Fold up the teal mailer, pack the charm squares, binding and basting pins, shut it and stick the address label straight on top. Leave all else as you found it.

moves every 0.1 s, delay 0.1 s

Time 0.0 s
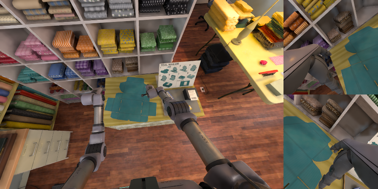C567 R515731351500600500491500600096t515488623i526605624m505606625r484606622l460602603e545625277 L414698328500600500510500400096t515512623i526395624m505394625r484394622l460398603e437653227

hold
B495501500
B482502501
B466504503
B455506504
B451507504
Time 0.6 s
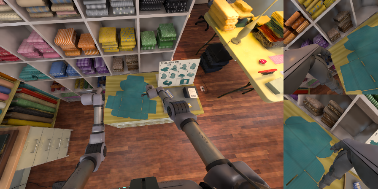C566 R515724353500600500490500600096t515488623i526605624m505606625r484606622l460602603e546618280 L414691329500600500510500401096t515512623i526395624m505394625r484394622l460398603e438646230

B457506503
B469504502
B486502501
hold
hold
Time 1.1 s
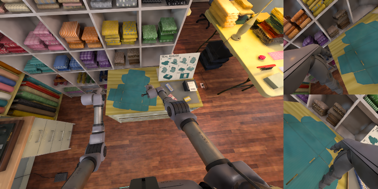C567 R516724352500600500490500600096t515488623i526605624m505606625r484606622l460602603e547618279 L416692329500600500510500401096t515512623i526395624m505394625r484394622l460398603e440646228

hold
hold
hold
hold
R500500501
R500498504502500500500
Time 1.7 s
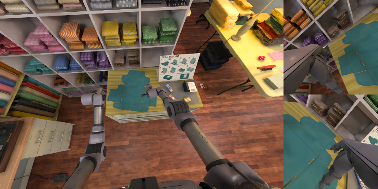C567 R516724353500600500490500600096t515488623i526605624m505606625r484606622l460602603e547618278 L416691329500600500510500401096t515512623i526395624m505394625r484394622l460398603e440646228

R501494510506500500500
R500488519510500501500
R500482526514499502500
R499477531518498503500
R496470535521496505500e502506496
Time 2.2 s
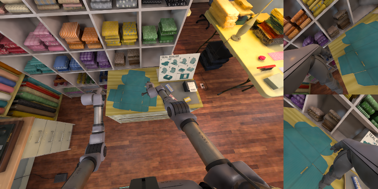C567 R516720359499599511490489599096t515488623i526605624m505606625r484606622l460602603e548618278 L416691329500600500510500401096t515512623i526395624m505394625r484394622l460398603e440646228

R493464535523494506500e502505496
R490457534524491508500e502505496
R486454528524487509500e503506495
R483454520521483509500e503507494
R482455512518480508500e502507494
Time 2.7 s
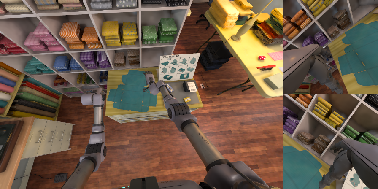C567 R511698380482583552481445581096t515488623i526605624m505606625r484606622l460602603e549621276 L416691329500600500510500401096t515512623i526395624m505394625r484394622l460398603e440646228

R482454505515477507500e504507494
R485452499512474505500
R490456493508473501500
R496464488503474497500
R503473484498476493500
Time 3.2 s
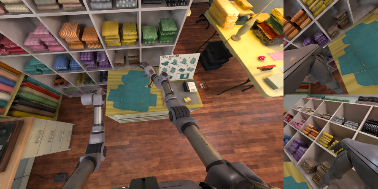C567 R501672383449566556458425551096t515488623i526605624m505606625r484606622l460602603e551624273 L416691329500600500510500401096t515512623i526395624m505394625r484394622l460398603e439646228

R510480483494480489500
R517484484492485487500
R522483487492489487500
R525484489492493487500
R523487491492497488500
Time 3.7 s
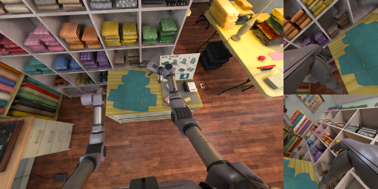C567 R508661373448580530429440538096t515488623i526605624m505606625r484606622l460602603e554626272 L416691329500600500510500401096t515512623i526395624m505394625r484394622l460398603e439646228

R520491492493499490500
R516493494495500492500
R509496497497500495500
R503499499
hold
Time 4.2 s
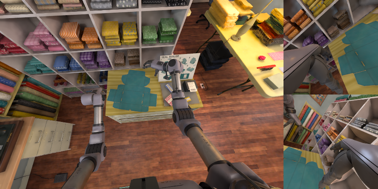C567 R518657369462590520420457542096t515488623i526605624m505606625r484606622l460602603e556627271 L416691329500600500510500401096t515512623i526395624m505394625r484394622l460398603e439646228

R500500500
hold
hold
hold
L502493512503500500500t500497501i500503501m500503500r500503500l500502501
L504484525506501500500t500494501i499506501m500507500r501507500l501505502
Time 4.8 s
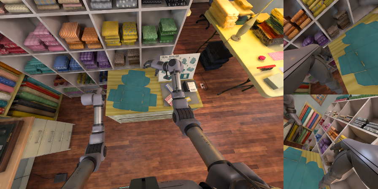C567 R518656369462591520420458542096t515488623i526605624m505606625r484606622l460602603e556627272 L416691329500600500510500401096t515512623i526395624m505394625r484394622l460398603e440646228

L506477537508501501500t500491501i499509501m500509500r501509500l501507503
L506473543510501501500t500490500i499509500m500510500r501510500l501506503
R500500501 L507471546511502501500t500490500i499509500m500510500r501510500l501505503
L507471546511502501500t500496500i500501500m500501500r500505500l501505502
L508470547512501501500t500485500i500507500m500505500r500504500l501505502
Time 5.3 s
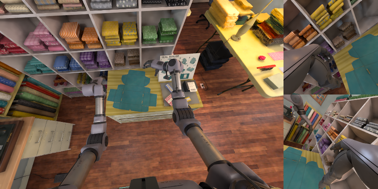C567 R518657369462591520420458542096t515488623i526605624m505606625r484606622l460602603e556626272 L419679349499599515508515402076t515499624i525408626m505407625r485407622l462406607e442641240

L507470547512501501500t500497500i500502500m500503500l500499500
L507472546511502501500i500503500m500504500l500501500
L507472546511502501500l500502501
L506475540510501501500
L504482529508500500500
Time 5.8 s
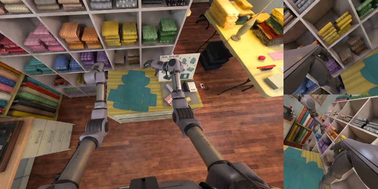C567 R518656369462591520420458542096t515488623i526605624m505606625r484606622l460602603e556626272 L423662378498593537504537407067t515494624i524412626m505411625r485411622l463412609e444628258

L502491515504500500500
hold
hold
hold
hold
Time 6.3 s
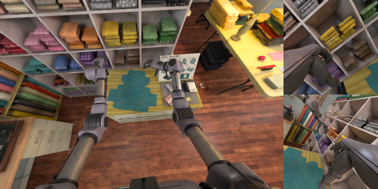C567 R518656369462591520420458542096t515488623i526605624m505606625r484606622l460602603e556626272 L424658384498591542504542409067t515494624i524412626m505412625r485411622l463411609e444623264

R500502500 L500502500
R500506500e500506500 L500506500e500507499
R500511500e500511500 L500511500e500513499
R500515499e500516500 L500515499e500517499
R500518500e500518500 L500518500e500519499
R500522500e500520500 L500522500e500521500
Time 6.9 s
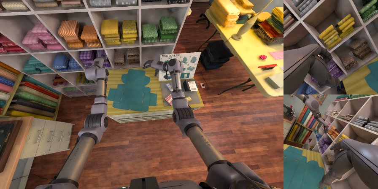C567 R515659372462591520420458542096t515488623i526605624m505606625r484606622l460602603e554628274 L421661386498591542504542409067t515494624i524412626m505412625r485411622l463411609e442625266

R500525500e500521500 L500526500e500521500
R500526500e500521500 L500526500e500521500
R500523500e500520500 L500522500e500521500
R500521500e500520500 L500521500e500521500
R500518500e500520500 L500519500e500520500
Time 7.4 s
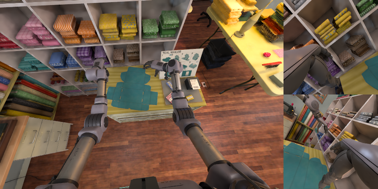C567 R518660363462591519419458541096t515488623i526605624m505606625r484606622l460602603e557629265 L424662377498591542504542409067t515494624i524412626m505412625r485411622l463411609e445626257

R500519500e500520500 L500520500e500521500
R500521500e500520501 L500520500e500521500
R500520500e500520501 L500520500e500521500
R500520500e500520500 L500521500e500521500
R500520500e500520500 L500520500e500521500
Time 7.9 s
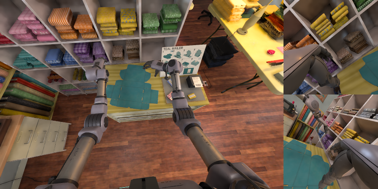C567 R516661370462591519419458541096t515488623i526605624m505606625r484606622l460602603e555629273 L422662385498591542504542409067t515494624i524412626m505412625r485411622l463411609e443625264

R500520500e500520500 L500520500e500521500
R500520500e500520500 L500520500e500520500
R500521500e500520500 L500521500e500520500
R500520500e500520500 L500519500e500520500
R500519500e500520500 L500519500e500521500
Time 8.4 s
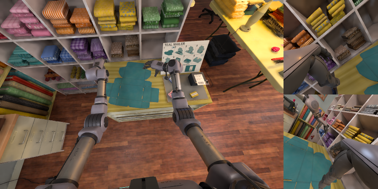C567 R515660369462591519419458541096t515488623i526605624m505606625r484606622l460602603e555628272 L421662382498591542505542409067t515494624i524412626m505412625r485411622l463411609e443624262

R500519500e500520500 L500520500e500520500
R500519500e500520500 L500520500e500520500
R500520500e500520500 L500519500e500520500
R500520500e500520500 L500520500e500521500
R500521500e500520500 L500521500e500520500
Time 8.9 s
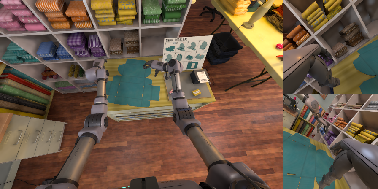C567 R518661369463591520420458542096t515488623i526605624m505606625r484606622l460602603e556630272 L424663385498591542504542409067t515494624i524412626m505412625r485411622l463411609e444626264

R500520500e500520500 L500521500e500521500
R500519500e500520500 L500519500e500520500
R500520500e500520500 L500520501e500521500
R500521500e500521500 L500520500e500521500
R500520500e500520500 L500519500e500521499
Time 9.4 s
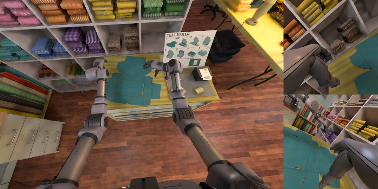C566 R516658373462591520419458541096t515488623i526605624m505606625r484606622l460602603e555626276 L422660387498591542504542409067t515494624i524412626m505412625r485411622l463411609e443623267

R500518500e500520500 L500518500e500521499
R500514500e500520500 L500514500e500521500
R500509500e500514500 L500509500e500515500
R500505500 L500505500
hold
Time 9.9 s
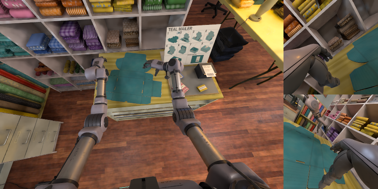C567 R514662371462591520420458542096t515488623i526605624m505606625r484606622l460602603e552632274 L419664386498591542504542409067t515494624i524412626m505412625r485411622l463411609e440629266

R500501500 L500501501
hold
hold
hold
R500504500 L500504500
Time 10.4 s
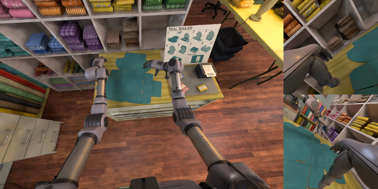C567 R514662371462591520420458542096t515488623i526605624m505606625r484606622l460602603e552632274 L419664386498591542504542409067t515494624i524412626m505412625r485411622l463411609e440628266

R501508500 L501508500
R501511500 L501511500
R501513500 L501513500
R501514501 L501514501501500500500
R501514500 L501514501
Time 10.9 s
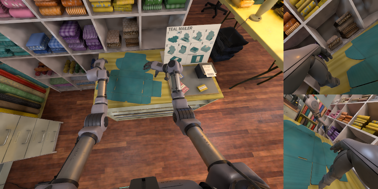C567 R514667372462591520420458542096t515488623i526605624m505606625r484606622l460602603e552632274 L420669386498591542504542409067t515494624i524412626m505412625r485411622l463411609e440628266

R502513500 L501514500
R502513500 L501513500
R501512501499500500500 L501511501
R501508501 L501508501
R501504501 L501505500
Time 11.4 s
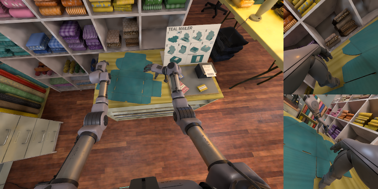C567 R514674372462591519420458542096t515488623i526605624m505606625r484606622l460602603e552631275 L420675387498590543504543410067t515494624i524412626m505412625r485411622l463411609e440626268

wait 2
R500502499
R499502498 Lt500501500
R497501495 L503504495
R494500492t499500500 L505503491
R496500492 L504503489
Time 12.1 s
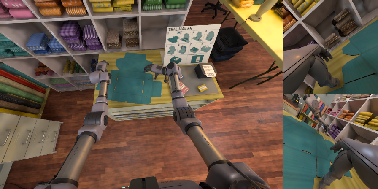C567 R514674371463591519419458542096t515488623i526605624m505606625r484606622l460602603e552631274 L421675387498591542504542410066t514493624i524412626m505412625r485411622l463411609e440627267

R499501495500499500500 L502502490
R502501495500498500500 L503502488t501505501
R504500492500497500500t501499500 L504502483
R506501487500497500500 L505503476t501505500
R506501485500496500500 L506504472500501500500
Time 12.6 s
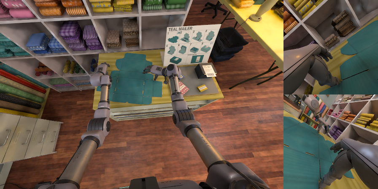C567 R516666367462591518418458540096t515488623i526605624m505606625r484606622l460602603e554626271 L425667380498590543504543410066t515493625i524412626m505412625r485411622l463411609e444627259

R507501484500496500500 L507504469500503500500
R507501483500495500500 L508504466499505500500t500506499
R507500481500495501500 L509504462499506500500t499507499
R507500481500495501500 L510504462500507500500
R508501481500495500500 L510503463500508500500
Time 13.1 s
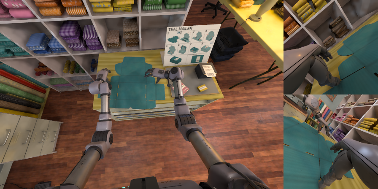C567 R517674359461591515415458533096t515488623i526605624m505606625r484606622l460602603e556639266 L426675365500590543498543410066t516493625i524412626m505412625r485411622l463411609e444646244

R507501482499495500500 L510504464499509500500t500507499
R506501483499495500500 L510504466499509499500
R506501485500495500500 L509503469500509499500
R505501487500496500500 L508503473500508500500t500508500
R504500489499497500500 L507504478499507500500
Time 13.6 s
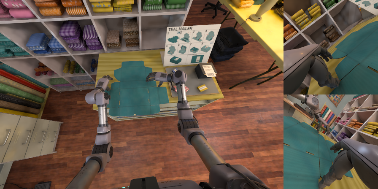C567 R521674350460591512413458525096t515488623i526605624m505606625r484606622l460602603e561642261 L432675347507590543485543411067t515494624i524412626m505412625r485411622l463411609e443653228

R502500492 L505504484499505499500
R502501495500499501500 L503504489499503499500
R501501497 L502504493500502500500
L501504496500501500500t501507500
hold
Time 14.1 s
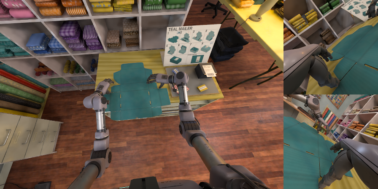C567 R522674347459591510412458522096t515488623i526605624m505606625r484606622l460602603e563643259 L434675341510590542478543412067t514494624i524412626m505412625r485411622l463411609e442654223

Lt502508499
L501504498
hold
hold
R501501498
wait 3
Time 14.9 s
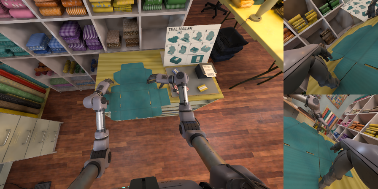C567 R522674346459591510412458522096t515488623i526605624m505606625r484606622l460602603e563643259 L434675341510590542478543412068t515495624i524412626m505412625r485411622l463411609e442654223

R500495499 L501498497
R500489499 L501491497
R500485500 L501486499t501502500
R500485501 L500486501t499496501
R500491501 L500491500t499494501
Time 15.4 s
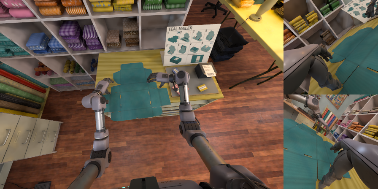C567 R522669346459591510412458522096t515488623i526605624m505606625r484606622l460602603e563643259 L434671341510590541478543412074t516500624i524412626m505412625r485411622l463411609e442654223

L500497499
R500500499
hold
hold
hold
R500500501
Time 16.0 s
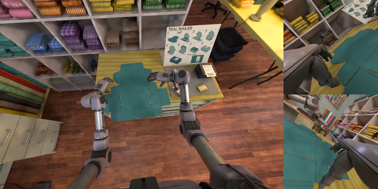C567 R522667346459591510412458522096t515488623i526605624m505606625r484606622l460602603e563643259 L434669340510590541478543412068t515495625i524412626m505412625r485411622l463411609e442654224

hold
hold
hold
hold
B491501500
B477503501
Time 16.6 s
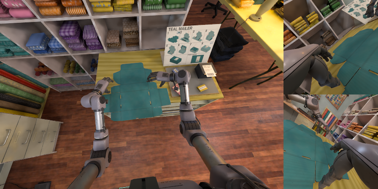C567 R522667347459591510412458522096t515488623i526605624m505606625r484606622l460602603e563643260 L434669340510590542478543412068t515495625i524412626m505412625r485411622l463411609e442654224

B466504502
B467503502
B480502501
hold
hold
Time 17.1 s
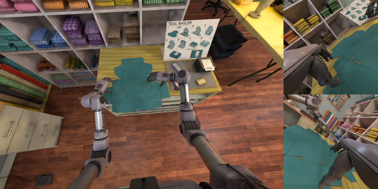C567 R526668344459591510412458523096t515488623i526605624m505606625r484606622l460602603e567643258 L438670338510590541478543412068t515495625i524412626m505412625r485411622l463411609e446654222

hold
hold
hold
hold
L501500499
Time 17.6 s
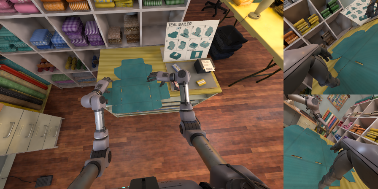C567 R526668345459591510412458523096t515488623i526605624m505606625r484606622l460602603e567643258 L438670339510590541478543412068t515495625i524412626m505412625r485411622l463411609e446655222

R497502498500498497500 L506499489503503498500
R494505496499495493500 L512498478506507496500
R490507494499493490500 L517498468508510495500
R489508493499492488500 L521497463509512494500
R489508493499491487500 L523497459510513493500
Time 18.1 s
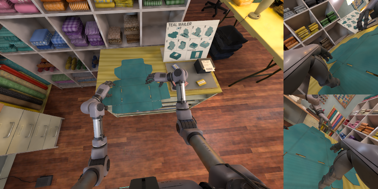C567 R524670343466594507408466517096t515488623i526605624m505606625r484606622l460602603e562643259 L443669330518586547472550418068t515495625i524412626m505412625r485411622l463411609e444657212

R488509493499491486500 L523497458511513493500
R488509493499491486500 L523497459511513493500
R489509493499491487500 L523497460511514493500
R490510493499492489500 L524497460511514492500
R491510494499494491500 L523497460510513492500
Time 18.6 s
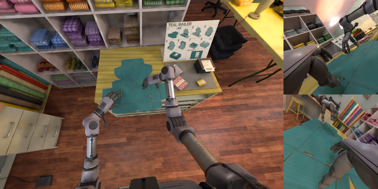C567 R518676339492600501400492500096t515488623i526605624m505606625r484606622l460602603e548640262 L458666307542571556461570441068t515495625i524412626m505412625r485411622l463411609e436656188

R495511496499496494500 L523498460510513493500
R499511499 L524500462510513493500
R502510498 L528509469509512494500
R503511496 L532520478506509495500
R503513494 L533530490503505497500
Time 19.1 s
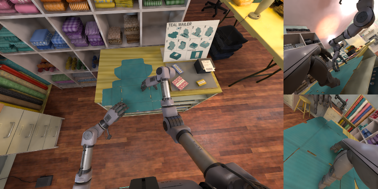C567 R517680337498600500400498495096t515488623i526605624m505607624r484606622l460602603e543639263 L471667289560556557459583461068t515495625i524412626m505412625r485411622l463411609e429651173

R503515493 L530536499
Rm500498502 L518523513
Rm500497502 L506507522
L500492523
Rm500496503 L500482517
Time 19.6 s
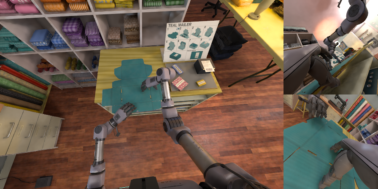C567 R517680337497600501400497495096t515488623i526606624m505608624r484606622l460602603e543640261 L483678292564553556460585466068t515495625i524412626m505412625r485411622l463411609e444655180

Rt500501500 L500473512
R503515493 L500468512499501502500t497496500
Rm500496503 L502468519496505506500t496493500
L503472526493507510500t496492500
Rm500495503 L502481531491508512500t497492500
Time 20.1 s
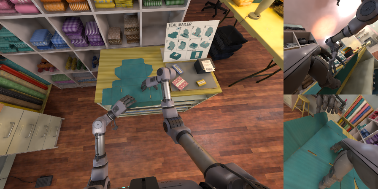C567 R517680337497600502400497496096t515487623i526606624m505608625r484606622l460602603e544640261 L483665302563559550453581463072t516498624i524412626m505412625r485411622l463411609e448657188

Rt501501500 L502487534491508513500
Rm500494502 L500494532494507509500t496490501
L499500526497505505500
Rt501502500m500493502 L499502511499503503500t495490500
Rt501503501 L500501494
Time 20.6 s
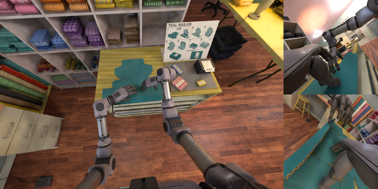C567 R517680337497600502400497496096t515487622i526606624m505608625r484606622l460602603e544640261 L483661316558574535438568461067t517494625i524412626m505412625r485411622l463411609e452656213

Rt500504501 L497504475501504500500
Rt500505502m500492503 L494509461501507498500t497499500
Rt500505501 L491512460501509498500t498503500
L491512468501509498500t499504500
Rm500491503 L495507482t500504500
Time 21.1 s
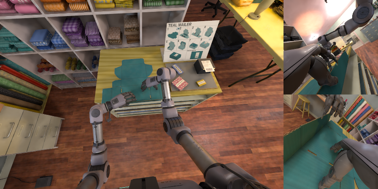C567 R517680337497600502400497496096t515487622i526606624m505608625r484606622l460602603e544640261 L481664305561573530435568467062t512488624i524412626m505412625r485411622l463411609e445657205

L498503491500502499500t502504500
Rm500490502 Lt502503500
Rm500489502 Lt502502500
hold
Rm500488503 Lt501501500
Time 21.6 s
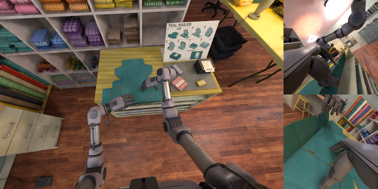C567 R517680337497600502400497495096t515488622i526606624m505609625r484606622l460602603e544640261 L480666300564572528434570471067t514493624i524412626m505412625r485411622l463411609e441657202

L500502496
Rm500487503 L500502495
L499502495
hold
Rm500486503 L500501497
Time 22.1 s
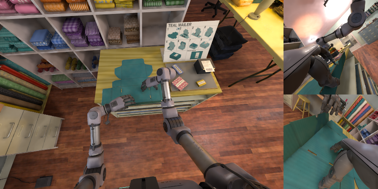C567 R517680337497600502400497495096t516488622i526606624m505609625r484606622l460602603e543640261 L480666300564572528434570471067t515494624i524412626m505412625r485411622l463411609e440657202

Rt499505501
Rm500485503
hold
hold
Rm500484503
hold
Rt499505501
Rm500483503
hold
hold
Rm500482503
hold
hold
Rm500482503
hold
Rm500481502
hold
hold
hold
Rm500481503
hold
hold
hold
Rt498506501
Rm500480503
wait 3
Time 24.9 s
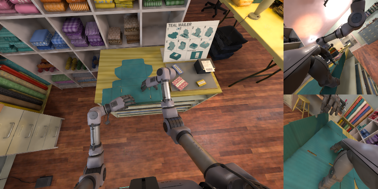C567 R517680337497600502400497496096t515487622i526606624m505607625r484606622l460602603e544640261 L480666300564572528434570471067t515494624i524412626m505412625r485411622l463411609e440657202

hold
hold
hold
Rm500479502
hold
hold
hold
hold
hold
hold
hold
hold
Rm500479503
hold
hold
hold
hold
hold
hold
Rm500478502
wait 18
L489504496500502500500
L476506494500504500500
Rt499505501 L464508493499505500500
L459509493499506500500
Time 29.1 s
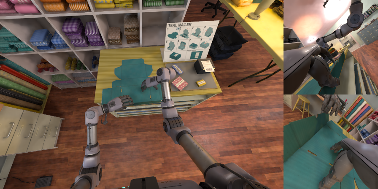C567 R517680337496600501400497496096t515487622i526606624m505606625r484606622l460602603e543640261 L475667299564572526433569473067t515494624i524412626m505412625r485411622l463411609e433656202

L455510493500507500500
L458509496500506500500
L474502511500504500500
L490495527
Rm500480503 L504489534
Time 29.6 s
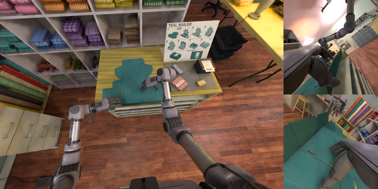C567 R517680337496600502400496496096t515486622i526606624m505605625r484606622l460602603e544640261 L455671298566572520431569480067t515494624i524412626m505412625r485411622l463411609e412649208

L512487532
Rt500506501m500481503 L522488526
L531491519t498500500
L536497508t498499500
L538501498
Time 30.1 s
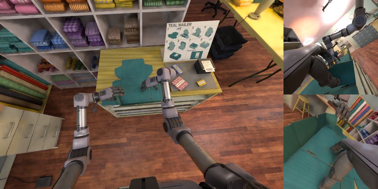C567 R517680337496600502400496495096t515487622i526606624m505606625r484606622l460602603e544640261 L460665315567572519431569480069t516496624i524412626m505412625r485411622l463411609e423650224

L534506490t499498500
L528509484
L519510484t500498500
Rm500481502 L512507487t501498500
L504501492
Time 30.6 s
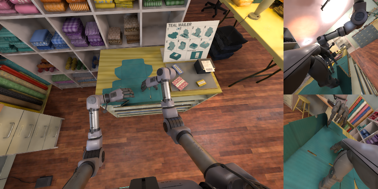C567 R517680337496600502400496495096t515487622i526606624m505606625r484606622l460602603e544640261 L478667312566572519431569480068t514495624i524412626m505412625r485411622l463411609e437654221

L497494496
L487481501
L480469502t501500501
L479465497499500501500t502500501
Rm500482502 L480466493499500503500t501500500
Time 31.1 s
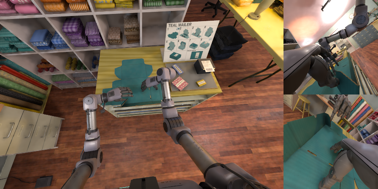C567 R517680337496600502400496495096t515487622i526606624m505606625r484606622l460602603e544640261 L476661312566572519431569480067t514494624i524412626m505412625r485411622l463411609e433653221

L476476504497499508500
L471486517495498514500t500501500
L474493521495497514500
L481497516496498511500
L489500508498499507500
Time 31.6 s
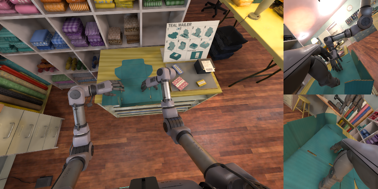C567 R517680337496600501400496495096t515487622i526606624m505606625r484606622l460602603e544640261 L460648317553583517421555475068t515495625i524412626m505412625r485411622l463411609e423648230

hold
Rm500483502
Rm500483503
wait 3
L501502498
Rm500483502
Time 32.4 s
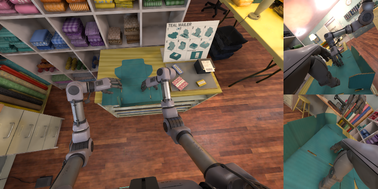C567 R517680337496600502400496495096t515487622i526606624m505606625r484606622l460602603e544640261 L457647320547587516418550473068t515495625i524412626m505412625r485411622l463411609e423646234

hold
hold
hold
Rm500484502
Rt500505501
hold
Rm500484503
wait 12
Rm500484503
hold
hold
hold
hold
Rt501505501m500485502
hold
hold
hold
hold
hold
hold
hold
Rm500485503
hold
hold
hold
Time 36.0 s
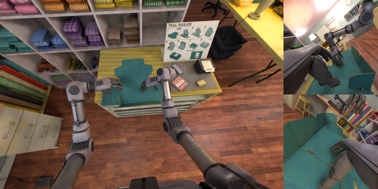C567 R517680337497600502400497495096t515488622i526606624m505606625r484606622l460602603e544640261 L458648320547587516418550473068t515495625i524412626m505412625r485411622l463411609e423647234

Rt500504501
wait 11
Rm500486502
hold
hold
hold
hold
Rm500486503
hold
hold
hold
hold
hold
hold
hold
Lt500502500i501497500m500508498r500503500
Lt500508500i501491500m500529486r502519494l502512502
Lt500514499i501489500m500539468r503542475l508538494
Lt500514498i501488499m500532456r503541457l510550471
Li501492499m500514466r501524458l506533451
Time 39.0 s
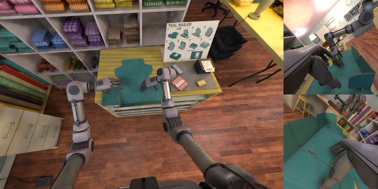C567 R517680337497600502400497495096t515488622i526606624m505606625r484606622l460602603e544640261 L458648320547587516418550473066t515503625i525403626m505442609r488436613l467430611e423647234

Lr500507475l501510460
Ll499499483
Lr500500494l500499496
Rt501504501 Ll500499498
hold
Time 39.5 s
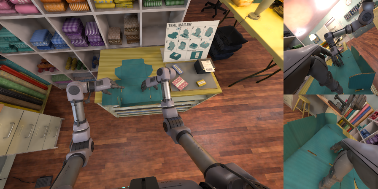C567 R517680337497600502400497495096t515488622i526606624m505606625r484606622l460602603e544640261 L458648320547587516418550473070t515512623i526397625m505456575r489460569l473463561e423647234

Rm500486503 Ll500500499
hold
L499504500499500501500t500492501i500503500
L496509506498500503500t500488501i499507500
L493514512498500505500t500487501i499509500
L490518517498499507500t500489496i499508499
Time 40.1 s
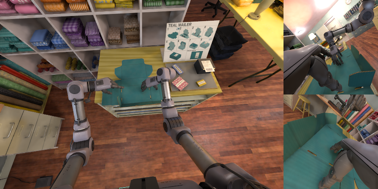C567 R517680337497600502400497495096t515488622i526606624m505606625r484606622l460602603e544640261 L457649322546588515417548473061t515504624i525401627m505456575r489460566l473463560e424646235

L489521519497499508500t500489491i499508497
L489522520497499508500t500490486i499509492
L489521520497499508500t500494491i499509488
L489521520497499508500t500497494i500507489
L489522520498499509500t500497497
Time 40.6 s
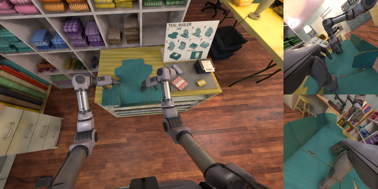C567 R517680337497600502400497495096t515488622i526606624m505606625r484606622l460602603e544640261 L450660333534594511411535470035t515487612i524418618m505456575r489460566l473463560e428641247

Rt500504501m500487502 L489522520498499509500t500498499i500501500m500500499
L489522520497499509500t500494499i499504500m500500498r500500498l500500499
L489522521497499509500t500501500i500500499m500501500r500500499l500499500
L491521520498499508500t500498499i500503498m500500499r500500499l500500499
Rm500487503 L492522516498499507500t500502499i500499498m500500501r500500501l500500501
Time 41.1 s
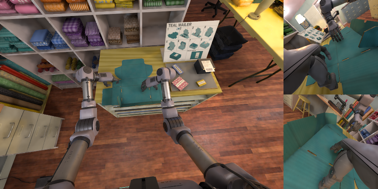C567 R517680337497600502400497495096t515488622i526606624m505606625r484606622l460602603e544640261 L444670344520598506408521467027t515482609i524424612m505456573r489460565l473462559e432631260

L495520510499500505500
L499517503i500499499
L500516499
L501516498
L503512498
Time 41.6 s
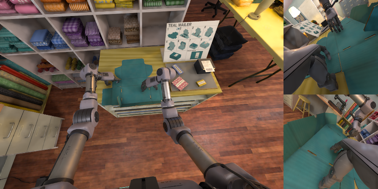C567 R517680337497600502400497495096t515488622i526606624m505606625r484606622l460602603e543640261 L441680352512599504407513467029t515484608i524423610m505456574r489460566l473462560e434621269

Rm500487503 L506506498
L508503497
L510503497
L509501497t500500501
L509498497
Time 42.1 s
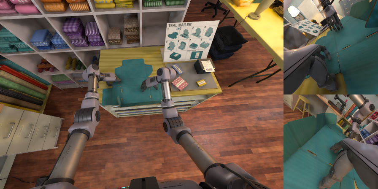C567 R517680337497600501400497495096t515488622i526606624m505606625r484606622l460602603e544640261 L444683352511599505407512467030t515485608i524423610m505456575r489460566l473462560e436621269

Rt500505501 L510491497
L511482498
Rm500488502 L516478499t502495498
L523477499t503494497
Rm500490503 L529481499
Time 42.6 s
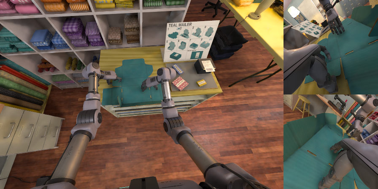C567 R517680337496600501400496495096t516487622i526606624m505604625r484606622l460602603e544640261 L447676353511599505406512467033t513488610i524423610m505456575r489460566l473462560e438624268

Rm500492503 L535488499499500499500t503494497
Rm500494503 L539498499500500496500t503494498
Rm500497503 L542507498501500491500
Rm500499503 L540519495502500488500
Rm500500502 L533528494502500488500t499503502
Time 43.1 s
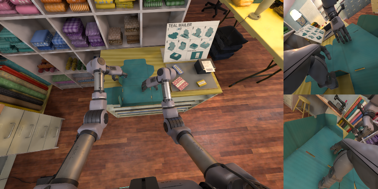C567 R517680337496600501400496495096t516488622i526606624m505599626r484606622l460602603e544640261 L459666355512599506407514467025t517480606i524423610m505456575r489460566l473462560e446624268

Rt498503501m500500502 L523526496503499490500t499505502
L515520499t499504502
Rt499502500m500501501 L510521497501500497500t499504501
Rt499502500m500502501 L506517498t499503501
Rm500503501 L502512498t499502501
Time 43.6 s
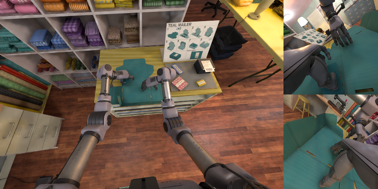C567 R517680337497600502400497495096t515491623i526606624m505602626r484606622l460602603e544640261 L474678355527596510410529467028t516483608i524423610m505456575r489460566l473462560e448626266

L501507497
Rm500504501 L496497496
Rm500505501 L488481495t498501501
Rm500505501 L476471495
Rm500506501 L465477494
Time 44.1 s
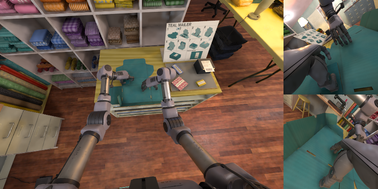C567 R517680337497600502400497496096t515491623i526606624m505603625r484606622l460602603e544640261 L472676355528596510410529468030t516485609i524423610m505456575r489460566l473462560e447626266

L465480491499502503500t500499500
Rm500507501 L475477486497505508500
Rm500508501 L494477478496508509500
Rm500508500 L516482468496510506500
Rm500509500 L532488461496510503500
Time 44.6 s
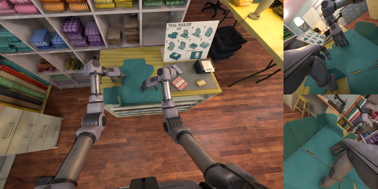C567 R518680337497600502400497496096t515491623i526606624m505603626r484606622l460602603e544640261 L459664351521598507407522471030t515484609i524423610m505456575r489460566l473462560e442628264

Rm500509500 L537491459496510501500
Rm500510500 L535493462496509500500
L528495468497508500500
Rm500510499 L519497477498505499500
Rm500511499 L509499488498502499500
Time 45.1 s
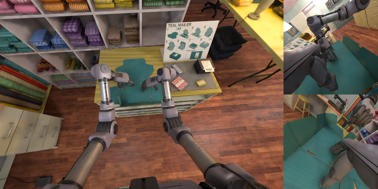C567 R518680337497600501400497496096t515492623i526606624m505604626r484606622l460602603e544640261 L476657331517598498402517488029t515484609i524423610m505456575r489460566l473462560e456636256

hold
Rt501500500
Rm500504500
Rm500502500
Rm500501501
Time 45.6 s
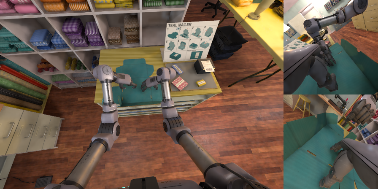C567 R518680337498600501400498495096t515491623i526606624m505612625r484606622l460602603e543640261 L478657328518598497402518489029t515484609i524423610m505456575r489460566l473462560e458637255

Rm500499501 L498501498
Rm500498501
Rt501501501m500497501
hold
Rm500496502
Rm500496502
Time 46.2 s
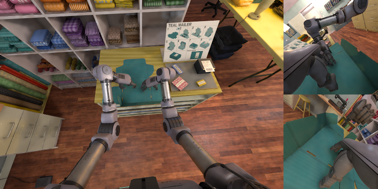C567 R517680337498600501400498495096t515490623i526606624m505610624r484606622l460602603e543640261 L478657328518598497402518489029t515484609i524423610m505456575r489460566l473462560e458637255

Rt502502500m500495502
Rm500494502
hold
Rm500493503
Rm500492503
Rm500491503
Rm500490503
Rm500489503
hold
Rm500488503
hold
Rm500487503
hold
Rm500486503
hold
Rt501503501m500485503
hold
Rm500484503
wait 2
Rm500484502
hold
Rm500483503
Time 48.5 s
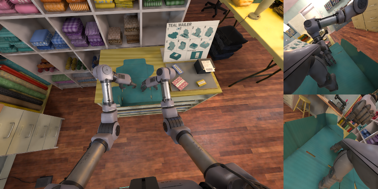C567 R517680337497600501400497495096t515488622i526606624m505608625r484606622l460602603e543640261 L478657328518598497402518489029t515484609i524423610m505456575r489460566l473462560e458637255

Rm500483503
hold
hold
Rm500482503
hold
hold
Rt500504501m500481503
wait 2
Rm500481503
Rt500505501
Rm500481503
hold
Rm500480503
hold
Rm500479503
hold
Rt500505501
Lt500501501i500498503m500500501
Rt500505501m500479502 Lt500505509i501491511m500499515r500501508l500501502
Lt500515514i501481515m500481538r500498529l501502519
Rm500478502 Lt500522512i502480511m500457546r498469551l498484542
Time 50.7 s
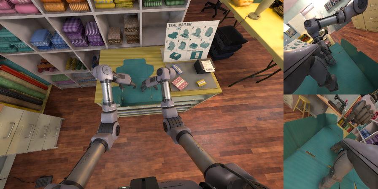C567 R517680337497600501400497495096t515487622i526606624m505607625r484606622l460602603e543640261 L478657328518598497402518489033t515486612i524419615m505457579r489461568l473463561e458637255

Lt500521504i501486503m500448531r496442544l490449543
Lm500462511r495444522l487437520
Li500497499m500479500r497465503
Lm500489499r499485498l497485495
Lr499493499l499494497
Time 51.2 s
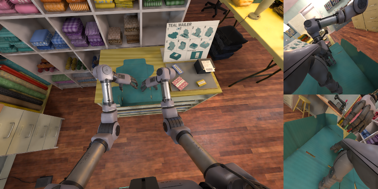C567 R517680337497600501400497495096t515487622i526606624m505607625r484606622l460602603e543640261 L478657328518598497402518489096t515511623i526398626m505398625r484398623l461402605e458637255

Rm500478502
hold
hold
R505505493t500511504i500499501m500485502r500499500l500499501 L502508498500502502500
R508494493498501499500t500514503i500495501m500491501r500495500l501497502 L504515498500503504500
R517483492499502505500t500514502i499493501m500494500r501492500l501495503 L506521498500503505500
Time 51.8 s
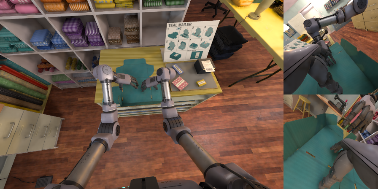C567 R517680337497600501400497495096t515487622i526606624m505606625r484606622l460602603e544640261 L478657328518598497402517490096t515512623i526395625m505394625r484393622l460398603e459637255

R525472493500503512500t500509500i499492500m500498499r501490500l502493503 L506524500500503505500
R529471492500504516500i500495498m500494499r501490500l502492504 L506526502500504506500
R530472490500504517500t500501498i500496498m500496500r500495500l501494503 L505526501500504506500
R531474488499504518500t500501498i500499499m500495500r500495500l501495502 L505526501500504506500
R530476487499503518500t500499499i500497500m500496500r500496500 L505525500500503505500
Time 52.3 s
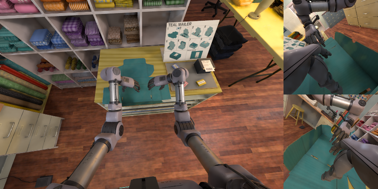C567 R528667332477597502403477500073t515504625i525592625m505592625r485592622l463592608e563644257 L480670329507600495400507497096t515512623i526395625m505394625r484393622l460398603e463635256

R526484482500503519500i500498500m500499500 L503519501500502504500
R521495475500503519500t501511500i499492500m500497500 L501513500
R516508467500503519500t500501500i500498500m500499500 L499510499
R511516463501502518500t500499500 L499510497
R504521461501502517500 L498511496i500499500
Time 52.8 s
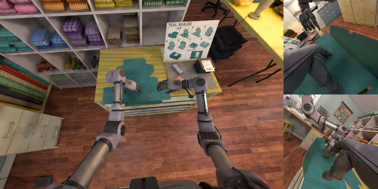C567 R539660323450586504414450505063t515509625i524586625m505588625r485589622l464587610e592645241 L482679329501600495400501500096t515512623i526395625m505394625r484393622l460398603e465634256

R496523464500501515500 L498514494
R479523471500501509500 L498516493m500500502
R466520483 L498517492
R473506505 L497518492m500500503
R488491524 L498518492t501500500
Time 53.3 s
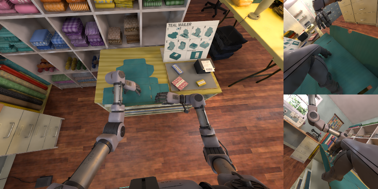C567 R532672305431572507428431507067t515506625i524588625m505588625r485589622l464587610e593649224 L481680329502600497400502500096t514512623i526395624m505393624r484393622l460398603e465636254

R491482531 Lm500502503
R484481526 L499518492
R474483519 Lt502499500
R468488510500500500500 Lt502499500
R463494500t499501500 Lt502497501m500502503
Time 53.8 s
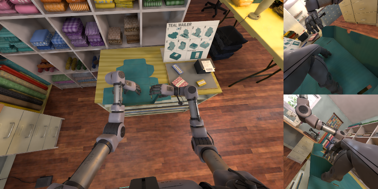C567 R524665318431572506428431507068t516504625i524588625m505588625r485589622l464587610e581651237 L481680328503600498400503500096t515512622i526395624m505393625r484393622l460398603e465636254

R464500491t499502500 Lt502496501
R470508484
R477512481t499503500
R485511482
R493508486
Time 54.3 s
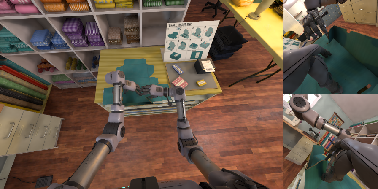C567 R505665316431572506428431506068t514505624i524588625m505588625r485589622l464587610e563654234 L481680329503600498400503501096t515511623i526395624m505392625r484393622l460398603e465636254

R500502492t501502500 Lm500504503
R505494497t502501500
R514480500 Lt502498501m500505503
R520468500 Lm500505502
R523464496499500499500t501499500
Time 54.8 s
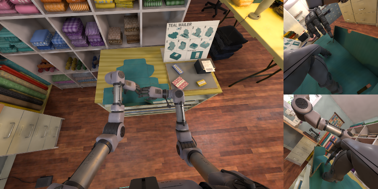C567 R505663313431572507428431506066t515507624i524588625m505588625r485589622l464587610e564655232 L481680329503600498400503501096t515511623i526395624m505392626r484393622l460398603e465636254

R522467494499500497500 Lm500505502
R523477510499501491500t500499500
R524488530498502486500
R521493535498502485500 Lt503496501m500504502
R516496527499502488500
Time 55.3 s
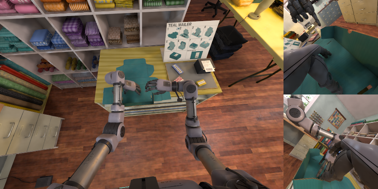C567 R518648319441580506420440509067t515506624i524588625m505588625r485589622l464587610e575650241 L481680329503600498400503501096t515512623i526395624m505393625r484393622l460398603e465636254

R509499514499501493500
hold
hold
Lm500506502
hold
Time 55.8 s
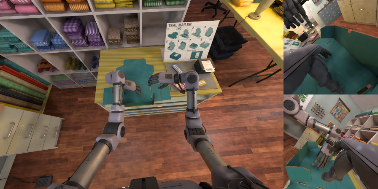C567 R523647327450587506414450511067t515506624i524588625m505588625r485589622l464587610e574647250 L481680329503600498400503501096t515511623i526395624m505392625r484393622l460398603e465636254

Lm500506503
R501501496
R501502495 Lm500507503
R501502495
hold
hold
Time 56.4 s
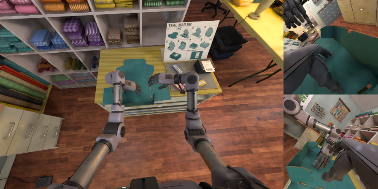C567 R523647327450586506414450510067t515506624i524588625m505588625r485589622l464587610e574647249 L481680329503600498400503501096t515511623i526395624m505392625r484393622l460398603e465636254

Lm500508503
hold
hold
hold
hold
Lm500509503
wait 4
Lm500510503
hold
hold
Lt502497500m500510504
hold
hold
Lt502496501
Lm500511503
hold
hold
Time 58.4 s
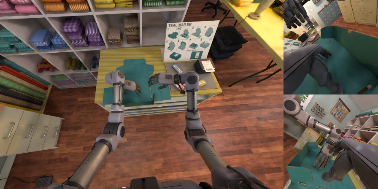C567 R523647327450586506414450510067t515506624i524588625m505588625r485589622l464587610e574647249 L481680329504600498400504501096t515512622i526395624m505393626r484393622l460398603e465636254

hold
hold
hold
Lm500510502
hold
hold
hold
hold
Lm500510503
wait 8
Lm500510504
hold
hold
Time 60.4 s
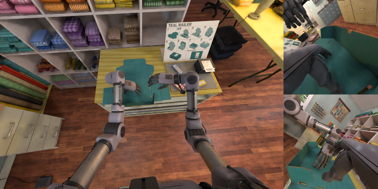C567 R523647327450586506414450510067t515506624i524588625m505588625r485589622l464587610e574647249 L481680329503600498400503501096t515512622i526395624m505393625r484393622l460398603e465636254

Lt501495501
hold
Rt500499500i500501500m500499500
Rt500495501i501505501m500487496r501493499l500499500
Rt500489500i501510501m500466480r502472490l504482501 Lm500511502
Rt500486499i501511500m500461462r503455467l509458488
Rt500488498i501511498m500473460r502463453l509455464
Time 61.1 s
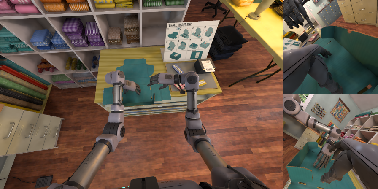C567 R523647327450586506414450510066t515498625i525597626m505561612r487567615l467573612e574647249 L481680329503600498400503501096t515512622i526395624m505393625r484393622l460398603e465636254

Rr501483463l504476453
Rr500497482l501494468
Ri500501500m500500494r500499493l499502486
Rr500500495l500500494 Lm500511503
Rr500501496
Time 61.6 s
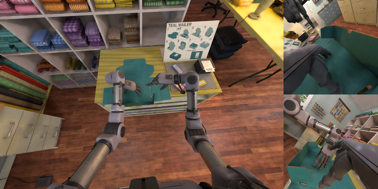C567 R523647327450586506414450510071t515488623i526605624m505543577r489539570l473537563e574647249 L481680329503600498400503501096t515512622i526395624m505393625r484393622l460398603e465636254

hold
hold
R501503499500500499500t500502501i500499500
R503507504500500497500t500508501i500496501
R504513511499501495500t500512501i499493501
R506519518498501493500t500511501i499491501
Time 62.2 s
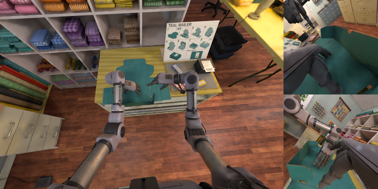C567 R523649328452587506413451510068t515490624i526603625m505544575r489540566l473537559e573647250 L481680329503600498400503501096t515512622i526395624m505393625r484393622l460398603e465636254

R507523523499501491500t500509500i499491500
R508523525499501490500t500505500i499491497
R508524524499501490500i499490493 Lm500511504
R508525524499501490500t500501496i499490489
R508525524499501490500t500505492i499491487
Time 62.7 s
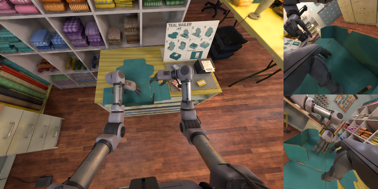C567 R528660341466594504407465513046t515504625i524586622m505544575r489540566l473537559e567642260 L481680329503600498400503501096t515512622i526395624m505393625r484393622l460398603e465636254

R509524525499502490500t500508488i500497493 Lm500512503
R508524525499502490500t500509487i500498496
R507526524499501491500t500505500i500495498m500500499r500500499
R506525520499501492500t500499501i500499499r500499500
R504521511500501494500t500501497r500500501
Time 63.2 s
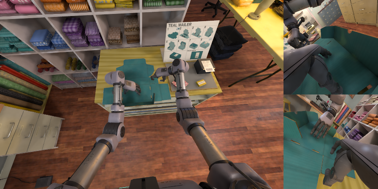C567 R532673356482598502403482515030t515515612i524576610m505544574r489540566l473537559e560630274 L481680329504600498400504501096t515512622i526395624m505393625r484393622l460398603e465636254

R501518503t501505497i500497499m500500499r500500499
R499518499t500499499i500501500m500500501r500501500
R498516498500500499500t500499499i500501500m500500501
R496510497t500499497r500500501
R494505496
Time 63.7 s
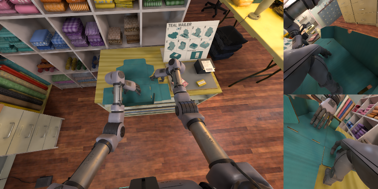C567 R533683360488599502402488516030t516515611i524576609m505544574r489541566l473537559e558624279 L481680329504600498400504501096t515512622i526395624m505393625r484393622l460398603e465636254

R492504495
R492502496
R493499496
R493495496t500502499 Lm500511502
R492486496
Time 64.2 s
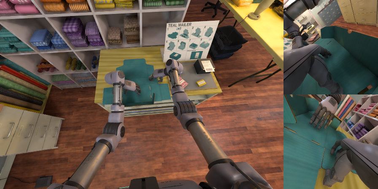C567 R530683360489599502402488516031t515514609i524576609m505544574r489540566l473537559e555625278 L481680329504600498400504501096t515513622i526395624m505394625r484393622l460398603e465636254

R489479496
R483476496t501504498
R476478495 Lm500510503
R470484494t502504498
R465492492499500502500t502504499 Lm500508504
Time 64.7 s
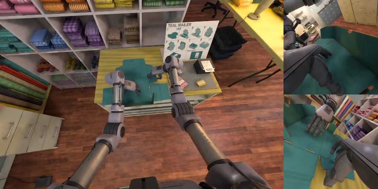C567 R526673360489599503402489516031t514514609i524576609m505544574r489540566l473537559e552626277 L481680329503600498400503500096t516514622i526395624m505395625r484393622l460398603e465636254

R462501491500500506500t502504499
R460511490500500510500t501504499 Lt499493502
R464523489500500512500 Lt498493502m500506503
R472529490501500512500t496495502 Lm500506503
R480522494502501510500t498496501
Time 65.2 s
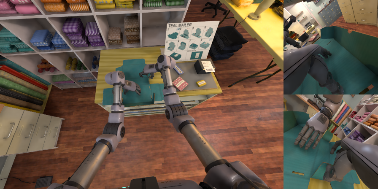C567 R509667359482598504403482516022t518523606i524576609m505544574r489540566l473537559e545627275 L482680329504600498400504501096t517512622i526395624m505395626r484393622l460398603e465636254

R486520496t498497501 Lt498495501m500506503
R491520496500500502500t499497501 Lt498496501
R495517497t499497501
R499511497t500498501
R501504497 Lm500505502
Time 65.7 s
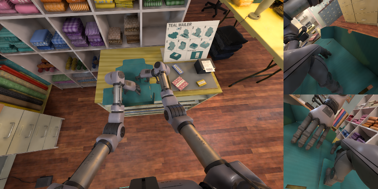C567 R500679357471596505406471516029t515516608i524576609m505544574r489540566l473537559e543627275 L481680329504600498400504500096t516512623i526395624m505395626r484393622l460398603e465636254

R507491497t500499501
R514477498 Lt498496500
R526474499
R534480500500500500500
R536488502503503499500t501501499 Lt497495501m500505503
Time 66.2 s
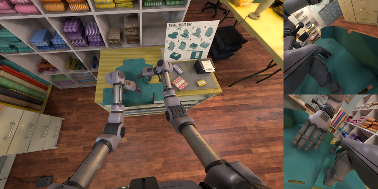C567 R505672358471596505406471516030t515515609i524576609m505544574r489540566l473537559e546629274 L481680329503600498400503500096t516511622i526395624m505394625r484393622l460398603e465636254

R529494505507507498500
R518499505511510497500
R509499505513511496500
R503500504511510496500
R502500504509508497500 Lm500504502
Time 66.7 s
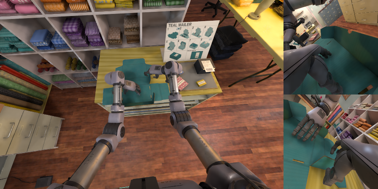C567 R518668361476595520407472523029t516516608i524576609m505544574r489540566l473537559e552636268 L481680329504600498400504499096t515512622i526395624m505394625r484393622l460398603e465636254

R502500501505505498500
R501501498
hold
R501502498500500500500
hold
R501501497
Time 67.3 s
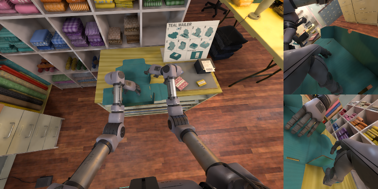C567 R519667364482593533408472529029t516516608i524576609m505544574r489540566l473537559e550639264 L481680328503600498400503499096t515511622i526395624m505394625r484393622l460398603e465636254

hold
hold
hold
hold
hold
Lm500504503
hold
hold
hold
Lm500504502
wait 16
Lm500503503
hold
hold
hold
hold
hold
hold
hold
Lm500503502
hold
hold
hold
hold
hold
hold
hold
hold
Lm500504502
hold
hold
hold
hold
R499505506500498499500
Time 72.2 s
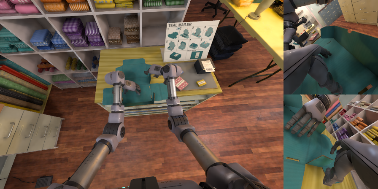C567 R519667364482593533408472529029t516516608i524576609m505544574r489540566l473537559e550639264 L481680328503600498400503499096t515511623i526395624m505393625r484393622l460398603e465636254

R497509515499495497500
R496515520499494495500
R496521517499493495500
R498527508499493495500
R501528500499495495500
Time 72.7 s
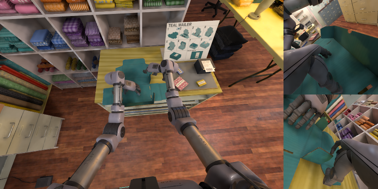C567 R517673372485594530405478521029t516516608i524576609m505544574r489540566l473537559e549629275 L481680328503600498400503499096t515511623i526395624m505393625r484393622l460398603e465636254

R501522493499497497500
R501512491
R502505489
R502501489
R502497490500499502500
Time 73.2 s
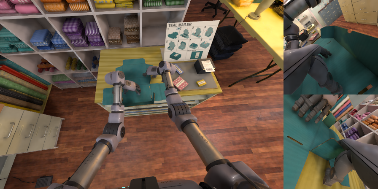C567 R517682370487595528403482516029t516516608i524576609m505544574r489540566l473537559e549627276 L481680328503600498400503499096t515511623i526395624m505394625r484393622l460398603e465636254

R501494490500498503500
R502494489500498504500
R501494488500498504500
R501493486500498504500
R501493484500498504500m500499498
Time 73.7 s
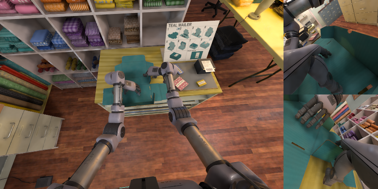C567 R517678367482594529404478514029t516516608i524576609m505544575r489540566l473537559e550631272 L481680328503600498400503500096t515511623i526395624m505394625r484393622l460398603e465636254

R502494483500498505500
R502495482500497505500
R502496481500497504500
R502497480500498504500
R502499478500498503500 Lt497496501
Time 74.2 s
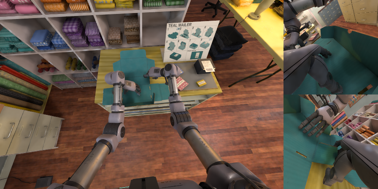C567 R517673362474592529405470510029t516516608i524576609m505544574r489540566l473537559e553637267 L481680328503600497400503500096t515511623i526395624m505394625r484393622l460398603e465636253

R502500477500497502500
R502502476500497501500
R502503476499497501500
R503505476 Lm500503503
R503506477500498500500 Lt496496501
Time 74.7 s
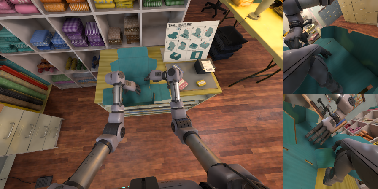C567 R517670353469591528406466506029t516516608i524576609m505544573r489540566l473537559e556642260 L481680328503600497400503500096t515511623i526395624m505394625r484393622l460398603e465636253

R503508477
R502509478m500499501 Lt496496500
R502509481 Lm500502502
R501509485
R502509490m500500501
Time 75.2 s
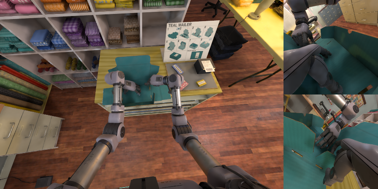C567 R518672343468590528406466504029t516516608i524576609m505543573r489540566l473537559e557648251 L481680328503600498400503499096t515511623i526395624m505394625r484393622l460398603e465636254

R501508494
Rm500501502
R501507496l500501501 Lt497497501
Rm500500502
hold
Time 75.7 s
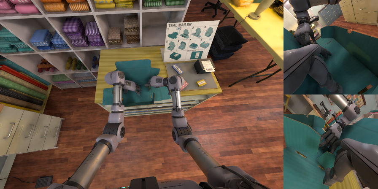C567 R518673341468590529406465504029t516516608i524576609m505544574r489540566l473537559e557648249 L481680328503600498400503499096t515511622i526395624m505393625r484393622l460398603e465636254

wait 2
Lt497496501
Rm500499501 Lt497496500
L500515492
L499505492
L499490493497500500500t498496501
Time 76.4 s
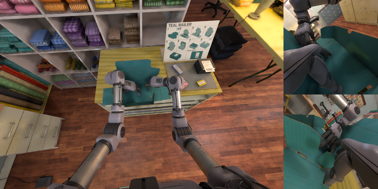C567 R518673341468590529406465504029t516516608i524576609m505544574r489540566l473538560e557649249 L481680328503600498400503499096t515511622i526395624m505393625r484393622l460398603e465637254

Rl500500499 L498470496498498497500t500498501
Rm500499501 L494454502499496492500t502502501m500500499
L488451501500494488500t502504500m500498498
L480462495500494485500t502504499
Rl500500501 L467484485499496483500
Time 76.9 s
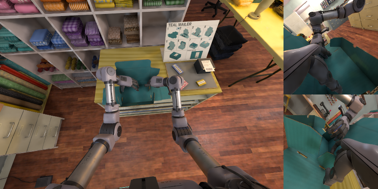C567 R518673341468590528406465504029t516516608i524576609m505543574r489540566l473538559e557648250 L478661327517599497402517492096t514510623i526394624m505395626r484393622l460398603e460637254

L455503476498499481500
Rm500499502 L450511472498500480500t500501500
L453510474499500481500
L460509477499499484500
L470507483499499488500
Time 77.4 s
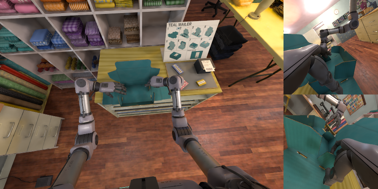C567 R518673341468590528406465504029t516516608i524576609m505543574r489540566l473538560e557648250 L456661316548588496412547490096t515513623i526394624m505394625r484393622l460398603e428644242

Rm500500501 L485504491499500493500
Rl500500499 L496502497
hold
hold
hold
Rm500500501
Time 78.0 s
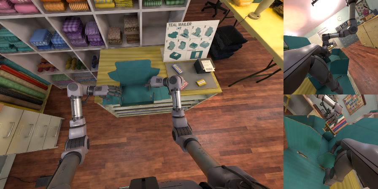C567 R518673341468590528406465504029t516516608i524576609m505543574r489540566l473538559e557648250 L451662312555583495417555489096t515513623i526394624m505394625r484393622l460398603e418643237

Rl500500501 L500501500
L500501501
hold
hold
L500500499
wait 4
Rl500500499 Lt517489503i501493497m500497500
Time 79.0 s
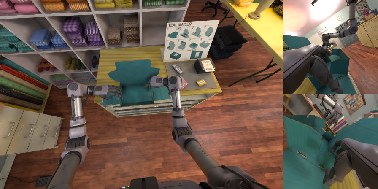C567 R518673341468590528406465504029t516516608i524576609m505544574r489540566l473538560e557648250 L451662313555583495417555489096t515513623i526394624m505394625r484393622l460398603e418643237

Lt546464498i502483492m500484497r499493497l500498499
Lt558434481i503471481m500471491r498484494l499495497
Rm500499501 Lt537416461i503474480m500463482r497471483l497488491
Rl500500501 Lt496421456m500472481r497471479l496483485
Lt481451471i501491491
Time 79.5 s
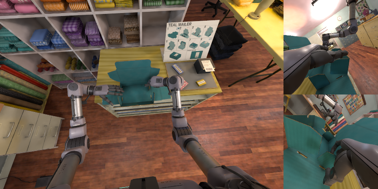C567 R518673341468590528406465504029t516516608i524576609m505543574r489540566l473538559e557648250 L451662313555583495417555489056t580432595i529366607m505356612r481369610l458389597e418643237

Lt482479488i501494494m500494493l499494494
Lt489493497m500497497r500497497l499498497
L501502499t494496498i501495494r500499499l500498497
L506512498l499497496
L511524497i500499499l499497497
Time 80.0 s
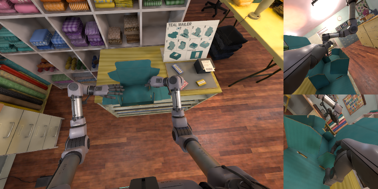C567 R518673341468590528406465504029t516516608i524576609m505543574r489540566l473538560e557648250 L451663313555583495417555489029t557397574i530359600m505346601r480355597l456380588e418643237

L513532498t501500500i500500499
L512533500l500498497
L507527504t499500500i500498497l500500499
Rl500500499 L502520508l500501501
L500511511l500501501
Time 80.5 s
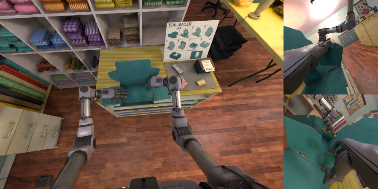C567 R518673341468590528406465504029t516516608i524576609m505543574r489540566l473538560e557648250 L457679313556583495417555489029t556396574i530358598m505346602r480356598l456377584e425645238

L499508511
L500507512t499500501
L500507511t499500501
Rm500500502l500500501 L501508510t499500501
L501508509t501500501
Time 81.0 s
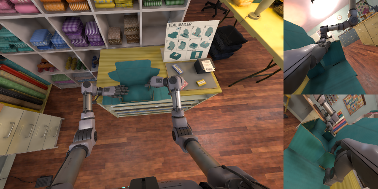C567 R518673341468590528406465504029t516516608i524576609m505543574r489540566l473538559e557648250 L456681320556583495417555489029t554395574i530357597m505346602r480356598l456378585e427641246

L502509506
L502509503
L502509500t502501500
R501506498 L502509498
Rm500499501 Lt502501500
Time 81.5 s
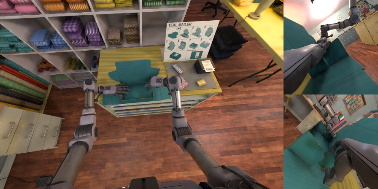C567 R518673341468590528406465504029t516516608i524576609m505544574r489540566l473538560e557648250 L457683324556583496417556490029t554396575i530357597m505346602r480356598l455377583e429638251

L501509496
hold
hold
Lt505502500l500502503
R501501498
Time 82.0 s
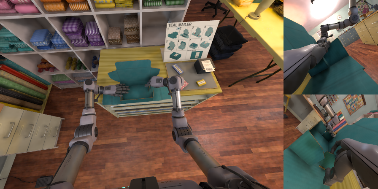C567 R518673341468590528406465504029t516516608i524576609m505543574r489540566l473538560e557648249 L457683324556583496418556490028t552395574i530357597m505346602r480356598l455377583e429638251

R501491498l500499500
R504480497498500500500 Lt506502500l501504505
R510471495497500502500m500500499l500500499 Lt506502500
R521472490495500504500m500501499l500501500 Lt506503500l501504506
R533479485492500507500 Ll501504506
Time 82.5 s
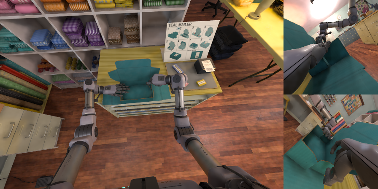C567 R521663339466591525407464505029t516516608i524576609m505543575r489540566l473537559e559648251 L457683324556583497417556490029t554395574i530357597m505346602r480356598l455376583e429638251

R540485482490500509500 Lt505502501
R543487481490500509500 Lt505502501l501506507
R538488482491499508500 Lt507503501l502507508
R531490485492499507500 Lt505502500l501505505
R521494490494500505500
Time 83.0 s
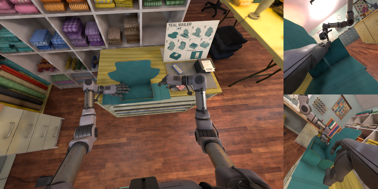C567 R539655331454588512412453511029t516516608i524576609m505544574r489540566l473538560e587644247 L457682325556583498418556492030t556396575i530357597m505346602r480356598l456378586e429638251

R510498494 Ll501503503
Ll501503502
R500501499 Ll501503502
Lt503501500l501503502
Ll501503502
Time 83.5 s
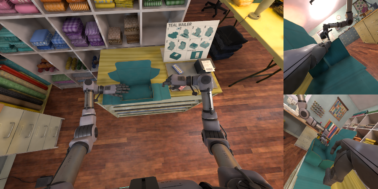C567 R544653328451587508414450513029t516516608i524576609m505544574r489540566l473538560e595642246 L457682325556583499417556492030t556396574i530357597m505346602r480356598l456378586e429638251

Rt500500501i500501502 Ll501503501
Rt499496508i500507510m500501512
Rt499487514i501518515m500510532 Ll501504502
Rt500477513i502522512m500539546 Ll500502501
Rt500478506i501516504m500559535 Ll500501500
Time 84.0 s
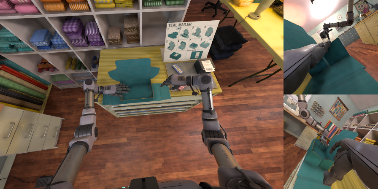C567 R544653328451587508414450513040t515510617i524587621m505545590r489540566l473538560e595642246 L457683324556583496417556490029t555396574i530357597m505346602r480356598l456380586e429638251

Rm500542516
Ri500503499m500524501 Lt504502501l500499500
Rm500510499
Lt504502501l500501502
Rt500499500 Lt505502501
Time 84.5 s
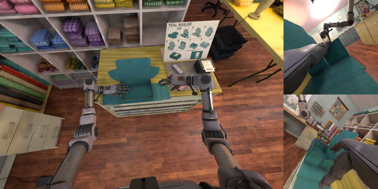C567 R544653328451587508414450513096t515489623i526604625m505605625r489540566l473538560e595642246 L457683324556583495418556489029t556396574i530357597m505346602r480356598l456378583e429637252

hold
Lt505503501l501502503
R504504496t500508501i500496501m500496500 Lt504502501
R510510494500501501500t500512501i499493500m500493500 Ll501502504
R517516490500502502500t500514501i499491500m500490500 Lt504502500
R523520488500502503500i499492499m500489500
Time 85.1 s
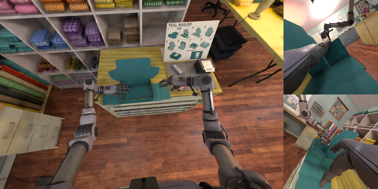C567 R545655328450586508415450514092t515494624i525600626m505602625r489540566l473538560e596642244 L457683324556583495417556490030t556396575i530357597m505346602r480356598l456378584e429637252

R526522487501502503500i499492499m500489500 Ll501503504
R527523487501503502500i499491500m500490500 Lt504501500
R523524487500503502500t500501498i499490500m500490500 Ll501503504
R519525489500502502500t500505499i499494500m500495500
R512525493500501502500t500508500i500495500m500495500 Lt505502500l501504505
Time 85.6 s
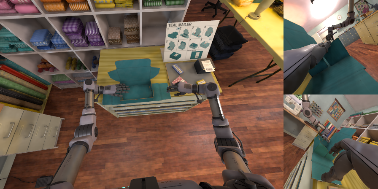C567 R558667322447584511418445517066t515504624i524584625m505585625r489540566l473538560e608638235 L457683324556583496418556490029t555396574i530357597m505346602r480356598l456377584e429638251

R504524497t500505500m500496500
R498524499t500505500m500497500 Ll501504505
R496524499i500498500 Ll501504505
R492518499t500509500i500495500m500496500r500500498l500500498
R483508499t500502500i500500501m500499500r500499500l500500499
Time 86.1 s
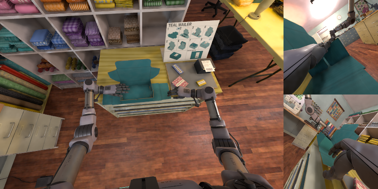C567 R560680321445583512419444518052t515513624i523579625m505580625r489540566l473538560e604641234 L457683324556583497417556491029t555396574i530357597m505346602r480356598l456377585e429638251

R478497499i500502500m500501500r500500501
R480489499i500502500r500500501l500500501 Ll501504505
R486481500 Lt505503501
R492475501
R493470502
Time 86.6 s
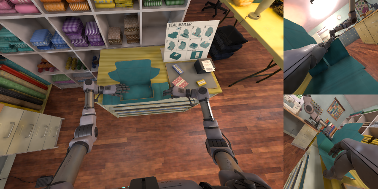C567 R551677321445583512419444518051t515513624i523579626m505579625r489540566l473538559e599644234 L457683324556583497417556491029t555396574i530357597m505346602r480356598l456377585e429638251

R492467503 Lt504502500l501505505
R489466502 Ll501505505
R485465500 Lt504502500l501503504
R481469498t500503500
R477472497 Lt503501501l501503503
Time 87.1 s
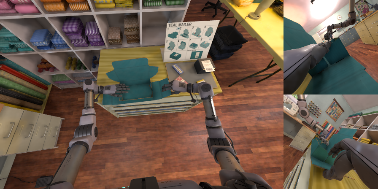C567 R545659323446583512419444518052t515513624i523579626m505579625r489540566l473538560e600643236 L457682324556582497418556490030t556397574i530357597m505346602r480356598l456379586e429638251

R473475496t500504500 Lt503501501l501505506
R470478496 Lt501500501l502507508
R468482496t500504500 Lt503501500l502507507
R465487496500501500500 Ll501503503
R464492495 Ll501503503
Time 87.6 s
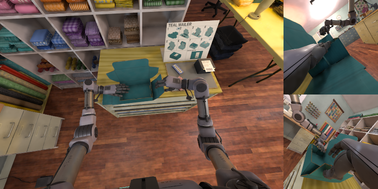C567 R530646322445583512419444518050t515514624i523579626m505579625r489540566l473538560e588647239 L457682324556583498418556491029t555396575i530357597m505346602r480356598l456380588e429638251

R464495495 Ll500501501
R466500495
R468506495 Ll500501501
R473512495500498501500
R478517496500497501500
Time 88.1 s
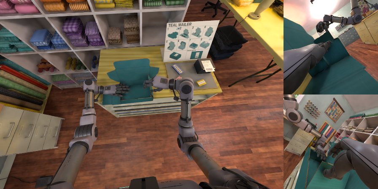C567 R511644320446583512419444519049t515515624i523579626m505579625r489540566l473538560e562653240 L457683324556583497417556490029t555396574i530357597m505346602r480356598l456378585e429638251

R485519496500496502500 Ll501503503
R491518496500495503500
R504504498 Ll501502503
R521482501500498501500t502502500 Lt505503501
R536472504t501499501
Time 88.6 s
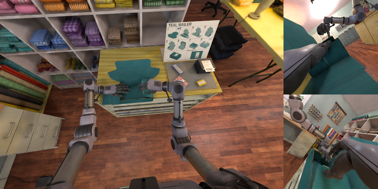C567 R505650319442581509420442513047t515517624i523579626m505579625r489540566l473538560e556653239 L457683324556583496417556490029t555396574i530357597m505346602r480356598l456378585e429638251

R546475506500500500500 Ll501503504
R549486506500501501500t500499500
R551496508500502502500t500499500 Lt504502500l501504504
R553506510500502503500 Ll501504505
R552511512500502503500t500499500
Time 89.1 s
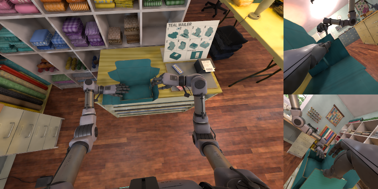C567 R525640322442581509420441513049t515515625i523579626m505579625r489540566l473538560e588646244 L457683324556583496417556490030t555396575i530357597m505346602r480356598l456377584e429638251

R549518514 Lt506502500
R543526515500501500500 Lt505501500
R530535513 Lt504501500
R514542509500500500500 Lt504502500
R496539503500499501500
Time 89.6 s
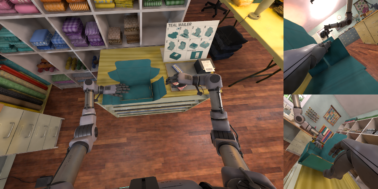C567 R552651331439579511423438515050t515514625i523579626m505579625r489540566l473538560e603637245 L458683324556583497417556491029t556396574i530357597m505346602r480356598l456377585e429638251

R479526498501497502500 Ll501504505
R469512495501496503500 Lt504502501
R465505495500496503500
R465502494500496503500
R466501494500496504500 Ll501504504
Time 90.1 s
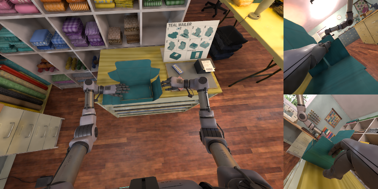C567 R543663332435576509425435511050t515514625i523579626m505579625r489540566l473538560e591643247 L457683324556583497417556491030t555396574i530357597m505346602r480356598l456377585e429638251

R467501494500496502500 Lt504502500
R469499495500496499500i500501500 Ll501504504
R470497495500495495500 Lt504502500
R472496495500495493500 Lt507503500
R477499496499495490500i500503500 Lt508503500
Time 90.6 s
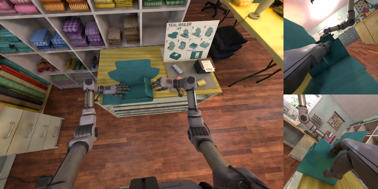C567 R523662329434575503425434504049t515514625i523577625m505579625r489540566l473538560e577646250 L457683324556583497417556490030t555396574i530357597m505346602r480356598l456379586e429638251

R486502496499496485500i500503500 L500509494497500501500t508503500
R492505497500498482500 L500509494497501501500t506503500l501502503
R494505497501498482500 L501508494496501501500t504502500
R495507497500498482500i500499500 Lt503502500l501503504
R496510498500499481500m500501501 L501507494496501501500t498499501
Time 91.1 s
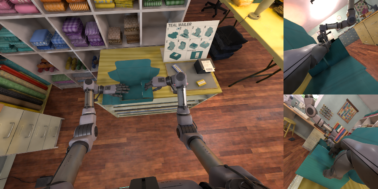C567 R516663329453588500412453499050t515514625i524580625m505579625r489540566l473538560e562646253 L457683324556583496417556491030t557397574i530357597m505346602r480356598l456378585e429637252

R495513498500500481500 Lt496498501
R496514497501500482500 L500506495495501501500t496498500
R497514497503500485500 Lt497499500
R498511498504500491500 L501505496
R500508498503500495500 L501505496495500500500t502500500
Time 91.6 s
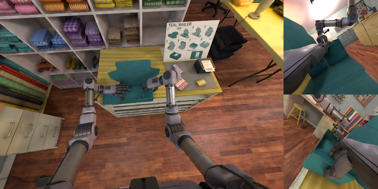C567 R515668328483599501401483498050t515514625i523579625m505580625r489540566l473538560e546645254 L457682324556583493417555491029t553395575i530357597m505346602r480356598l456378585e429636253

Rt500501499 Lt503501500
hold
Lt499500500
Lt499500500
R501502499501500500500t500503500 Lt501500500
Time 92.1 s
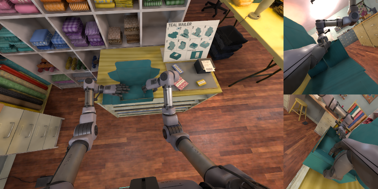C567 R515671328489599505401490497050t515514624i523579625m505580625r489540566l473538560e543645253 L457682324556582492417555491029t555396575i530357597m505346602r480356598l456378585e429636254

Rt500505500 Ll501503504
R501503498502501500500t500500501
R502503498503501500500t500506500i500496500m500495499r500500499l500500499 Ll501503504
R502503498503500500500r500500498l500500498 L500507496496500501500t501500500l501505505
R503503499503500500500t500507499i500496500r500500497 L501507496
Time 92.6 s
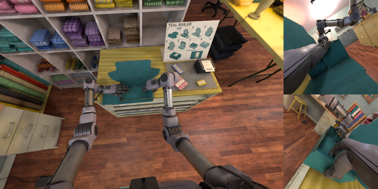C567 R515671328489599507401489498049t515516624i523579625m505580626r489540566l473538559e543646251 L457682324556582492417556491029t556396575i530357597m505346602r480356598l455377584e429636253

R503503499504501500500t500507499i500496500m500496500l500500498 Lt499500500
R502503499504501500500t500507499i500495499 Lt497499500
R502502499503500500500t501508499i500494499m500495499r500501498 Lt496499500
R502502499503500500500t501509499i500494499m500495499l500500499 Lt499500500l501502502
R502503499t501510499i500494500m500495499
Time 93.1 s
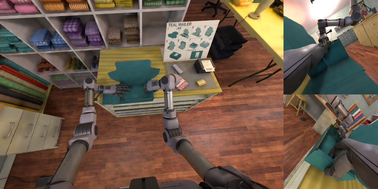C567 R517672328489598514401490498039t515521624i523575625m505575625r489540563l473538557e544648248 L457682324556583492417555491029t554396574i530357597m505346602r480356598l456379586e429636254

R501502499502500500500t501510498i500493499m500495499r500500499l500501499 Lt500501500
R501502499502500500500t501511498i499492499m500494499r500500499l500501499 Lt499500500l501501502
R501502499502500500500t501512498i499492499m500494499r500500499 Lt501500500
R501501499502500500500t501513498i500493499m500494499r500500499l500500499 Lt504501500
R501501499502500501500t501514497i500493499m500494499 Lt503501500l501503504
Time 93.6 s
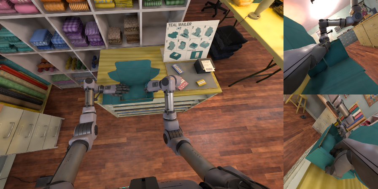C567 R518673328490598518401490498027t515527623i522569625m505569624r489541561l473539555e544649247 L457682323556582491417555491029t553396574i530357597m505346602r480356598l456378585e429636254

R500502499502500501500t501515496i499492498m500494498r500501499l500500499 Lt501500500l501503504
R500502499502501500500t501516495i499491498m500493498r500501499 Lt501500500
R500501499502501500500t501515495m500493498l500500499
R500501499502500501500t501516495i500492498r500500499 Lt502501500
R500502499502500502500t502517495m500493498l500501499
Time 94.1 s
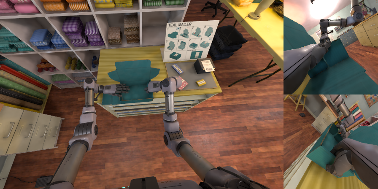C567 R518673328490597522401490498017t515532623i522564624m505564624r488542559l473539554e545649245 L457682324556582492417555491029t555396574i530357597m505346602r480356598l456377585e429636254

R501502499501500504500t502519494i499491498m500493498r500500499 Ll501504505
R501501499500500507500t502520493i499490497m500491497r500500499 Lt501500501
R502502499499500510500t502521493i499489497m500490497l500500499 Lt503501501
R502502499500500511500t503522492i499488496m500489496r500501499 Lt500500501l501503504
R503502500500500511500t503522492i499487496m500488495r500501499
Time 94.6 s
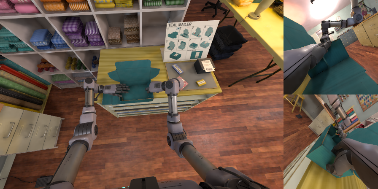C567 R519673328481595524402481498015t514534623i522563625m505564625r488542558l472540553e551651243 L457682324556583492417555491030t558397574i530357597m505346602r480356598l456378585e429636254

R502502500500500511500 Ll501504505
R502502500499500510500t503522491i499486495m500486494r500500499l500501499 Lt498499500l502506506
R502502499499500509500 Ll502507507
R501502499500500508500 Ll501505505
R501502499500500507500 Ll501502502
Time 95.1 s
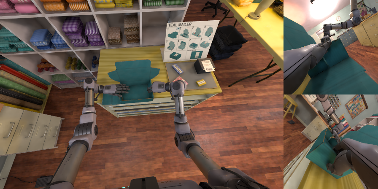C567 R520673329466591523406465498011t514536622i522561624m505563625r488543558l472540551e561652242 L457682324556583492417555491030t557397575i530357597m505346602r480356598l456379587e429636253

R501501499499500506500 Lt501500499l501501501
R501501499499500506500 Ll501501501
R501501499499500506500t504521492i499488496m500486494r500500499 Lt501500500
R501500500500500506500 Ll501501502
R501500500500500506500
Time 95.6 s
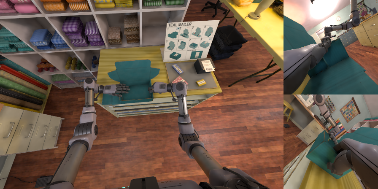C567 R520673328455586523411454498005t514539621i521558623m505561624r488543557l472540551e567652241 L457682323556583491417555491029t556396574i530357597m505346602r480356598l456379586e429636254

R501500499500501505500 L500505497t501501500l501502503
R501500499500501505500 Lt500501500l501503504
R501500499m500486492 Ll501503504
Lt502501500l501503504
Lt504501500
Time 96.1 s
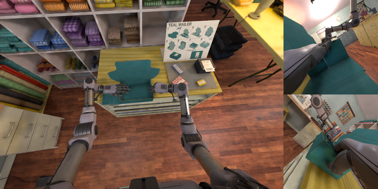C567 R521673329449583523414448499005t514539622i521558624m505561625r488543556l472540551e570652241 L457682324556583491417555491030t555396574i530357597m505346602r480356598l456377585e429636254

Lt505501500
Lt503501500
Lt499500501
Lt497499501l501504505
R501498500500499502500 Lt497499500
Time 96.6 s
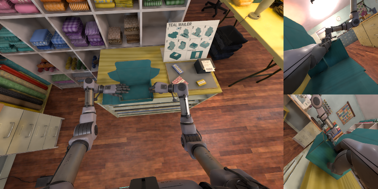C567 R521673329450583523414448499005t514539622i521558624m505561625r488543556l472540551e570652241 L457682324556583492417555491030t558397574i530357597m505346602r480356598l456377585e429636254

R501498501 Ll501504504
Ll501504505
Lt497499500
Lt498499500
Rt504518494i499490496m500487493 Ll502506506
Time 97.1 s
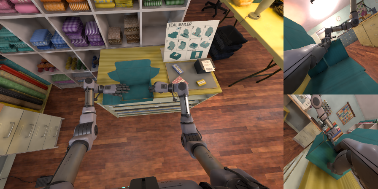C567 R521673329449583523414448498005t514539622i521558624m505561625r488543556l472540551e570651242 L457682324556583492417555491029t555396574i530357597m505346602r480356598l455377584e429636254

R500499499499500498500t503513496i500492497m500489494 Lt501500500
R499499499497499494500t503510497i500494498m500490494 Lt501501500
R498499499496498490500t503509497 Lt502501500l501503503
R497499500495497486500t503507498i500495498m500491495 Ll501503503
R497500500494497484500i500496499m500492496 Lt501500500
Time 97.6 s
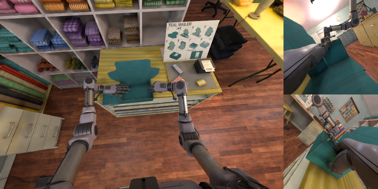C567 R521673329455587520411454499006t514538622i521558624m505561625r488543556l472540551e565651244 L457682324556583492417555491029t554395574i530357597m505346602r480356598l456380587e429636254

R497501500494498484500t502507498 Lt501500500
R497503499494498487500t501508498m500492496r500501501 Lt502501500l501502502
R498506497494498490500i500495498 Ll501501502
R498508496494499492500
R498510496494499494500t501507498
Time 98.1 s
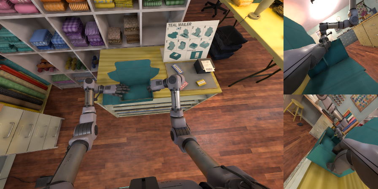C567 R520673329479597510402479498006t515538623i521558624m505560624r488542553l472540551e554648250 L457682324556582491417555491029t555396574i530357597m505346602r480356598l456380587e429636254

R498510496495499496500 Lt500500501l501501502
Rt502510496m500494498
Lt501500500l501501502
Ri500495499 Lt501500500l501502503
R499501498500500500500t502510497 Lt502501500l501503504
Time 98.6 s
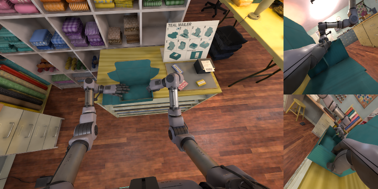C567 R520673329483598508402483498006t514538623i521558624m505560625r488542552l472540551e551647251 L458682324556582492417555491030t556396575i530357597m505346602r480356598l455377584e429636254

Lt502501500
Lt501500500
hold
Ll501504505
R500501499500500500500 Lt501501500
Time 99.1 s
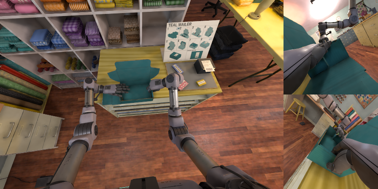C567 R520672329483598509402483498006t515538623i521557625m505559625r488543556l472540551e552647251 L457682324556583492417555491030t557396574i530357597m505346602r480356598l455376583e429636254

Ll502505505
Lt499500500
Ll501503503
Rt501510497i500496499m500496499 Ll501503503
R500504498498500499500t501504499i500498500m500498500 Ll501503504
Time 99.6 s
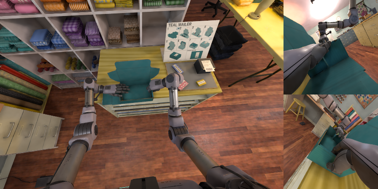C567 R520672329483598509402483498006t515538623i521557625m505559625r488543556l472540551e552647251 L457682323556582491417555491029t555396574i530357597m505346602r480356598l456379586e429636254

R500508497496500498500t500499500i500500499m500500499 Lt500500501l501503504
R500509497i500501500m500501500
Rt500499500m500501500 Lt501500500l501502502
R501509496i500502500m500502500 Lt501500499
Rt500498500i500502500m500503500 Lt503501499l501502502
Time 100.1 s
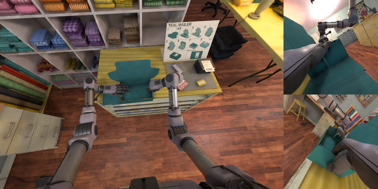C567 R520673329484598507401484498009t514535624i521558625m505560625r488543555l472540551e551647251 L457682324556583492417555491029t555396575i530357597m505346602r480356598l456379586e429636254

Rt501493500i501506500m500506500r500499502l500499502 Lt502501500l501503503
Rt501488500i501510500m500509500r500499505l500499504
Rt500487500i501512500m500511500r500497510l500499504 Ll501502503
Rt500488501i501512501m500511501r500499509l500499504 Lt501500500
Ri501508501r500499508l500499504 Ll501502503
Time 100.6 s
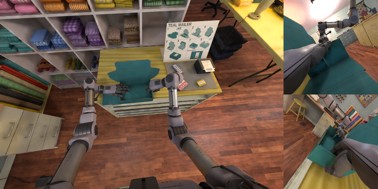C567 R520673329484598507401484498031t515524624i522569625m505570625r488541558l473539555e551647251 L457682324556583491417555491030t556396574i530357597m505346602r480356598l456379586e429636254

Rr500500508l500499503 Ll501502503
R499509496497499499500t500498500m500501500r500500509l500499502 Lt501501500l501502503
Rr500500510 Ll501502503
Rr500502509 Ll501502503
Rr500503509 Lt501500500l501503504
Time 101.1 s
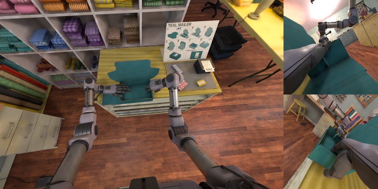C567 R521672329483598507401483498046t515516625i523577626m505577626r489538565l473538559e551647251 L458682324556582492417555491030t555396574i530357597m505346602r480356598l456377585e429636253

Ll501503504
R497509496 Ll501504505
hold
R497508496r500503506
R497505496 L499498496
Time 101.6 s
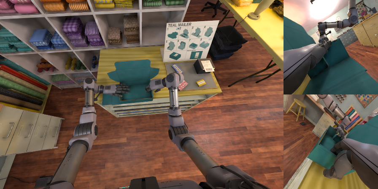C567 R521672329483598507401483498046t515516625i523577626m505578626r489539567l473538559e551647251 L458682324556583492417555491030t556396574i530357597m505346602r480356598l455377584e429636253

R497500496 L499487495
R497496497r500502504 L498473496t499500500l501504504
R499493499r500501503 L496463498499499500500l500499499
R500489502r500500497 L486461498502494502500l499497497
R500488503r500499495 L473467493504488503500
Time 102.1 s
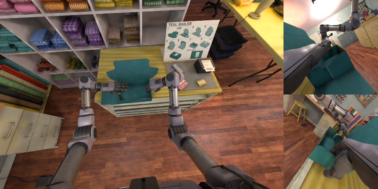C567 R520670328484599505401484498046t515516625i523577626m505578626r489542573l473538559e551646253 L457672323555583491417554489029t555396574i530357597m505346602r480356598l456381589e427638250

R499483504500499500500r500499495 L466472490505485503500l500499498
R499475508500498501500r500498496 L464474489506484504500
R500475511500498501500 L469478492506486503500l500501500
R500479510499498501500 L476482493505489502500l500501501
R500488505 L486490495503494501500l499498497
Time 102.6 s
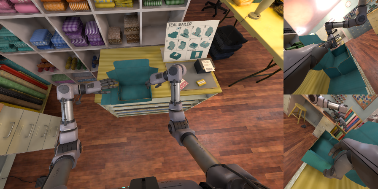C567 R520658332483598505402483495046t515516625i523577626m505578626r489540566l473538559e551643259 L439655319548586514418550472030t556396574i530357597m505346602r480356598l456381589e410641232

R500496502 L495497498
hold
hold
hold
hold
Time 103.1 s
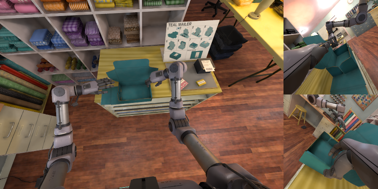C567 R520656333482598504402483495046t515516625i523577626m505578626r489540566l473538559e551641261 L437654318547586517419550470030t556396574i530357597m505346602r480356598l456381589e405640228

R500501500
R499501501
hold
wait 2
Rt500499500i500502500
R500501500t500489501i501515499m500507500r500500503l500500501
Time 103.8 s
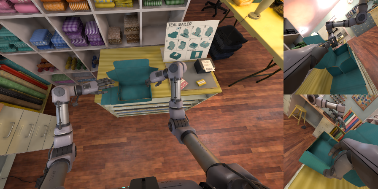C567 R519657333482598504402483495046t515516625i523577626m505578626r489540566l473538559e551641261 L437654318547586517419550470030t556396574i530357597m505346602r480356598l456380589e405640228

Rt500471498i503534492m500521497r500507523l500499512
Rt500459491i504541486m500538491r497540546l498515536
Rt501461483i504534483m500542484r494576536l489555541
Rt501475484r493578511l482586507
Ri501511492r495551490l485569483
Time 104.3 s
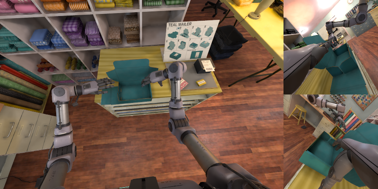C567 R519657333482598504402483495096t515469613i528625610m505622614r485597615l466574605e551641261 L437654318547586517419550470030t556396574i530357597m505346602r480356598l456380588e405641228

Rt500496496m500508494r498521490l493531478
Rr499509494
Ri500501499l500502497 Lt501501500i500501501
Lt516514508i499507508m500505505r501505505l500501500
Lt523541526i498516516m500516514r504536521l503513509
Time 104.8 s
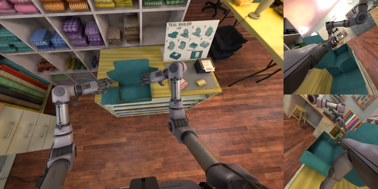C567 R519657333482598504402483495096t515462607i529632605m505633606r481633602l455625582e551641261 L437654318547586517419550470030t557397575i530358598m505347602r480356598l456380588e405641228

Lt506570542i497530523m500531520r508583511l511552513
Lt465587542i497530519m500533517r508593468l516576485
Lt445573524m500529509r504560450l512560463
Lt453543506r501518463l505525461
Lt475521497
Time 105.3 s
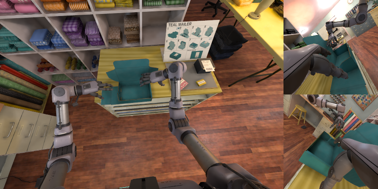C567 R519657333482598504402483495096t515462607i529632604m505633606r481633602l455625581e551641261 L437654318547586517419550470092t533499626i526393624m505390625r489460575l473461572e405641228

Lt489509497r500500495l500500493
R499502499500500499500t500501500i500497503m500497503r500497503l500498503 L498502499t495498500i500503501m500503500r500499496
R498509499500500497500t500504502i499494506m500493506r501494506l501495506 L493506496500499500500t498492501i499506501m500507500l500500499
R496517499499500495500t500507505i499491508m500491508r501491508l502493509 L487511492501498499500t499489501i499509501m500509500
R494524498499500492500t499508508i499490508m500490508r501490509l502492509 L481515488501498498500t500489500i499509500m500510500
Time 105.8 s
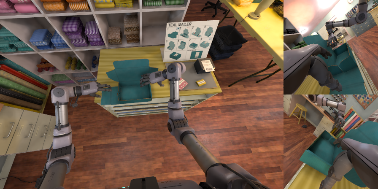C567 R519659333485599504401486495096t515465609i529628609m505628610r482629606l456622586e550641261 L435655317547586518419550470091t515505624i525400626m505398625r489460566l473462560e404640227

R494526498499501491500t500511508i499489508m500489508r501489508l502492509 L479518487501498498500t500489500i499509500m500510500
R494528498498501490500t500512507i499489508m500489508r501489508l502491508 L478519487500498498500t500489500i499509500m500511500
R494527499498500491500t500510505i499489507m500489507r501489507l502490507 L479519487501498498500t500493500i499510500m500511500
R495524499499500492500i499490506l502491506 L479519487501499498500t500494500i499510500m500511500
R497520499500500494500t500503501i499494503m500495503r501494503l501495503 L481519488501499498500i500504500m500505500
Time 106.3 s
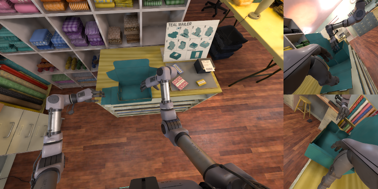C567 R517674332501600500400501496096t515482620i527611622m505611623r483612619l460605601e541641259 L424665311550584521422554468058t515489624i524416626m505416625r489460566l473462560e396638218

R498515499t500502501i500496502m500496502r500496502 L487520492i500504500m500503500
R501511499t500503502 L494522496500499499500t500496500m500502500l500500499
R502509498t500504502i500501500m500499500 L500522499t500501500i500501500m500501500
R504512496t500506501i500497501m500497501 L502521501t499500500
R504513495t500502501i500499501m500498502 L502520502
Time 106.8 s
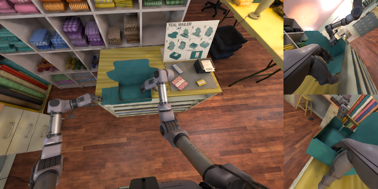C567 R516679332503600501400503495096t515486623i526607624m505609623r484607622l461599605e539641257 L419676308552583522424556467050t515486624i523420626m505421625r489460566l473462559e395638215

R504514494m500497503 L507516502l500500501
Rm500496503 L516508502
Rm500495503 L521498502i500501500
Rm500494504 L520490502
Rm500493504 L515483503
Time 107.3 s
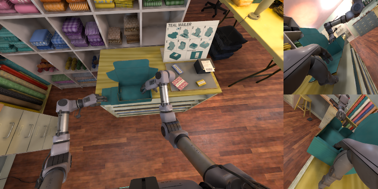C567 R517680332500600502400500496096t515487623i526605624m505610623r484607622l461599605e541643256 L426680310551583522424556467050t515486624i523421626m505421625r489460566l473462560e401642217

Rm500492504 L509476503
Ri500501500m500491504 L506470503t501498500
Rm500491504 L508466503
Rm500491504 L510466503
Rm500490504 L513466503t500497500
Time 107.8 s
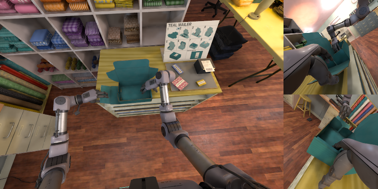C567 R516680332500600502400500496096t515487623i526605624m505610624r484607622l461600604e541643256 L431667312551583522424556467051t516487625i523421626m505421625r489460566l473462560e400641217

Rm500489504 L518468502
Rm500489504 L523471502
Rm500489504 L526474502
Rm500488504 L529476502t499497500
L532480501
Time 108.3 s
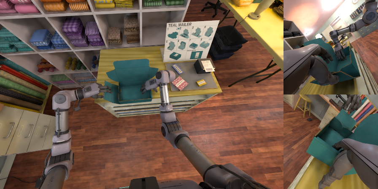C567 R516680332500600502400500496096t515487623i526606624m505609625r484607622l461600604e541643256 L443649315551583522424556467051t516486625i523421626m505421625r489460566l473462560e403642220

Rm500488504 L535486501
Rm500487504 L537491502t500497499
L537495502
L535499501
Rm500487504 L532505501t500499500
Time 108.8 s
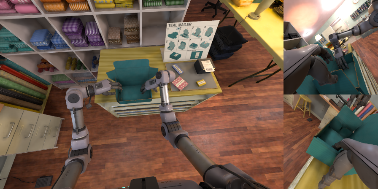C567 R516680332499600502400500495096t515487623i526606624m505608625r484607622l461600604e541643256 L462643316551583522424556467049t515484624i523421626m505421625r489460566l473462560e422649226

Rm500486503 L528511501500501500500
L524517500500502499500
Rm500486503 L518519499500504498500t501499500
L511517498501505497500
L500507497501504498500
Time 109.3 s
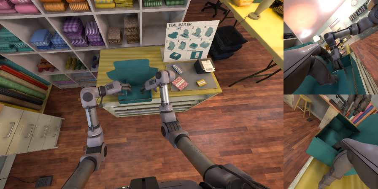C567 R516680332499600502400499495096t515487623i526606624m505607625r484607622l461600604e541643256 L474649317553582521424557470049t514485624i523421626m505421625r489460566l473462560e440652228

L483487496
Rm500486503 L467472496
Rm500484503 L456473496500500499500t501502501
L451483497
L449495498500499498500
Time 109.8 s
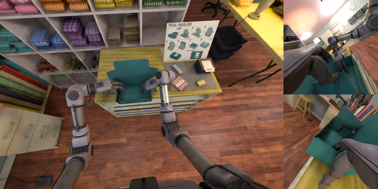C567 R516680331499600502400499495096t515487623i526606624m505607625r484607622l461600604e541643256 L460641316555581520424559473050t516485624i523421626m505421625r489460566l473462560e423648229

Rm500485504 L447503500501498498500t499500500
L448509501501497498500
L450516503500498498500
L454525506500499499500
L465533507
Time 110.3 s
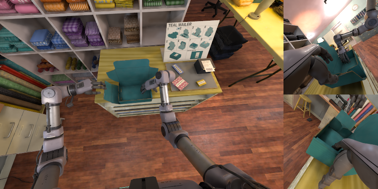C567 R516680332499600502400499495096t515487623i526606624m505607625r484607622l461600604e541643256 L435644318557579522426561471050t515486625i523421626m505421625r489460566l473462560e397637224

L482541506500500500500
L501540504500501499500
Rm500485503 L519529502500502498500
L530515501501503498500
L535507501501504497500
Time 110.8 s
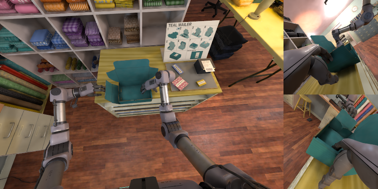C567 R516680332499600502400499495096t515487623i526606624m505607625r484607622l461600604e541643256 L428661322560577522428564473050t515486625i523421626m505421625r489460566l473462560e402638230

L536503501501504497500
L536501501501504497500
L536501500501505497500i500499500
Rm500485503 L533500500500505500500
L531498500499505504500
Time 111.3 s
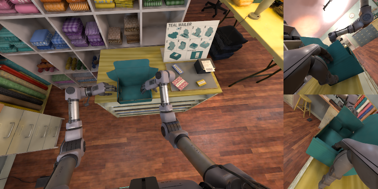C567 R516680332499600502400499495096t515487623i526606624m505607625r484607622l461600604e541643256 L447663323565573519430568480049t515486625i523422626m505421625r489460566l473462560e414643233

L530497501498505506500i500498500
L527498500497505509500
L518501499497504514500i500497500
L510504499497503517500i500497500
L507506499496502518500i500499500
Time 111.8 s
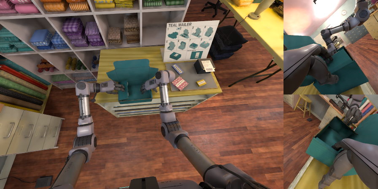C567 R516680332499600502400499495096t515487623i526606624m505607625r484607622l461600604e541643256 L460662324556582511419557485050t515486625i523420625m505421625r489460566l473462560e427645239

L507507498496501518500i500501500
L507509498497501519500
L506512498497501518500
L505514498498500517500
L504514498499500515500
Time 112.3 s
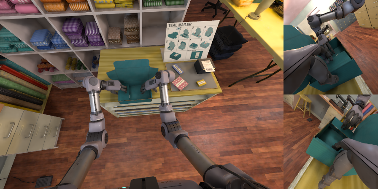C567 R516680332499600502400499495096t515487623i526606624m505607625r484607622l461600604e541643256 L462667324523597504404523484050t515486625i523420625m505421625r489460566l473462560e441645244

L503511497501500511500
L502508497502500506500
L501506497
L501503498501500501500
L500502498
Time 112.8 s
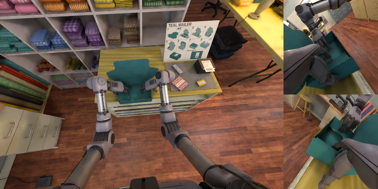C567 R516680332499600502400499495096t515487623i526606624m505607625r484607622l461600604e541643256 L463671324510599506402511484051t515486625i523421625m505420625r489460566l473462560e450645245

hold
hold
L500503497t500497500
L500503497501499500500t500495500
L499504497503499501500
L499504497503500501500t501493499i500504500m500504499r500500499l500500499
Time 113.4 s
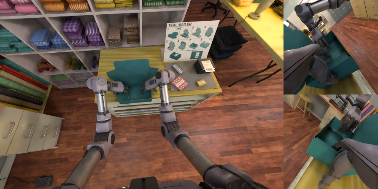C567 R516680332499600502400499495096t515487623i526606624m505607625r484607622l461600604e541643256 L463671324510599508402511484050t515485625i523420625m505420625r489460566l473462560e450645244

L499504497503500500500m500505499r500500498l500500498
L498504497503499500500i500506500m500506499r500500498l500500498
Rm500484503 L498504497503499501500t500495499r500500498l500500498
L499504497504500501500i500506499
L499503497t500496500m500504500
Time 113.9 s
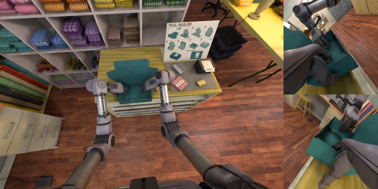C567 R516680332499600502400499495096t515487623i526606624m505607625r484607622l461600604e541643256 L461672324508599514402510484042t515480624i523423626m505423625r489460564l473462558e450647241

L498502497502500500500i500505499
L498502498502499500500t501496500i500505500m500503500
Rm500484504 L499502497502499501500t500496499m500504499
L499502497502500501500i500506499m500504499
L499502498502500500500t500497500m500504499
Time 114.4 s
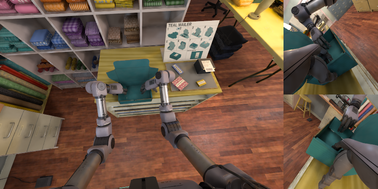C567 R516680332499600502400499495096t515487623i526606624m505607625r484607622l461600604e541643256 L461673324507598519402510484036t515477624i523425625m505426625r489460563l473462557e450648238

L498502498502500500500t501496500
Rm500483503 L498502497502500500500i500504500
Rm500483503 L498502497502500500500i500505500m500503500
Lt500497499i500506499m500504499
Rm500483503 L499502498501499501500t500497499i500507499m500505499r500500499l500499499
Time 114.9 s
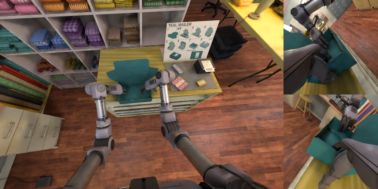C567 R516680332499600502400499495096t515487623i526606624m505607625r484607622l461601604e541643256 L460673324507597523402511484032t515474624i523427625m505428625r489460563l473462557e450649237

L499502498502499500500t500497500
Rm500483503 L498502497502500497500t500496500i500506499m500504499
L497501497502500494500t500494499i500506499m500504499
L497501497502500492500t500493499i500507499m500505499r500499499l500500499
Rm500483503 L497501497501500490500t500493499i500507499m500506499
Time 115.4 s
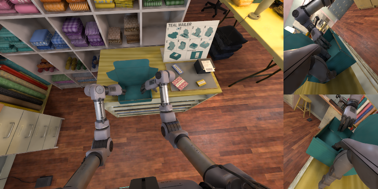C567 R516680332499600502400499495096t515487623i526606624m505607625r484607622l461601604e541643256 L459673324511596526402515484025t515471623i522431625m505431624r489460562l473461556e447650234

L497501498501500489500t500492498i500507498m500506498
L497501498502500489500t501491497i500508498m500507498r500500499l500500499
Rm500483503 L498501497502500490500t501490497i500508498m500508498
L498501498501500491500t501490497r500500499
L498501498501500492500t501489497i500508498m500509497r500500499
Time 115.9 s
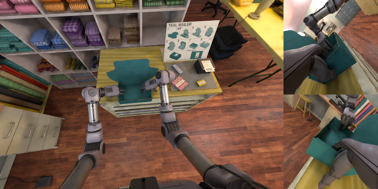C567 R516680332499600502400499495096t515487623i526606624m505606625r484607622l461601604e541643256 L458674324526592529406531485018t514467623i522435624m505433624r488459561l473461555e437651231

L498501498501500494500t502487497i500509498r500500499l500499499
L498500498501499495500t502486496m500510496r500500499
L498500498501499494500t502485496i499511497m500512496
L499500498501500494500t502485495i499512496m500513494r500499499l500500499
L498500498501500494500
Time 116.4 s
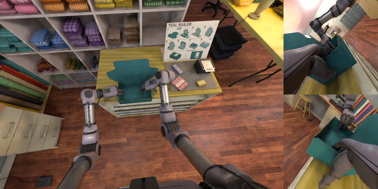C567 R516680332499600502400499495096t515487623i526606624m505607625r484607622l461601604e541643256 L458674323537588531411543485017t514466623i522435625m505433626r488459559l472461554e431651229

L498500498501500494500t503483494i499513495m500515493r500499499
L498500498501500495500
L498499499501500495500t504482493i499515495m500516492r500500499l500500499
L498499499501500496500
Lt504480493m500517492r500500498l500499499
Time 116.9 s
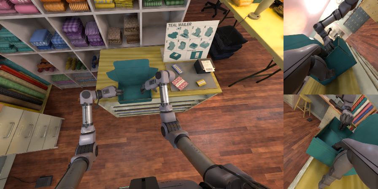C567 R516680332499600502400499495096t515487623i526606624m505607625r484607622l461601604e541643256 L457674323545584532415551486016t513465623i522435625m505433626r488457558l472461552e428650228

Lt504480492i499516494m500518491
hold
hold
Rm500482503
hold
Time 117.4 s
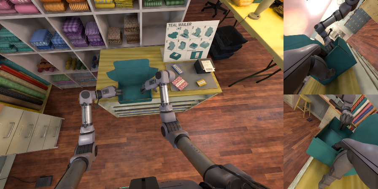C567 R516680332499600502400499495096t515487623i526606624m505607625r484607622l461601604e541643256 L457674323546583532416552486012t514464622i522438624m505436625r488457556l472460551e427650228

hold
L500499498
L501499498499500503500i499512496m500515493l500500499
L502498498498500508500
L503499499498500512500
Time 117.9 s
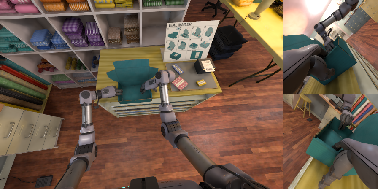C567 R516680332499600502400499495096t515487623i526606624m505606625r484607622l461601604e541643256 L457674323545583532415551486011t514464622i522439624m505436625r488457556l472460551e428650228

L504499499498500515500
L505499498497500517500t503477492i499512496m500515493
L506500498497500517500
L505501498497500515500
L504501498497500511500t503474489i499511496
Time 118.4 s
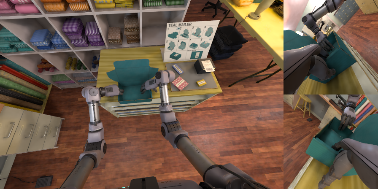C567 R516680332499600502400499495096t515487623i526606624m505606625r484607622l461601604e541643256 L458673324520594528404525485010t515465624i522441624m505440623r488457556l472460550e441651232

L503501498498500506500
hold
Rm500483503 Lm500511496
hold
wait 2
Rm500484503 L500502498501500497500t503472488
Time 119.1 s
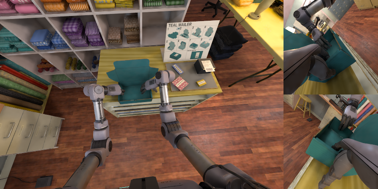C567 R516680332499600502400499495096t515487623i526606624m505606625r484607622l461601604e541643256 L458673324510596526402514484009t514466624i521442623m505441623r488457556l472460550e447650235

L500502498501500494500
L499502498501500491500
L498502498502500488500
L497503497502500486500
L497503498502500486500
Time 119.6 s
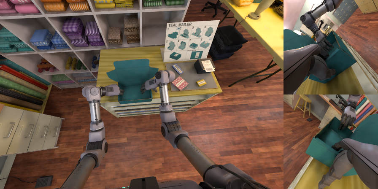C567 R516680332499600502400499495096t515487623i526606624m505606625r484607622l461601604e541643256 L458673324522593528405527485009t514465624i521442624m505440624r488457556l472460550e439651232

L497502498502499486500
L498502498502499487500t503475489m500513493
L499502498502500489500
L499501498502500491500
L500501498501500494500t503478491m500515492
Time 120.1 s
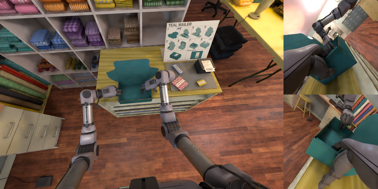C567 R516680332499600502400499495096t515487623i526606624m505606625r484607622l461601604e541643256 L457673323543585531414549486008t513462623i522441624m505439625r488457556l472460550e429650229

Rm500485503
hold
hold
L501500499498501503500t503483494i500508498m500512494
L502499499496502507500t503486495i500506498m500511494
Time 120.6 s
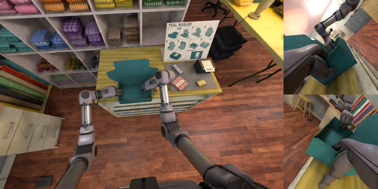C567 R516680332499600502400499496096t515487623i526606624m505606625r484607622l461601604e541643256 L457673323546583532416552486006t513462623i521442624m505439625r488457556l472460550e427650228

Rm500485504 L503500500494502511500t502489496i500505498m500510495
L504500500492502513500t502490497i500504499m500509496
L504501500491502515500t502491497i500503499m500508496
L504502499491502514500i500504499m500508497
L504505498491502511500t501490497r500499501
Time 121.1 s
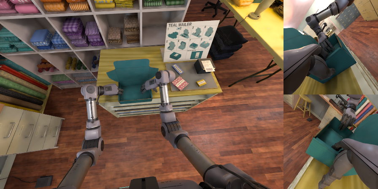C567 R516680332499600502400499495096t515487623i526606624m505606626r484607622l461601604e541643256 L457673324526595520406529484006t514462623i521442624m505440624r488458555l472460550e436649235

Rm500485503 L503508497492502508500t501491498
L503510496492501506500t501492498i500505499
L504511496493501504500
L503511496494501503500t503489496m500506498
Rm500486503 Lt503488496i500506498m500507498
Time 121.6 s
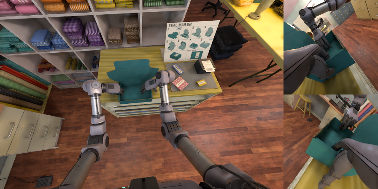C567 R516680332499600502400499495096t515487623i526606624m505605625r484607622l460601604e541643256 L457673324516598512403518484006t514462623i521442625m505441624r488458553l472460550e442647241

Rm500487503
hold
L502501497500500500500
hold
Rm500487503
hold
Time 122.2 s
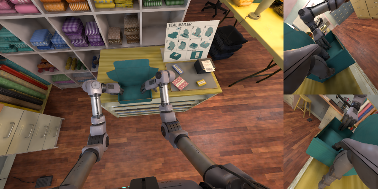C567 R516679331499600502400499495096t515487623i526606624m505606625r484607622l460601604e541643256 L457673323515598513403517484005t514462624i521443625m505441625r488457555l472460550e443647240

L501501498500500500500
hold
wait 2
Lm500505498
L501504497498500500500t501494498i500502499m500503499
L502508496496500500500t500501500i500499500m500501500
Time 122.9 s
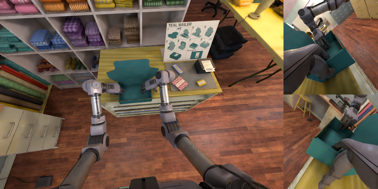C567 R516680332499600502400499495096t515487623i526606624m505607625r484607622l460601604e541643256 L457673324515598512403517485005t514462624i521443625m505441625r488457556l472460550e443647241

L502510496495500500500m500499500
Li500499500
Lt501500500i500499500m500498500
Lt501501500i500498500m500498500
Lt501505500i501495500m500495500r500501502l500500501
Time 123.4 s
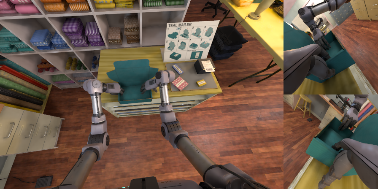C567 R516680332499600502400499495096t515487623i526606624m505606625r484607622l460601604e541643256 L458673323515598510403516484010t514465624i522441625m505440625r488457555l472460550e443647241

Lt501510500i501491501m500492500r500501505l500501504
Lt501513500i501489501m500490500r500502510l500501504
Lt500512500i501488500m500489500r500502509l500501505
Lt500510500i501490500m500491500r500501507l500501504
Lm500494500r500502509l500501504
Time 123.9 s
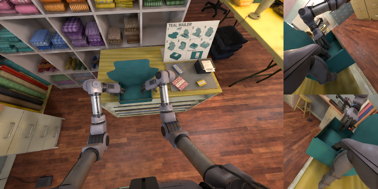C567 R516680331499600502400499495096t515487623i526606624m505606625r484607622l460601604e541643256 L457673323515598510403517484038t515480624i523426625m505426625r489460561l473461556e443647241

Lr500501510
Rm500488503 Lr500500510
Lr500498509
Lr500497509
L503510495r500496509
Rm500489504
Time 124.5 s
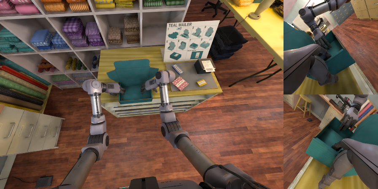C567 R516680331499600502400499495096t515487623i526606624m505605625r484607622l460601604e541643256 L457672324515598511403517484047t515484624i523422625m505422625r489462566l473462559e443647241

L504505496r500496508
L505498496r500496507
L504490496
Rm500488503 L500482497r500499502
L493473498498499500500r500501495
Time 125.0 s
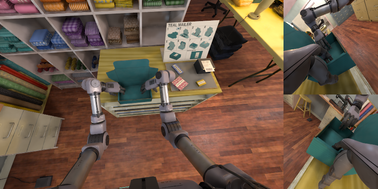C567 R516679332499600502400499495096t515487623i526606624m505608626r484607622l460601604e541643256 L458669323515599508403516484047t515484624i523422625m505422625r489458574l473462559e442646242

L487468498495496499500r500502493
Rm500487503 L483472499492492497500
L482483501489489496500r500501497
Rm500487503 L482492501487487495500
L482494501487486494500
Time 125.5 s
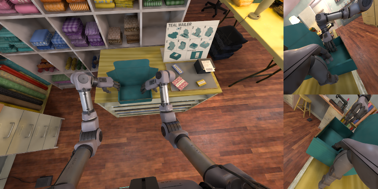C567 R516680332499600502400499495096t515487623i526606624m505607625r484607622l460601604e541643256 L450655323519598497407517469047t515484624i523422625m505422625r489460566l473462559e434643246

L482495500488486495500
Rm500486503 L481494500488486495500
L482494501487487495500
L482495501487487495500
L482495500488486495500
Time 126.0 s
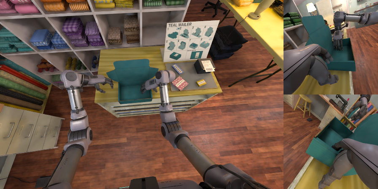C567 R516680332499600502400499495096t515487623i526606624m505607625r484607622l460601604e541643256 L440652324531593481420515442047t515484624i523422625m505422625r489460566l473462559e422639247

L481495500488486495500
Rm500486502 L483495500489488495500
L487496500491490496500
L492499499494493497500
hold
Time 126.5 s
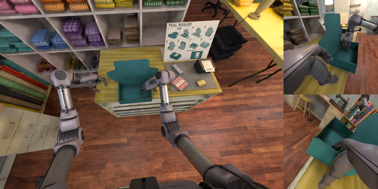C567 R516680332499600502400500495096t515487623i526606624m505607624r484607622l460601604e541643256 L432648325544585471436508424047t515484624i523422625m505422625r489460566l473462559e413635247

Rm500486504 L500502497499500500500
hold
Rm500486504
Lt500501500i500498500
Lt500507502i501491502m500495501r500501505l500501502
Rm500485504 Lt500517501i501485501m500485501r500497528l501503517
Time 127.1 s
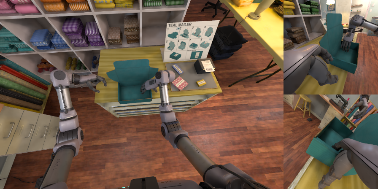C567 R516680332500600502400500495096t515487623i526606624m505607625r484607622l460601604e541643256 L432648325545585471436507423048t515485624i523422625m505422625r489460566l473462559e412635246

Lt500521500i502478499m500478501r498469551l498488541
Lt500519497i501485498m500478499r496441547l491453545
Li501490498r496445523l487434522
Lr497465503l490452500
Lr499485498l496483495
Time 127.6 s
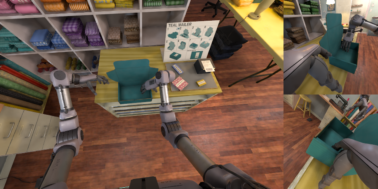C567 R516680332499600502400500495096t515487623i526606624m505607625r484607622l460601604e541643256 L432648325545585471436507423096t515509624i525399626m505397626r486417623l468432609e412635246

Rm500485503 Ll499494497
hold
hold
Rm500485503
hold
hold
hold
Rm500485504
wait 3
Rm500484503
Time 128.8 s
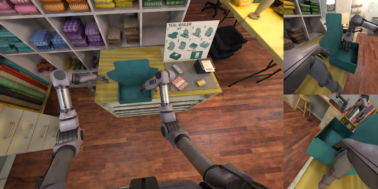C567 R516680332499600502400499495096t515487623i526606624m505607625r484607622l460601604e541643256 L432648325545585471436507423096t515512623i526396625m505394625r484394622l460398603e412635246

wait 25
Rm500485502
hold
L501501500500499500500t500492502i500501501m500502500r500502500l500501501
Rm500485503 L501502508498496498500t500489502i500505501m500505500r500505500l501504502
L501504517496492496500t500487501i499508500m500508500r501508500l501506503
Rm500485504 L500505527495489493500t500488500i499509500m500510500r501509500l502507503
L500506533494486492500t500490500i499509500m500510500r501510500l501505503
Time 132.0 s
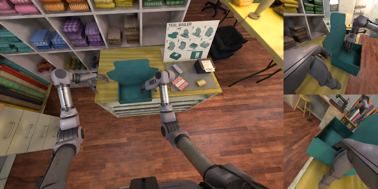C567 R516680332500600502400500495096t515487623i526606624m505606624r484607622l460601604e541643256 L432649329549582471441506419085t515501625i525402626m505399625r484399622l461402605e414633249

Rm500485504 L500507536494485492500t500495500i499510500m500511500r501510500l501505502
L500507536493484492500t500494500i499510500m500511500r501510500l501506503
L501507536493484492500i500498500m500499500r500505500l502507502
L502507535494484492500t500491500i500498500m500498500r500503500l501507501
L512506526496488494500t500501500i500501500m500502500l500501500
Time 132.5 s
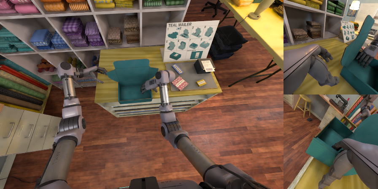C567 R516680332500600502400500495096t515487623i526606624m505607625r484607622l460601604e541643256 L432651347566571476463503407060t515490624i524416626m505414625r486414622l463410609e418624261

L523505516497492497500t500501500i500503500r500504500l500498499
L530504507499496499500i500504500m500505500l500498498
L529503500i500503500m500504500
L521502490t500499500i500500499m500501500l500501499
L512502481t501492500i500502500m500502500
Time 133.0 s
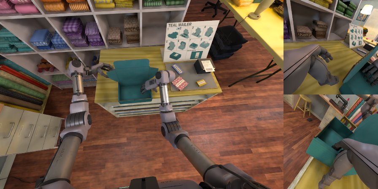C567 R516680332499600502400500495096t515487623i526606624m505607625r484607622l460601604e541643256 L444653358574565483478500402056t515488625i524417626m505417625r486418622l464417610e426624264

L507502477t501500500i500501500m500501500
Rm500484503 L508501478t500503500
L512501479499500499500t500507500
L516500480t501507500
Rm500485504 L520497483499496498500t502507500
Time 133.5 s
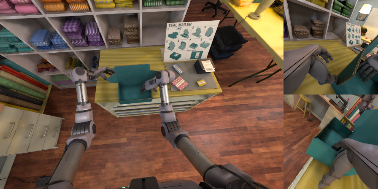C567 R516680331499600502400499495096t515487623i526606624m505606625r484607622l460601604e541643256 L449653349574565484478500402050t514483624i524418626m505418625r486418622l465418610e427635254

Rm500487504 L522491486499493498500t503506500
L518484491500491497500t504505500
L512478497500491497500
Rm500487504 L508478499499493498500
L506483500499495499500t504499501
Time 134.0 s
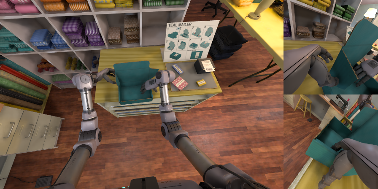C567 R516679331499600502400499495096t515487623i526606624m505605625r484607622l460601604e541643256 L457647343577563492489500401058t513491624i524418626m505418625r486418622l465418610e433643246

Rm500488503 L504491500500497499500
Rm500488503 L502497500t503497501
Lt503496500
Rm500489503 Lt503496500
Lt501499500i500502500m500502500r500502500
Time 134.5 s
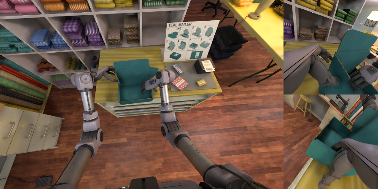C567 R516679331499600502400499495096t515487623i526606624m505605626r484607622l460601604e541643256 L459641344579562496495500400058t515491625i524418626m505418625r486418622l465418610e435643246

Rm500490503 L502501499t500497500i500505500m500505500r500505500l501503500
L503501500499499500500t499495500m500505500
L505500501i500505500m500505500r500505500l501503500
Rm500490503 L505500501i500505500m500505500r500505500l501503500
L505500501t501495500i499506500m500505500r500505500l501503500
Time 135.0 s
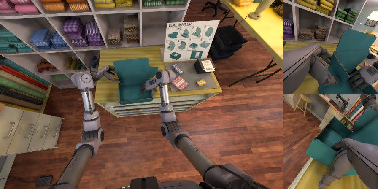C567 R516679331499600502400499495096t515487623i526606624m505605626r484607622l460601604e541643256 L460641344579562496495500400050t514488625i523423626m505424625r487424622l465421610e436643247

Rm500490503 L505500501499500500500i499506500m500505500r500505500l501503500
Rm500491503 L505500501t501500500i499506500m500505500r500505500l501503500
L505500501i499506500m500505500r500505500l501503500
L505500501t502501500i499506500m500505500r500505500l501503500
L505499501499500500500i499506500m500506500r500505500l501503500
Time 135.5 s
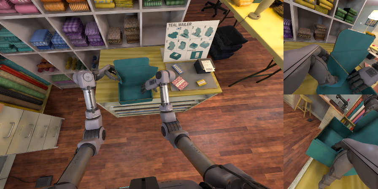C567 R516679331499600502400499495096t515487623i526606624m505606625r484607622l460601604e541643256 L462640345579562495495499400040t513488625i522433626m505432626r487432622l466426610e438642248

L505499501t502499500i499506500m500506500r500505500l501504500
Rm500492502 L505499501i499506500m500506500r500505500l501504500
L505500500i499506500m500506500r500505500l501505500
L505500500499500500500i500501500m500506500r500506500l501506500
L505499501m500506500r501506500l501506500
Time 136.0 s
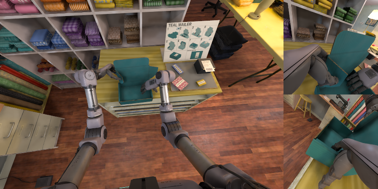C567 R516680331499600502400500495096t515487623i526606624m505606625r484607622l460601604e541643256 L464640346579562495495498400033t513489624i521442626m505441626r488440622l468432610e441641250

L505499501i500499499m500506499r501506500l501507499
Rm500491504 L504500501499499499500t502488499i499506498m500501498r501506500l502508499
L504500500t503476496i499512496m500503497l502509500
Lt504466492i499516494m500505497l502508500
Rm500491504 Lt503471492i499515493m500506497
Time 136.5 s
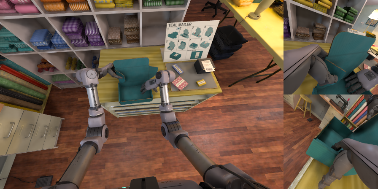C567 R516680331500600502400500495096t515487623i526606624m505606625r484607622l460601604e541643256 L466639348579561494496497400019t514481624i521446624m505447624r489449622l470444609e443640251

Lt502480494i499517493m500508498r500502500l501503500
Li498519493m500508498r500503500l501503500
Lt502480493i498520492m500509497
Lt502479493i498518492m500508497
Lt502475491i498518491m500508497
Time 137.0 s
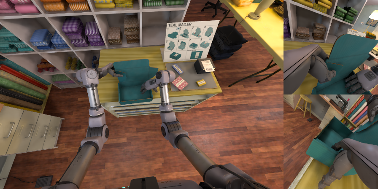C567 R516680331499600502400500495096t515487623i526606624m505607625r484607622l460601604e541643256 L466639348579561495496497400003t514471623i520453624m505453623r489452622l472451609e443640251

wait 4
L500502498
Rm500491503 L500502497
hold
Lt501474491m500508495
hold
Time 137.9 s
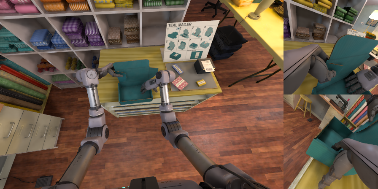C567 R516680331499600502400499495096t515487623i526606624m505607625r484607622l460601604e541643256 L466639347579561495496497400003t514471623i520454624m505454624r489453622l472452609e443641251

hold
Lt500487497i499508497m500504498
Lt501500500i500499500m500500501
Lt500501500m500499500r500499500l500499500
Li500496501
Lt500499499i500497500m500498499r500498500l500498500
Lt500499499i501494502m500498500r500498500l500498500
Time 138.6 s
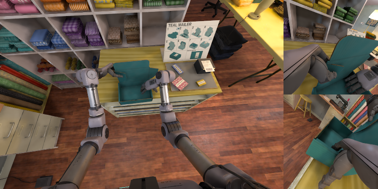C567 R516680331499600502400499495096t515487623i526606624m505606625r484607622l460601604e541643256 L466639347579561495496497400006t514475624i520454624m505453624r489452622l471451609e443641251

Lt500503499i501493500m500494500r500495500l499496500
Lt500505500i502482499m500489501r499490500l497487501
Lt500508500i502477497m500481501r498481501l497485501
Lt501510501i502478499m500486500r499486500l497484500
Lt501512501i501487502m500485501r499488499l498489500
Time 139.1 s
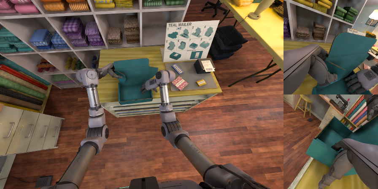C567 R516680331499600502400499495096t515487623i526606624m505606625r484607622l460601604e541643256 L466639347579561494496497400034t514483623i522433623m505437625r488436623l468436610e443641251

Lt501510500m500489500r499491499l498492500
Lt501507500m500493501r499492500l499493499
Lt501503500m500497500
Lt501500500
Lt501497500
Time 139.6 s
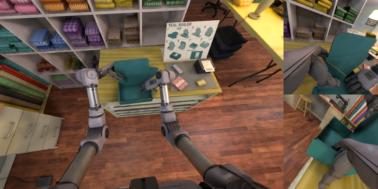C567 R516680331499600502400499495096t515487623i526606624m505606625r484607622l460601604e541643256 L466639347579561494496497400057t515496624i523424625m505424625r487424622l466424609e443641251

Lt501496500
Lt501495500
Lt500495500
Lt500495501
Lt500495501
hold
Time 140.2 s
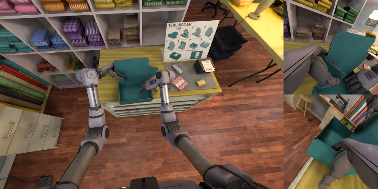C567 R516680331499600502400499495096t515487623i526606624m505606625r484607622l460601604e541643256 L466639347579561494496497400053t515492624i523424625m505424625r487424622l466423609e443641251

Lt500496500
hold
hold
Lt500498500
Lt499499500
hold
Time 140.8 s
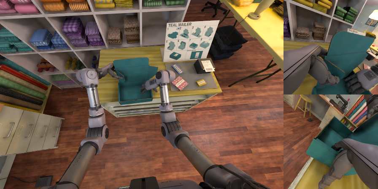C567 R516680331499600502400499495096t515487623i526606624m505606625r484607622l460601604e541643256 L466639347579561494496497400050t515489625i523424625m505424625r487424622l466423609e443641251

hold
hold
Lt500499500
Lt500501500
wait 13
Lt501499500
hold
hold
hold
hold
Lt500499500
hold
hold
hold
hold
hold
hold
hold
L493501498
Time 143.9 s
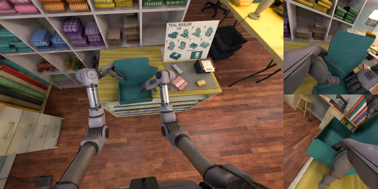C567 R516680331499600502400499495096t515487623i526606624m505606625r484607622l460601604e541643256 L466639347579561494496497400051t515490625i523424625m505424625r487424622l466423609e443641251

L482500497
Rm500491503 L473499496
L471498496
L471499496
L471499496t500499500
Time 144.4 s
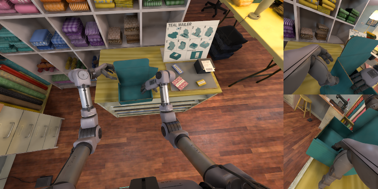C567 R516680331499600502400499495096t515487623i526606624m505607625r484607622l460601604e541643256 L455638346579561494496497400051t515490625i523424625m505424625r487424622l466423609e433640250

L473499496t500498500
Rm500491503 L479499496t500497500
L486500497t500497500
Lt500497500
L499501498t500497500
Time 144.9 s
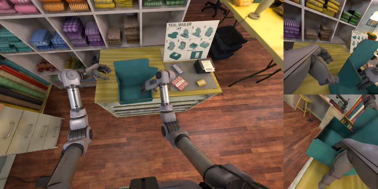C567 R516680331499600502400499495096t515487623i526606624m505606625r484607622l460601604e541643256 L444638345579561495496497400048t515487625i523424625m505424625r487424622l466423609e422638248

Lt500497500
Lt500497500
R503512496 L495501497t500503500i500496500m500495500r500495500l499496500
R502509496 L486501493t500507500i501492500m500492500r499492500l499493501
R505507499 L479501486501502502500t500510500i501489500m500490500r499490500l498490500
R510508505m500490503 L478501478504505504500t500511500i501489500m500490500r499490500l498491499
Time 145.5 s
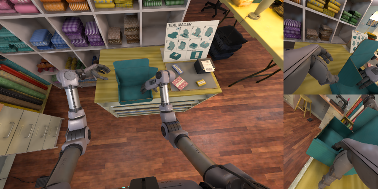C567 R516680331500600502400500495096t515487623i526606624m505607625r484607622l460601604e541643256 L442638345579561495496497400049t515485625i523422625m505421625r486421622l465420609e419637247

R517508512 L484502474506509505500t500511500i501490500m500489500r499489500l498492498
R524508519m500488503 L493502472508511506500t500511500i501490500m500489500r499489500l498492497
R528508523m500485503 L499502472509512506500t500511500m500489500r499490500l498492497
R528508523 L501502472509512506500t500510499i501490499m500490500r499492500l498492496
R527508522m500484503 L500502472509512507500t500507498i501491499m500492500r499493500l499494497
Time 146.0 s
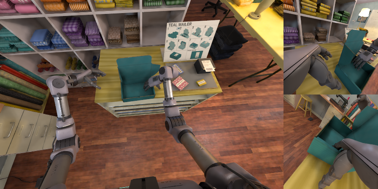C567 R523679338501600501400501494096t515488623i526606624m505611625r484607622l460601604e547638264 L434638332572569491482506402084t515503625i525404626m505403625r485403622l462405607e408638237

R526508522m500483503 L500502472509512507500r500495500
R526508520m500483503 L500502472509513507500
R522508516m500482502 L501502472509513507500
R516506510 L501502472509512507500
R509504503m500484502 L500502471509512507500
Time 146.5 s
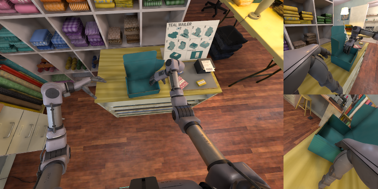C567 R535679350501600501400501495096t515488623i526606624m505609625r484607622l460601604e555629275 L433640317560579489459519411096t515512623i526394624m505394625r484394622l460398603e399638225

R505494498 L500502473509511506500
R503481495500501498500m500491502 L500502478507509505500
R503466493501500504500m500505500 L500501487504506503500
R506459489502499511500m500512499 L500500495
R508461486502498514500m500512498
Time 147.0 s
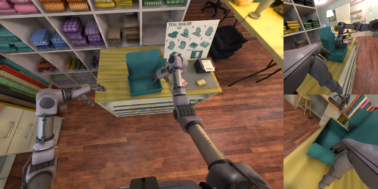C567 R538671350500600501400501495096t515487623i526606624m505594627r484607622l460601604e557629275 L433641304548587492439526425096t515512623i526394624m505394625r484394622l460398603e390634215

R507469486501498513500
R504479491500499509500m500503499
R502490497
hold
hold
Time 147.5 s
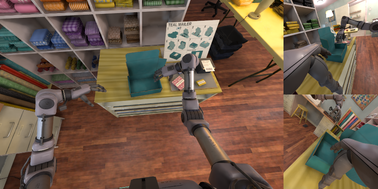C567 R540657345483598504402483493096t515487623i526606624m505606625r484607622l460601604e568633271 L433641303548587492439526425096t515512623i526394624m505394625r484394622l460398603e390633214

hold
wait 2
L500500502
R501500500 L500499502
hold
L499500500
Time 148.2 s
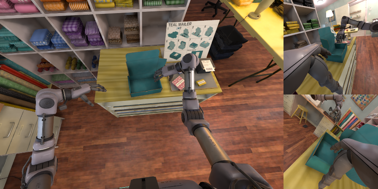C567 R540657345483598503402483493096t515487623i526606624m505606625r484607622l460601604e568633271 L433641304548587492439526425096t515512623i526394624m505394625r484394622l460398603e390634215

hold
hold
hold
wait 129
R500501500 L500497500
Re500496498 L500493500e500494501
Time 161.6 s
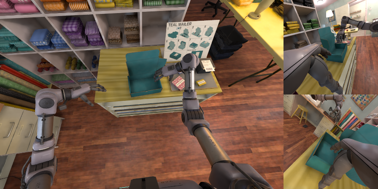C567 R540657345483598503402483493096t515487623i526606624m505606625r484607622l460601604e568633271 L433641304548587492439526425096t515512623i526394624m505394625r484394622l460398603e390634215

Re499491497 L500489500e501489500
Re499488497 L500487500e502486500
Re499486497 L500485500e501484500
Re499485497 L500482500e501482500
Re498483497 L500480500e501481500
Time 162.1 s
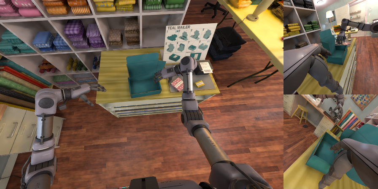C566 R541655348483598503402483494096t515487623i526606624m505606625r484607622l460601604e567626273 L433632308548587491439526425096t515512623i526394624m505394625r484394622l460398603e390626219

R500500500501500500500e498483497 L500481500e501480500
Re498483498 L500482500e501482500
Re498484499 L500483500e500483500
R499500500e498486499 L500485500e500486500
Re499489500 L500489500e500489500
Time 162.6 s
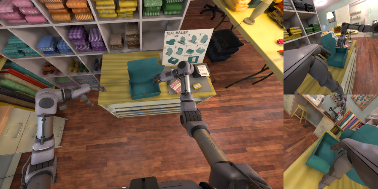C566 R538670347482598504402483492096t515487623i526606624m505606625r484607622l460601604e565632271 L431638304548587492440526424096t515512623i526394624m505394625r484394622l460398603e389631215

R500499500 L500493500e500493500
L500497500e500497500
hold
hold
hold
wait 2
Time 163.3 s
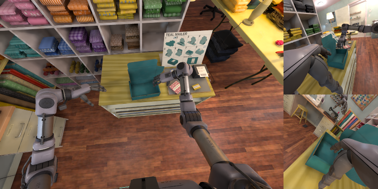C567 R540673350483598504402483492096t515487623i526606624m505606625r484607622l460601604e566632274 L433638309548587492440526425096t515512623i526394624m505394625r484394622l460398603e391631219

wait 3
R502500499 B500499503
R503500498500501500500 B500497506
R505500498500502500500 B499495509
R506500497500503500500 B499493512
R507500496500503500500 B499492514
R509500496500503500500 B498491516
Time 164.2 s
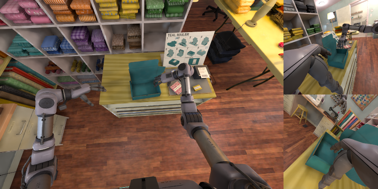C567 R541673350483598504402483495096t515487623i526606624m505606625r484607622l460601604e568634273 L433638309548587492440526425096t515512623i526394624m505394625r484394622l460398603e391631219

R510500496500503500500 B498491519
R510500495500504500500 B498490521
R509500495500505500500 B498489521
R510500494500505500500 B498488522
R511500493500504500500 B499488523
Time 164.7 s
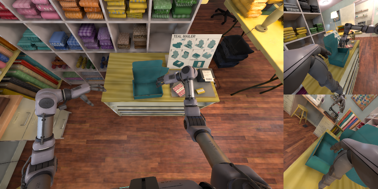C567 R546673348483598506401483501096t515487623i526606624m505606625r484607622l460601604e573636268 L432638308548587492440526424096t515512623i526394624m505394625r484394622l460398603e391631218

R511500494500504500500 B499488523
R510500495500504501500 B498488522
R509500494500504501500 B498489521
R509501493500504500500 B498490520
R507500495500504500500 B498491518
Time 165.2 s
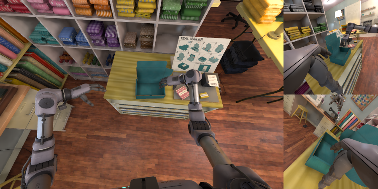C567 R550670335483598507402483510096t515487623i526606624m505606625r484607622l460601604e577636253 L431634300548587492440526424096t515512623i526394624m505394625r484394622l460398603e389627210

R507500496500503500500 B499492516
R506500496500502500500 B499493513
R504500497500502500500 B499494511
R503500497500502500500 B499496508
R502500498 B500497505
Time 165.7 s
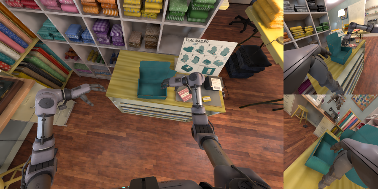C567 R554675337484598508403483514096t515487623i526606624m505606625r484607622l460601604e582641253 L431639303548587492440526424096t515512623i526394624m505394625r484394622l460398603e390632213

hold
hold
R500500500
hold
hold
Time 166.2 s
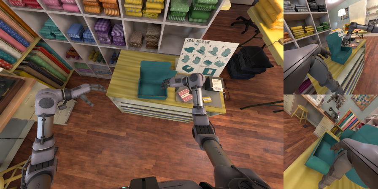C567 R555675336484598508403483516096t515487623i526606624m505606625r484607622l460601604e583642252 L432639303548587492440526424096t515512623i526394624m505394625r484394622l460398603e390632214

hold
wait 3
R509501499499506499500t500498499i500502499m500503499r500502499l499503498
R519502498498513499500t500494497i501506497m500506497r499506497l499505497
R528504496497518498500t500491495i501509495m500508495r499508495
R533504496497522498500t500493496i501506496l499504497
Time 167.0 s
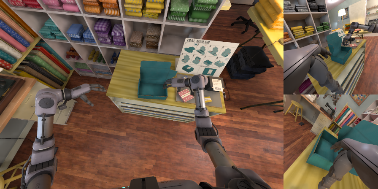C567 R560675336486599508405484528096t515484621i526610622m505611623r483611620l460604602e586642250 L432639303548587492440526424096t515512623i526394624m505394625r484394622l460398603e390632214

R535505496497524498500t500497498m500503498l499503497
R537505496497525497500l499503497
R536504496497524497500
R535504496497524497500
R535505496497524498500
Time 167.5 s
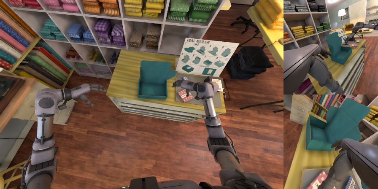C567 R580678334494600506426491567096t515479618i527614619m505615620r483615617l460605601e600641237 L432639303548587492440526424096t515512623i526394624m505394625r484394622l460398603e390632214

R535505496497523498500
R530504497497520498500
R523503498498515498500
R512502499499508498500
R504501499499503499500
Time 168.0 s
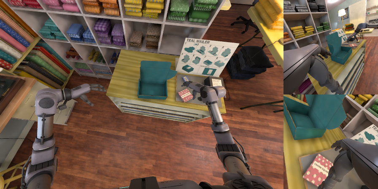C567 R595680332498600502453497588096t515479618i527614619m505615620r483615617l459606601e608638230 L432639303548587492440526424096t515512623i526394624m505394625r484394622l460398603e390632214

hold
hold
hold
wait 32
R500508500
R500517500
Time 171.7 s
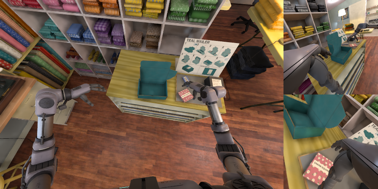C567 R596680332499600502455498589096t515479618i527614619m505615620r483615617l460606601e608638230 L432639303548587492440526424096t515512623i526394624m505394625r484394622l460398603e390632214

R499525499
R500528500
R500526500
R500519500
R500512500
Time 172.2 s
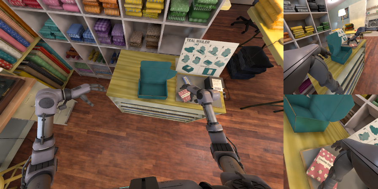C567 R595692332499600501455498589096t515479618i527614619m505615620r483615617l459606601e602642230 L432639303548587492440526424096t515512623i526394624m505394625r484394622l460398603e390632214

R500508500
R500504500
hold
hold
hold
hold
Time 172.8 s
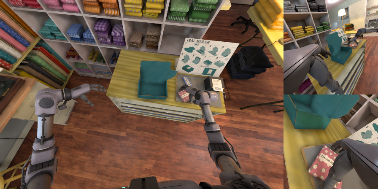C567 R596696332499600502455498589096t515479618i527614619m505615620r483615617l459606601e600643230 L432639303548587492440526424096t515512623i526394624m505394625r484394622l460398603e390632214

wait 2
Rt500503501i500499501m500498501r500498501l501495503
Rt500505503i500496503m500496503r500495503l502493504
Rm500496503l501495503
Rt500504503i499494504m500496503r500496503l501497502
Rt500504502i499493503m500495502r500496503l501496502
Rt500505502i499494503m500494502r501495502l501497502
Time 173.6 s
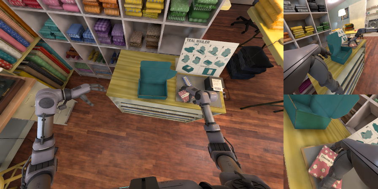C567 R596696332499600502455498589096t515484622i526608623m505610624r484610620l461597606e600643230 L432639303548587492440526424096t515512623i526394624m505394625r484394622l460398603e390632214

Rt500506502i500496502m500495501r501493501l501497501
Rt500501500m500496500l501496502
Ri500502499m500495500r500495500l501495502
Rm500494500r500495500l501495501
Rm500494500r500495500l501495500
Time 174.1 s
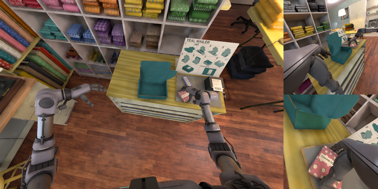C567 R595696332499600502455498589096t515486622i526604625m505602625r484601622l463588609e600643230 L432639303548587492440526424096t515512623i526394624m505394625r484394622l460398603e390632214

Rt500510503i500498501m500500501r500499500l498507497
Rt499516504i500496502m500500501r500499500l498510497
Rt499521504i500494501m500498500r500498500
R500499500i500493502m500495500r500496501
R500493500
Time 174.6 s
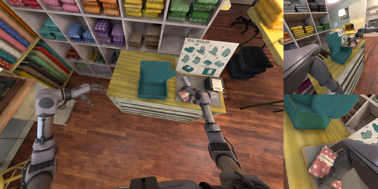C567 R596696332499600502455498589096t515490623i526603625m505601625r484601621l462595607e600643230 L432639303548587492440526424096t515512623i526394624m505394625r484394622l460398603e390632214

R500486500t501517503i500493502
R500479501
R500476501
R500478500
R500485500
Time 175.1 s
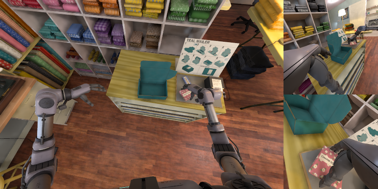C567 R595688332499600502455498590096t515490623i526603625m505601625r484601622l462595607e604641230 L432639303548587492440526424096t515512623i526394624m505394625r484394622l460398603e390632214

R500492500
hold
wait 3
Rt502517503
hold
hold
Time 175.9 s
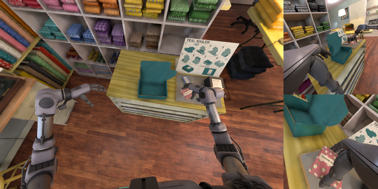C567 R595684332499600502455498589096t515490623i526603625m505601625r484601622l462595607e606639229 L432639303548587492440526424096t515512623i526394624m505394625r484394622l460398603e390632214

hold
hold
hold
hold
hold
hold
hold
hold
Rt500516503
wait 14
Rt499516503i500494502m500495501r500496501
hold
hold
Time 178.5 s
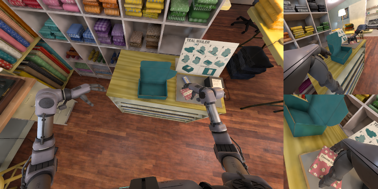C567 R595684332499600502455498589096t515490623i526603625m505601625r484600622l462595607e606639229 L432639303548587492440526424096t515512623i526394624m505394625r484394622l460398603e390632214

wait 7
Rt501515503i500494502r500496501
R499499500500498500500
R493496501500492500500
R487493503500485500500i500494502r500497501
R482490505500478500500
R479488506499474500500
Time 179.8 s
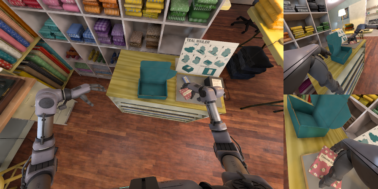C567 R593682332499600502445498584096t515490623i526603625m505600626r484600622l462595607e605639232 L432639303548587492440526424096t515512623i526394624m505394625r484394622l460398603e390632214

R478487506499473500500i500494502r499498500
R477487506500473500500
R477488505500473499500
R476488505499473499500
R469488507499473500500t501515503i500494502r499497501
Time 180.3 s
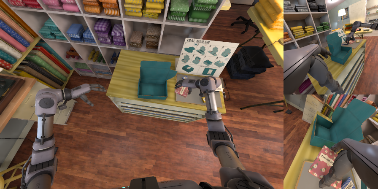C567 R582676335499600501414499552096t515490623i526603625m505601626r484601622l462595607e598638246 L432639303548587492440526424096t515512623i526394624m505394625r484394622l460398603e390632214

R461490508499475500500
R449494509499482500500
R441498509500490500500
R437500508500494500500i500493502r499498500
R439502508500497499500
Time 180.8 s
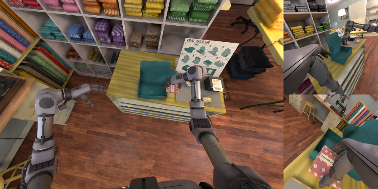C567 R557672339499600500401499510096t515490623i526603625m505601626r484601622l462595607e575638262 L432639303548587492440526424096t515512623i526394624m505394625r484394622l460398603e390632214

R439506509500498500500
R445513508500498500500
R466526505i500493502r499497501
R486537502500499500500
R497544499
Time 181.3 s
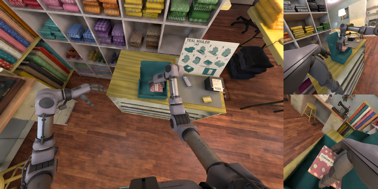C567 R529676343500600500400500506096t515490623i526603625m505601626r484601622l462595607e552636266 L432639303548587492440526424096t515512623i526394624m505394625r484394622l460398603e390632214

R501539500i500493502r499498500
R501528500
R501516500
R501510500
R500508500i500493502r499497501
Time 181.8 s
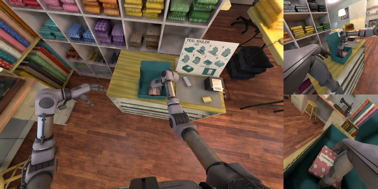C567 R527695343500600499400500505096t515490623i526603625m505601626r484601622l462595607e551636266 L432639303548587492440526424096t515512623i526394624m505394625r484394622l460398603e390632214

R500504500
hold
Ri500493502r499498500
hold
hold
Rt500515503i500493502r499497501
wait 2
Rt500508502i500496501m500497500r500498500
Rt500501500i500499500m500499500r500500499
Rt501500500i500501500m500501500r500501500l500501500
Rt500501500
Rt500501500i500502499m500502500r500502500l500501499
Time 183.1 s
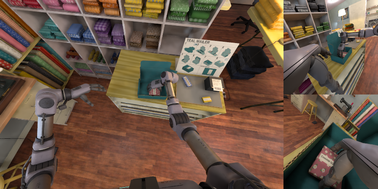C567 R527697343499600500400500505096t515487622i526603625m505601625r484601622l462596606e551636267 L432639303548587492440526424096t515512623i526394624m505394625r484394622l460398603e390632214

Rt500500501i500502499m500502500r500502500l500501499
Rt500497499i501509496m500506500r500505499l499504498
Rt500493497i501511494m500511497r499508497
Rt500491495i502516490m500515494r499509495l499506497
Rt500491496m500513493r499508495l498509494
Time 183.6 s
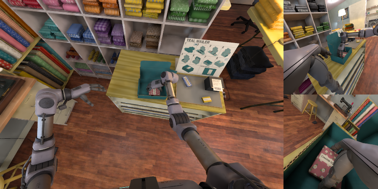C567 R528698343500600500400500505096t515482620i526610622m505610624r484609620l461600604e551636267 L432639303548587492440526424096t515512623i526394624m505394625r484394622l460398603e390632214

Ri501508494m500507495r499509495l497512491
Ri500501499m500502498r499506497l498510493
Ri500498501
R500499500i500497502m500499500
hold
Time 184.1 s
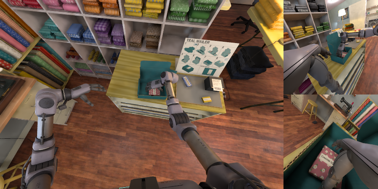C567 R527697343500600500400500505096t515475617i527619616m505619618r483619615l458614595e551636267 L432639303548587492440526424096t515512623i526394624m505394625r484394622l460398603e390632214

R500498500
R500492500
R500481500
R500468500
R501455500
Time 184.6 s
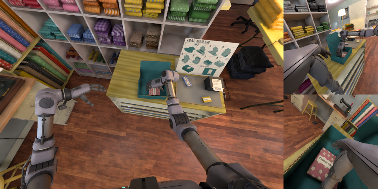C567 R527691343500600500400500505096t515475617i527618617m505619618r483619614l458614595e551636266 L432639303548587492440526424096t515512623i526394624m505394625r484394622l460398603e390632214

R509451499
R526461497500501500500
R542475495500502500500
R552489493499503500500
R555497492499503500500
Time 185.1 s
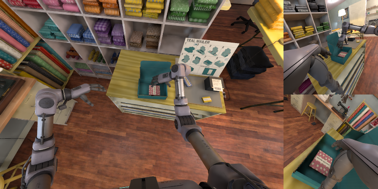C567 R540672341500600501400500507096t515475617i527618617m505619618r483619614l458614595e559638265 L432639303548587492440526424096t515512623i526394624m505394625r484394622l460398603e390632214

R556499492
R557500493500504500500
R557500497500509500500
R554503500500515500500
R549505505500521501500
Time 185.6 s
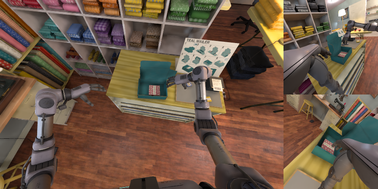C567 R571672339500600500402500518096t515475617i527618617m505619618r483619614l458614595e584637260 L432639303548587492440526424096t515512623i526394624m505394625r484394622l460398603e390632214

R542506509500525501500
R537507513501526500500
R532508516501526500500
R528507519501527500500
R523507523501526500500
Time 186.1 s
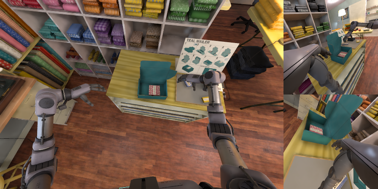C567 R590675344499600500418499557096t515475617i527618617m505619618r483619614l458614595e599633254 L432639303548587492440526424096t515512623i526394624m505394625r484394622l460398603e390632214

R520507528501526500500
R517507532501527500500
R514507534500526499500
R511507533500524499500
R509505528501520499500
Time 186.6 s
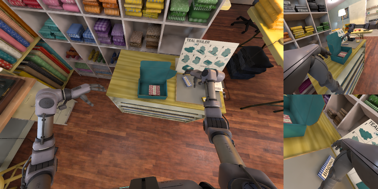C567 R602678359498600501455498589096t515475617i527618617m505619618r483619614l458614595e594631261 L432639303548587492440526424096t515512623i526394624m505394625r484394622l460398603e390632214

R506504520501514499500
R502502510501507499500
hold
hold
hold
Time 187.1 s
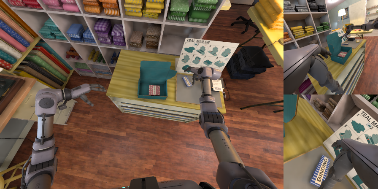C567 R605680368499600502475498597096t515475617i527618617m505619618r483619614l458614595e589628267 L432639303548587492440526424096t515512623i526394624m505394625r484394622l460398603e390632214

hold
hold
R499500500
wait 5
R500499500
hold
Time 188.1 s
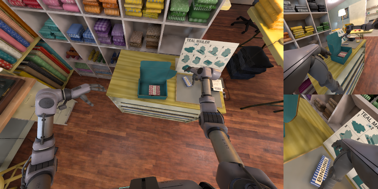C567 R604680368499600502475498597096t515475617i527618617m505619618r483619614l458614595e588629267 L432639303548587492440526424096t515512623i526394624m505394625r484394622l460398603e390632214

hold
hold
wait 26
R500508500
R500517500
R500525499
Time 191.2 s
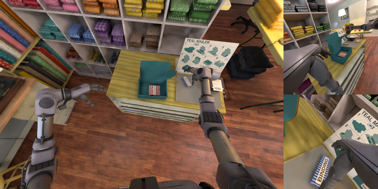C567 R604682368499600502475498597096t515475617i527618617m505619618r483619614l458614595e588629267 L432639303548587492440526424096t515512623i526394624m505394625r484394622l460398603e390632214

R501528499
R500526499
R500519500
R500512501
R500509500
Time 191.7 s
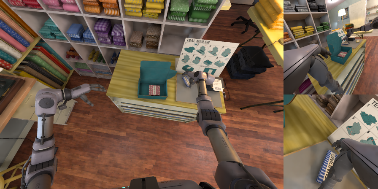C567 R604694368499600502475498597096t515475617i527618617m505619618r483619614l458614595e585627270 L432639303548587492440526424096t515512623i526394624m505394625r484394622l460398603e390632214

hold
R500501500
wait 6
Ri500497502m500498501r500497502l500498502
Rt500504501i499493504m500495503r501494504l501495504
Rm500495503
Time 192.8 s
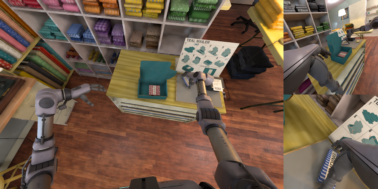C567 R604696368499600502475498597096t515475617i527618617m505619618r483619615l458613595e585626271 L432639303548587492440526424096t515512623i526394624m505394625r484394622l460398603e390632214

Rt500504501i499494503m500496503r501494503l501495503
Rt500504502i499495503m500496503r501494503l501495503
Rt500504502m500496503r501495503l501495503
Ri500496503m500495503r500496502l501496503
Rt500502501i499495502m500494502r500495501l501497503
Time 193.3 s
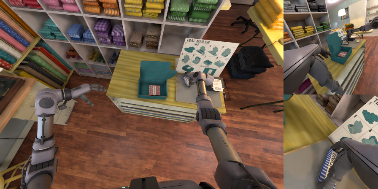C567 R604696368499600502475498597096t515481619i526608623m505611623r484608621l460604601e585626271 L432639303548587492440526424096t515512623i526394624m505394625r484394622l460398603e390632214

Rt499500500i500499500m500494501r501495500
Rm500495500r500501500l501496502
Rt500501500m500495500l501496502
Rt500505502i500497501m500499501r500498501
Rt500510504i500495502m500499501r500499500
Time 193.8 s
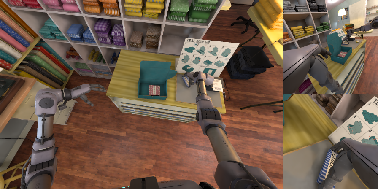C567 R604696368499600503475497597096t515480619i526605624m505604625r484607621l461596606e585626271 L432639303548587492440526424096t515512623i526394624m505394625r484394622l460398603e390632214

Rt500515504i499493502m500497500r500498501
R500500499t500515504i499492502m500496500r500498501
R500494500t500513503m500494501r500497501
R499487501t499510502i499489503
R500480501m500492501
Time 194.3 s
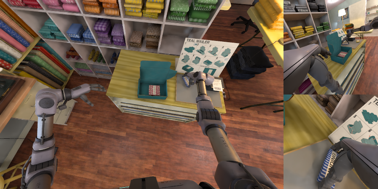C567 R604695368500600502475498597096t516485621i526606624m505606625r484607622l462595607e585627271 L432639303548587492440526424096t515512623i526394624m505394625r484394622l460398603e390632214

R500477500
R500479500
R500483500
R500491500
hold
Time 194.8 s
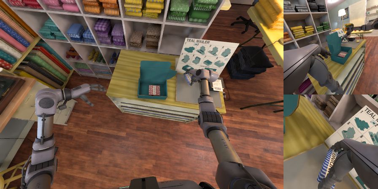C567 R604685368500600502475498597096t515484621i526606624m505606625r484607622l462595607e588629267 L432639303548587492440526424096t515512623i526394624m505394625r484394622l460398603e390632214

hold
hold
hold
hold
hold
hold
hold
hold
Rt499509502
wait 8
Rt498508502r501496501
hold
hold
hold
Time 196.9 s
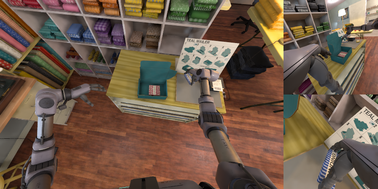C567 R604684368499600502475498597096t515483621i526605625m505605625r484606622l462595607e588629267 L432639303548587492440526424096t515512623i526394624m505394625r484394622l460398603e390632214

hold
hold
hold
hold
Rt500509502m500494501
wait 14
R497497492500493500500
R493494482499486500500
R489492472499480500500
R485491467500475500500
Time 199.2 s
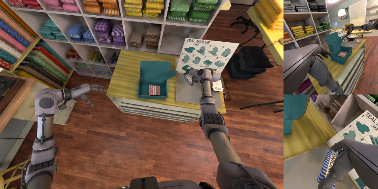C567 R603683364500600502466498594096t515483621i526605625m505605625r484606622l462595607e590630264 L432639303548587492440526424096t515512623i526394624m505394625r484394622l460398603e390632214

R483491467500473500500
R482490469499473500500
R478490473499473500500
R475490476499472500500
R470490480499472501500
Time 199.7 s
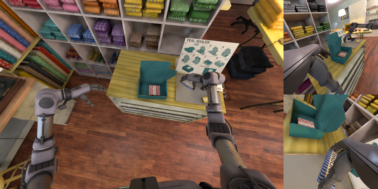C567 R594677348500600502426499568096t515483621i526605625m505605625r484606622l462595607e598634254 L432639303548587492440526424096t515512623i526394624m505394625r484394622l460398603e390632214

R466490485498473501500
R461490488499473500500
R455490491499474500500
R447494496499479500500
R440496502499485500500
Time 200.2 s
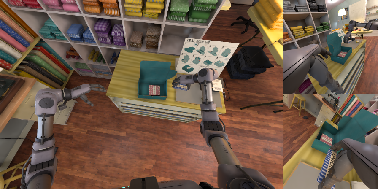C567 R575672339500600501403500524096t515483621i526605625m505605625r484606622l462595607e590636258 L432639303548587492440526424096t515512623i526394624m505394625r484394622l460398603e390632214

R437499505499491500500
R437501507500495500500
R438502508500497500500t501509502i499490503r500496501
R440504508500498501500
R453516506500498501500
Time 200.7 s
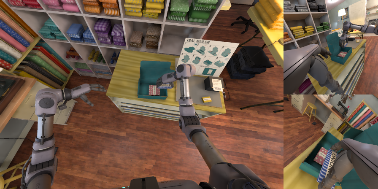C567 R542672341500600500400500507096t516484621i526605624m505605625r484606622l462595607e562637265 L432639303548587492440526424096t515512623i526394624m505394625r484394622l460398603e390632214

R470530504
R486538501
R496538500t498509502i499489503
R501529500
R501518500
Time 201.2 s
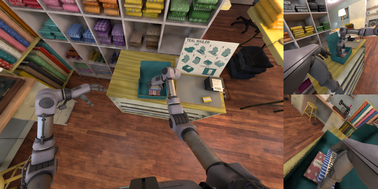C567 R527685343500600499400500505096t517483621i526605624m505605625r484606622l462595607e551636266 L432639303548587492440526424096t515512623i526394624m505394625r484394622l460398603e390632214

R500511500
R500508500
R501505500
hold
hold
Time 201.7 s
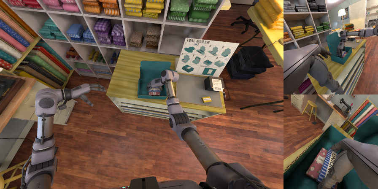C567 R527693343499600500400499505096t516483621i526605625m505605625r484606622l462595607e551636266 L432639303548587492440526424096t515512623i526394624m505394625r484394622l460398603e390632214

R500501500500500499500
hold
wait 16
Rt498507502i500492503m500496501l500501500
Rt499502501i500497501m500498500r500499500
Rt501500500i500500499m500501500r500501500
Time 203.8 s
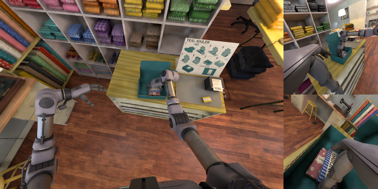C567 R527693343500600500400500505096t515483621i526605625m505605625r484606622l462596606e551636266 L432639303548587492440526424096t515512623i526394624m505394625r484394622l460398603e390632214

Rt501500500
Ri500503499r500501499l500501500
Rt500500499i500502499m500501499r500502499
Rt500498498i501506497m500503499r500504498l500502499
Rt500494496i501511493m500509495r499508495l499506497
Rt499496498i501506496m500509495l498508495
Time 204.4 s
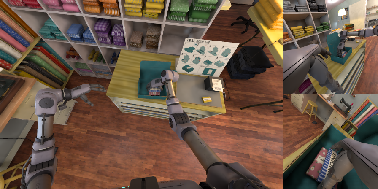C567 R527694343500600500400500505096t516481620i526607624m505607625r484608621l462596606e551636267 L432639303548587492440526424096t515512623i526394624m505394625r484394622l460398603e390632214

R500499500t499499500l498511493
Rt499500500r500502499l498507495
Rt500501500
hold
R500499500
R500496500
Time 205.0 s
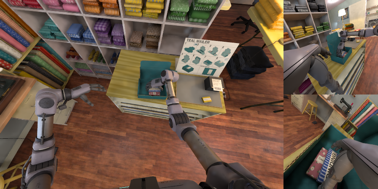C567 R527694343500600500400500505096t515478618i527615619m505616620r483616616l460605602e551636266 L432639303548587492440526424096t515512623i526394624m505394625r484394622l460398603e390632214

R500485500
R501472500
R504459500
R512452499
R530464496500501500500
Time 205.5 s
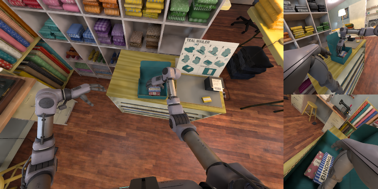C567 R528682343500600500400500505096t515478618i527615619m505616620r483616616l460605602e551636266 L432639303548587492440526424096t515512623i526394624m505394625r484394622l460398603e390632214

R548483493499502500500
R558494491499503500500
R560497492500503500500
R559499493500503501500
R559500492499505501500
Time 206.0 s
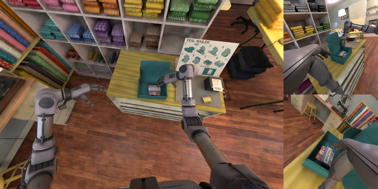C567 R552671340500600501400500509096t515478618i527615619m505616620r483616616l460605601e571638263 L432639303548587492440526424096t515512623i526394624m505394625r484394622l460398603e390632214

R559501490500512500500
R558503489500518500500
R554506488500523500500
R551506489500526500500
R548506488501527500500
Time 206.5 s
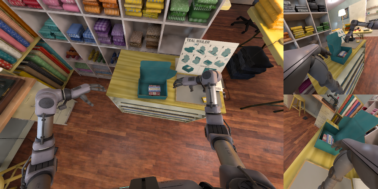C567 R581672336500600500404500529096t515478618i527615619m505616620r483616616l460605601e599635251 L432639303548587492440526424096t515512623i526394624m505394625r484394622l460398603e390632214

R549507488501528500500
R549507488501528500500
R549506488501528501500
R547506489501527501500
R547507489500526500500
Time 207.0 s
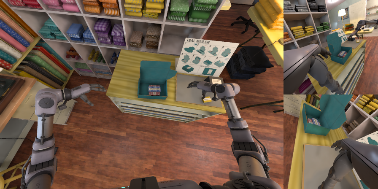C567 R607675330500600501432499573096t515478618i527615619m505616620r483616616l460605601e622625231 L432639303548587492440526424096t515512623i526394624m505394625r484394622l460398603e390632214

R548507488500527500500
R548506488501527500500
R540505490501523500500
R530504493500517500500
R517503497500510499500
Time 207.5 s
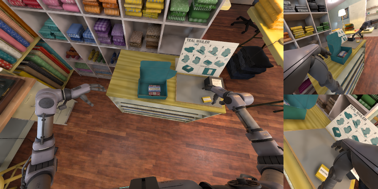C567 R635679323499600502479498598096t515478618i527615619m505616620r483616616l460605601e633613220 L432639303548587492440526424096t515512623i526394624m505394625r484394622l460398603e390632214

R506501499
hold
hold
hold
hold
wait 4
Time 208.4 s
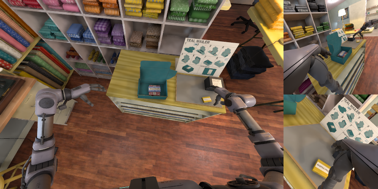C567 R639680322500600502487498599096t515478618i527615619m505616620r483616616l460605601e633612219 L432639303548587492440526424096t515512623i526394624m505394625r484394622l460398603e390632214

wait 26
R500504500t500501500m500499500l500500501
R500508500t500505503i500496503m500496503r500496503l501495503
R500511500t500508505i499493505m500492505r501493505l502492505
R500513500t500510505i499490505m500490505r501490505l502492504
R500514500t500511504i499489504m500489503r501490503l502493503
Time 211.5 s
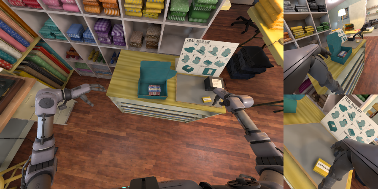C567 R639683322500600502487498599096t515484621i526610623m505610624r483611620l461598605e632615219 L432639303548587492440526424096t515512623i526394624m505394625r484394622l460398603e390632214

R500516498t500511502i499490502m500490501r501489501l501495502
R499521496t500508501i499491501m500490500r501490500l501494503
R498526494i499491500m500490500r501490500
R498529493t500504500i500496500m500495500r500495500
R498530493t500505500i500496500m500495500r500495500l501496502
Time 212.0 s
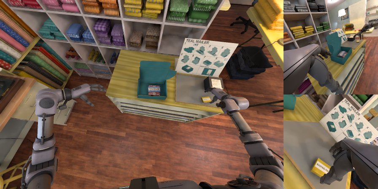C567 R640686324505599510486491599081t515497624i525593626m505593625r485594622l461598605e628620218 L432639303548587492440526424096t515512623i526394624m505394625r484394622l460398603e390632214

R498530492t500505500i500497500
R498529491489501507500t500502500i500499500m500499500l503488506
R498530490t500507500i500497500m500498500l503485507
R498530490t500511500i500494500m500496500
R498530491t500511500
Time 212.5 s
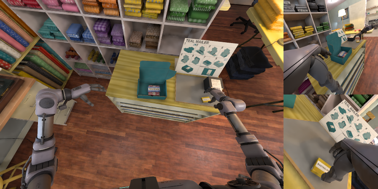C567 R640688325506599514486487598071t515504624i524590626m505590625r485590622l459607600e626622217 L432639303548587492440526424096t515512623i526394624m505394625r484394622l460398603e390632213

R498529490t500496500i500502500m500501500l504481511
Rl505476513
R498526492l506472515
Rl507469516
Rl507466517
Rl508463517
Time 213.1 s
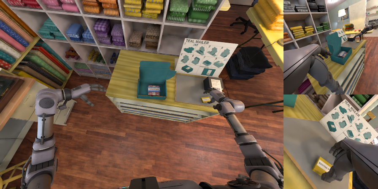C567 R639690324506599515486486598070t515505625i524589626m505589625r485590622l458614595e625623217 L432639303548587492440526424096t515512623i526394624m505394625r484394622l460398603e390632213

Rl509460518
Rl509458518
hold
R498523493l509457518
R498515493
R498505493l510456518
R499494492
R499488489
R499488488l506473505
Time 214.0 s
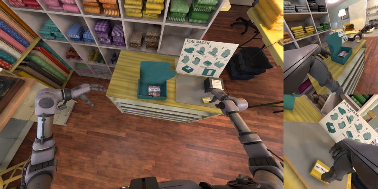C566 R638681326504599511488490599070t515504625i524589626m505589625r485590622l462593607e627616218 L431635307548587492439527425096t515512623i526394624m505394625r484394622l460398603e387629217

R500487494l503486502
R500488501l498510499
Rl496517498
Rl497514497
hold
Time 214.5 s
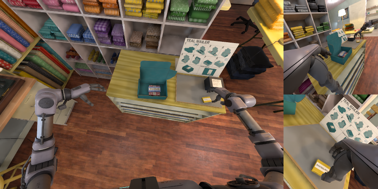C567 R639679322500600503487497599070t515504625i524589626m505589625r485590622l465579612e633612219 L432639303548587492440526424096t515512623i526394624m505394625r484394622l460398603e390632214

Rl499506498
hold
hold
R501501500l499505498
R501501500l499505498
hold
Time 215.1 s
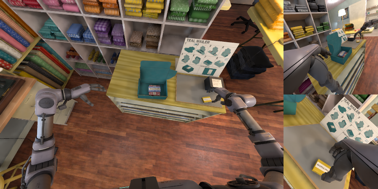C567 R639680322500600502487498599070t515504625i524589626m505589625r485590622l464585610e633612219 L432639303548587492440526424096t515512623i526394624m505394625r484394622l460398603e390632214

hold
hold
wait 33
R499508500
R499517500
R499525500
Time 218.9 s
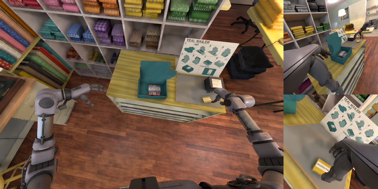C567 R639681322500600502487498599070t515504625i524589626m505589625r485590622l464585610e632614219 L432639303548587492440526424096t515512623i526394624m505394625r484394622l460398603e390632214

R500529500
R500526500
R500519500
R501513500
R500508500
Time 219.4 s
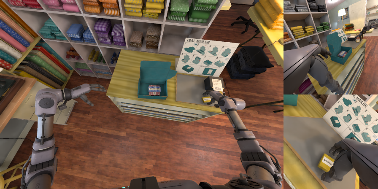C567 R639694322500600502487498599070t515504625i524589626m505589625r485590622l464585610e625624222 L432639303548587492440526424096t515512623i526394624m505394625r484394622l460398603e390632214

R500504500
hold
Rt499500500
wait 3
R500501499
hold
Rt499503500i500499500m500498500r500497500l500501499
Rt500505500i500496500m500495500r500495500l500498499
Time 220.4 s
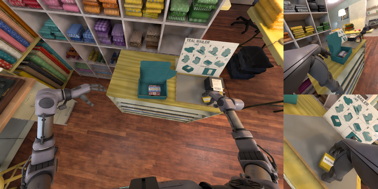C567 R639696322500600502487498599071t515504624i524589626m505589625r485590622l464585610e623626222 L432639303548587492440526424096t515512623i526394624m505394625r484394622l460398603e390632214

Rm500495500r500495500
Rt500505500i500496500m500495500r500495500
Rt499505500i500496500m500495500r500495500l501497500
Rt499506500i500496500m500495500r500495500l501495500
Ri500496500m500495500r500495500l501495500
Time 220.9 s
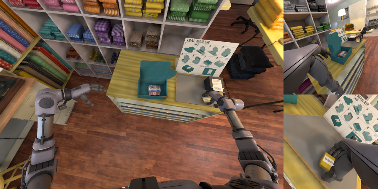C567 R639696322500600501487499599064t516505624i524585626m505583625r486583622l464583609e623626222 L432639303548587492440526424096t515512623i526394624m505394625r484394622l460398603e390632214

Ri500495500m500495500r500495500l501496500
Rt500506500i500495500m500495500r500495500l501495500
Rt500506500i500495500m500495500r500495500
Rt500506500i499494500m500495500r500495500l501496500
Rt500507500i499494500m500495500r500495500l501495500
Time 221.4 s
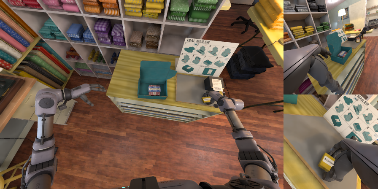C567 R639696322500600501487499599055t515507624i523578626m505575625r487575622l466575609e623626222 L432639303548587492440526424096t515512623i526394624m505394625r484394622l460398603e390632214

Rt500507500i499494500m500495500r500495500
Rt500507500i499494500m500495500r500495500l501495500
Rt500502501i499493500m500499500r500495500l501495500
Rt500502500i499493499r500501500l501495500
Rt500504500i500497499m500499499r500499500l501496500
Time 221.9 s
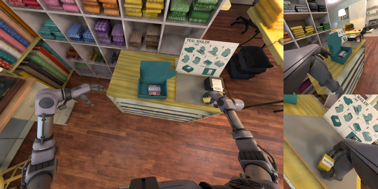C567 R639696322500600502487498599045t515509624i523570626m505569626r487568622l468568609e623626222 L432639303548587492440526424096t515512623i526394624m505394625r484394622l460398603e390632214

Rt500509499i500496499m500497499
Rt501515499i500494498m500496499
Rt501517499i499492498m500496499r500498499
R500500500r500497499
R500494500t501517498i499492498m500496499r500498499l500499500
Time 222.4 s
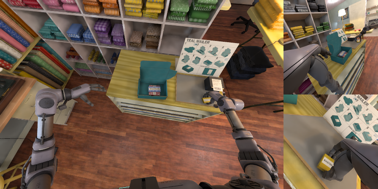C567 R639696322500600502487498599043t515510624i522568626m505568625r487568622l469563609e623626222 L432639303548587492440526424096t515512623i526394624m505394625r484394622l460398603e390632214

R500486500
R501478500i499491498
R500476500
R499479500
R499485500
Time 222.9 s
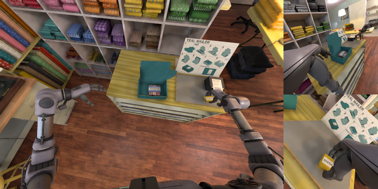C567 R639686322500600502487498599043t515511624i522568626m505568625r487568621l469562609e628620220 L432639303548587492440526424096t515512623i526394624m505394625r484394622l460398603e390632214

R500492500
hold
hold
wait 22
Rt500516498m500495498r500499500
hold
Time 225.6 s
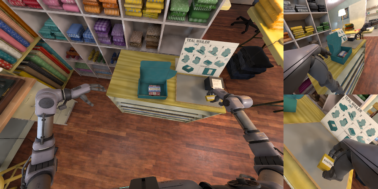C567 R639684322500600502487498599043t515511624i522568626m505568625r487568621l469562609e631616219 L432639303548587492440526424096t515512623i526394624m505394625r484394622l460398603e390632214

hold
hold
hold
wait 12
R488497503500493500500
R474495506500485500500
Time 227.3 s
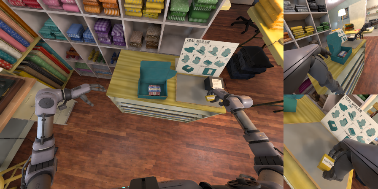C567 R639684322500600502486498599043t514510624i522568626m505568625r487568622l469562609e631616219 L432639303548587492440526424096t515512623i526394624m505394625r484394622l460398603e390632214

R462493510500479500500t502516499i499492498m500495499r500498499
R456492511499475500500
R451491512499473500500
R451491512500473500500
R451491511500472500500
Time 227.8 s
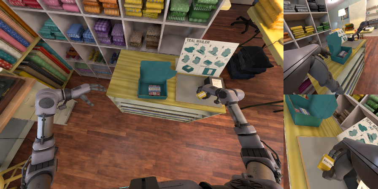C567 R619680327500600501450499587043t515510624i522568626m505568625r487568621l469562609e625623226 L432639303548587492440526424096t515512623i526394624m505394625r484394622l460398603e390632214

R451490511499472500500
R451490512499472500500
R452491512499473500500
R452491512499473500500
R450491512499473500500
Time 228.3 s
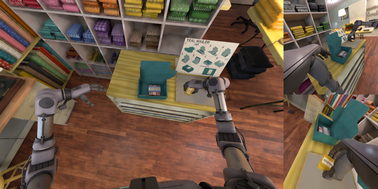C567 R590675333500600501411500546043t515510624i522568626m505568625r487568621l469562609e608633243 L432639303548587492440526424096t515512623i526394624m505394625r484394622l460398603e390632214

R446492512500475500500
R441494511500479500500
R437497510499486500500
R437500510499493499500
R437502509500496500500
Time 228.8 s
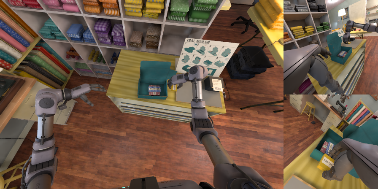C567 R559672339500600500401500510043t515510624i522568626m505568625r487568621l469562609e580637261 L432639303548587492440526424096t515512623i526394624m505394625r484394622l460398603e390632214

R437503508500497500500
R442508508500498500500
R449515507500498500500
R469527504
R488536501
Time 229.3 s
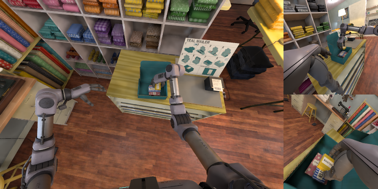C567 R530676343500600499400500505043t515510624i522568626m505568625r487568621l469562609e553636266 L432639303548587492440526424096t515512623i526394624m505394625r484394622l460398603e390632214

R500531499
R501520500
R500512501
R500509500
hold
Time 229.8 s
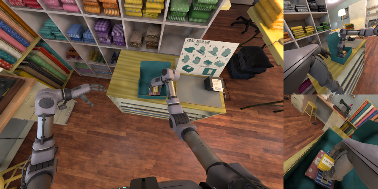C567 R527689343500600500400500505043t515510624i522568626m505568625r487568621l469562609e551636266 L432639303548587492440526424096t515512623i526394624m505394625r484394622l460398603e390632214

R501501500
hold
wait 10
Rt500517498m500495498r500499500
hold
hold
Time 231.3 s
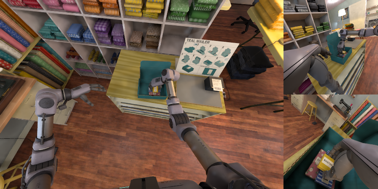C567 R527690343500600500400500505043t515510624i522568626m505568625r487568621l469562609e551636266 L432639303548587492440526424096t515512623i526394624m505394625r484394622l460398603e390632214

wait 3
Rt501512499i500494499m500496499r500499500
Rt500504500i500498500m500499500
Rt500499500i500501500m500501500r500501500
R500500500l500501500
Ri500501500m500501500r500501500l500502500
Rt500499500i500501500m500501500r500502500
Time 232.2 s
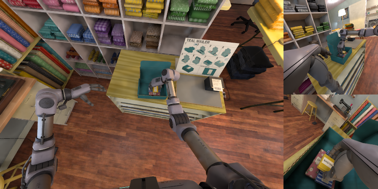C567 R527690343500600500400500505046t514508624i522569626m505569625r487569622l469562609e551636266 L432639303548587492440526424096t515512623i526394624m505394625r484394622l460398603e390632214

Rt500497500i500504500m500503500r500503500l499503500
Rt501495500i501510500m500508500r499508500l498508500
Rt501499500i501512500m500510500r499510500l498509500
Rt501502500i501508500l498510500
Rt500504500i500502500l498510500
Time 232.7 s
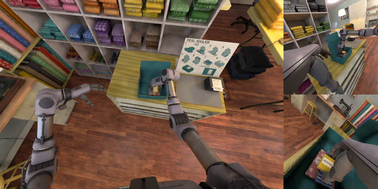C567 R527690343500600500400500505059t515505624i524580626m505579626r486579622l467572610e551636266 L432639303548587492440526424096t515512623i526394624m505394625r484394622l460398603e390632214

R500499500t500505500l498508500
Rt500504500
R500499500t500503500
R500495500
R500475499
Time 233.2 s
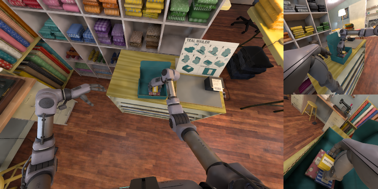C567 R527689343500600500400500505055t515511624i524581626m505581625r486581622l465581610e551636266 L432639303548587492440526424096t515512623i526394624m505394625r484394622l460398603e390632214

R503457497500501500500t500502500
R514459485500505500500
R525470473500509500500
R527486468499509500500
R523494473499508500500
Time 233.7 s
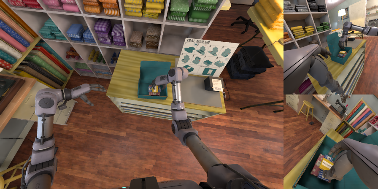C567 R533673337500600501401500512053t515513624i524581626m505581625r486581622l465581610e555641259 L432639303548587492440526424096t515512623i526394624m505394625r484394622l460398603e390632214

R513498485
R504500495500502500500
hold
hold
hold
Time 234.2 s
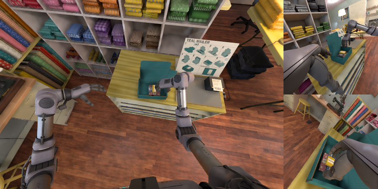C567 R539671330500600500402500520053t515513624i524581626m505581625r486581622l465581610e561646252 L432639303548587492440526424096t515512623i526394624m505394625r484394622l460398603e390632214

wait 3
B500499500
B500491502
B499477506
B499462510
B499451512
B499443514
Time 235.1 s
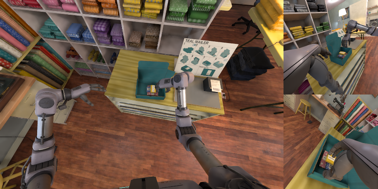C567 R542668328500600500402500519053t515513624i524581626m505581625r486581622l465581610e565642250 L434635300548587492441526424096t515512623i526394624m505394625r484394622l460398603e394628211

B499441515
B499445514
B499452513
B499464510
B499478506
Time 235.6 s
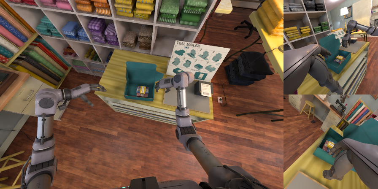C567 R540669328500600500402500521053t515513624i524581626m505581625r486581622l465581610e562643250 L432636302548587491439526425096t515512623i526394624m505394625r484394622l460398603e391629213

hold
hold
hold
hold
hold
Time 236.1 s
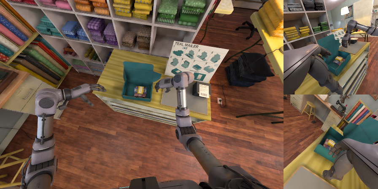C567 R541669329500600500402500521053t515513624i524581626m505581625r486581622l465581610e563644251 L434637304548587491439526425096t515512623i526394624m505394625r484394622l460398603e391630215

hold
hold
hold
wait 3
Rt500498500i500503500m500501500
Rt500491501i501511501m500507501r500504501l500501500
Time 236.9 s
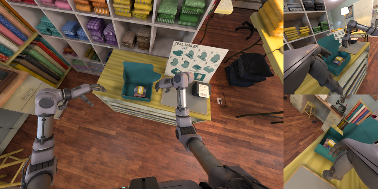C567 R542669329500600500402500521053t515513624i524581626m505581625r486581622l465581610e563644251 L434637304548587491439526425096t515512623i526394624m505394625r484394622l460398603e391630215

Rt500482500i502517500m500516501r499511501l499507499
Rt500481499i502516499m500521500r499516500l498511498
Rt500485498i501513498m500517499r498519499l496516495
Rr499511499
Rm500504499r499508499l498508496
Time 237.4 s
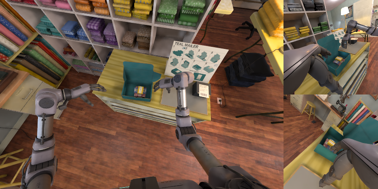C567 R542669329500600500402500521096t515490624i526604625m505604626r484602622l461597606e563644251 L434637304548587491439526425096t515512623i526394624m505394625r484394622l460398603e391630215

Ri500501500
hold
hold
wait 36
R501499501498503502500t500501500i500498500m500498500r500498500l500498501 L503506504502504501500
R503498502495507504500t500504501i499495500m500495500r501494500l501495502 L506512509505509501500
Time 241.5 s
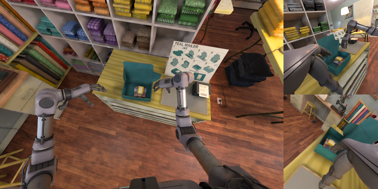C567 R542669329500600500402500521096t515488623i526604625m505607625r484606621l461600604e563644251 L434637304548587491439526425096t515512623i526394624m505394625r484394622l460398603e391630215

R506497504493510505500t500507501i499493500m500492500r501491500l501493503 L510518513508512502500
R506497505492513507500t500510501i499491499m500490500r501490500l501493503 L510522515509515503500
R506497504492514507500t500511500i499491499m500489500r501490500l501494502 L511523515509516503500
R506497504491514508500t500511500i499490500m500489500r501490500l501495501 L512523516510517503500
R506497504491513508500t500510500i499494500m500489500r501490500l501495500 L512523516510516503500
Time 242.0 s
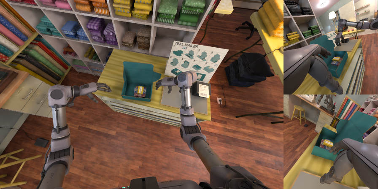C567 R544668331489599489409494540078t515500624i525591625m505594625r485593622l463589609e570643252 L438647311543590493423533446096t515512623i526394624m505394625r484394622l460398603e406637227

R506497504491513507500t500505500i499494500m500495500r500495500l501496500 L511523516510516503500
R506497504491513507500t500504500i500495500m500495500r500495500l501497500 L511523516510516503500
R506497504492514508500t500504500 L511524516510516504500
R506497503492514507500m500499500 L513524517509516505500
R506498503491514507500t500501500m500499500 L517524517508515506500
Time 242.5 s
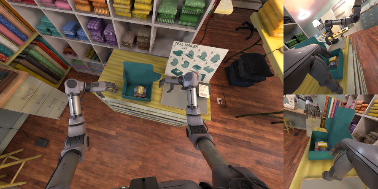C567 R546666333471593478423491563057t515510624i524581625m505583625r486583622l465582610e578641251 L444660319537593498409536478096t515512623i526394624m505394625r484394622l460398603e420638241

R506498506492513507500t500501500i500499500 L525521518506511511500
R506499509492514508500i500501500 L532521518503508516500
R506501517492514508500i500501500m500499500 L536520517501505518500
R504503525493514508500 L532521515500503518500
R502504531494514508500 L520526511501502514500
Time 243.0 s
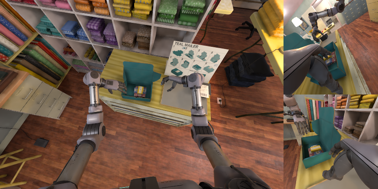C567 R549665337452584473443493582055t515512624i524581625m505582625r486582622l465582610e583640251 L458672329516599500401516499096t515512623i526394624m505394625r484394622l460398603e442634255

R502505534494515508500 L507532506501501510500
R501505535495515508500 L501536504500500508500
R501505536495515508500 L501534504500501507500
R500505536495514508500 L501527503501501505500
R497505534495514508500 L500521501
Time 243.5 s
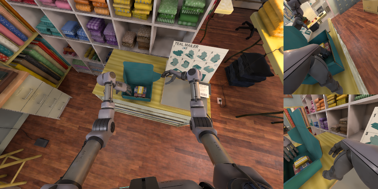C567 R549667353435573479465496593054t515512624i524582625m505581625r486582622l465582610e580634262 L463687332498600499400498502096t515512623i526394624m505394625r484394622l460398603e453630259

R487505524496510505500 L499516499
R477504514498506502500 L497512497
R471503507 L496513495
R472502502500501500500 L497515494
R481501492
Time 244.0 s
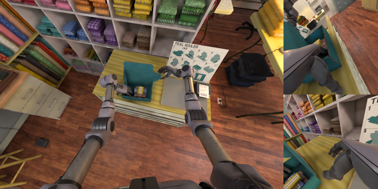C567 R541669368425564486482500598054t515512624i524582625m505581625r486582622l465582610e571630271 L461696334497600501400497502096t515512623i526394624m505391624r484394622l460398603e451630260

R491501482 L499513494m500504503
R494501477 Lm500506504
R491500478 Li500502500
R488500480 Li500502501m500507505
R485499481500501501500t501497500 Lm500507505
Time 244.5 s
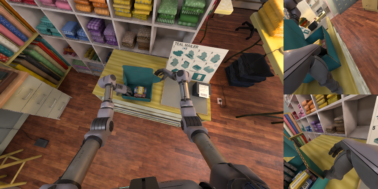C567 R532669362425565487483500598052t514514624i524582625m505581625r486582622l465582610e568638262 L460697333500600502400500502096t515512623i526393624m505390623r484394622l460398603e450630260

R481496484500504501500t502495500 Lm500508505
R480491487499507502500t503495500
R484483492499508503500t504495501 Li500499500m500509504
R489478497499509502500
R493479500500507501500t504498500 Lm500510504
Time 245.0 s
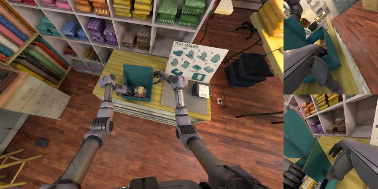C567 R523665354422563493491500600055t513511624i524582625m505581625r486582622l465582610e561644252 L460696333501600502400501503096t515512623i526395624m505391625r484394622l460398603e450630260

R495483500500505501500t504500500 Lm500510504
R498490500500503501500t503502500 Lm500511504
hold
Rt502503500 Lm500511503
Rt502503500 Lm500512503
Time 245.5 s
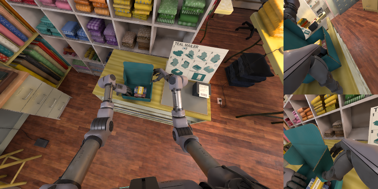C567 R521658355421562500499500600058t516509624i524582625m505581625r486582622l465582610e558645250 L460696334501600502400501503096t515512623i526396625m505391625r484394622l460398603e450630260

Rt502504500
hold
Rt501504500 Lm500512504
hold
Rt500503500i500498500m500498500r500498500l500499500
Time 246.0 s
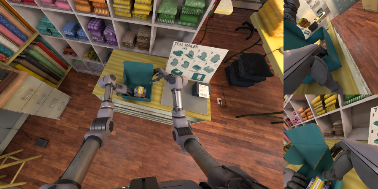C567 R521658355421562500499500600055t516511624i524582625m505581625r486582622l465582610e557645250 L461696333501600502400501503096t515512623i526396625m505393625r484394622l460398603e450630260

R499500499t499505500i500495500m500495500r500495500l501496500
R498500500499501500500m500495500
R496500501t500505500i500495500m500495500r500495500l501496500 Lm500513503
R496500501t501505500i500495500m500495500r500495500l501496500
R496500501499500500500i500495500m500495500r500495500
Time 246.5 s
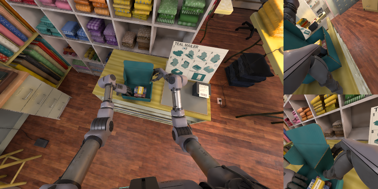C567 R520657356421562500500500600047t514514624i523576625m505576625r487577622l466578610e556645251 L461696334501600502400501503096t515512623i526396625m505392625r484394622l460398603e450630260

R496500501t501505500i500495500m500495500r500495500l501497500
R495500501t501505500i500496500m500495500r500495500l501496500
R495499501t501501500i500501500m500495500r500495500 Lm500513504
R496499502i500501500m500495500r500495500l501496500
R496499502499500500500t501503500i500499500m500500499r500495500l501495500
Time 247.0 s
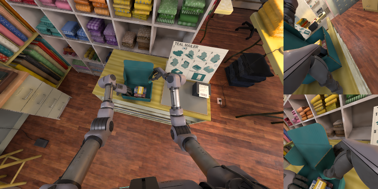C567 R518657357421562499500501600039t514516625i523571625m505568625r487569622l467572610e554644252 L461696333501600502400501503096t515512623i526396625m505393625r484394622l460398603e450630260

R495499501t502512498i500495499m500500499l501494500
R495500501t502511499
R496500501i500496500m500498500r500499500l501497500
R497499501499500500500t501507499i500496500r500499500
R496499501t501508499i500495499m500497500r500498500l500498500
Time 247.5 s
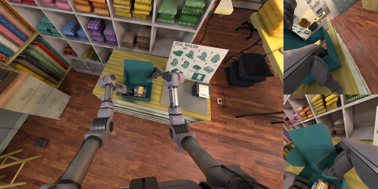C567 R516656358421562498500502600031t514521624i522568625m505566625r488564622l468565610e552643254 L461696334501600502400501503096t515512623i526396625m505393625r484394622l460398603e450630260

R496499501t501509499i500494499m500496500r500498500l500498500 Lm500514504
R496499501t502510499i500494499r500498500l500498500
R497500501499500501500t502510498i500494499m500496499r500497500l501497500
Rt502511497i499493498m500496499r500497500l501497500
Rt501510497i499493498m500496499r500497500l501497500
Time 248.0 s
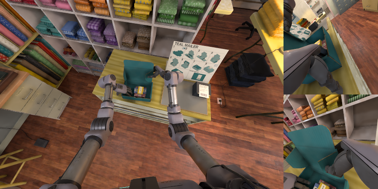C567 R514656359421561498500503600018t514529624i522562624m505562624r488561622l469561610e551642255 L461696334501600502400501503096t515512623i526396625m505393625r484394622l460398603e450630260

Rt501510498i500493499m500497500
Rt500509498i500494499m500497500r500498500l500498500
Rt500505499r500497500l500498500 Lm500515503
Rt500505499i500495499m500497500r500497500l501497500
Rr500497500
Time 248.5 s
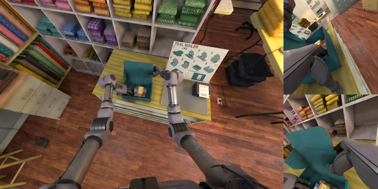C567 R514656360421561498500504600006t514536622i521557624m505557624r488556622l470558610e551642255 L461696334501600502400501503096t515512623i526396625m505393625r484394622l460398603e450630260

Rt500506499i500495499m500497500l500498500
Rt500509497i500494498m500497499
Rt500512496i499492497m500496498
Rt501514495
Rt501515495i499490497m500494498r500498500l500498500
R501501497r500497500
Rt501515495m500493498r500497500l501497500
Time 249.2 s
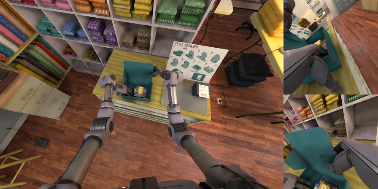C567 R514655359421561498500503600003t514536623i521555624m505554625r489553622l471554610e551642255 L461696334501600502400501503096t515512623i526396625m505393625r484394622l460398603e450630260

R500502497t501517494i499489496m500493497r500496498
Rr500496498
Ri499490496
Rt501521492i499489495m500493496
Rt502524490i499487494m500492496
Rt502526489i499486494m500491496r500496498
hold
hold
Rm500491495
hold
hold
hold
Lm500515504
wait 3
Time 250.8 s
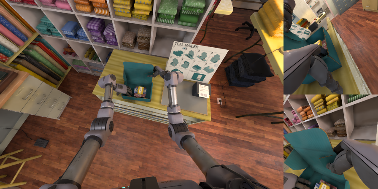C567 R514655359421561498500503600003t513536623i521554624m505553625r489552622l471551610e551642255 L461696333501600502400501503096t515512623i526396625m505393625r484394622l460398603e450630260

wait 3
L499506495m500515503
L500497497498498506500
L500482497498498503500
Rt501525489i499487494m500490494 L499466498499499498500
L499455497500499494500m500491498
L494452493499499491500m500487497
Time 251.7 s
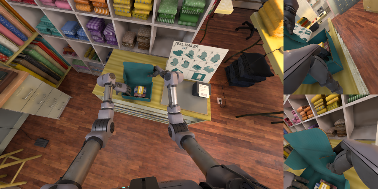C567 R515655358421561498500503600003t513536623i521554624m505553625r489552622l471551610e552642254 L463687332501600500400501501095t515512623i526396625m505408628r484394622l460398603e452631258

L483461488499499487500m500489497
L472474485499499484500
R500502499 L467480482498499482500m500498500
L466481482498499481500
L466482483498499481500
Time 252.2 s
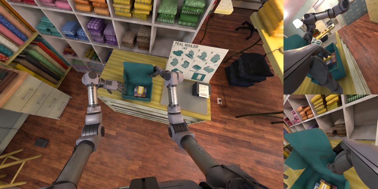C567 R515655358421561498500503600002t513536623i521554624m505553624r489552622l471551610e552642254 L453669326525597500403525499096t515512623i526396625m505394625r484394622l460398603e435635252

R500502499501500499500 L468482484498499482500
R500502495505500499500 L480484492497497487500
R499503490509500499500 L495488502496495492500
R498504485513500498500 L503490506496495495500
R498505482516500497500 L503490507496495496500
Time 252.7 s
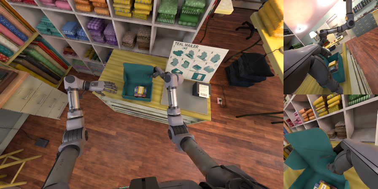C567 R515655356421562503500496600002t513536623i521554624m505553624r489552621l471551610e552644250 L443660321549587497413548493096t515512623i526396625m505394626r484394622l460398603e418633247

R497507480519500497500 L503489507496495497500
R497508481519500497500t502524490m500489493 L503490506496495497500
R498510481518500497500 L504490507496495497500
R497511482518500497500 L503490507496495497500
R498513482519499497500 L504490507496495496500
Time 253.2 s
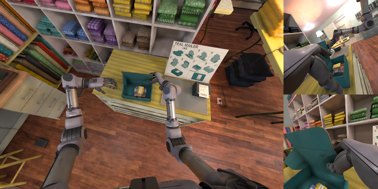C567 R513657350424562521499467594002t513536623i521554624m505553624r489552621l471551610e548650235 L443655325554584496417552482096t515512623i526396625m505394626r484394622l460398603e416632249

R498514483519499497500 L503490507497495496500
R498515484518500497500 L503490507497495497500
R498516485518500498500 L503490507496495497500
R498517486519500498500 L503490507496495497500
R498517488518500497500 L503490507496495497500
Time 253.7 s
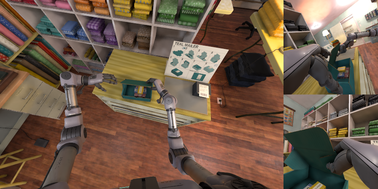C567 R513661340427553543497434575002t513536623i521554624m505553624r489552621l471551610e553653221 L446648329560580495423556470096t515512623i526396625m505394626r484394622l460398603e417630250

R499515490515500497500t501523491i499488495 L503489507496495496500
R499512492512500498500 L506489506497496496500
R500507496 L522490502498497496500
R501503499502500500500 L540492497499499495500
L548493495500500495500
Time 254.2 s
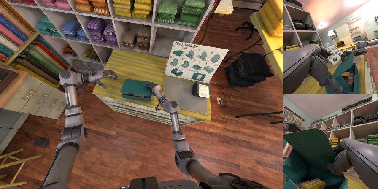C567 R512667336429544555494418557003t513536623i521554624m505553624r489552622l471551610e560653218 L449642332565576495429558461096t515512623i526396625m505394626r484394622l460398603e419631250

L548492495501500495500
L549491495501500495500
L548492495500500495500
L542496494500500495500
L533502492500500496500
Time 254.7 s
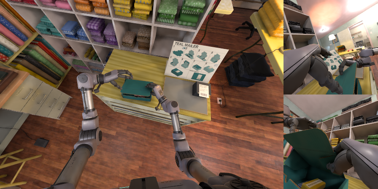C567 R512667336429543556494418557003t513536623i521554624m505553624r489552622l471551610e561653218 L478637330572569495435565461096t515512623i526396625m505394626r484394622l460398603e437639247

L525506490
L518510491
L512509492
L509507494
L505504497
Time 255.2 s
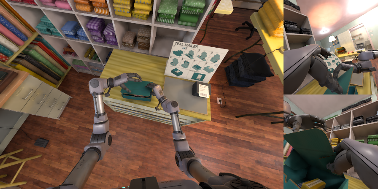C567 R512667336429543556494418557003t513536623i521554624m505553624r489552622l471551610e561653218 L490640325574567495437567460096t515512623i526396625m505394626r484394622l460398603e448643242

hold
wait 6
Rt501521492i500490496
Rt501515495i500493497m500490494 Lt501501499
Rr500497498
Rt501519493i500491496r500496498
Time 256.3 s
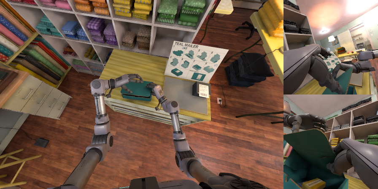C567 R512667336429543556494418557003t513535624i521554624m505553624r489552622l471551610e561653218 L492641324574567495437567461096t515512623i526396625m505394626r484394622l460398603e449643241

Rt502522492i499490496m500489494 Lt500499500
Rt501517494i500493497m500490494r500497499 Lt500498501
Rt501516495m500490495 Lt500498501
Rt501518493i500491496m500489494 Lt500500501
Rt502522492i499490496r500496498 Lt500502500
Rt502525490i499489495m500488493
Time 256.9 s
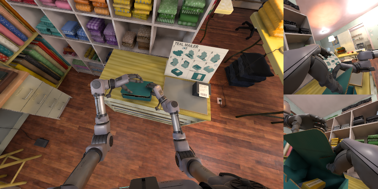C567 R512667336429543556494418557003t513535624i521554624m505553624r489552621l471551610e561653218 L492641324574567495437567461096t516510623i526396625m505394626r484394622l460398603e449643241

Rt502524490 Lt499502499
Rt501517494i500492497m500491495r500497499 Lt499502499
Rt500504499i500498499m500498499r500499500
Rt500499500i500501500m500501500r500501500 Lt500502500
Rl500501500
Rt500499500i500501500m500501500r500501500l500502500 Lt500502499
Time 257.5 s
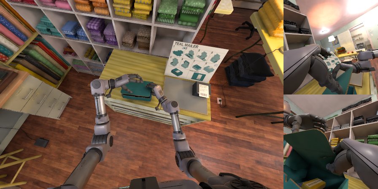C567 R512667336429544556494418557004t513534624i521554624m505554624r489553622l471551610e561653218 L492641324574567495437567461096t515512623i526396625m505394626r484394622l460398603e449643241

Ri500501500r500501500
Rt500497500i500504500m500503500r500504500l499504500
Rt501494499i501509500m500509499r499510500l498509500
Rt502490500i501512501m500514500r499515500l497513500 Lt500501500
Rt503491500i501510501r499511500l497514500
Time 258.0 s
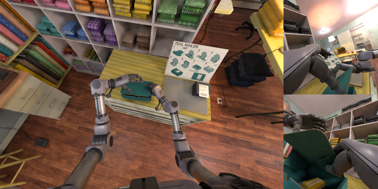C567 R513667336429544556494418557013t513530624i521558624m505557624r488556622l470555610e561653218 L492641324574567495437567461096t515513622i526396625m505394626r484394622l460398603e449643241

Rt503493500m500506501r499506500
hold
Rt501500500r500501500
Rt501502500
Rt501503500
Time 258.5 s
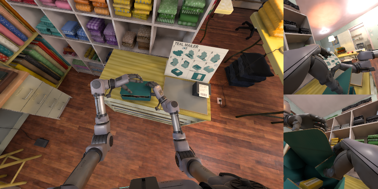C567 R512667336429544556494418557038t515517624i523570625m505570625r487570622l467571610e561653218 L492641324574567495437567461096t515513623i526396625m505394626r484394622l460398603e449643241

Rt501504500
Rt501505500
Rt500505500 Lt501500500
Rt500505500
R499499501t500505499
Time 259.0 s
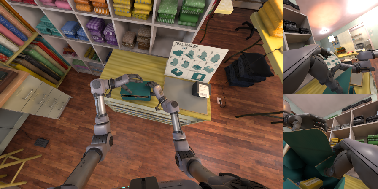C567 R512667336429544556494418557035t516520624i523570625m505570625r487570622l467571610e561653218 L492641324574567495437567461096t515513623i526396625m505394626r484394622l460398603e449643241

R499498502
hold
Rt501503500 Lt499501500
hold
Rt500501500i500502500m500502500r500502500l500502500
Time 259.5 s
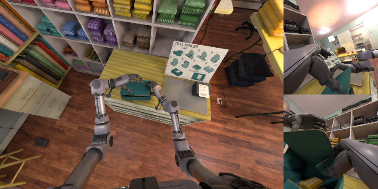C567 R512667337429544556494418557032t515523624i523570625m505570625r487570622l467571610e560653218 L492641324574567495437567461096t516512623i526396625m505394626r484394622l460398603e449643241

R505500499t500497500i500505500m500505500r500505500l499505500
R512499498t500494500i501506500m500506500r499506500l499506500
R521498498t501494500 Lt499502499
R527498498
R531498497t500499500 Lt500502499
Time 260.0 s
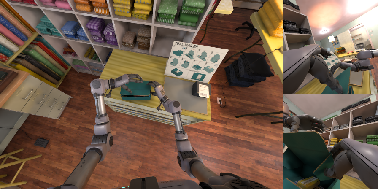C567 R516666336429544556494418557042t515518624i523575625m505575625r487576622l466576610e565653218 L492641324574567495437567461096t515511623i526396625m505394626r484394622l460398603e449643241

R531498497t499501500
R527497501499496497500 L500502499
R520495509497491492500 L500506497
R517493515495488489500 L500509496
R517493517494487488500 L500511495
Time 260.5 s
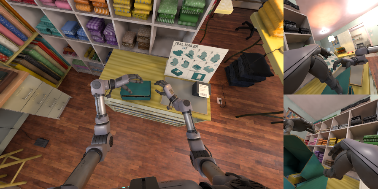C567 R531665336429547552489419557044t515517624i523576625m505576625r487577622l466577610e581650220 L492642324574567495437567461096t514512623i526396625m505394626r484394622l460398603e449643241

R516494516495487487500 L500513495
R514494516495487487500 L500514495
R508495516495488487500 L499513495
R500495518496488487500 L500513495t500502499
R489496519498487487500 L499514495t500503499
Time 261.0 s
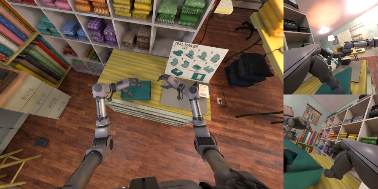C567 R539662344433569527454432558044t515517624i523576625m505576625r487577622l466577610e587645238 L492649321574567495437567461096t515513622i526396625m505394626r484394622l460398603e449645237

R478497520500488487500 L499513495t500504498
R470499521500488486500 L499514495t500505498
R466500521501488485500 L499513496t500503498
R465500521501488485500 L499513497
R462500522501488486500 L499514496
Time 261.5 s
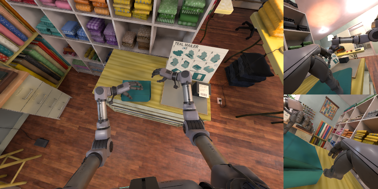C567 R528662354448584512427448545044t515517624i523576625m505576625r487577622l466577610e570638260 L492656319574567495437567461096t515516621i526396625m505394626r484394622l460398603e449646234

R461503518501491488500 L499514497
R460507512501494492500 L500514497
R461512506500497495500 L500514497
R463514504500499498500 L500514497t499501500
R467513503 L500513498
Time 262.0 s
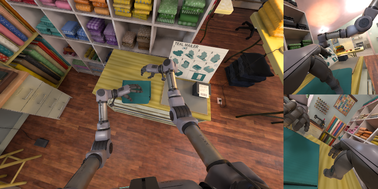C567 R508665362462592506413462532044t515517624i523576625m505576625r487577622l466577610e551625274 L492663317574567495437567461096t515516620i526396625m505394626r484394622l460398603e448647232

R475511502 L500510499
R484507501 L500507499
hold
Lt500500499
hold
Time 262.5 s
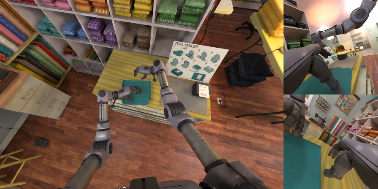C567 R496670363463593506413463532044t515517624i523576625m505576625r487577622l466577610e544620277 L491668317574567495437567461096t515516621i526396625m505394626r484394622l460398603e448647232

hold
Lt500502500
R499500500
R498500499 L498500499 B501499500
R496500497 L496500497 B502496500
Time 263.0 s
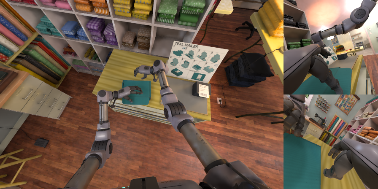C567 R496670364463593506413463532044t515517624i523576625m505576625r487577622l466577610e544621277 L491668316574567495437567461096t515516621i526396625m505394626r484394622l460398603e448647232

R494500496 L494501496t500500499 B503493500
R492500495 L492501495 B504491500
R489500493 L490500493 B506489500
R488501492 L488500493t500502500 B506488500
R489500493 L488500493t500502500 B506487500
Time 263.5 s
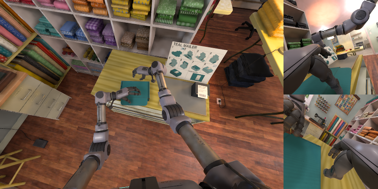C567 R491671359462593506413463531044t515517624i523576625m505576625r487577622l466577610e541623272 L487668312574567496438567460096t515515620i526396625m505394626r484394622l460398603e445649227

R488500493 L488500492 B506487500
R488500493 L489501493 B506488500
R490500494 L490501494 B506489500
R491500494 L492501495t499500500 B505491500
R493501495 L494501496 B504492500
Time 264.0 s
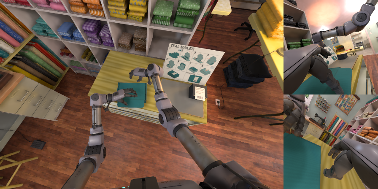C567 R486671356463593506413463532044t515517624i523576625m505576625r487577622l466577610e536626269 L481668309574567495437567461096t515517621i526396625m505394626r484394622l460398603e438649225

R496500498 L496500497t499499500 B502495500
Lt498499500
hold
R499500499 Lt499499500
hold
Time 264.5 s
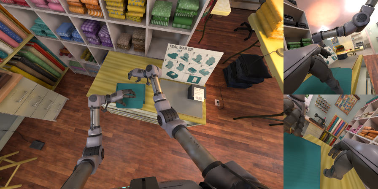C567 R483667357463593506413463531044t515517624i523576625m505576625r487577622l466577610e536623271 L479664310574567496438567460096t515516621i526396625m505394626r484394622l460398603e438646225

R500500500
hold
hold
R497502499500498500500
R495504499500497500500
R492506499500495500500
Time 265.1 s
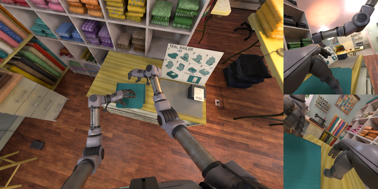C567 R483667357462593505412463530044t515517624i523576625m505576625r487577622l466577610e535622271 L479664310574567496438567460096t515516620i526396625m505394626r484394622l460398603e438646225

R490508499500494500500
R491508498500494500500
R493508497500495500500 Lt499501500
R497508497
R500509496 Lt499500500
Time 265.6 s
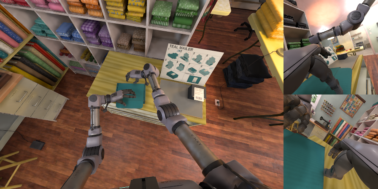C567 R478671356462593502410463522044t515518624i523576625m505576625r487577622l466577610e535616277 L479664310574567496438567460096t515516621i526396625m505394626r484394622l460398603e438646225

hold
R500507496t501497501
Rt501495501
hold
Rt501494501 L500501498500499500500
Rt502493501 L500507497500496500500
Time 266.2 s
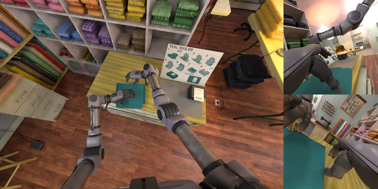C567 R479672356463593502409463521040t514521624i523576625m505576625r487577622l466577610e535616277 L479664310574567496438567460096t515516621i526396625m505394626r484394622l460398603e438646225

L499513496500493500500
Rt501492502 L500520498500492499500
L501525501500494499500t501501500
Rt501492501 L501526503t500502499
Rt501491501 L501525504
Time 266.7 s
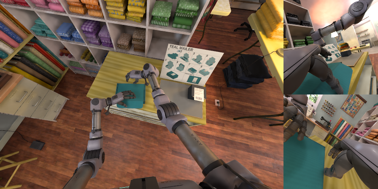C567 R478672356463593502409463521041t515520625i523576625m505576625r487577622l466577610e535616277 L479672311574567504442567453096t517514622i526396625m505394626r484394622l460398603e439647221

L501521503
Rt501490501 L501517500t496501500
L500507500t495501500
Rt501490501 L501496503t493501499
L501488507t493500499
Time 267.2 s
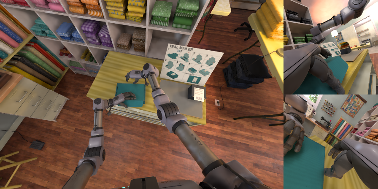C567 R478671356463593502409463521042t515520625i523576625m505576625r487577622l466577610e535616277 L479680312574567504442567453096t518516621i526396625m505394626r484394622l460398603e439646224

Rt502489500 L500485508t493498500
Rt503488500 L500483508501500500500t493496501
L500483508t493496501
Rt504488501 L501484508
Rt504488501 L501485508
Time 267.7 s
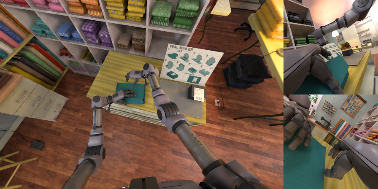C567 R478672356462593502409463521042t513519624i523576625m505576625r487577622l466577610e535615277 L479672316574567504443567452096t514518620i526396625m505394626r484394622l460398603e439646226

L500485508
Rt505488501 L500486508
Rt505487501 L500488510
L501491510
Rt505487501 L501495509
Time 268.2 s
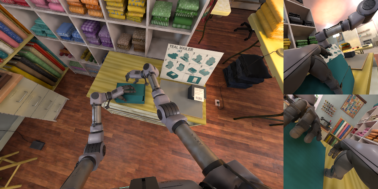C567 R478671356462593502410463520043t514518624i523576625m505576625r487577622l466577610e535615277 L479665321574567504443567453096t513517620i526396625m505394626r484394622l460398603e439645229

L501498506t497498501
Rt505488501 L501500503t498498501
hold
Rt506489501
hold
Lt499493503i500502501m500502500r500502500l500501501
L502501500500502500500t501488504i499506501m500505500r500505500l501503502
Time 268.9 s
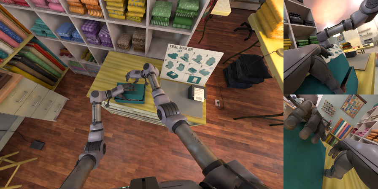C567 R478671357463593502409463520044t514517625i523576625m505576625r487577622l466577610e535615277 L479664323573568505442566452096t514518620i526396625m505394626r484394622l460398603e440644232

L501502500500502502500t501485504i499509501m500508500r501508500l501506503
L501502499500502503500t500483503i499509500m500510500r501509500l502507503
L502503499499502503500t499485503i499509500m500510500r501510500l502508503
L502503499499502504500t499489502i499508500m500510500r501510500l501506503
L502503499500502504500i500503500m500505500r500504500l501506502
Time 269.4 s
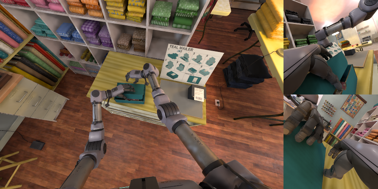C567 R478671357463593502409463520045t515517625i523576625m505576625r487577622l466577610e535615277 L478665323570571504438563452081t516503625i525408626m505406625r485406622l462407607e441644232

Rt506490500 L501502498500502505500t498494499i500497500m500504500r500504500
L500503498499501505500t498500500i500499500m500501500r500503500l501504501
L500503498499501505500t498496501i500504500m500502500r500504500l501503500
L500503498500501506500
L500503498500501506500t498494500i500505500r500503500l500502500
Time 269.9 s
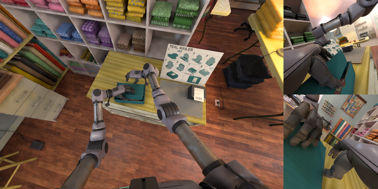C567 R478671356463593502409463520044t516517624i523576625m505576625r487577622l466577610e535615277 L478667323564577502432557453075t517500625i525409626m505412625r486414622l464415610e443644233

Rt505490501 L500503498499501506500
L499503499499501506500
L499503499499501506500t498495500i500504500m500503500r500502500l500501500
Rt504490501 L499504498499501506500i500505500l500501500
L500503498500501506500
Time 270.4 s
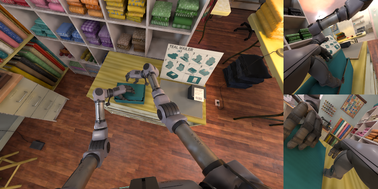C567 R478671356463593502409463520044t516517624i523576625m505576625r487577622l466577610e535615277 L478668322555583500426549453070t517497625i524411625m505412625r486417622l464417609e445644234

L500503499500501505500t498495500i500504500m500504500r500501500l500502500
L499503499499501504500
Rt504490500
hold
Rt503490500
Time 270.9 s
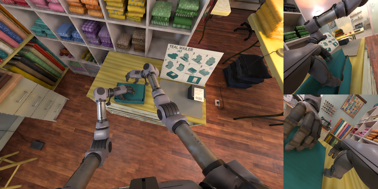C567 R478671356463593502409463520044t516517624i523576625m505576625r487577622l466577610e535615277 L478669322550587498423544454067t518496625i524414625m505413626r486418622l465419609e448643234

hold
Lt498497500i500502500m500503500
Rt503491501 L499501497t499499500i500501500m500501500
L499501494500501501500t500501500i500499500m500499500
L498500490r500499500l500499500
L498499489t499501500i500499500m500499500r500498500l500498500
L499500488i500499500
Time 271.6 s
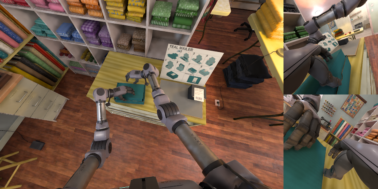C567 R478671356463593502409463521044t516517624i523576625m505576625r487577622l466577610e535616277 L477669320549587499422543454069t518497625i524412625m505412626r486418622l465419609e447644233

R501506495 L499501488t500503500i500497500m500497500r500496500l499497500
R503495496499502501500t502492501 L499505491t499507500i501491500m500491500r499491500l499493500
R507482499500504501500 L499510495t498508500i501490500m500489500r499487500l498491498
R521473500500506503500t500497500 L500512497t498505500i501490500r499489500l498492498
R537475499500507505500t498505500 L500511499t498501499r499493499l499494498
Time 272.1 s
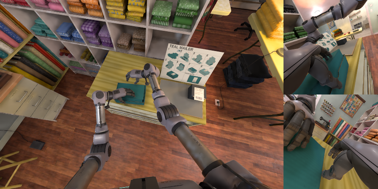C567 R480668356462593503410463523051t518510625i523576625m505576625r487577622l466577610e535619274 L476671316549587498422543454086t517504625i525403625m505403626r485408622l463411609e447645229

R549484495500506506500t498507499 L500512499i500501500l499496498
R554489492500506507500t498506499 L500512498i500502500
R555491492500505508500 L500510499i500503500m500501500
R556492492500505508500 L500509499i500502500
R557492493500505508500t500501500 L500508499m500502499r500501500
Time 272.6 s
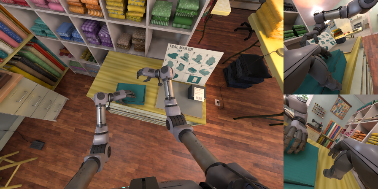C567 R503658354453588508418453533045t515517624i523576625m505576625r487577622l466577610e551632265 L476676315549587498422543454091t515505624i525400625m505399625r485401621l462407607e446646228

R554492493499505508500 L500507499r500501501
R546494493499504507500 L500506500m500502500
R535495495500504505500 L500504500
R519498497500502503500 L500502500r500502500
hold
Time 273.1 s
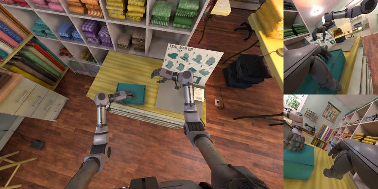C567 R527654351444582512427444539044t515517624i523576625m505576625r487577622l466577610e575637257 L476679315549587498422543454088t515505624i525402626m505401625r485401622l462407608e446646228

L500501500
hold
R500500500t500501500i500498500m500499500r500498500 L500499499t500497500i500501500m500502500r500503500l501503501
R502502499502503502500t500504500i500495500m500495500r500495500l501497500 L500491498t500493500i500505500m500506500r501506500l501506502
R505505498504506504500t500504500 L499480496i499508500m500509500r501508500
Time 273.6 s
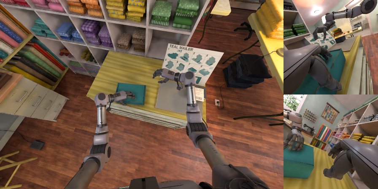C567 R531654350442581512428443540043t515518624i523576625m505576625r487576622l466577610e577636257 L476680315549587498422543454087t515504624i525402626m505402625r485401621l463409608e446646228

R507508497505508506500t500504500i500496500m500496500r500496500l501497500 L494471494t500494500i499509500m500505500
R508509497505510507500t499500500i500499500m500501500l501496500 L487468494t500494500i500504500m500505500r501506500
R508510497506511508500t500506499i500497499m500499500 L476474496t500498500i500499500m500501500r500505500
R507509496506511508500t500500501i500499500l500500499 L466485497t500493500i500502500m500503500
R508509496507511508500t500501500m500500501l500499500 L461490498t500498500i500501500m500501500
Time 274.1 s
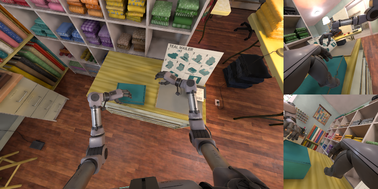C567 R534657350437573527440433544035t515522624i523571625m505572625r487571622l467572610e582641246 L472667312549587498422543454069t515495624i524411626m505411625r485411621l464415610e440646226

R508510497507511508500t500506499i500496500m500498500 L460492498t500498500i500499500
R508510497506511508500t500501500i500501500m500499500l500499500 L460494498t500501500i500501500m500501500l500500499
R508510497506511508500i500501500 L459493498499499500500
R507510497506511508500 L462490493496495501500
R508510497506511508500 L466488487492491502500l499495498
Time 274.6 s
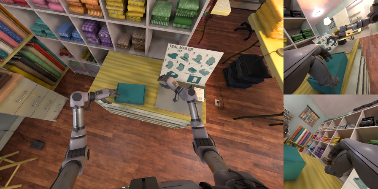C567 R538661349435559548461420546028t515526624i522569625m505570625r487570622l467570609e586643236 L451662311549587498422543454065t515492624i524412626m505413625r486413621l464417611e418641224

R507510496506511508500t500499500 L474488481488486503500t500501500
R507510496506511507500 L482487479486484503500
R506508497506509506500 L488489480487485503500
R505506499505507505500 L492491485490488502500l500500499
R503502500 L496495492494493501500
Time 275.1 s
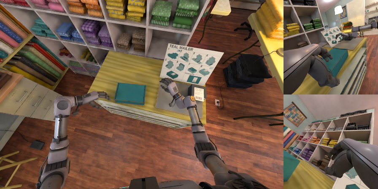C567 R542666348440544567482411542031t515524624i523570625m505570625r487570622l467571609e588644230 L436655302546588492433528431065t515493624i524413626m505413625r486413621l464417611e401634210

R501500500501501501500 Ll500500499
Ll499493498
hold
B500500499
B500500493
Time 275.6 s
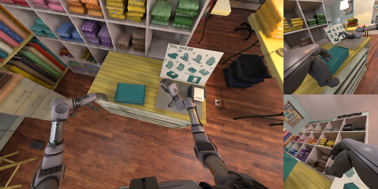C567 R543667347442540571487409540031t515524624i523570625m505570625r487570622l467571609e587644230 L434653299545588489439522424065t515493624i524413626m505413625r486413621l465419611e398633207

Ll500500499 B499501481
B499501466
Ll500500499 B499502453
Ll499494498 B499502443
B498502434
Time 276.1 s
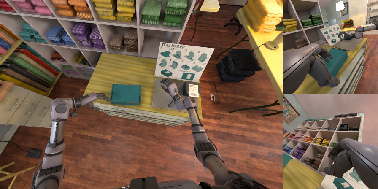C566 R545668345443540572488409540031t515524624i523570625m505570625r487570622l467571609e586645227 L435654299545588488437522425065t515493624i524413626m505413625r486413621l465420611e397634209

B498502428
B498503425
B498503427
B498502431
B498502436
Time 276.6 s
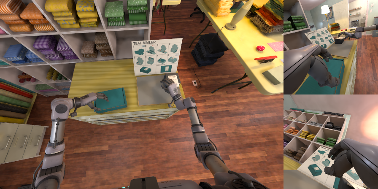C567 R542670347442540571487409540031t515524624i523570625m505570625r487570622l467571609e586647227 L433656299545588489439522424065t515493624i524413626m505413625r486413621l465418611e396636210

B499502445
B499501456
B499501468
B499501482
hold
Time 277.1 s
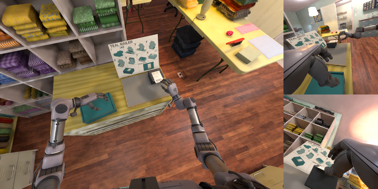C567 R543672346442540571487409540031t515524624i523570625m505570625r487570622l467571609e586649228 L433658298545588489438522424065t515493624i524413626m505413625r486413621l465417611e397638207

hold
hold
hold
hold
R497510503500499500500
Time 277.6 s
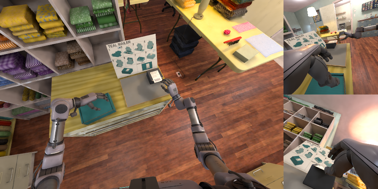C567 R541672346441540571487409540031t515524624i523570625m505570625r487570622l467571609e585649229 L432658297545588489439522424065t515493624i524413626m505413625r486413621l465417611e397638206

R493518507
R491517515500499500500
R491511520
R493505520
R494503517
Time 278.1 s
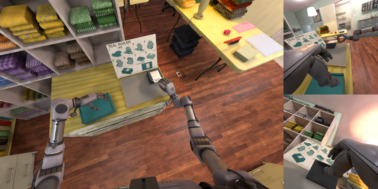C567 R538678352440539570487409540031t515524624i523570625m505570625r487570622l467571609e580648238 L432658297545588489439522424065t515493624i524413626m505413625r486413621l465417611e397638206

R496502513
R497501509
hold
hold
hold
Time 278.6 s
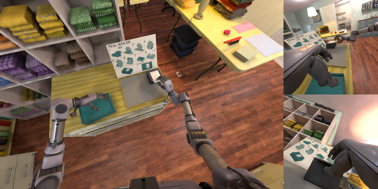C567 R536679358440539570486409540031t515524624i523570625m505570625r487570622l467571609e577646246 L432658297545588489439522424065t515493624i524413626m505413625r486413621l465417611e397638206

Rt500504500i500497500m500496500r500496500l501497500
Rt500505500i500496500m500495500r500495500l501495500
Rt500505500i500496500m500495500r500495500l501495500
Rt500505500i500496500m500495500r500495500l501495500
Rt500504500i500496500m500495500r500495500l501495500
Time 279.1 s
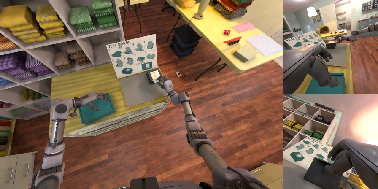C567 R536679358440540570486409540022t515528624i522566625m505565625r488566622l468566609e577646245 L432658297545588489439522424065t515493624i524413626m505413625r486413621l465417611e397638206

Rt500504500i500496500m500495500r500495500l501495500
Rt500504500i500495500m500495500r500495500l501495500
Rt500504500i500495500m500495500r500495500l501495500
Rt500504500i500495500m500495500r500495500l501495500
Rt500505500i500495500m500495500r500494500l501495500
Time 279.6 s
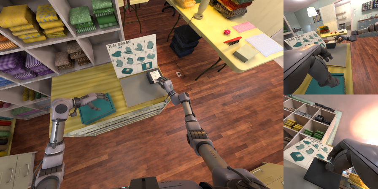C567 R536679358440540570486409540009t515535624i521559625m505557625r488558622l470558609e577646245 L432658297545588489439522424065t515493624i524413626m505413625r486413621l465417611e397638206

Rt500505500i500495500m500494500r500494500l501496500
R500500500t500501500i500495500m500500499r500500499
Rt501505498i500499499m500498498r500497499l501496500
Rt501511496i500497498m500497498
Rt502516494i500495497m500495498r500497499
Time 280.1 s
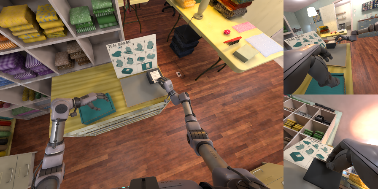C567 R536679358440540570486409540001t515538625i521552625m505555625r489555622l471552609e577646245 L432658297545588489439522424065t515493624i524413626m505413625r486413621l465417611e397638206

Ri500494498m500494498r500495498
R500500501
R500497502m500494497
R499493503
R498489505
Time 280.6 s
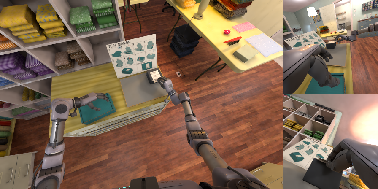C567 R536678358440539570486409539000t515540624i521552625m505554626r489554622l471550609e577646245 L432658297545588489439522424065t515493624i524413626m505413625r486413621l465417611e397638206

R498487506i500494497m500495498
R498486506
R498483505
R498479506t501510496i499491496
R498474505
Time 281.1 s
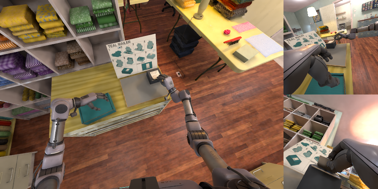C567 R535671361440540570486409540000t516542623i521554625m505552625r489550621l471550609e577646244 L432658297546588489439522424065t515493624i524413626m505413625r486413621l465417611e397638206

R499470502
R501470499
R501475498
R501482499
R500492500
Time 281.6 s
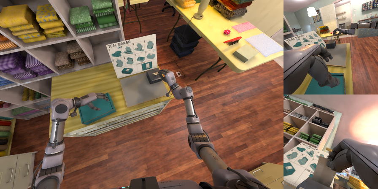C567 R534656362440540570486409540000t515542623i521553624m505552625r489550621l471550609e578648241 L432658297546588489439522424065t515493624i524413626m505413625r486413621l465417611e397638206

R500498500
hold
hold
B499502500
B496509501
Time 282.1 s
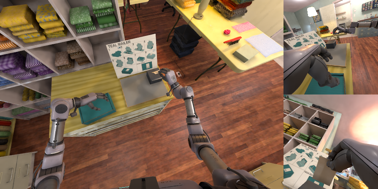C567 R534654362440540570486409540000t515542623i521553624m505552625r489550621l471550609e578648240 L432658297545588489439522424065t515493624i524413626m505413625r486413621l465417611e397638206

B492519502
B488530502
B485538503
B481547504
B478553504
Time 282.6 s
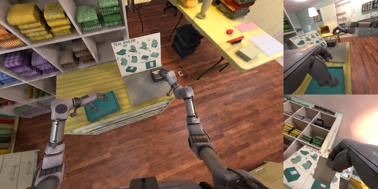C568 R534653362440540570486409540000t515542623i521553624m505552625r489550621l471550609e578646241 L432657298546588490439522424065t515493624i524413626m505413625r486413621l465417611e396636206

Rt500510496i499492497 B476558504
B475561505
B475562505
B475561505
B476560505
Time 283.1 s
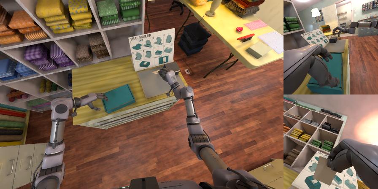C567 R535652360441540570487409540000t515542623i521553625m505552625r489550621l471550609e579645238 L433655296545588489439522424065t515493624i524413626m505413625r486413621l465417611e397635205

B477557504
B479551504
B481545504
B484538503
B489527502
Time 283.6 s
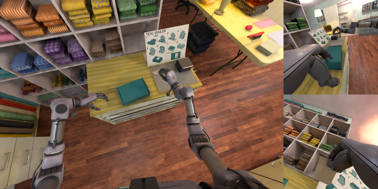C567 R536652361441540570487409540000t515542623i521553625m505552625r489550621l471550609e577645239 L434655298545588489439522424065t515493624i524413626m505413625r486413621l465417611e395635206

B494513501
hold
hold
hold
hold
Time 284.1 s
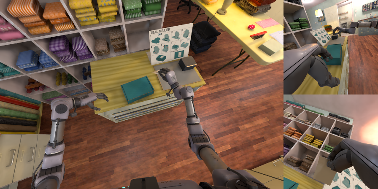C567 R536653360441540570486409540000t515542623i521553625m505552625r489550621l471550609e579646238 L433657296546588489439522424065t515493624i524413626m505413625r486413621l465417611e397636205

hold
Rt500510497m500495497
hold
hold
R493500496 L504500505502500499500
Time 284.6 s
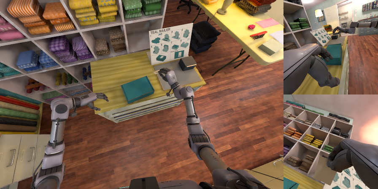C567 R535653360441540570487409540000t515542623i521553625m505552625r489550621l471550609e579646238 L433657296545588489439522424065t515493624i524413626m505413625r486413621l465417611e397636205

R485501491500499500500 L509500510504501498500
R477502486500498500500 L513500515506501498500
R472502484500498500500 L516500518508502498500
R470502483500498500500 L518500520509502497500
R471502483500498500500 L517500520508501497500
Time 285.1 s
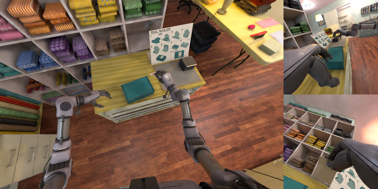C567 R528653355440540569486409540000t515542623i521553625m505552625r489550621l471550609e572649233 L437657302548588495439529427065t515493624i524413626m505413625r486413621l465417611e404641210

R471502483500497500500 L517500519508501497500
R471502483 L516500519509502497500
R470502483500497500500 L517500520509502497500
R470502483 L517500519508501497500
R471502483500498500500 L517500519508501497500
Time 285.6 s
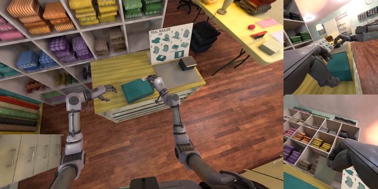C567 R510655345437540566484409539000t515542623i521553625m505552625r489550621l471550609e559652225 L448657314553584508438545436065t515493624i524413626m505413625r486413621l465417611e416645218

R472504483499497501500 L517500519509501498500
R480510489 L516500520508501498500
R489516494500499500500 L517500520508502497500
R496518497 L517500520509502497500
R500518498 L517500519509501497500
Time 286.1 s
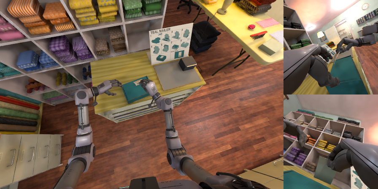C567 R498659338434540564483409539000t515542623i521553625m505552625r489550621l471550609e549652220 L457656325558579519439557445065t515493624i524413626m505413625r486413621l465417611e426646226

R502515497 L517501519508501497500
R502513496 L517500520508502497500
R503511495 L516500519508502497500
R503511494 L516500520508501497500
R503511493 L517501520508501497500
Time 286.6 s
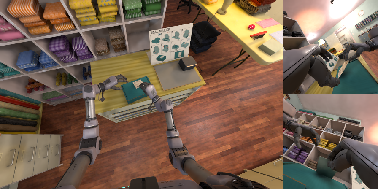C567 R499667336434540564483409539000t515542623i521553625m505552625r489550621l471550609e552653220 L466656336563572529441568457065t515493624i524413626m505413625r486413621l465417611e433644235

R503511494 L516501519508501498500
R502510495 L514500516507501498500
R502507496 L511500512506501498500
R501504498 L506500507
hold
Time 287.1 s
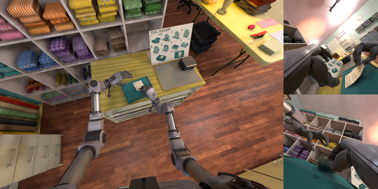C567 R500672333434540564483409539000t515542623i521553625m505552625r489550621l471550609e554653219 L474656345567565536443576467065t515493624i524413626m505413625r486413621l465417611e438640243

hold
hold
L508505503
L517509507
L526511511
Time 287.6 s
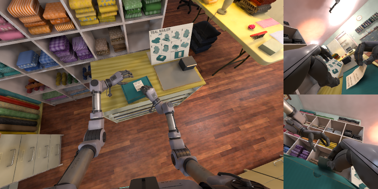C567 R500673333434540564483409539000t515542623i521553625m505552625r489550621l471550609e554653219 L475657346567564537444577469065t515493624i524413626m505413625r486413621l465417611e439640244

R500500500 L530513514
L533516515
L531515513
L518513508
L506511503
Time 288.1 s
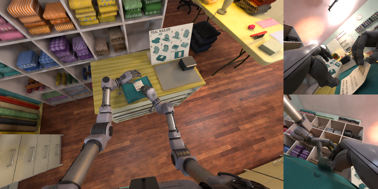C567 R500672333434540564483409539000t515542623i521553625m505552625r489550621l471550609e554653219 L492665354567564537444577469065t515493624i524413626m505413625r486413621l465417611e449634253

L500510500
L501509500
Rt501509496m500494497 L501510500
L500510499
L499509498
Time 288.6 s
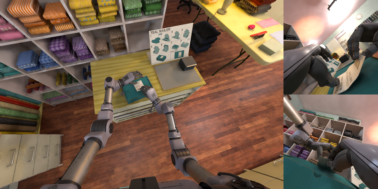C567 R500672333434540564483409539000t515542623i521553625m505552625r489550621l471550609e554653219 L494670354567564537444577469064t515492624i524413626m505413625r486413621l465417611e449631256

L499508497
R500500500 Lt499507500
L501505498t499510501
R500500501 Lt499512501
Lt499514500
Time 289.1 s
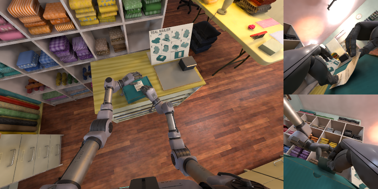C567 R500672333434540564483409539000t515541623i521552625m505552625r489550621l471550609e554653219 L493672354567564537444577469057t516485624i524413626m505413625r486413621l465417611e448631256

Lt498516500
R500501500 Lt498518499
Lt498519499
Lt498520499
R500500500t501507498i499494498m500497499 Lt498520499
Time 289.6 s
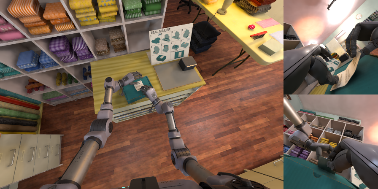C567 R500673333434540564483409539000t515541623i521552625m505552625r489550621l471550609e554653219 L494671354567564537443577469058t515486624i524413626m505413625r486413621l464417611e449631256

R500499500t500502499i500498499m500499499 Lt498521498
R499498501t500499500i500501500m500501500 Lt498522498
R499498501r500501500l500501500 Lt498523498
R499497501t500499500i500501500m500501500r500502500l500502500 L500508497t498523497
R500496500t500499500m500501500 Lt498523497
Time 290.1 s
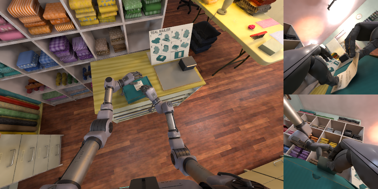C567 R500672334434540564483409539000t515540623i521554625m505552625r489550621l471550609e554653219 L494671354567564537444577469060t515488624i524413626m505413625r486413621l464417611e449631256

R500496500t500496500i500503500m500503500r500504500l499504500 L500509496l500500499
R499497500t500491500i501507500m500509500r499508500l498509501
R499497501t499485500i501511500m500512500r499510500l498511500 Lt497522497l499495498
R500498500t500482501i501512501m500513501r499513501l497512500 Lt497521496
R500498500t500484501r499510501 Lt498520496
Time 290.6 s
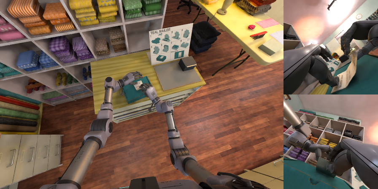C567 R499670335434540564483409539015t515531623i522561625m505561625r488559621l469559610e553653220 L494671355567564537444577469061t516489624i524413626m505413625r486413621l465419611e449631256

Rt500489500r499507501l498507500 Lt498518497
Rl499505500 Lt499516498l500500499
Rt499498500 Lt499515499
Rt499501501 Ll500500499
Rt499503501 Lt499515499l499494498
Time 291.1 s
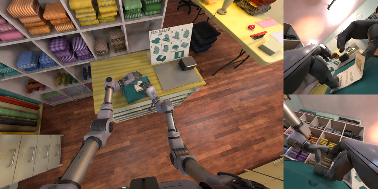C567 R499669335434540564483409539040t515514624i522569626m505570626r487570622l467571610e553653220 L494671355567564537444577469061t516489622i524413626m505413625r486413621l465420611e449631256

Rt499504500
Rt499504500
Rt500505500
R501500498t500505500
Rt500505500
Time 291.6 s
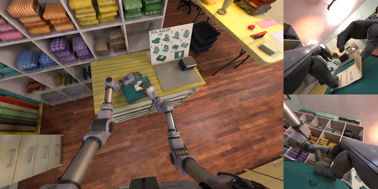C567 R499669335434540564483409539036t515518625i522569626m505570626r487570622l467571610e553653220 L494672354567564537443577469060t516488622i524413626m505413625r486413621l465417611e449631256

R501501498t500505499
Rt500505499
Rt501505499
Rt501505499
L500507496
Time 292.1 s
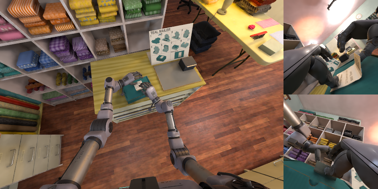C567 R499669335434540564483409539033t514521625i522569626m505570626r487570622l467571610e553653220 L494672354567564537443577469060t516488622i524413626m505413625r486413621l464417611e449631256

R500500498t501505499
R499501498 Ll500500499
hold
R499502499 L499508496l499495498
R499502499t501501500
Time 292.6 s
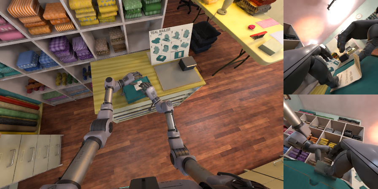C567 R499669335434540564483409539030t515524624i522569626m505570626r487570622l467571610e553653220 L494672354567564537443576469060t516488622i524413626m505413625r486413621l465420611e449631256

Rt500499501
Rt500498501 Lt499516499
Ll500500499
hold
L500507496l500500499
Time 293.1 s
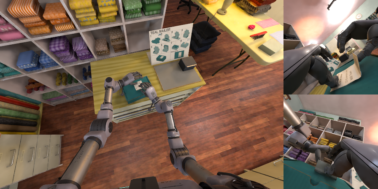C567 R499670335434540564483409539031t515524625i522569626m505570626r487570622l467571610e553653220 L494672354567564537443576469059t516487622i524413626m505413625r486413621l465418611e448631256

Ll499494498
hold
hold
R502500495t500498500i500503500m500503500r500503500l500502500
R505500491t500494500i501506500m500506500r499506500l499506500
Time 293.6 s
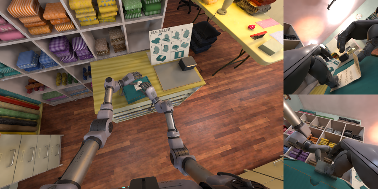C567 R499670335434540564483409539031t515524625i522569626m505570626r487570622l467571610e553653220 L494672354567564537443576469059t516487622i524413626m505413625r486413621l465417611e448631256

R508500488t500491500i501509500m500509500r499509500l498508500 Lt499516499
R510499486t500489500i501510500m500510500r499510500l498510500
R512498481t500489500i501511500m500511500r499511500l498510500
R513498477l499506500
R516497474l499503500
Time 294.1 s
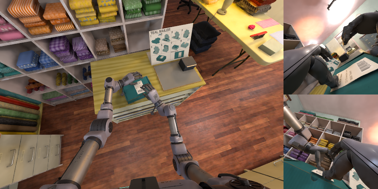C567 R504669327434540564483409539060t515510625i524584626m505584626r486585622l464586610e556654213 L494672354567564537443576469059t516487621i524413626m505413625r486413621l464417611e448631256

R520495473
R529494474 Lt500517500
R535493476l500501499
R533493480l500502499 Ll500500499
R525495485
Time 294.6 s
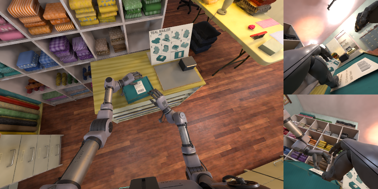C567 R517666315434540564483410539064t515507625i524586626m505586626r486587622l464587610e571652199 L494672354567564537444577469059t516487622i524413626m505413625r486413621l464417611e448631256

R514497492l499502499 Lt500516499l499495498
hold
hold
hold
L501504497l500500499
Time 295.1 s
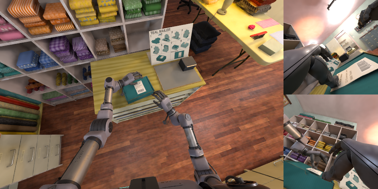C567 R523664312434540564483409539064t515507625i524586626m505586626r486587622l464584610e581650196 L494672354567564537443576469059t516487621i524413626m505413625r486413621l464417611e448631256

L501501498
L502497500l500500499
L502493500l499494498
R500500499 L503492493
L506493485t499507500
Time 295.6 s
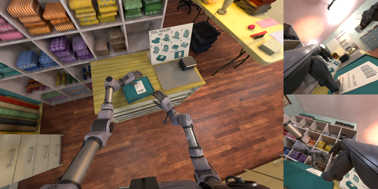C567 R523664311434540564483409539064t515507625i524586626m505586626r486587622l464584610e581650197 L495669355567565537443576469072t516500621i524413626m505413625r486413621l465419611e449631256

L509496477t499494502
L509500476t500490503
L505507484t500490502
L502511494t500495501
L500511499
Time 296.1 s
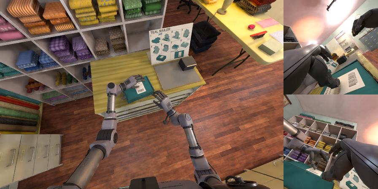C567 R523664311434540564483409539064t515507625i524586626m505586626r486587622l464584610e581650197 L498670345567564537444576469065t515494624i524413626m505413625r486413621l464417611e454640244

L500510499
L500508498t499504500
L501506499t499508501
L501506499t499510501
Lt499512501
Lt498515500
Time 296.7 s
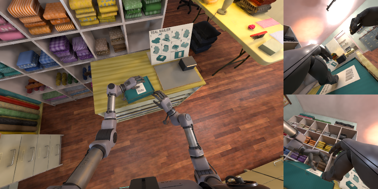C567 R523664311434540564483409539064t515507625i524586626m505586626r486587622l464584610e581650197 L498672345567564537443576469056t516484624i524413626m505413625r486413621l464417611e453640244

Lt498517500l500500499
Lt498518499
Lt497520499l499495498
Lt497521499
L502504499t497522498
L502501500t497523498
L502497500t497523497l500500499
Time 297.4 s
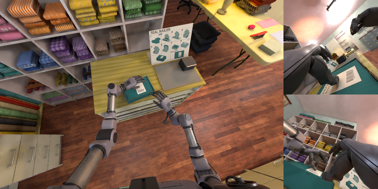C567 R523664311434540564483409539064t515507625i524586626m505586626r486587622l464584610e581650197 L498671345567564537444577469060t516489624i524413626m505413625r486413621l464417611e454640244

L502493499t497521497
L503493492l500500499
L505495483t499510498l499494498
L508499477t500503499
L509502476t501497500
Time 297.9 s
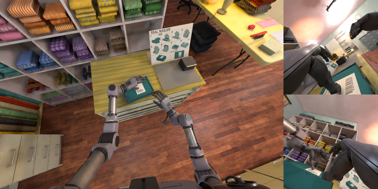C567 R523664311434540564483409539064t515507625i524586626m505586626r486587622l464584610e581650197 L500668342567565537443576469079t513507622i524413626m505413625r486413621l465420611e456642240

L506507485t501494501
L502511494t502489502
L500513498t502490501
L500513498t502493501
L501510498
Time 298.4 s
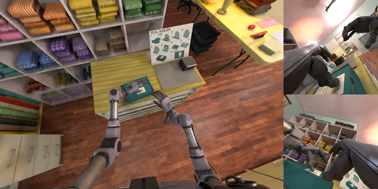C567 R523664311434540564483409539064t515507625i524586626m505586626r486587622l464584610e581650197 L502671335567564537443576469062t515490624i524413626m505413625r486413621l464417611e459645233

L501507499
L501506499t500507500
Lt500510500
Lt500512500
Lt500514500
Lt500515500
Lt500516500l500500499
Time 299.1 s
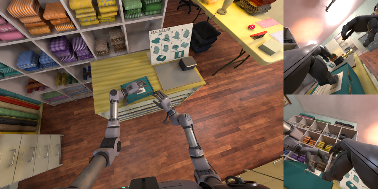C567 R523664311434540564483409539064t515507625i524586626m505586626r486587622l464584610e581650197 L502672335567564537444577469057t516485624i524413626m505413625r486413621l464417611e459645233

Lt499517500
L501503500t499518500l499495498
L502499500t499518500
L502491500t499518499
L499483499t499516498
L492474494l500500499
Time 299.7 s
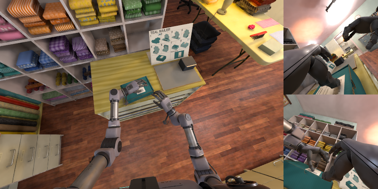C567 R523664311434540564483409539064t515507625i524586626m505586626r486587622l464584610e581650197 L503670336567564537444577469068t515496624i524413626m505413625r486413621l464417611e460645233

L485469489t500495501
L477476483t500490501l500500499
L470486478t500490501l499494498
L465491475
L465492475
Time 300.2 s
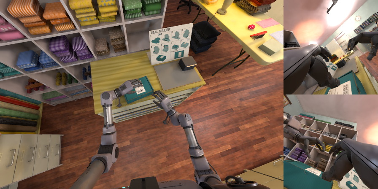C567 R523664311434540564483409539064t515507625i524586626m505586626r486587622l464584610e581650197 L491657327567565537443576469067t515495624i524413626m505413625r486413621l465419611e456649226

L466492476t500499500
L467493476
L466493475
L467493476
L472494480
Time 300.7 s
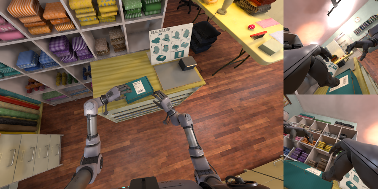C567 R523664311434540564483409539064t515507625i524586626m505586626r486587622l464584610e581650197 L473653313567565537443576469065t515493624i524413626m505413625r486413621l465417611e435652212

L479495485
L489497491
hold
hold
hold
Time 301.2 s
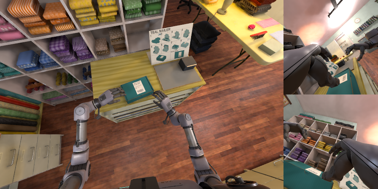C567 R523664311434540564483409539064t515507625i524586626m505586626r486587622l464584610e581650197 L465651308567564537444577469065t515493624i524413626m505413625r486413621l465417611e421649205

hold
hold
hold
hold
hold
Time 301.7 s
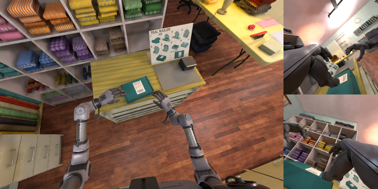C567 R523664311434540564483409539064t515507625i524586626m505586626r486587622l464584610e581650197 L465651308567564537444577469065t515493624i524413626m505413625r486413621l464417611e421649205

hold
hold
hold
hold
hold
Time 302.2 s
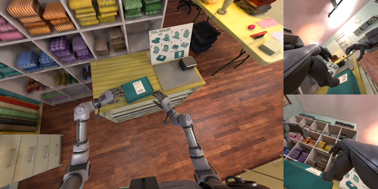C567 R523664311434540564483409539064t515507625i524586626m505586626r486587622l464584610e581650197 L465651308567564537444577469065t515493624i524413626m505413625r486413621l465417611e421649205

done
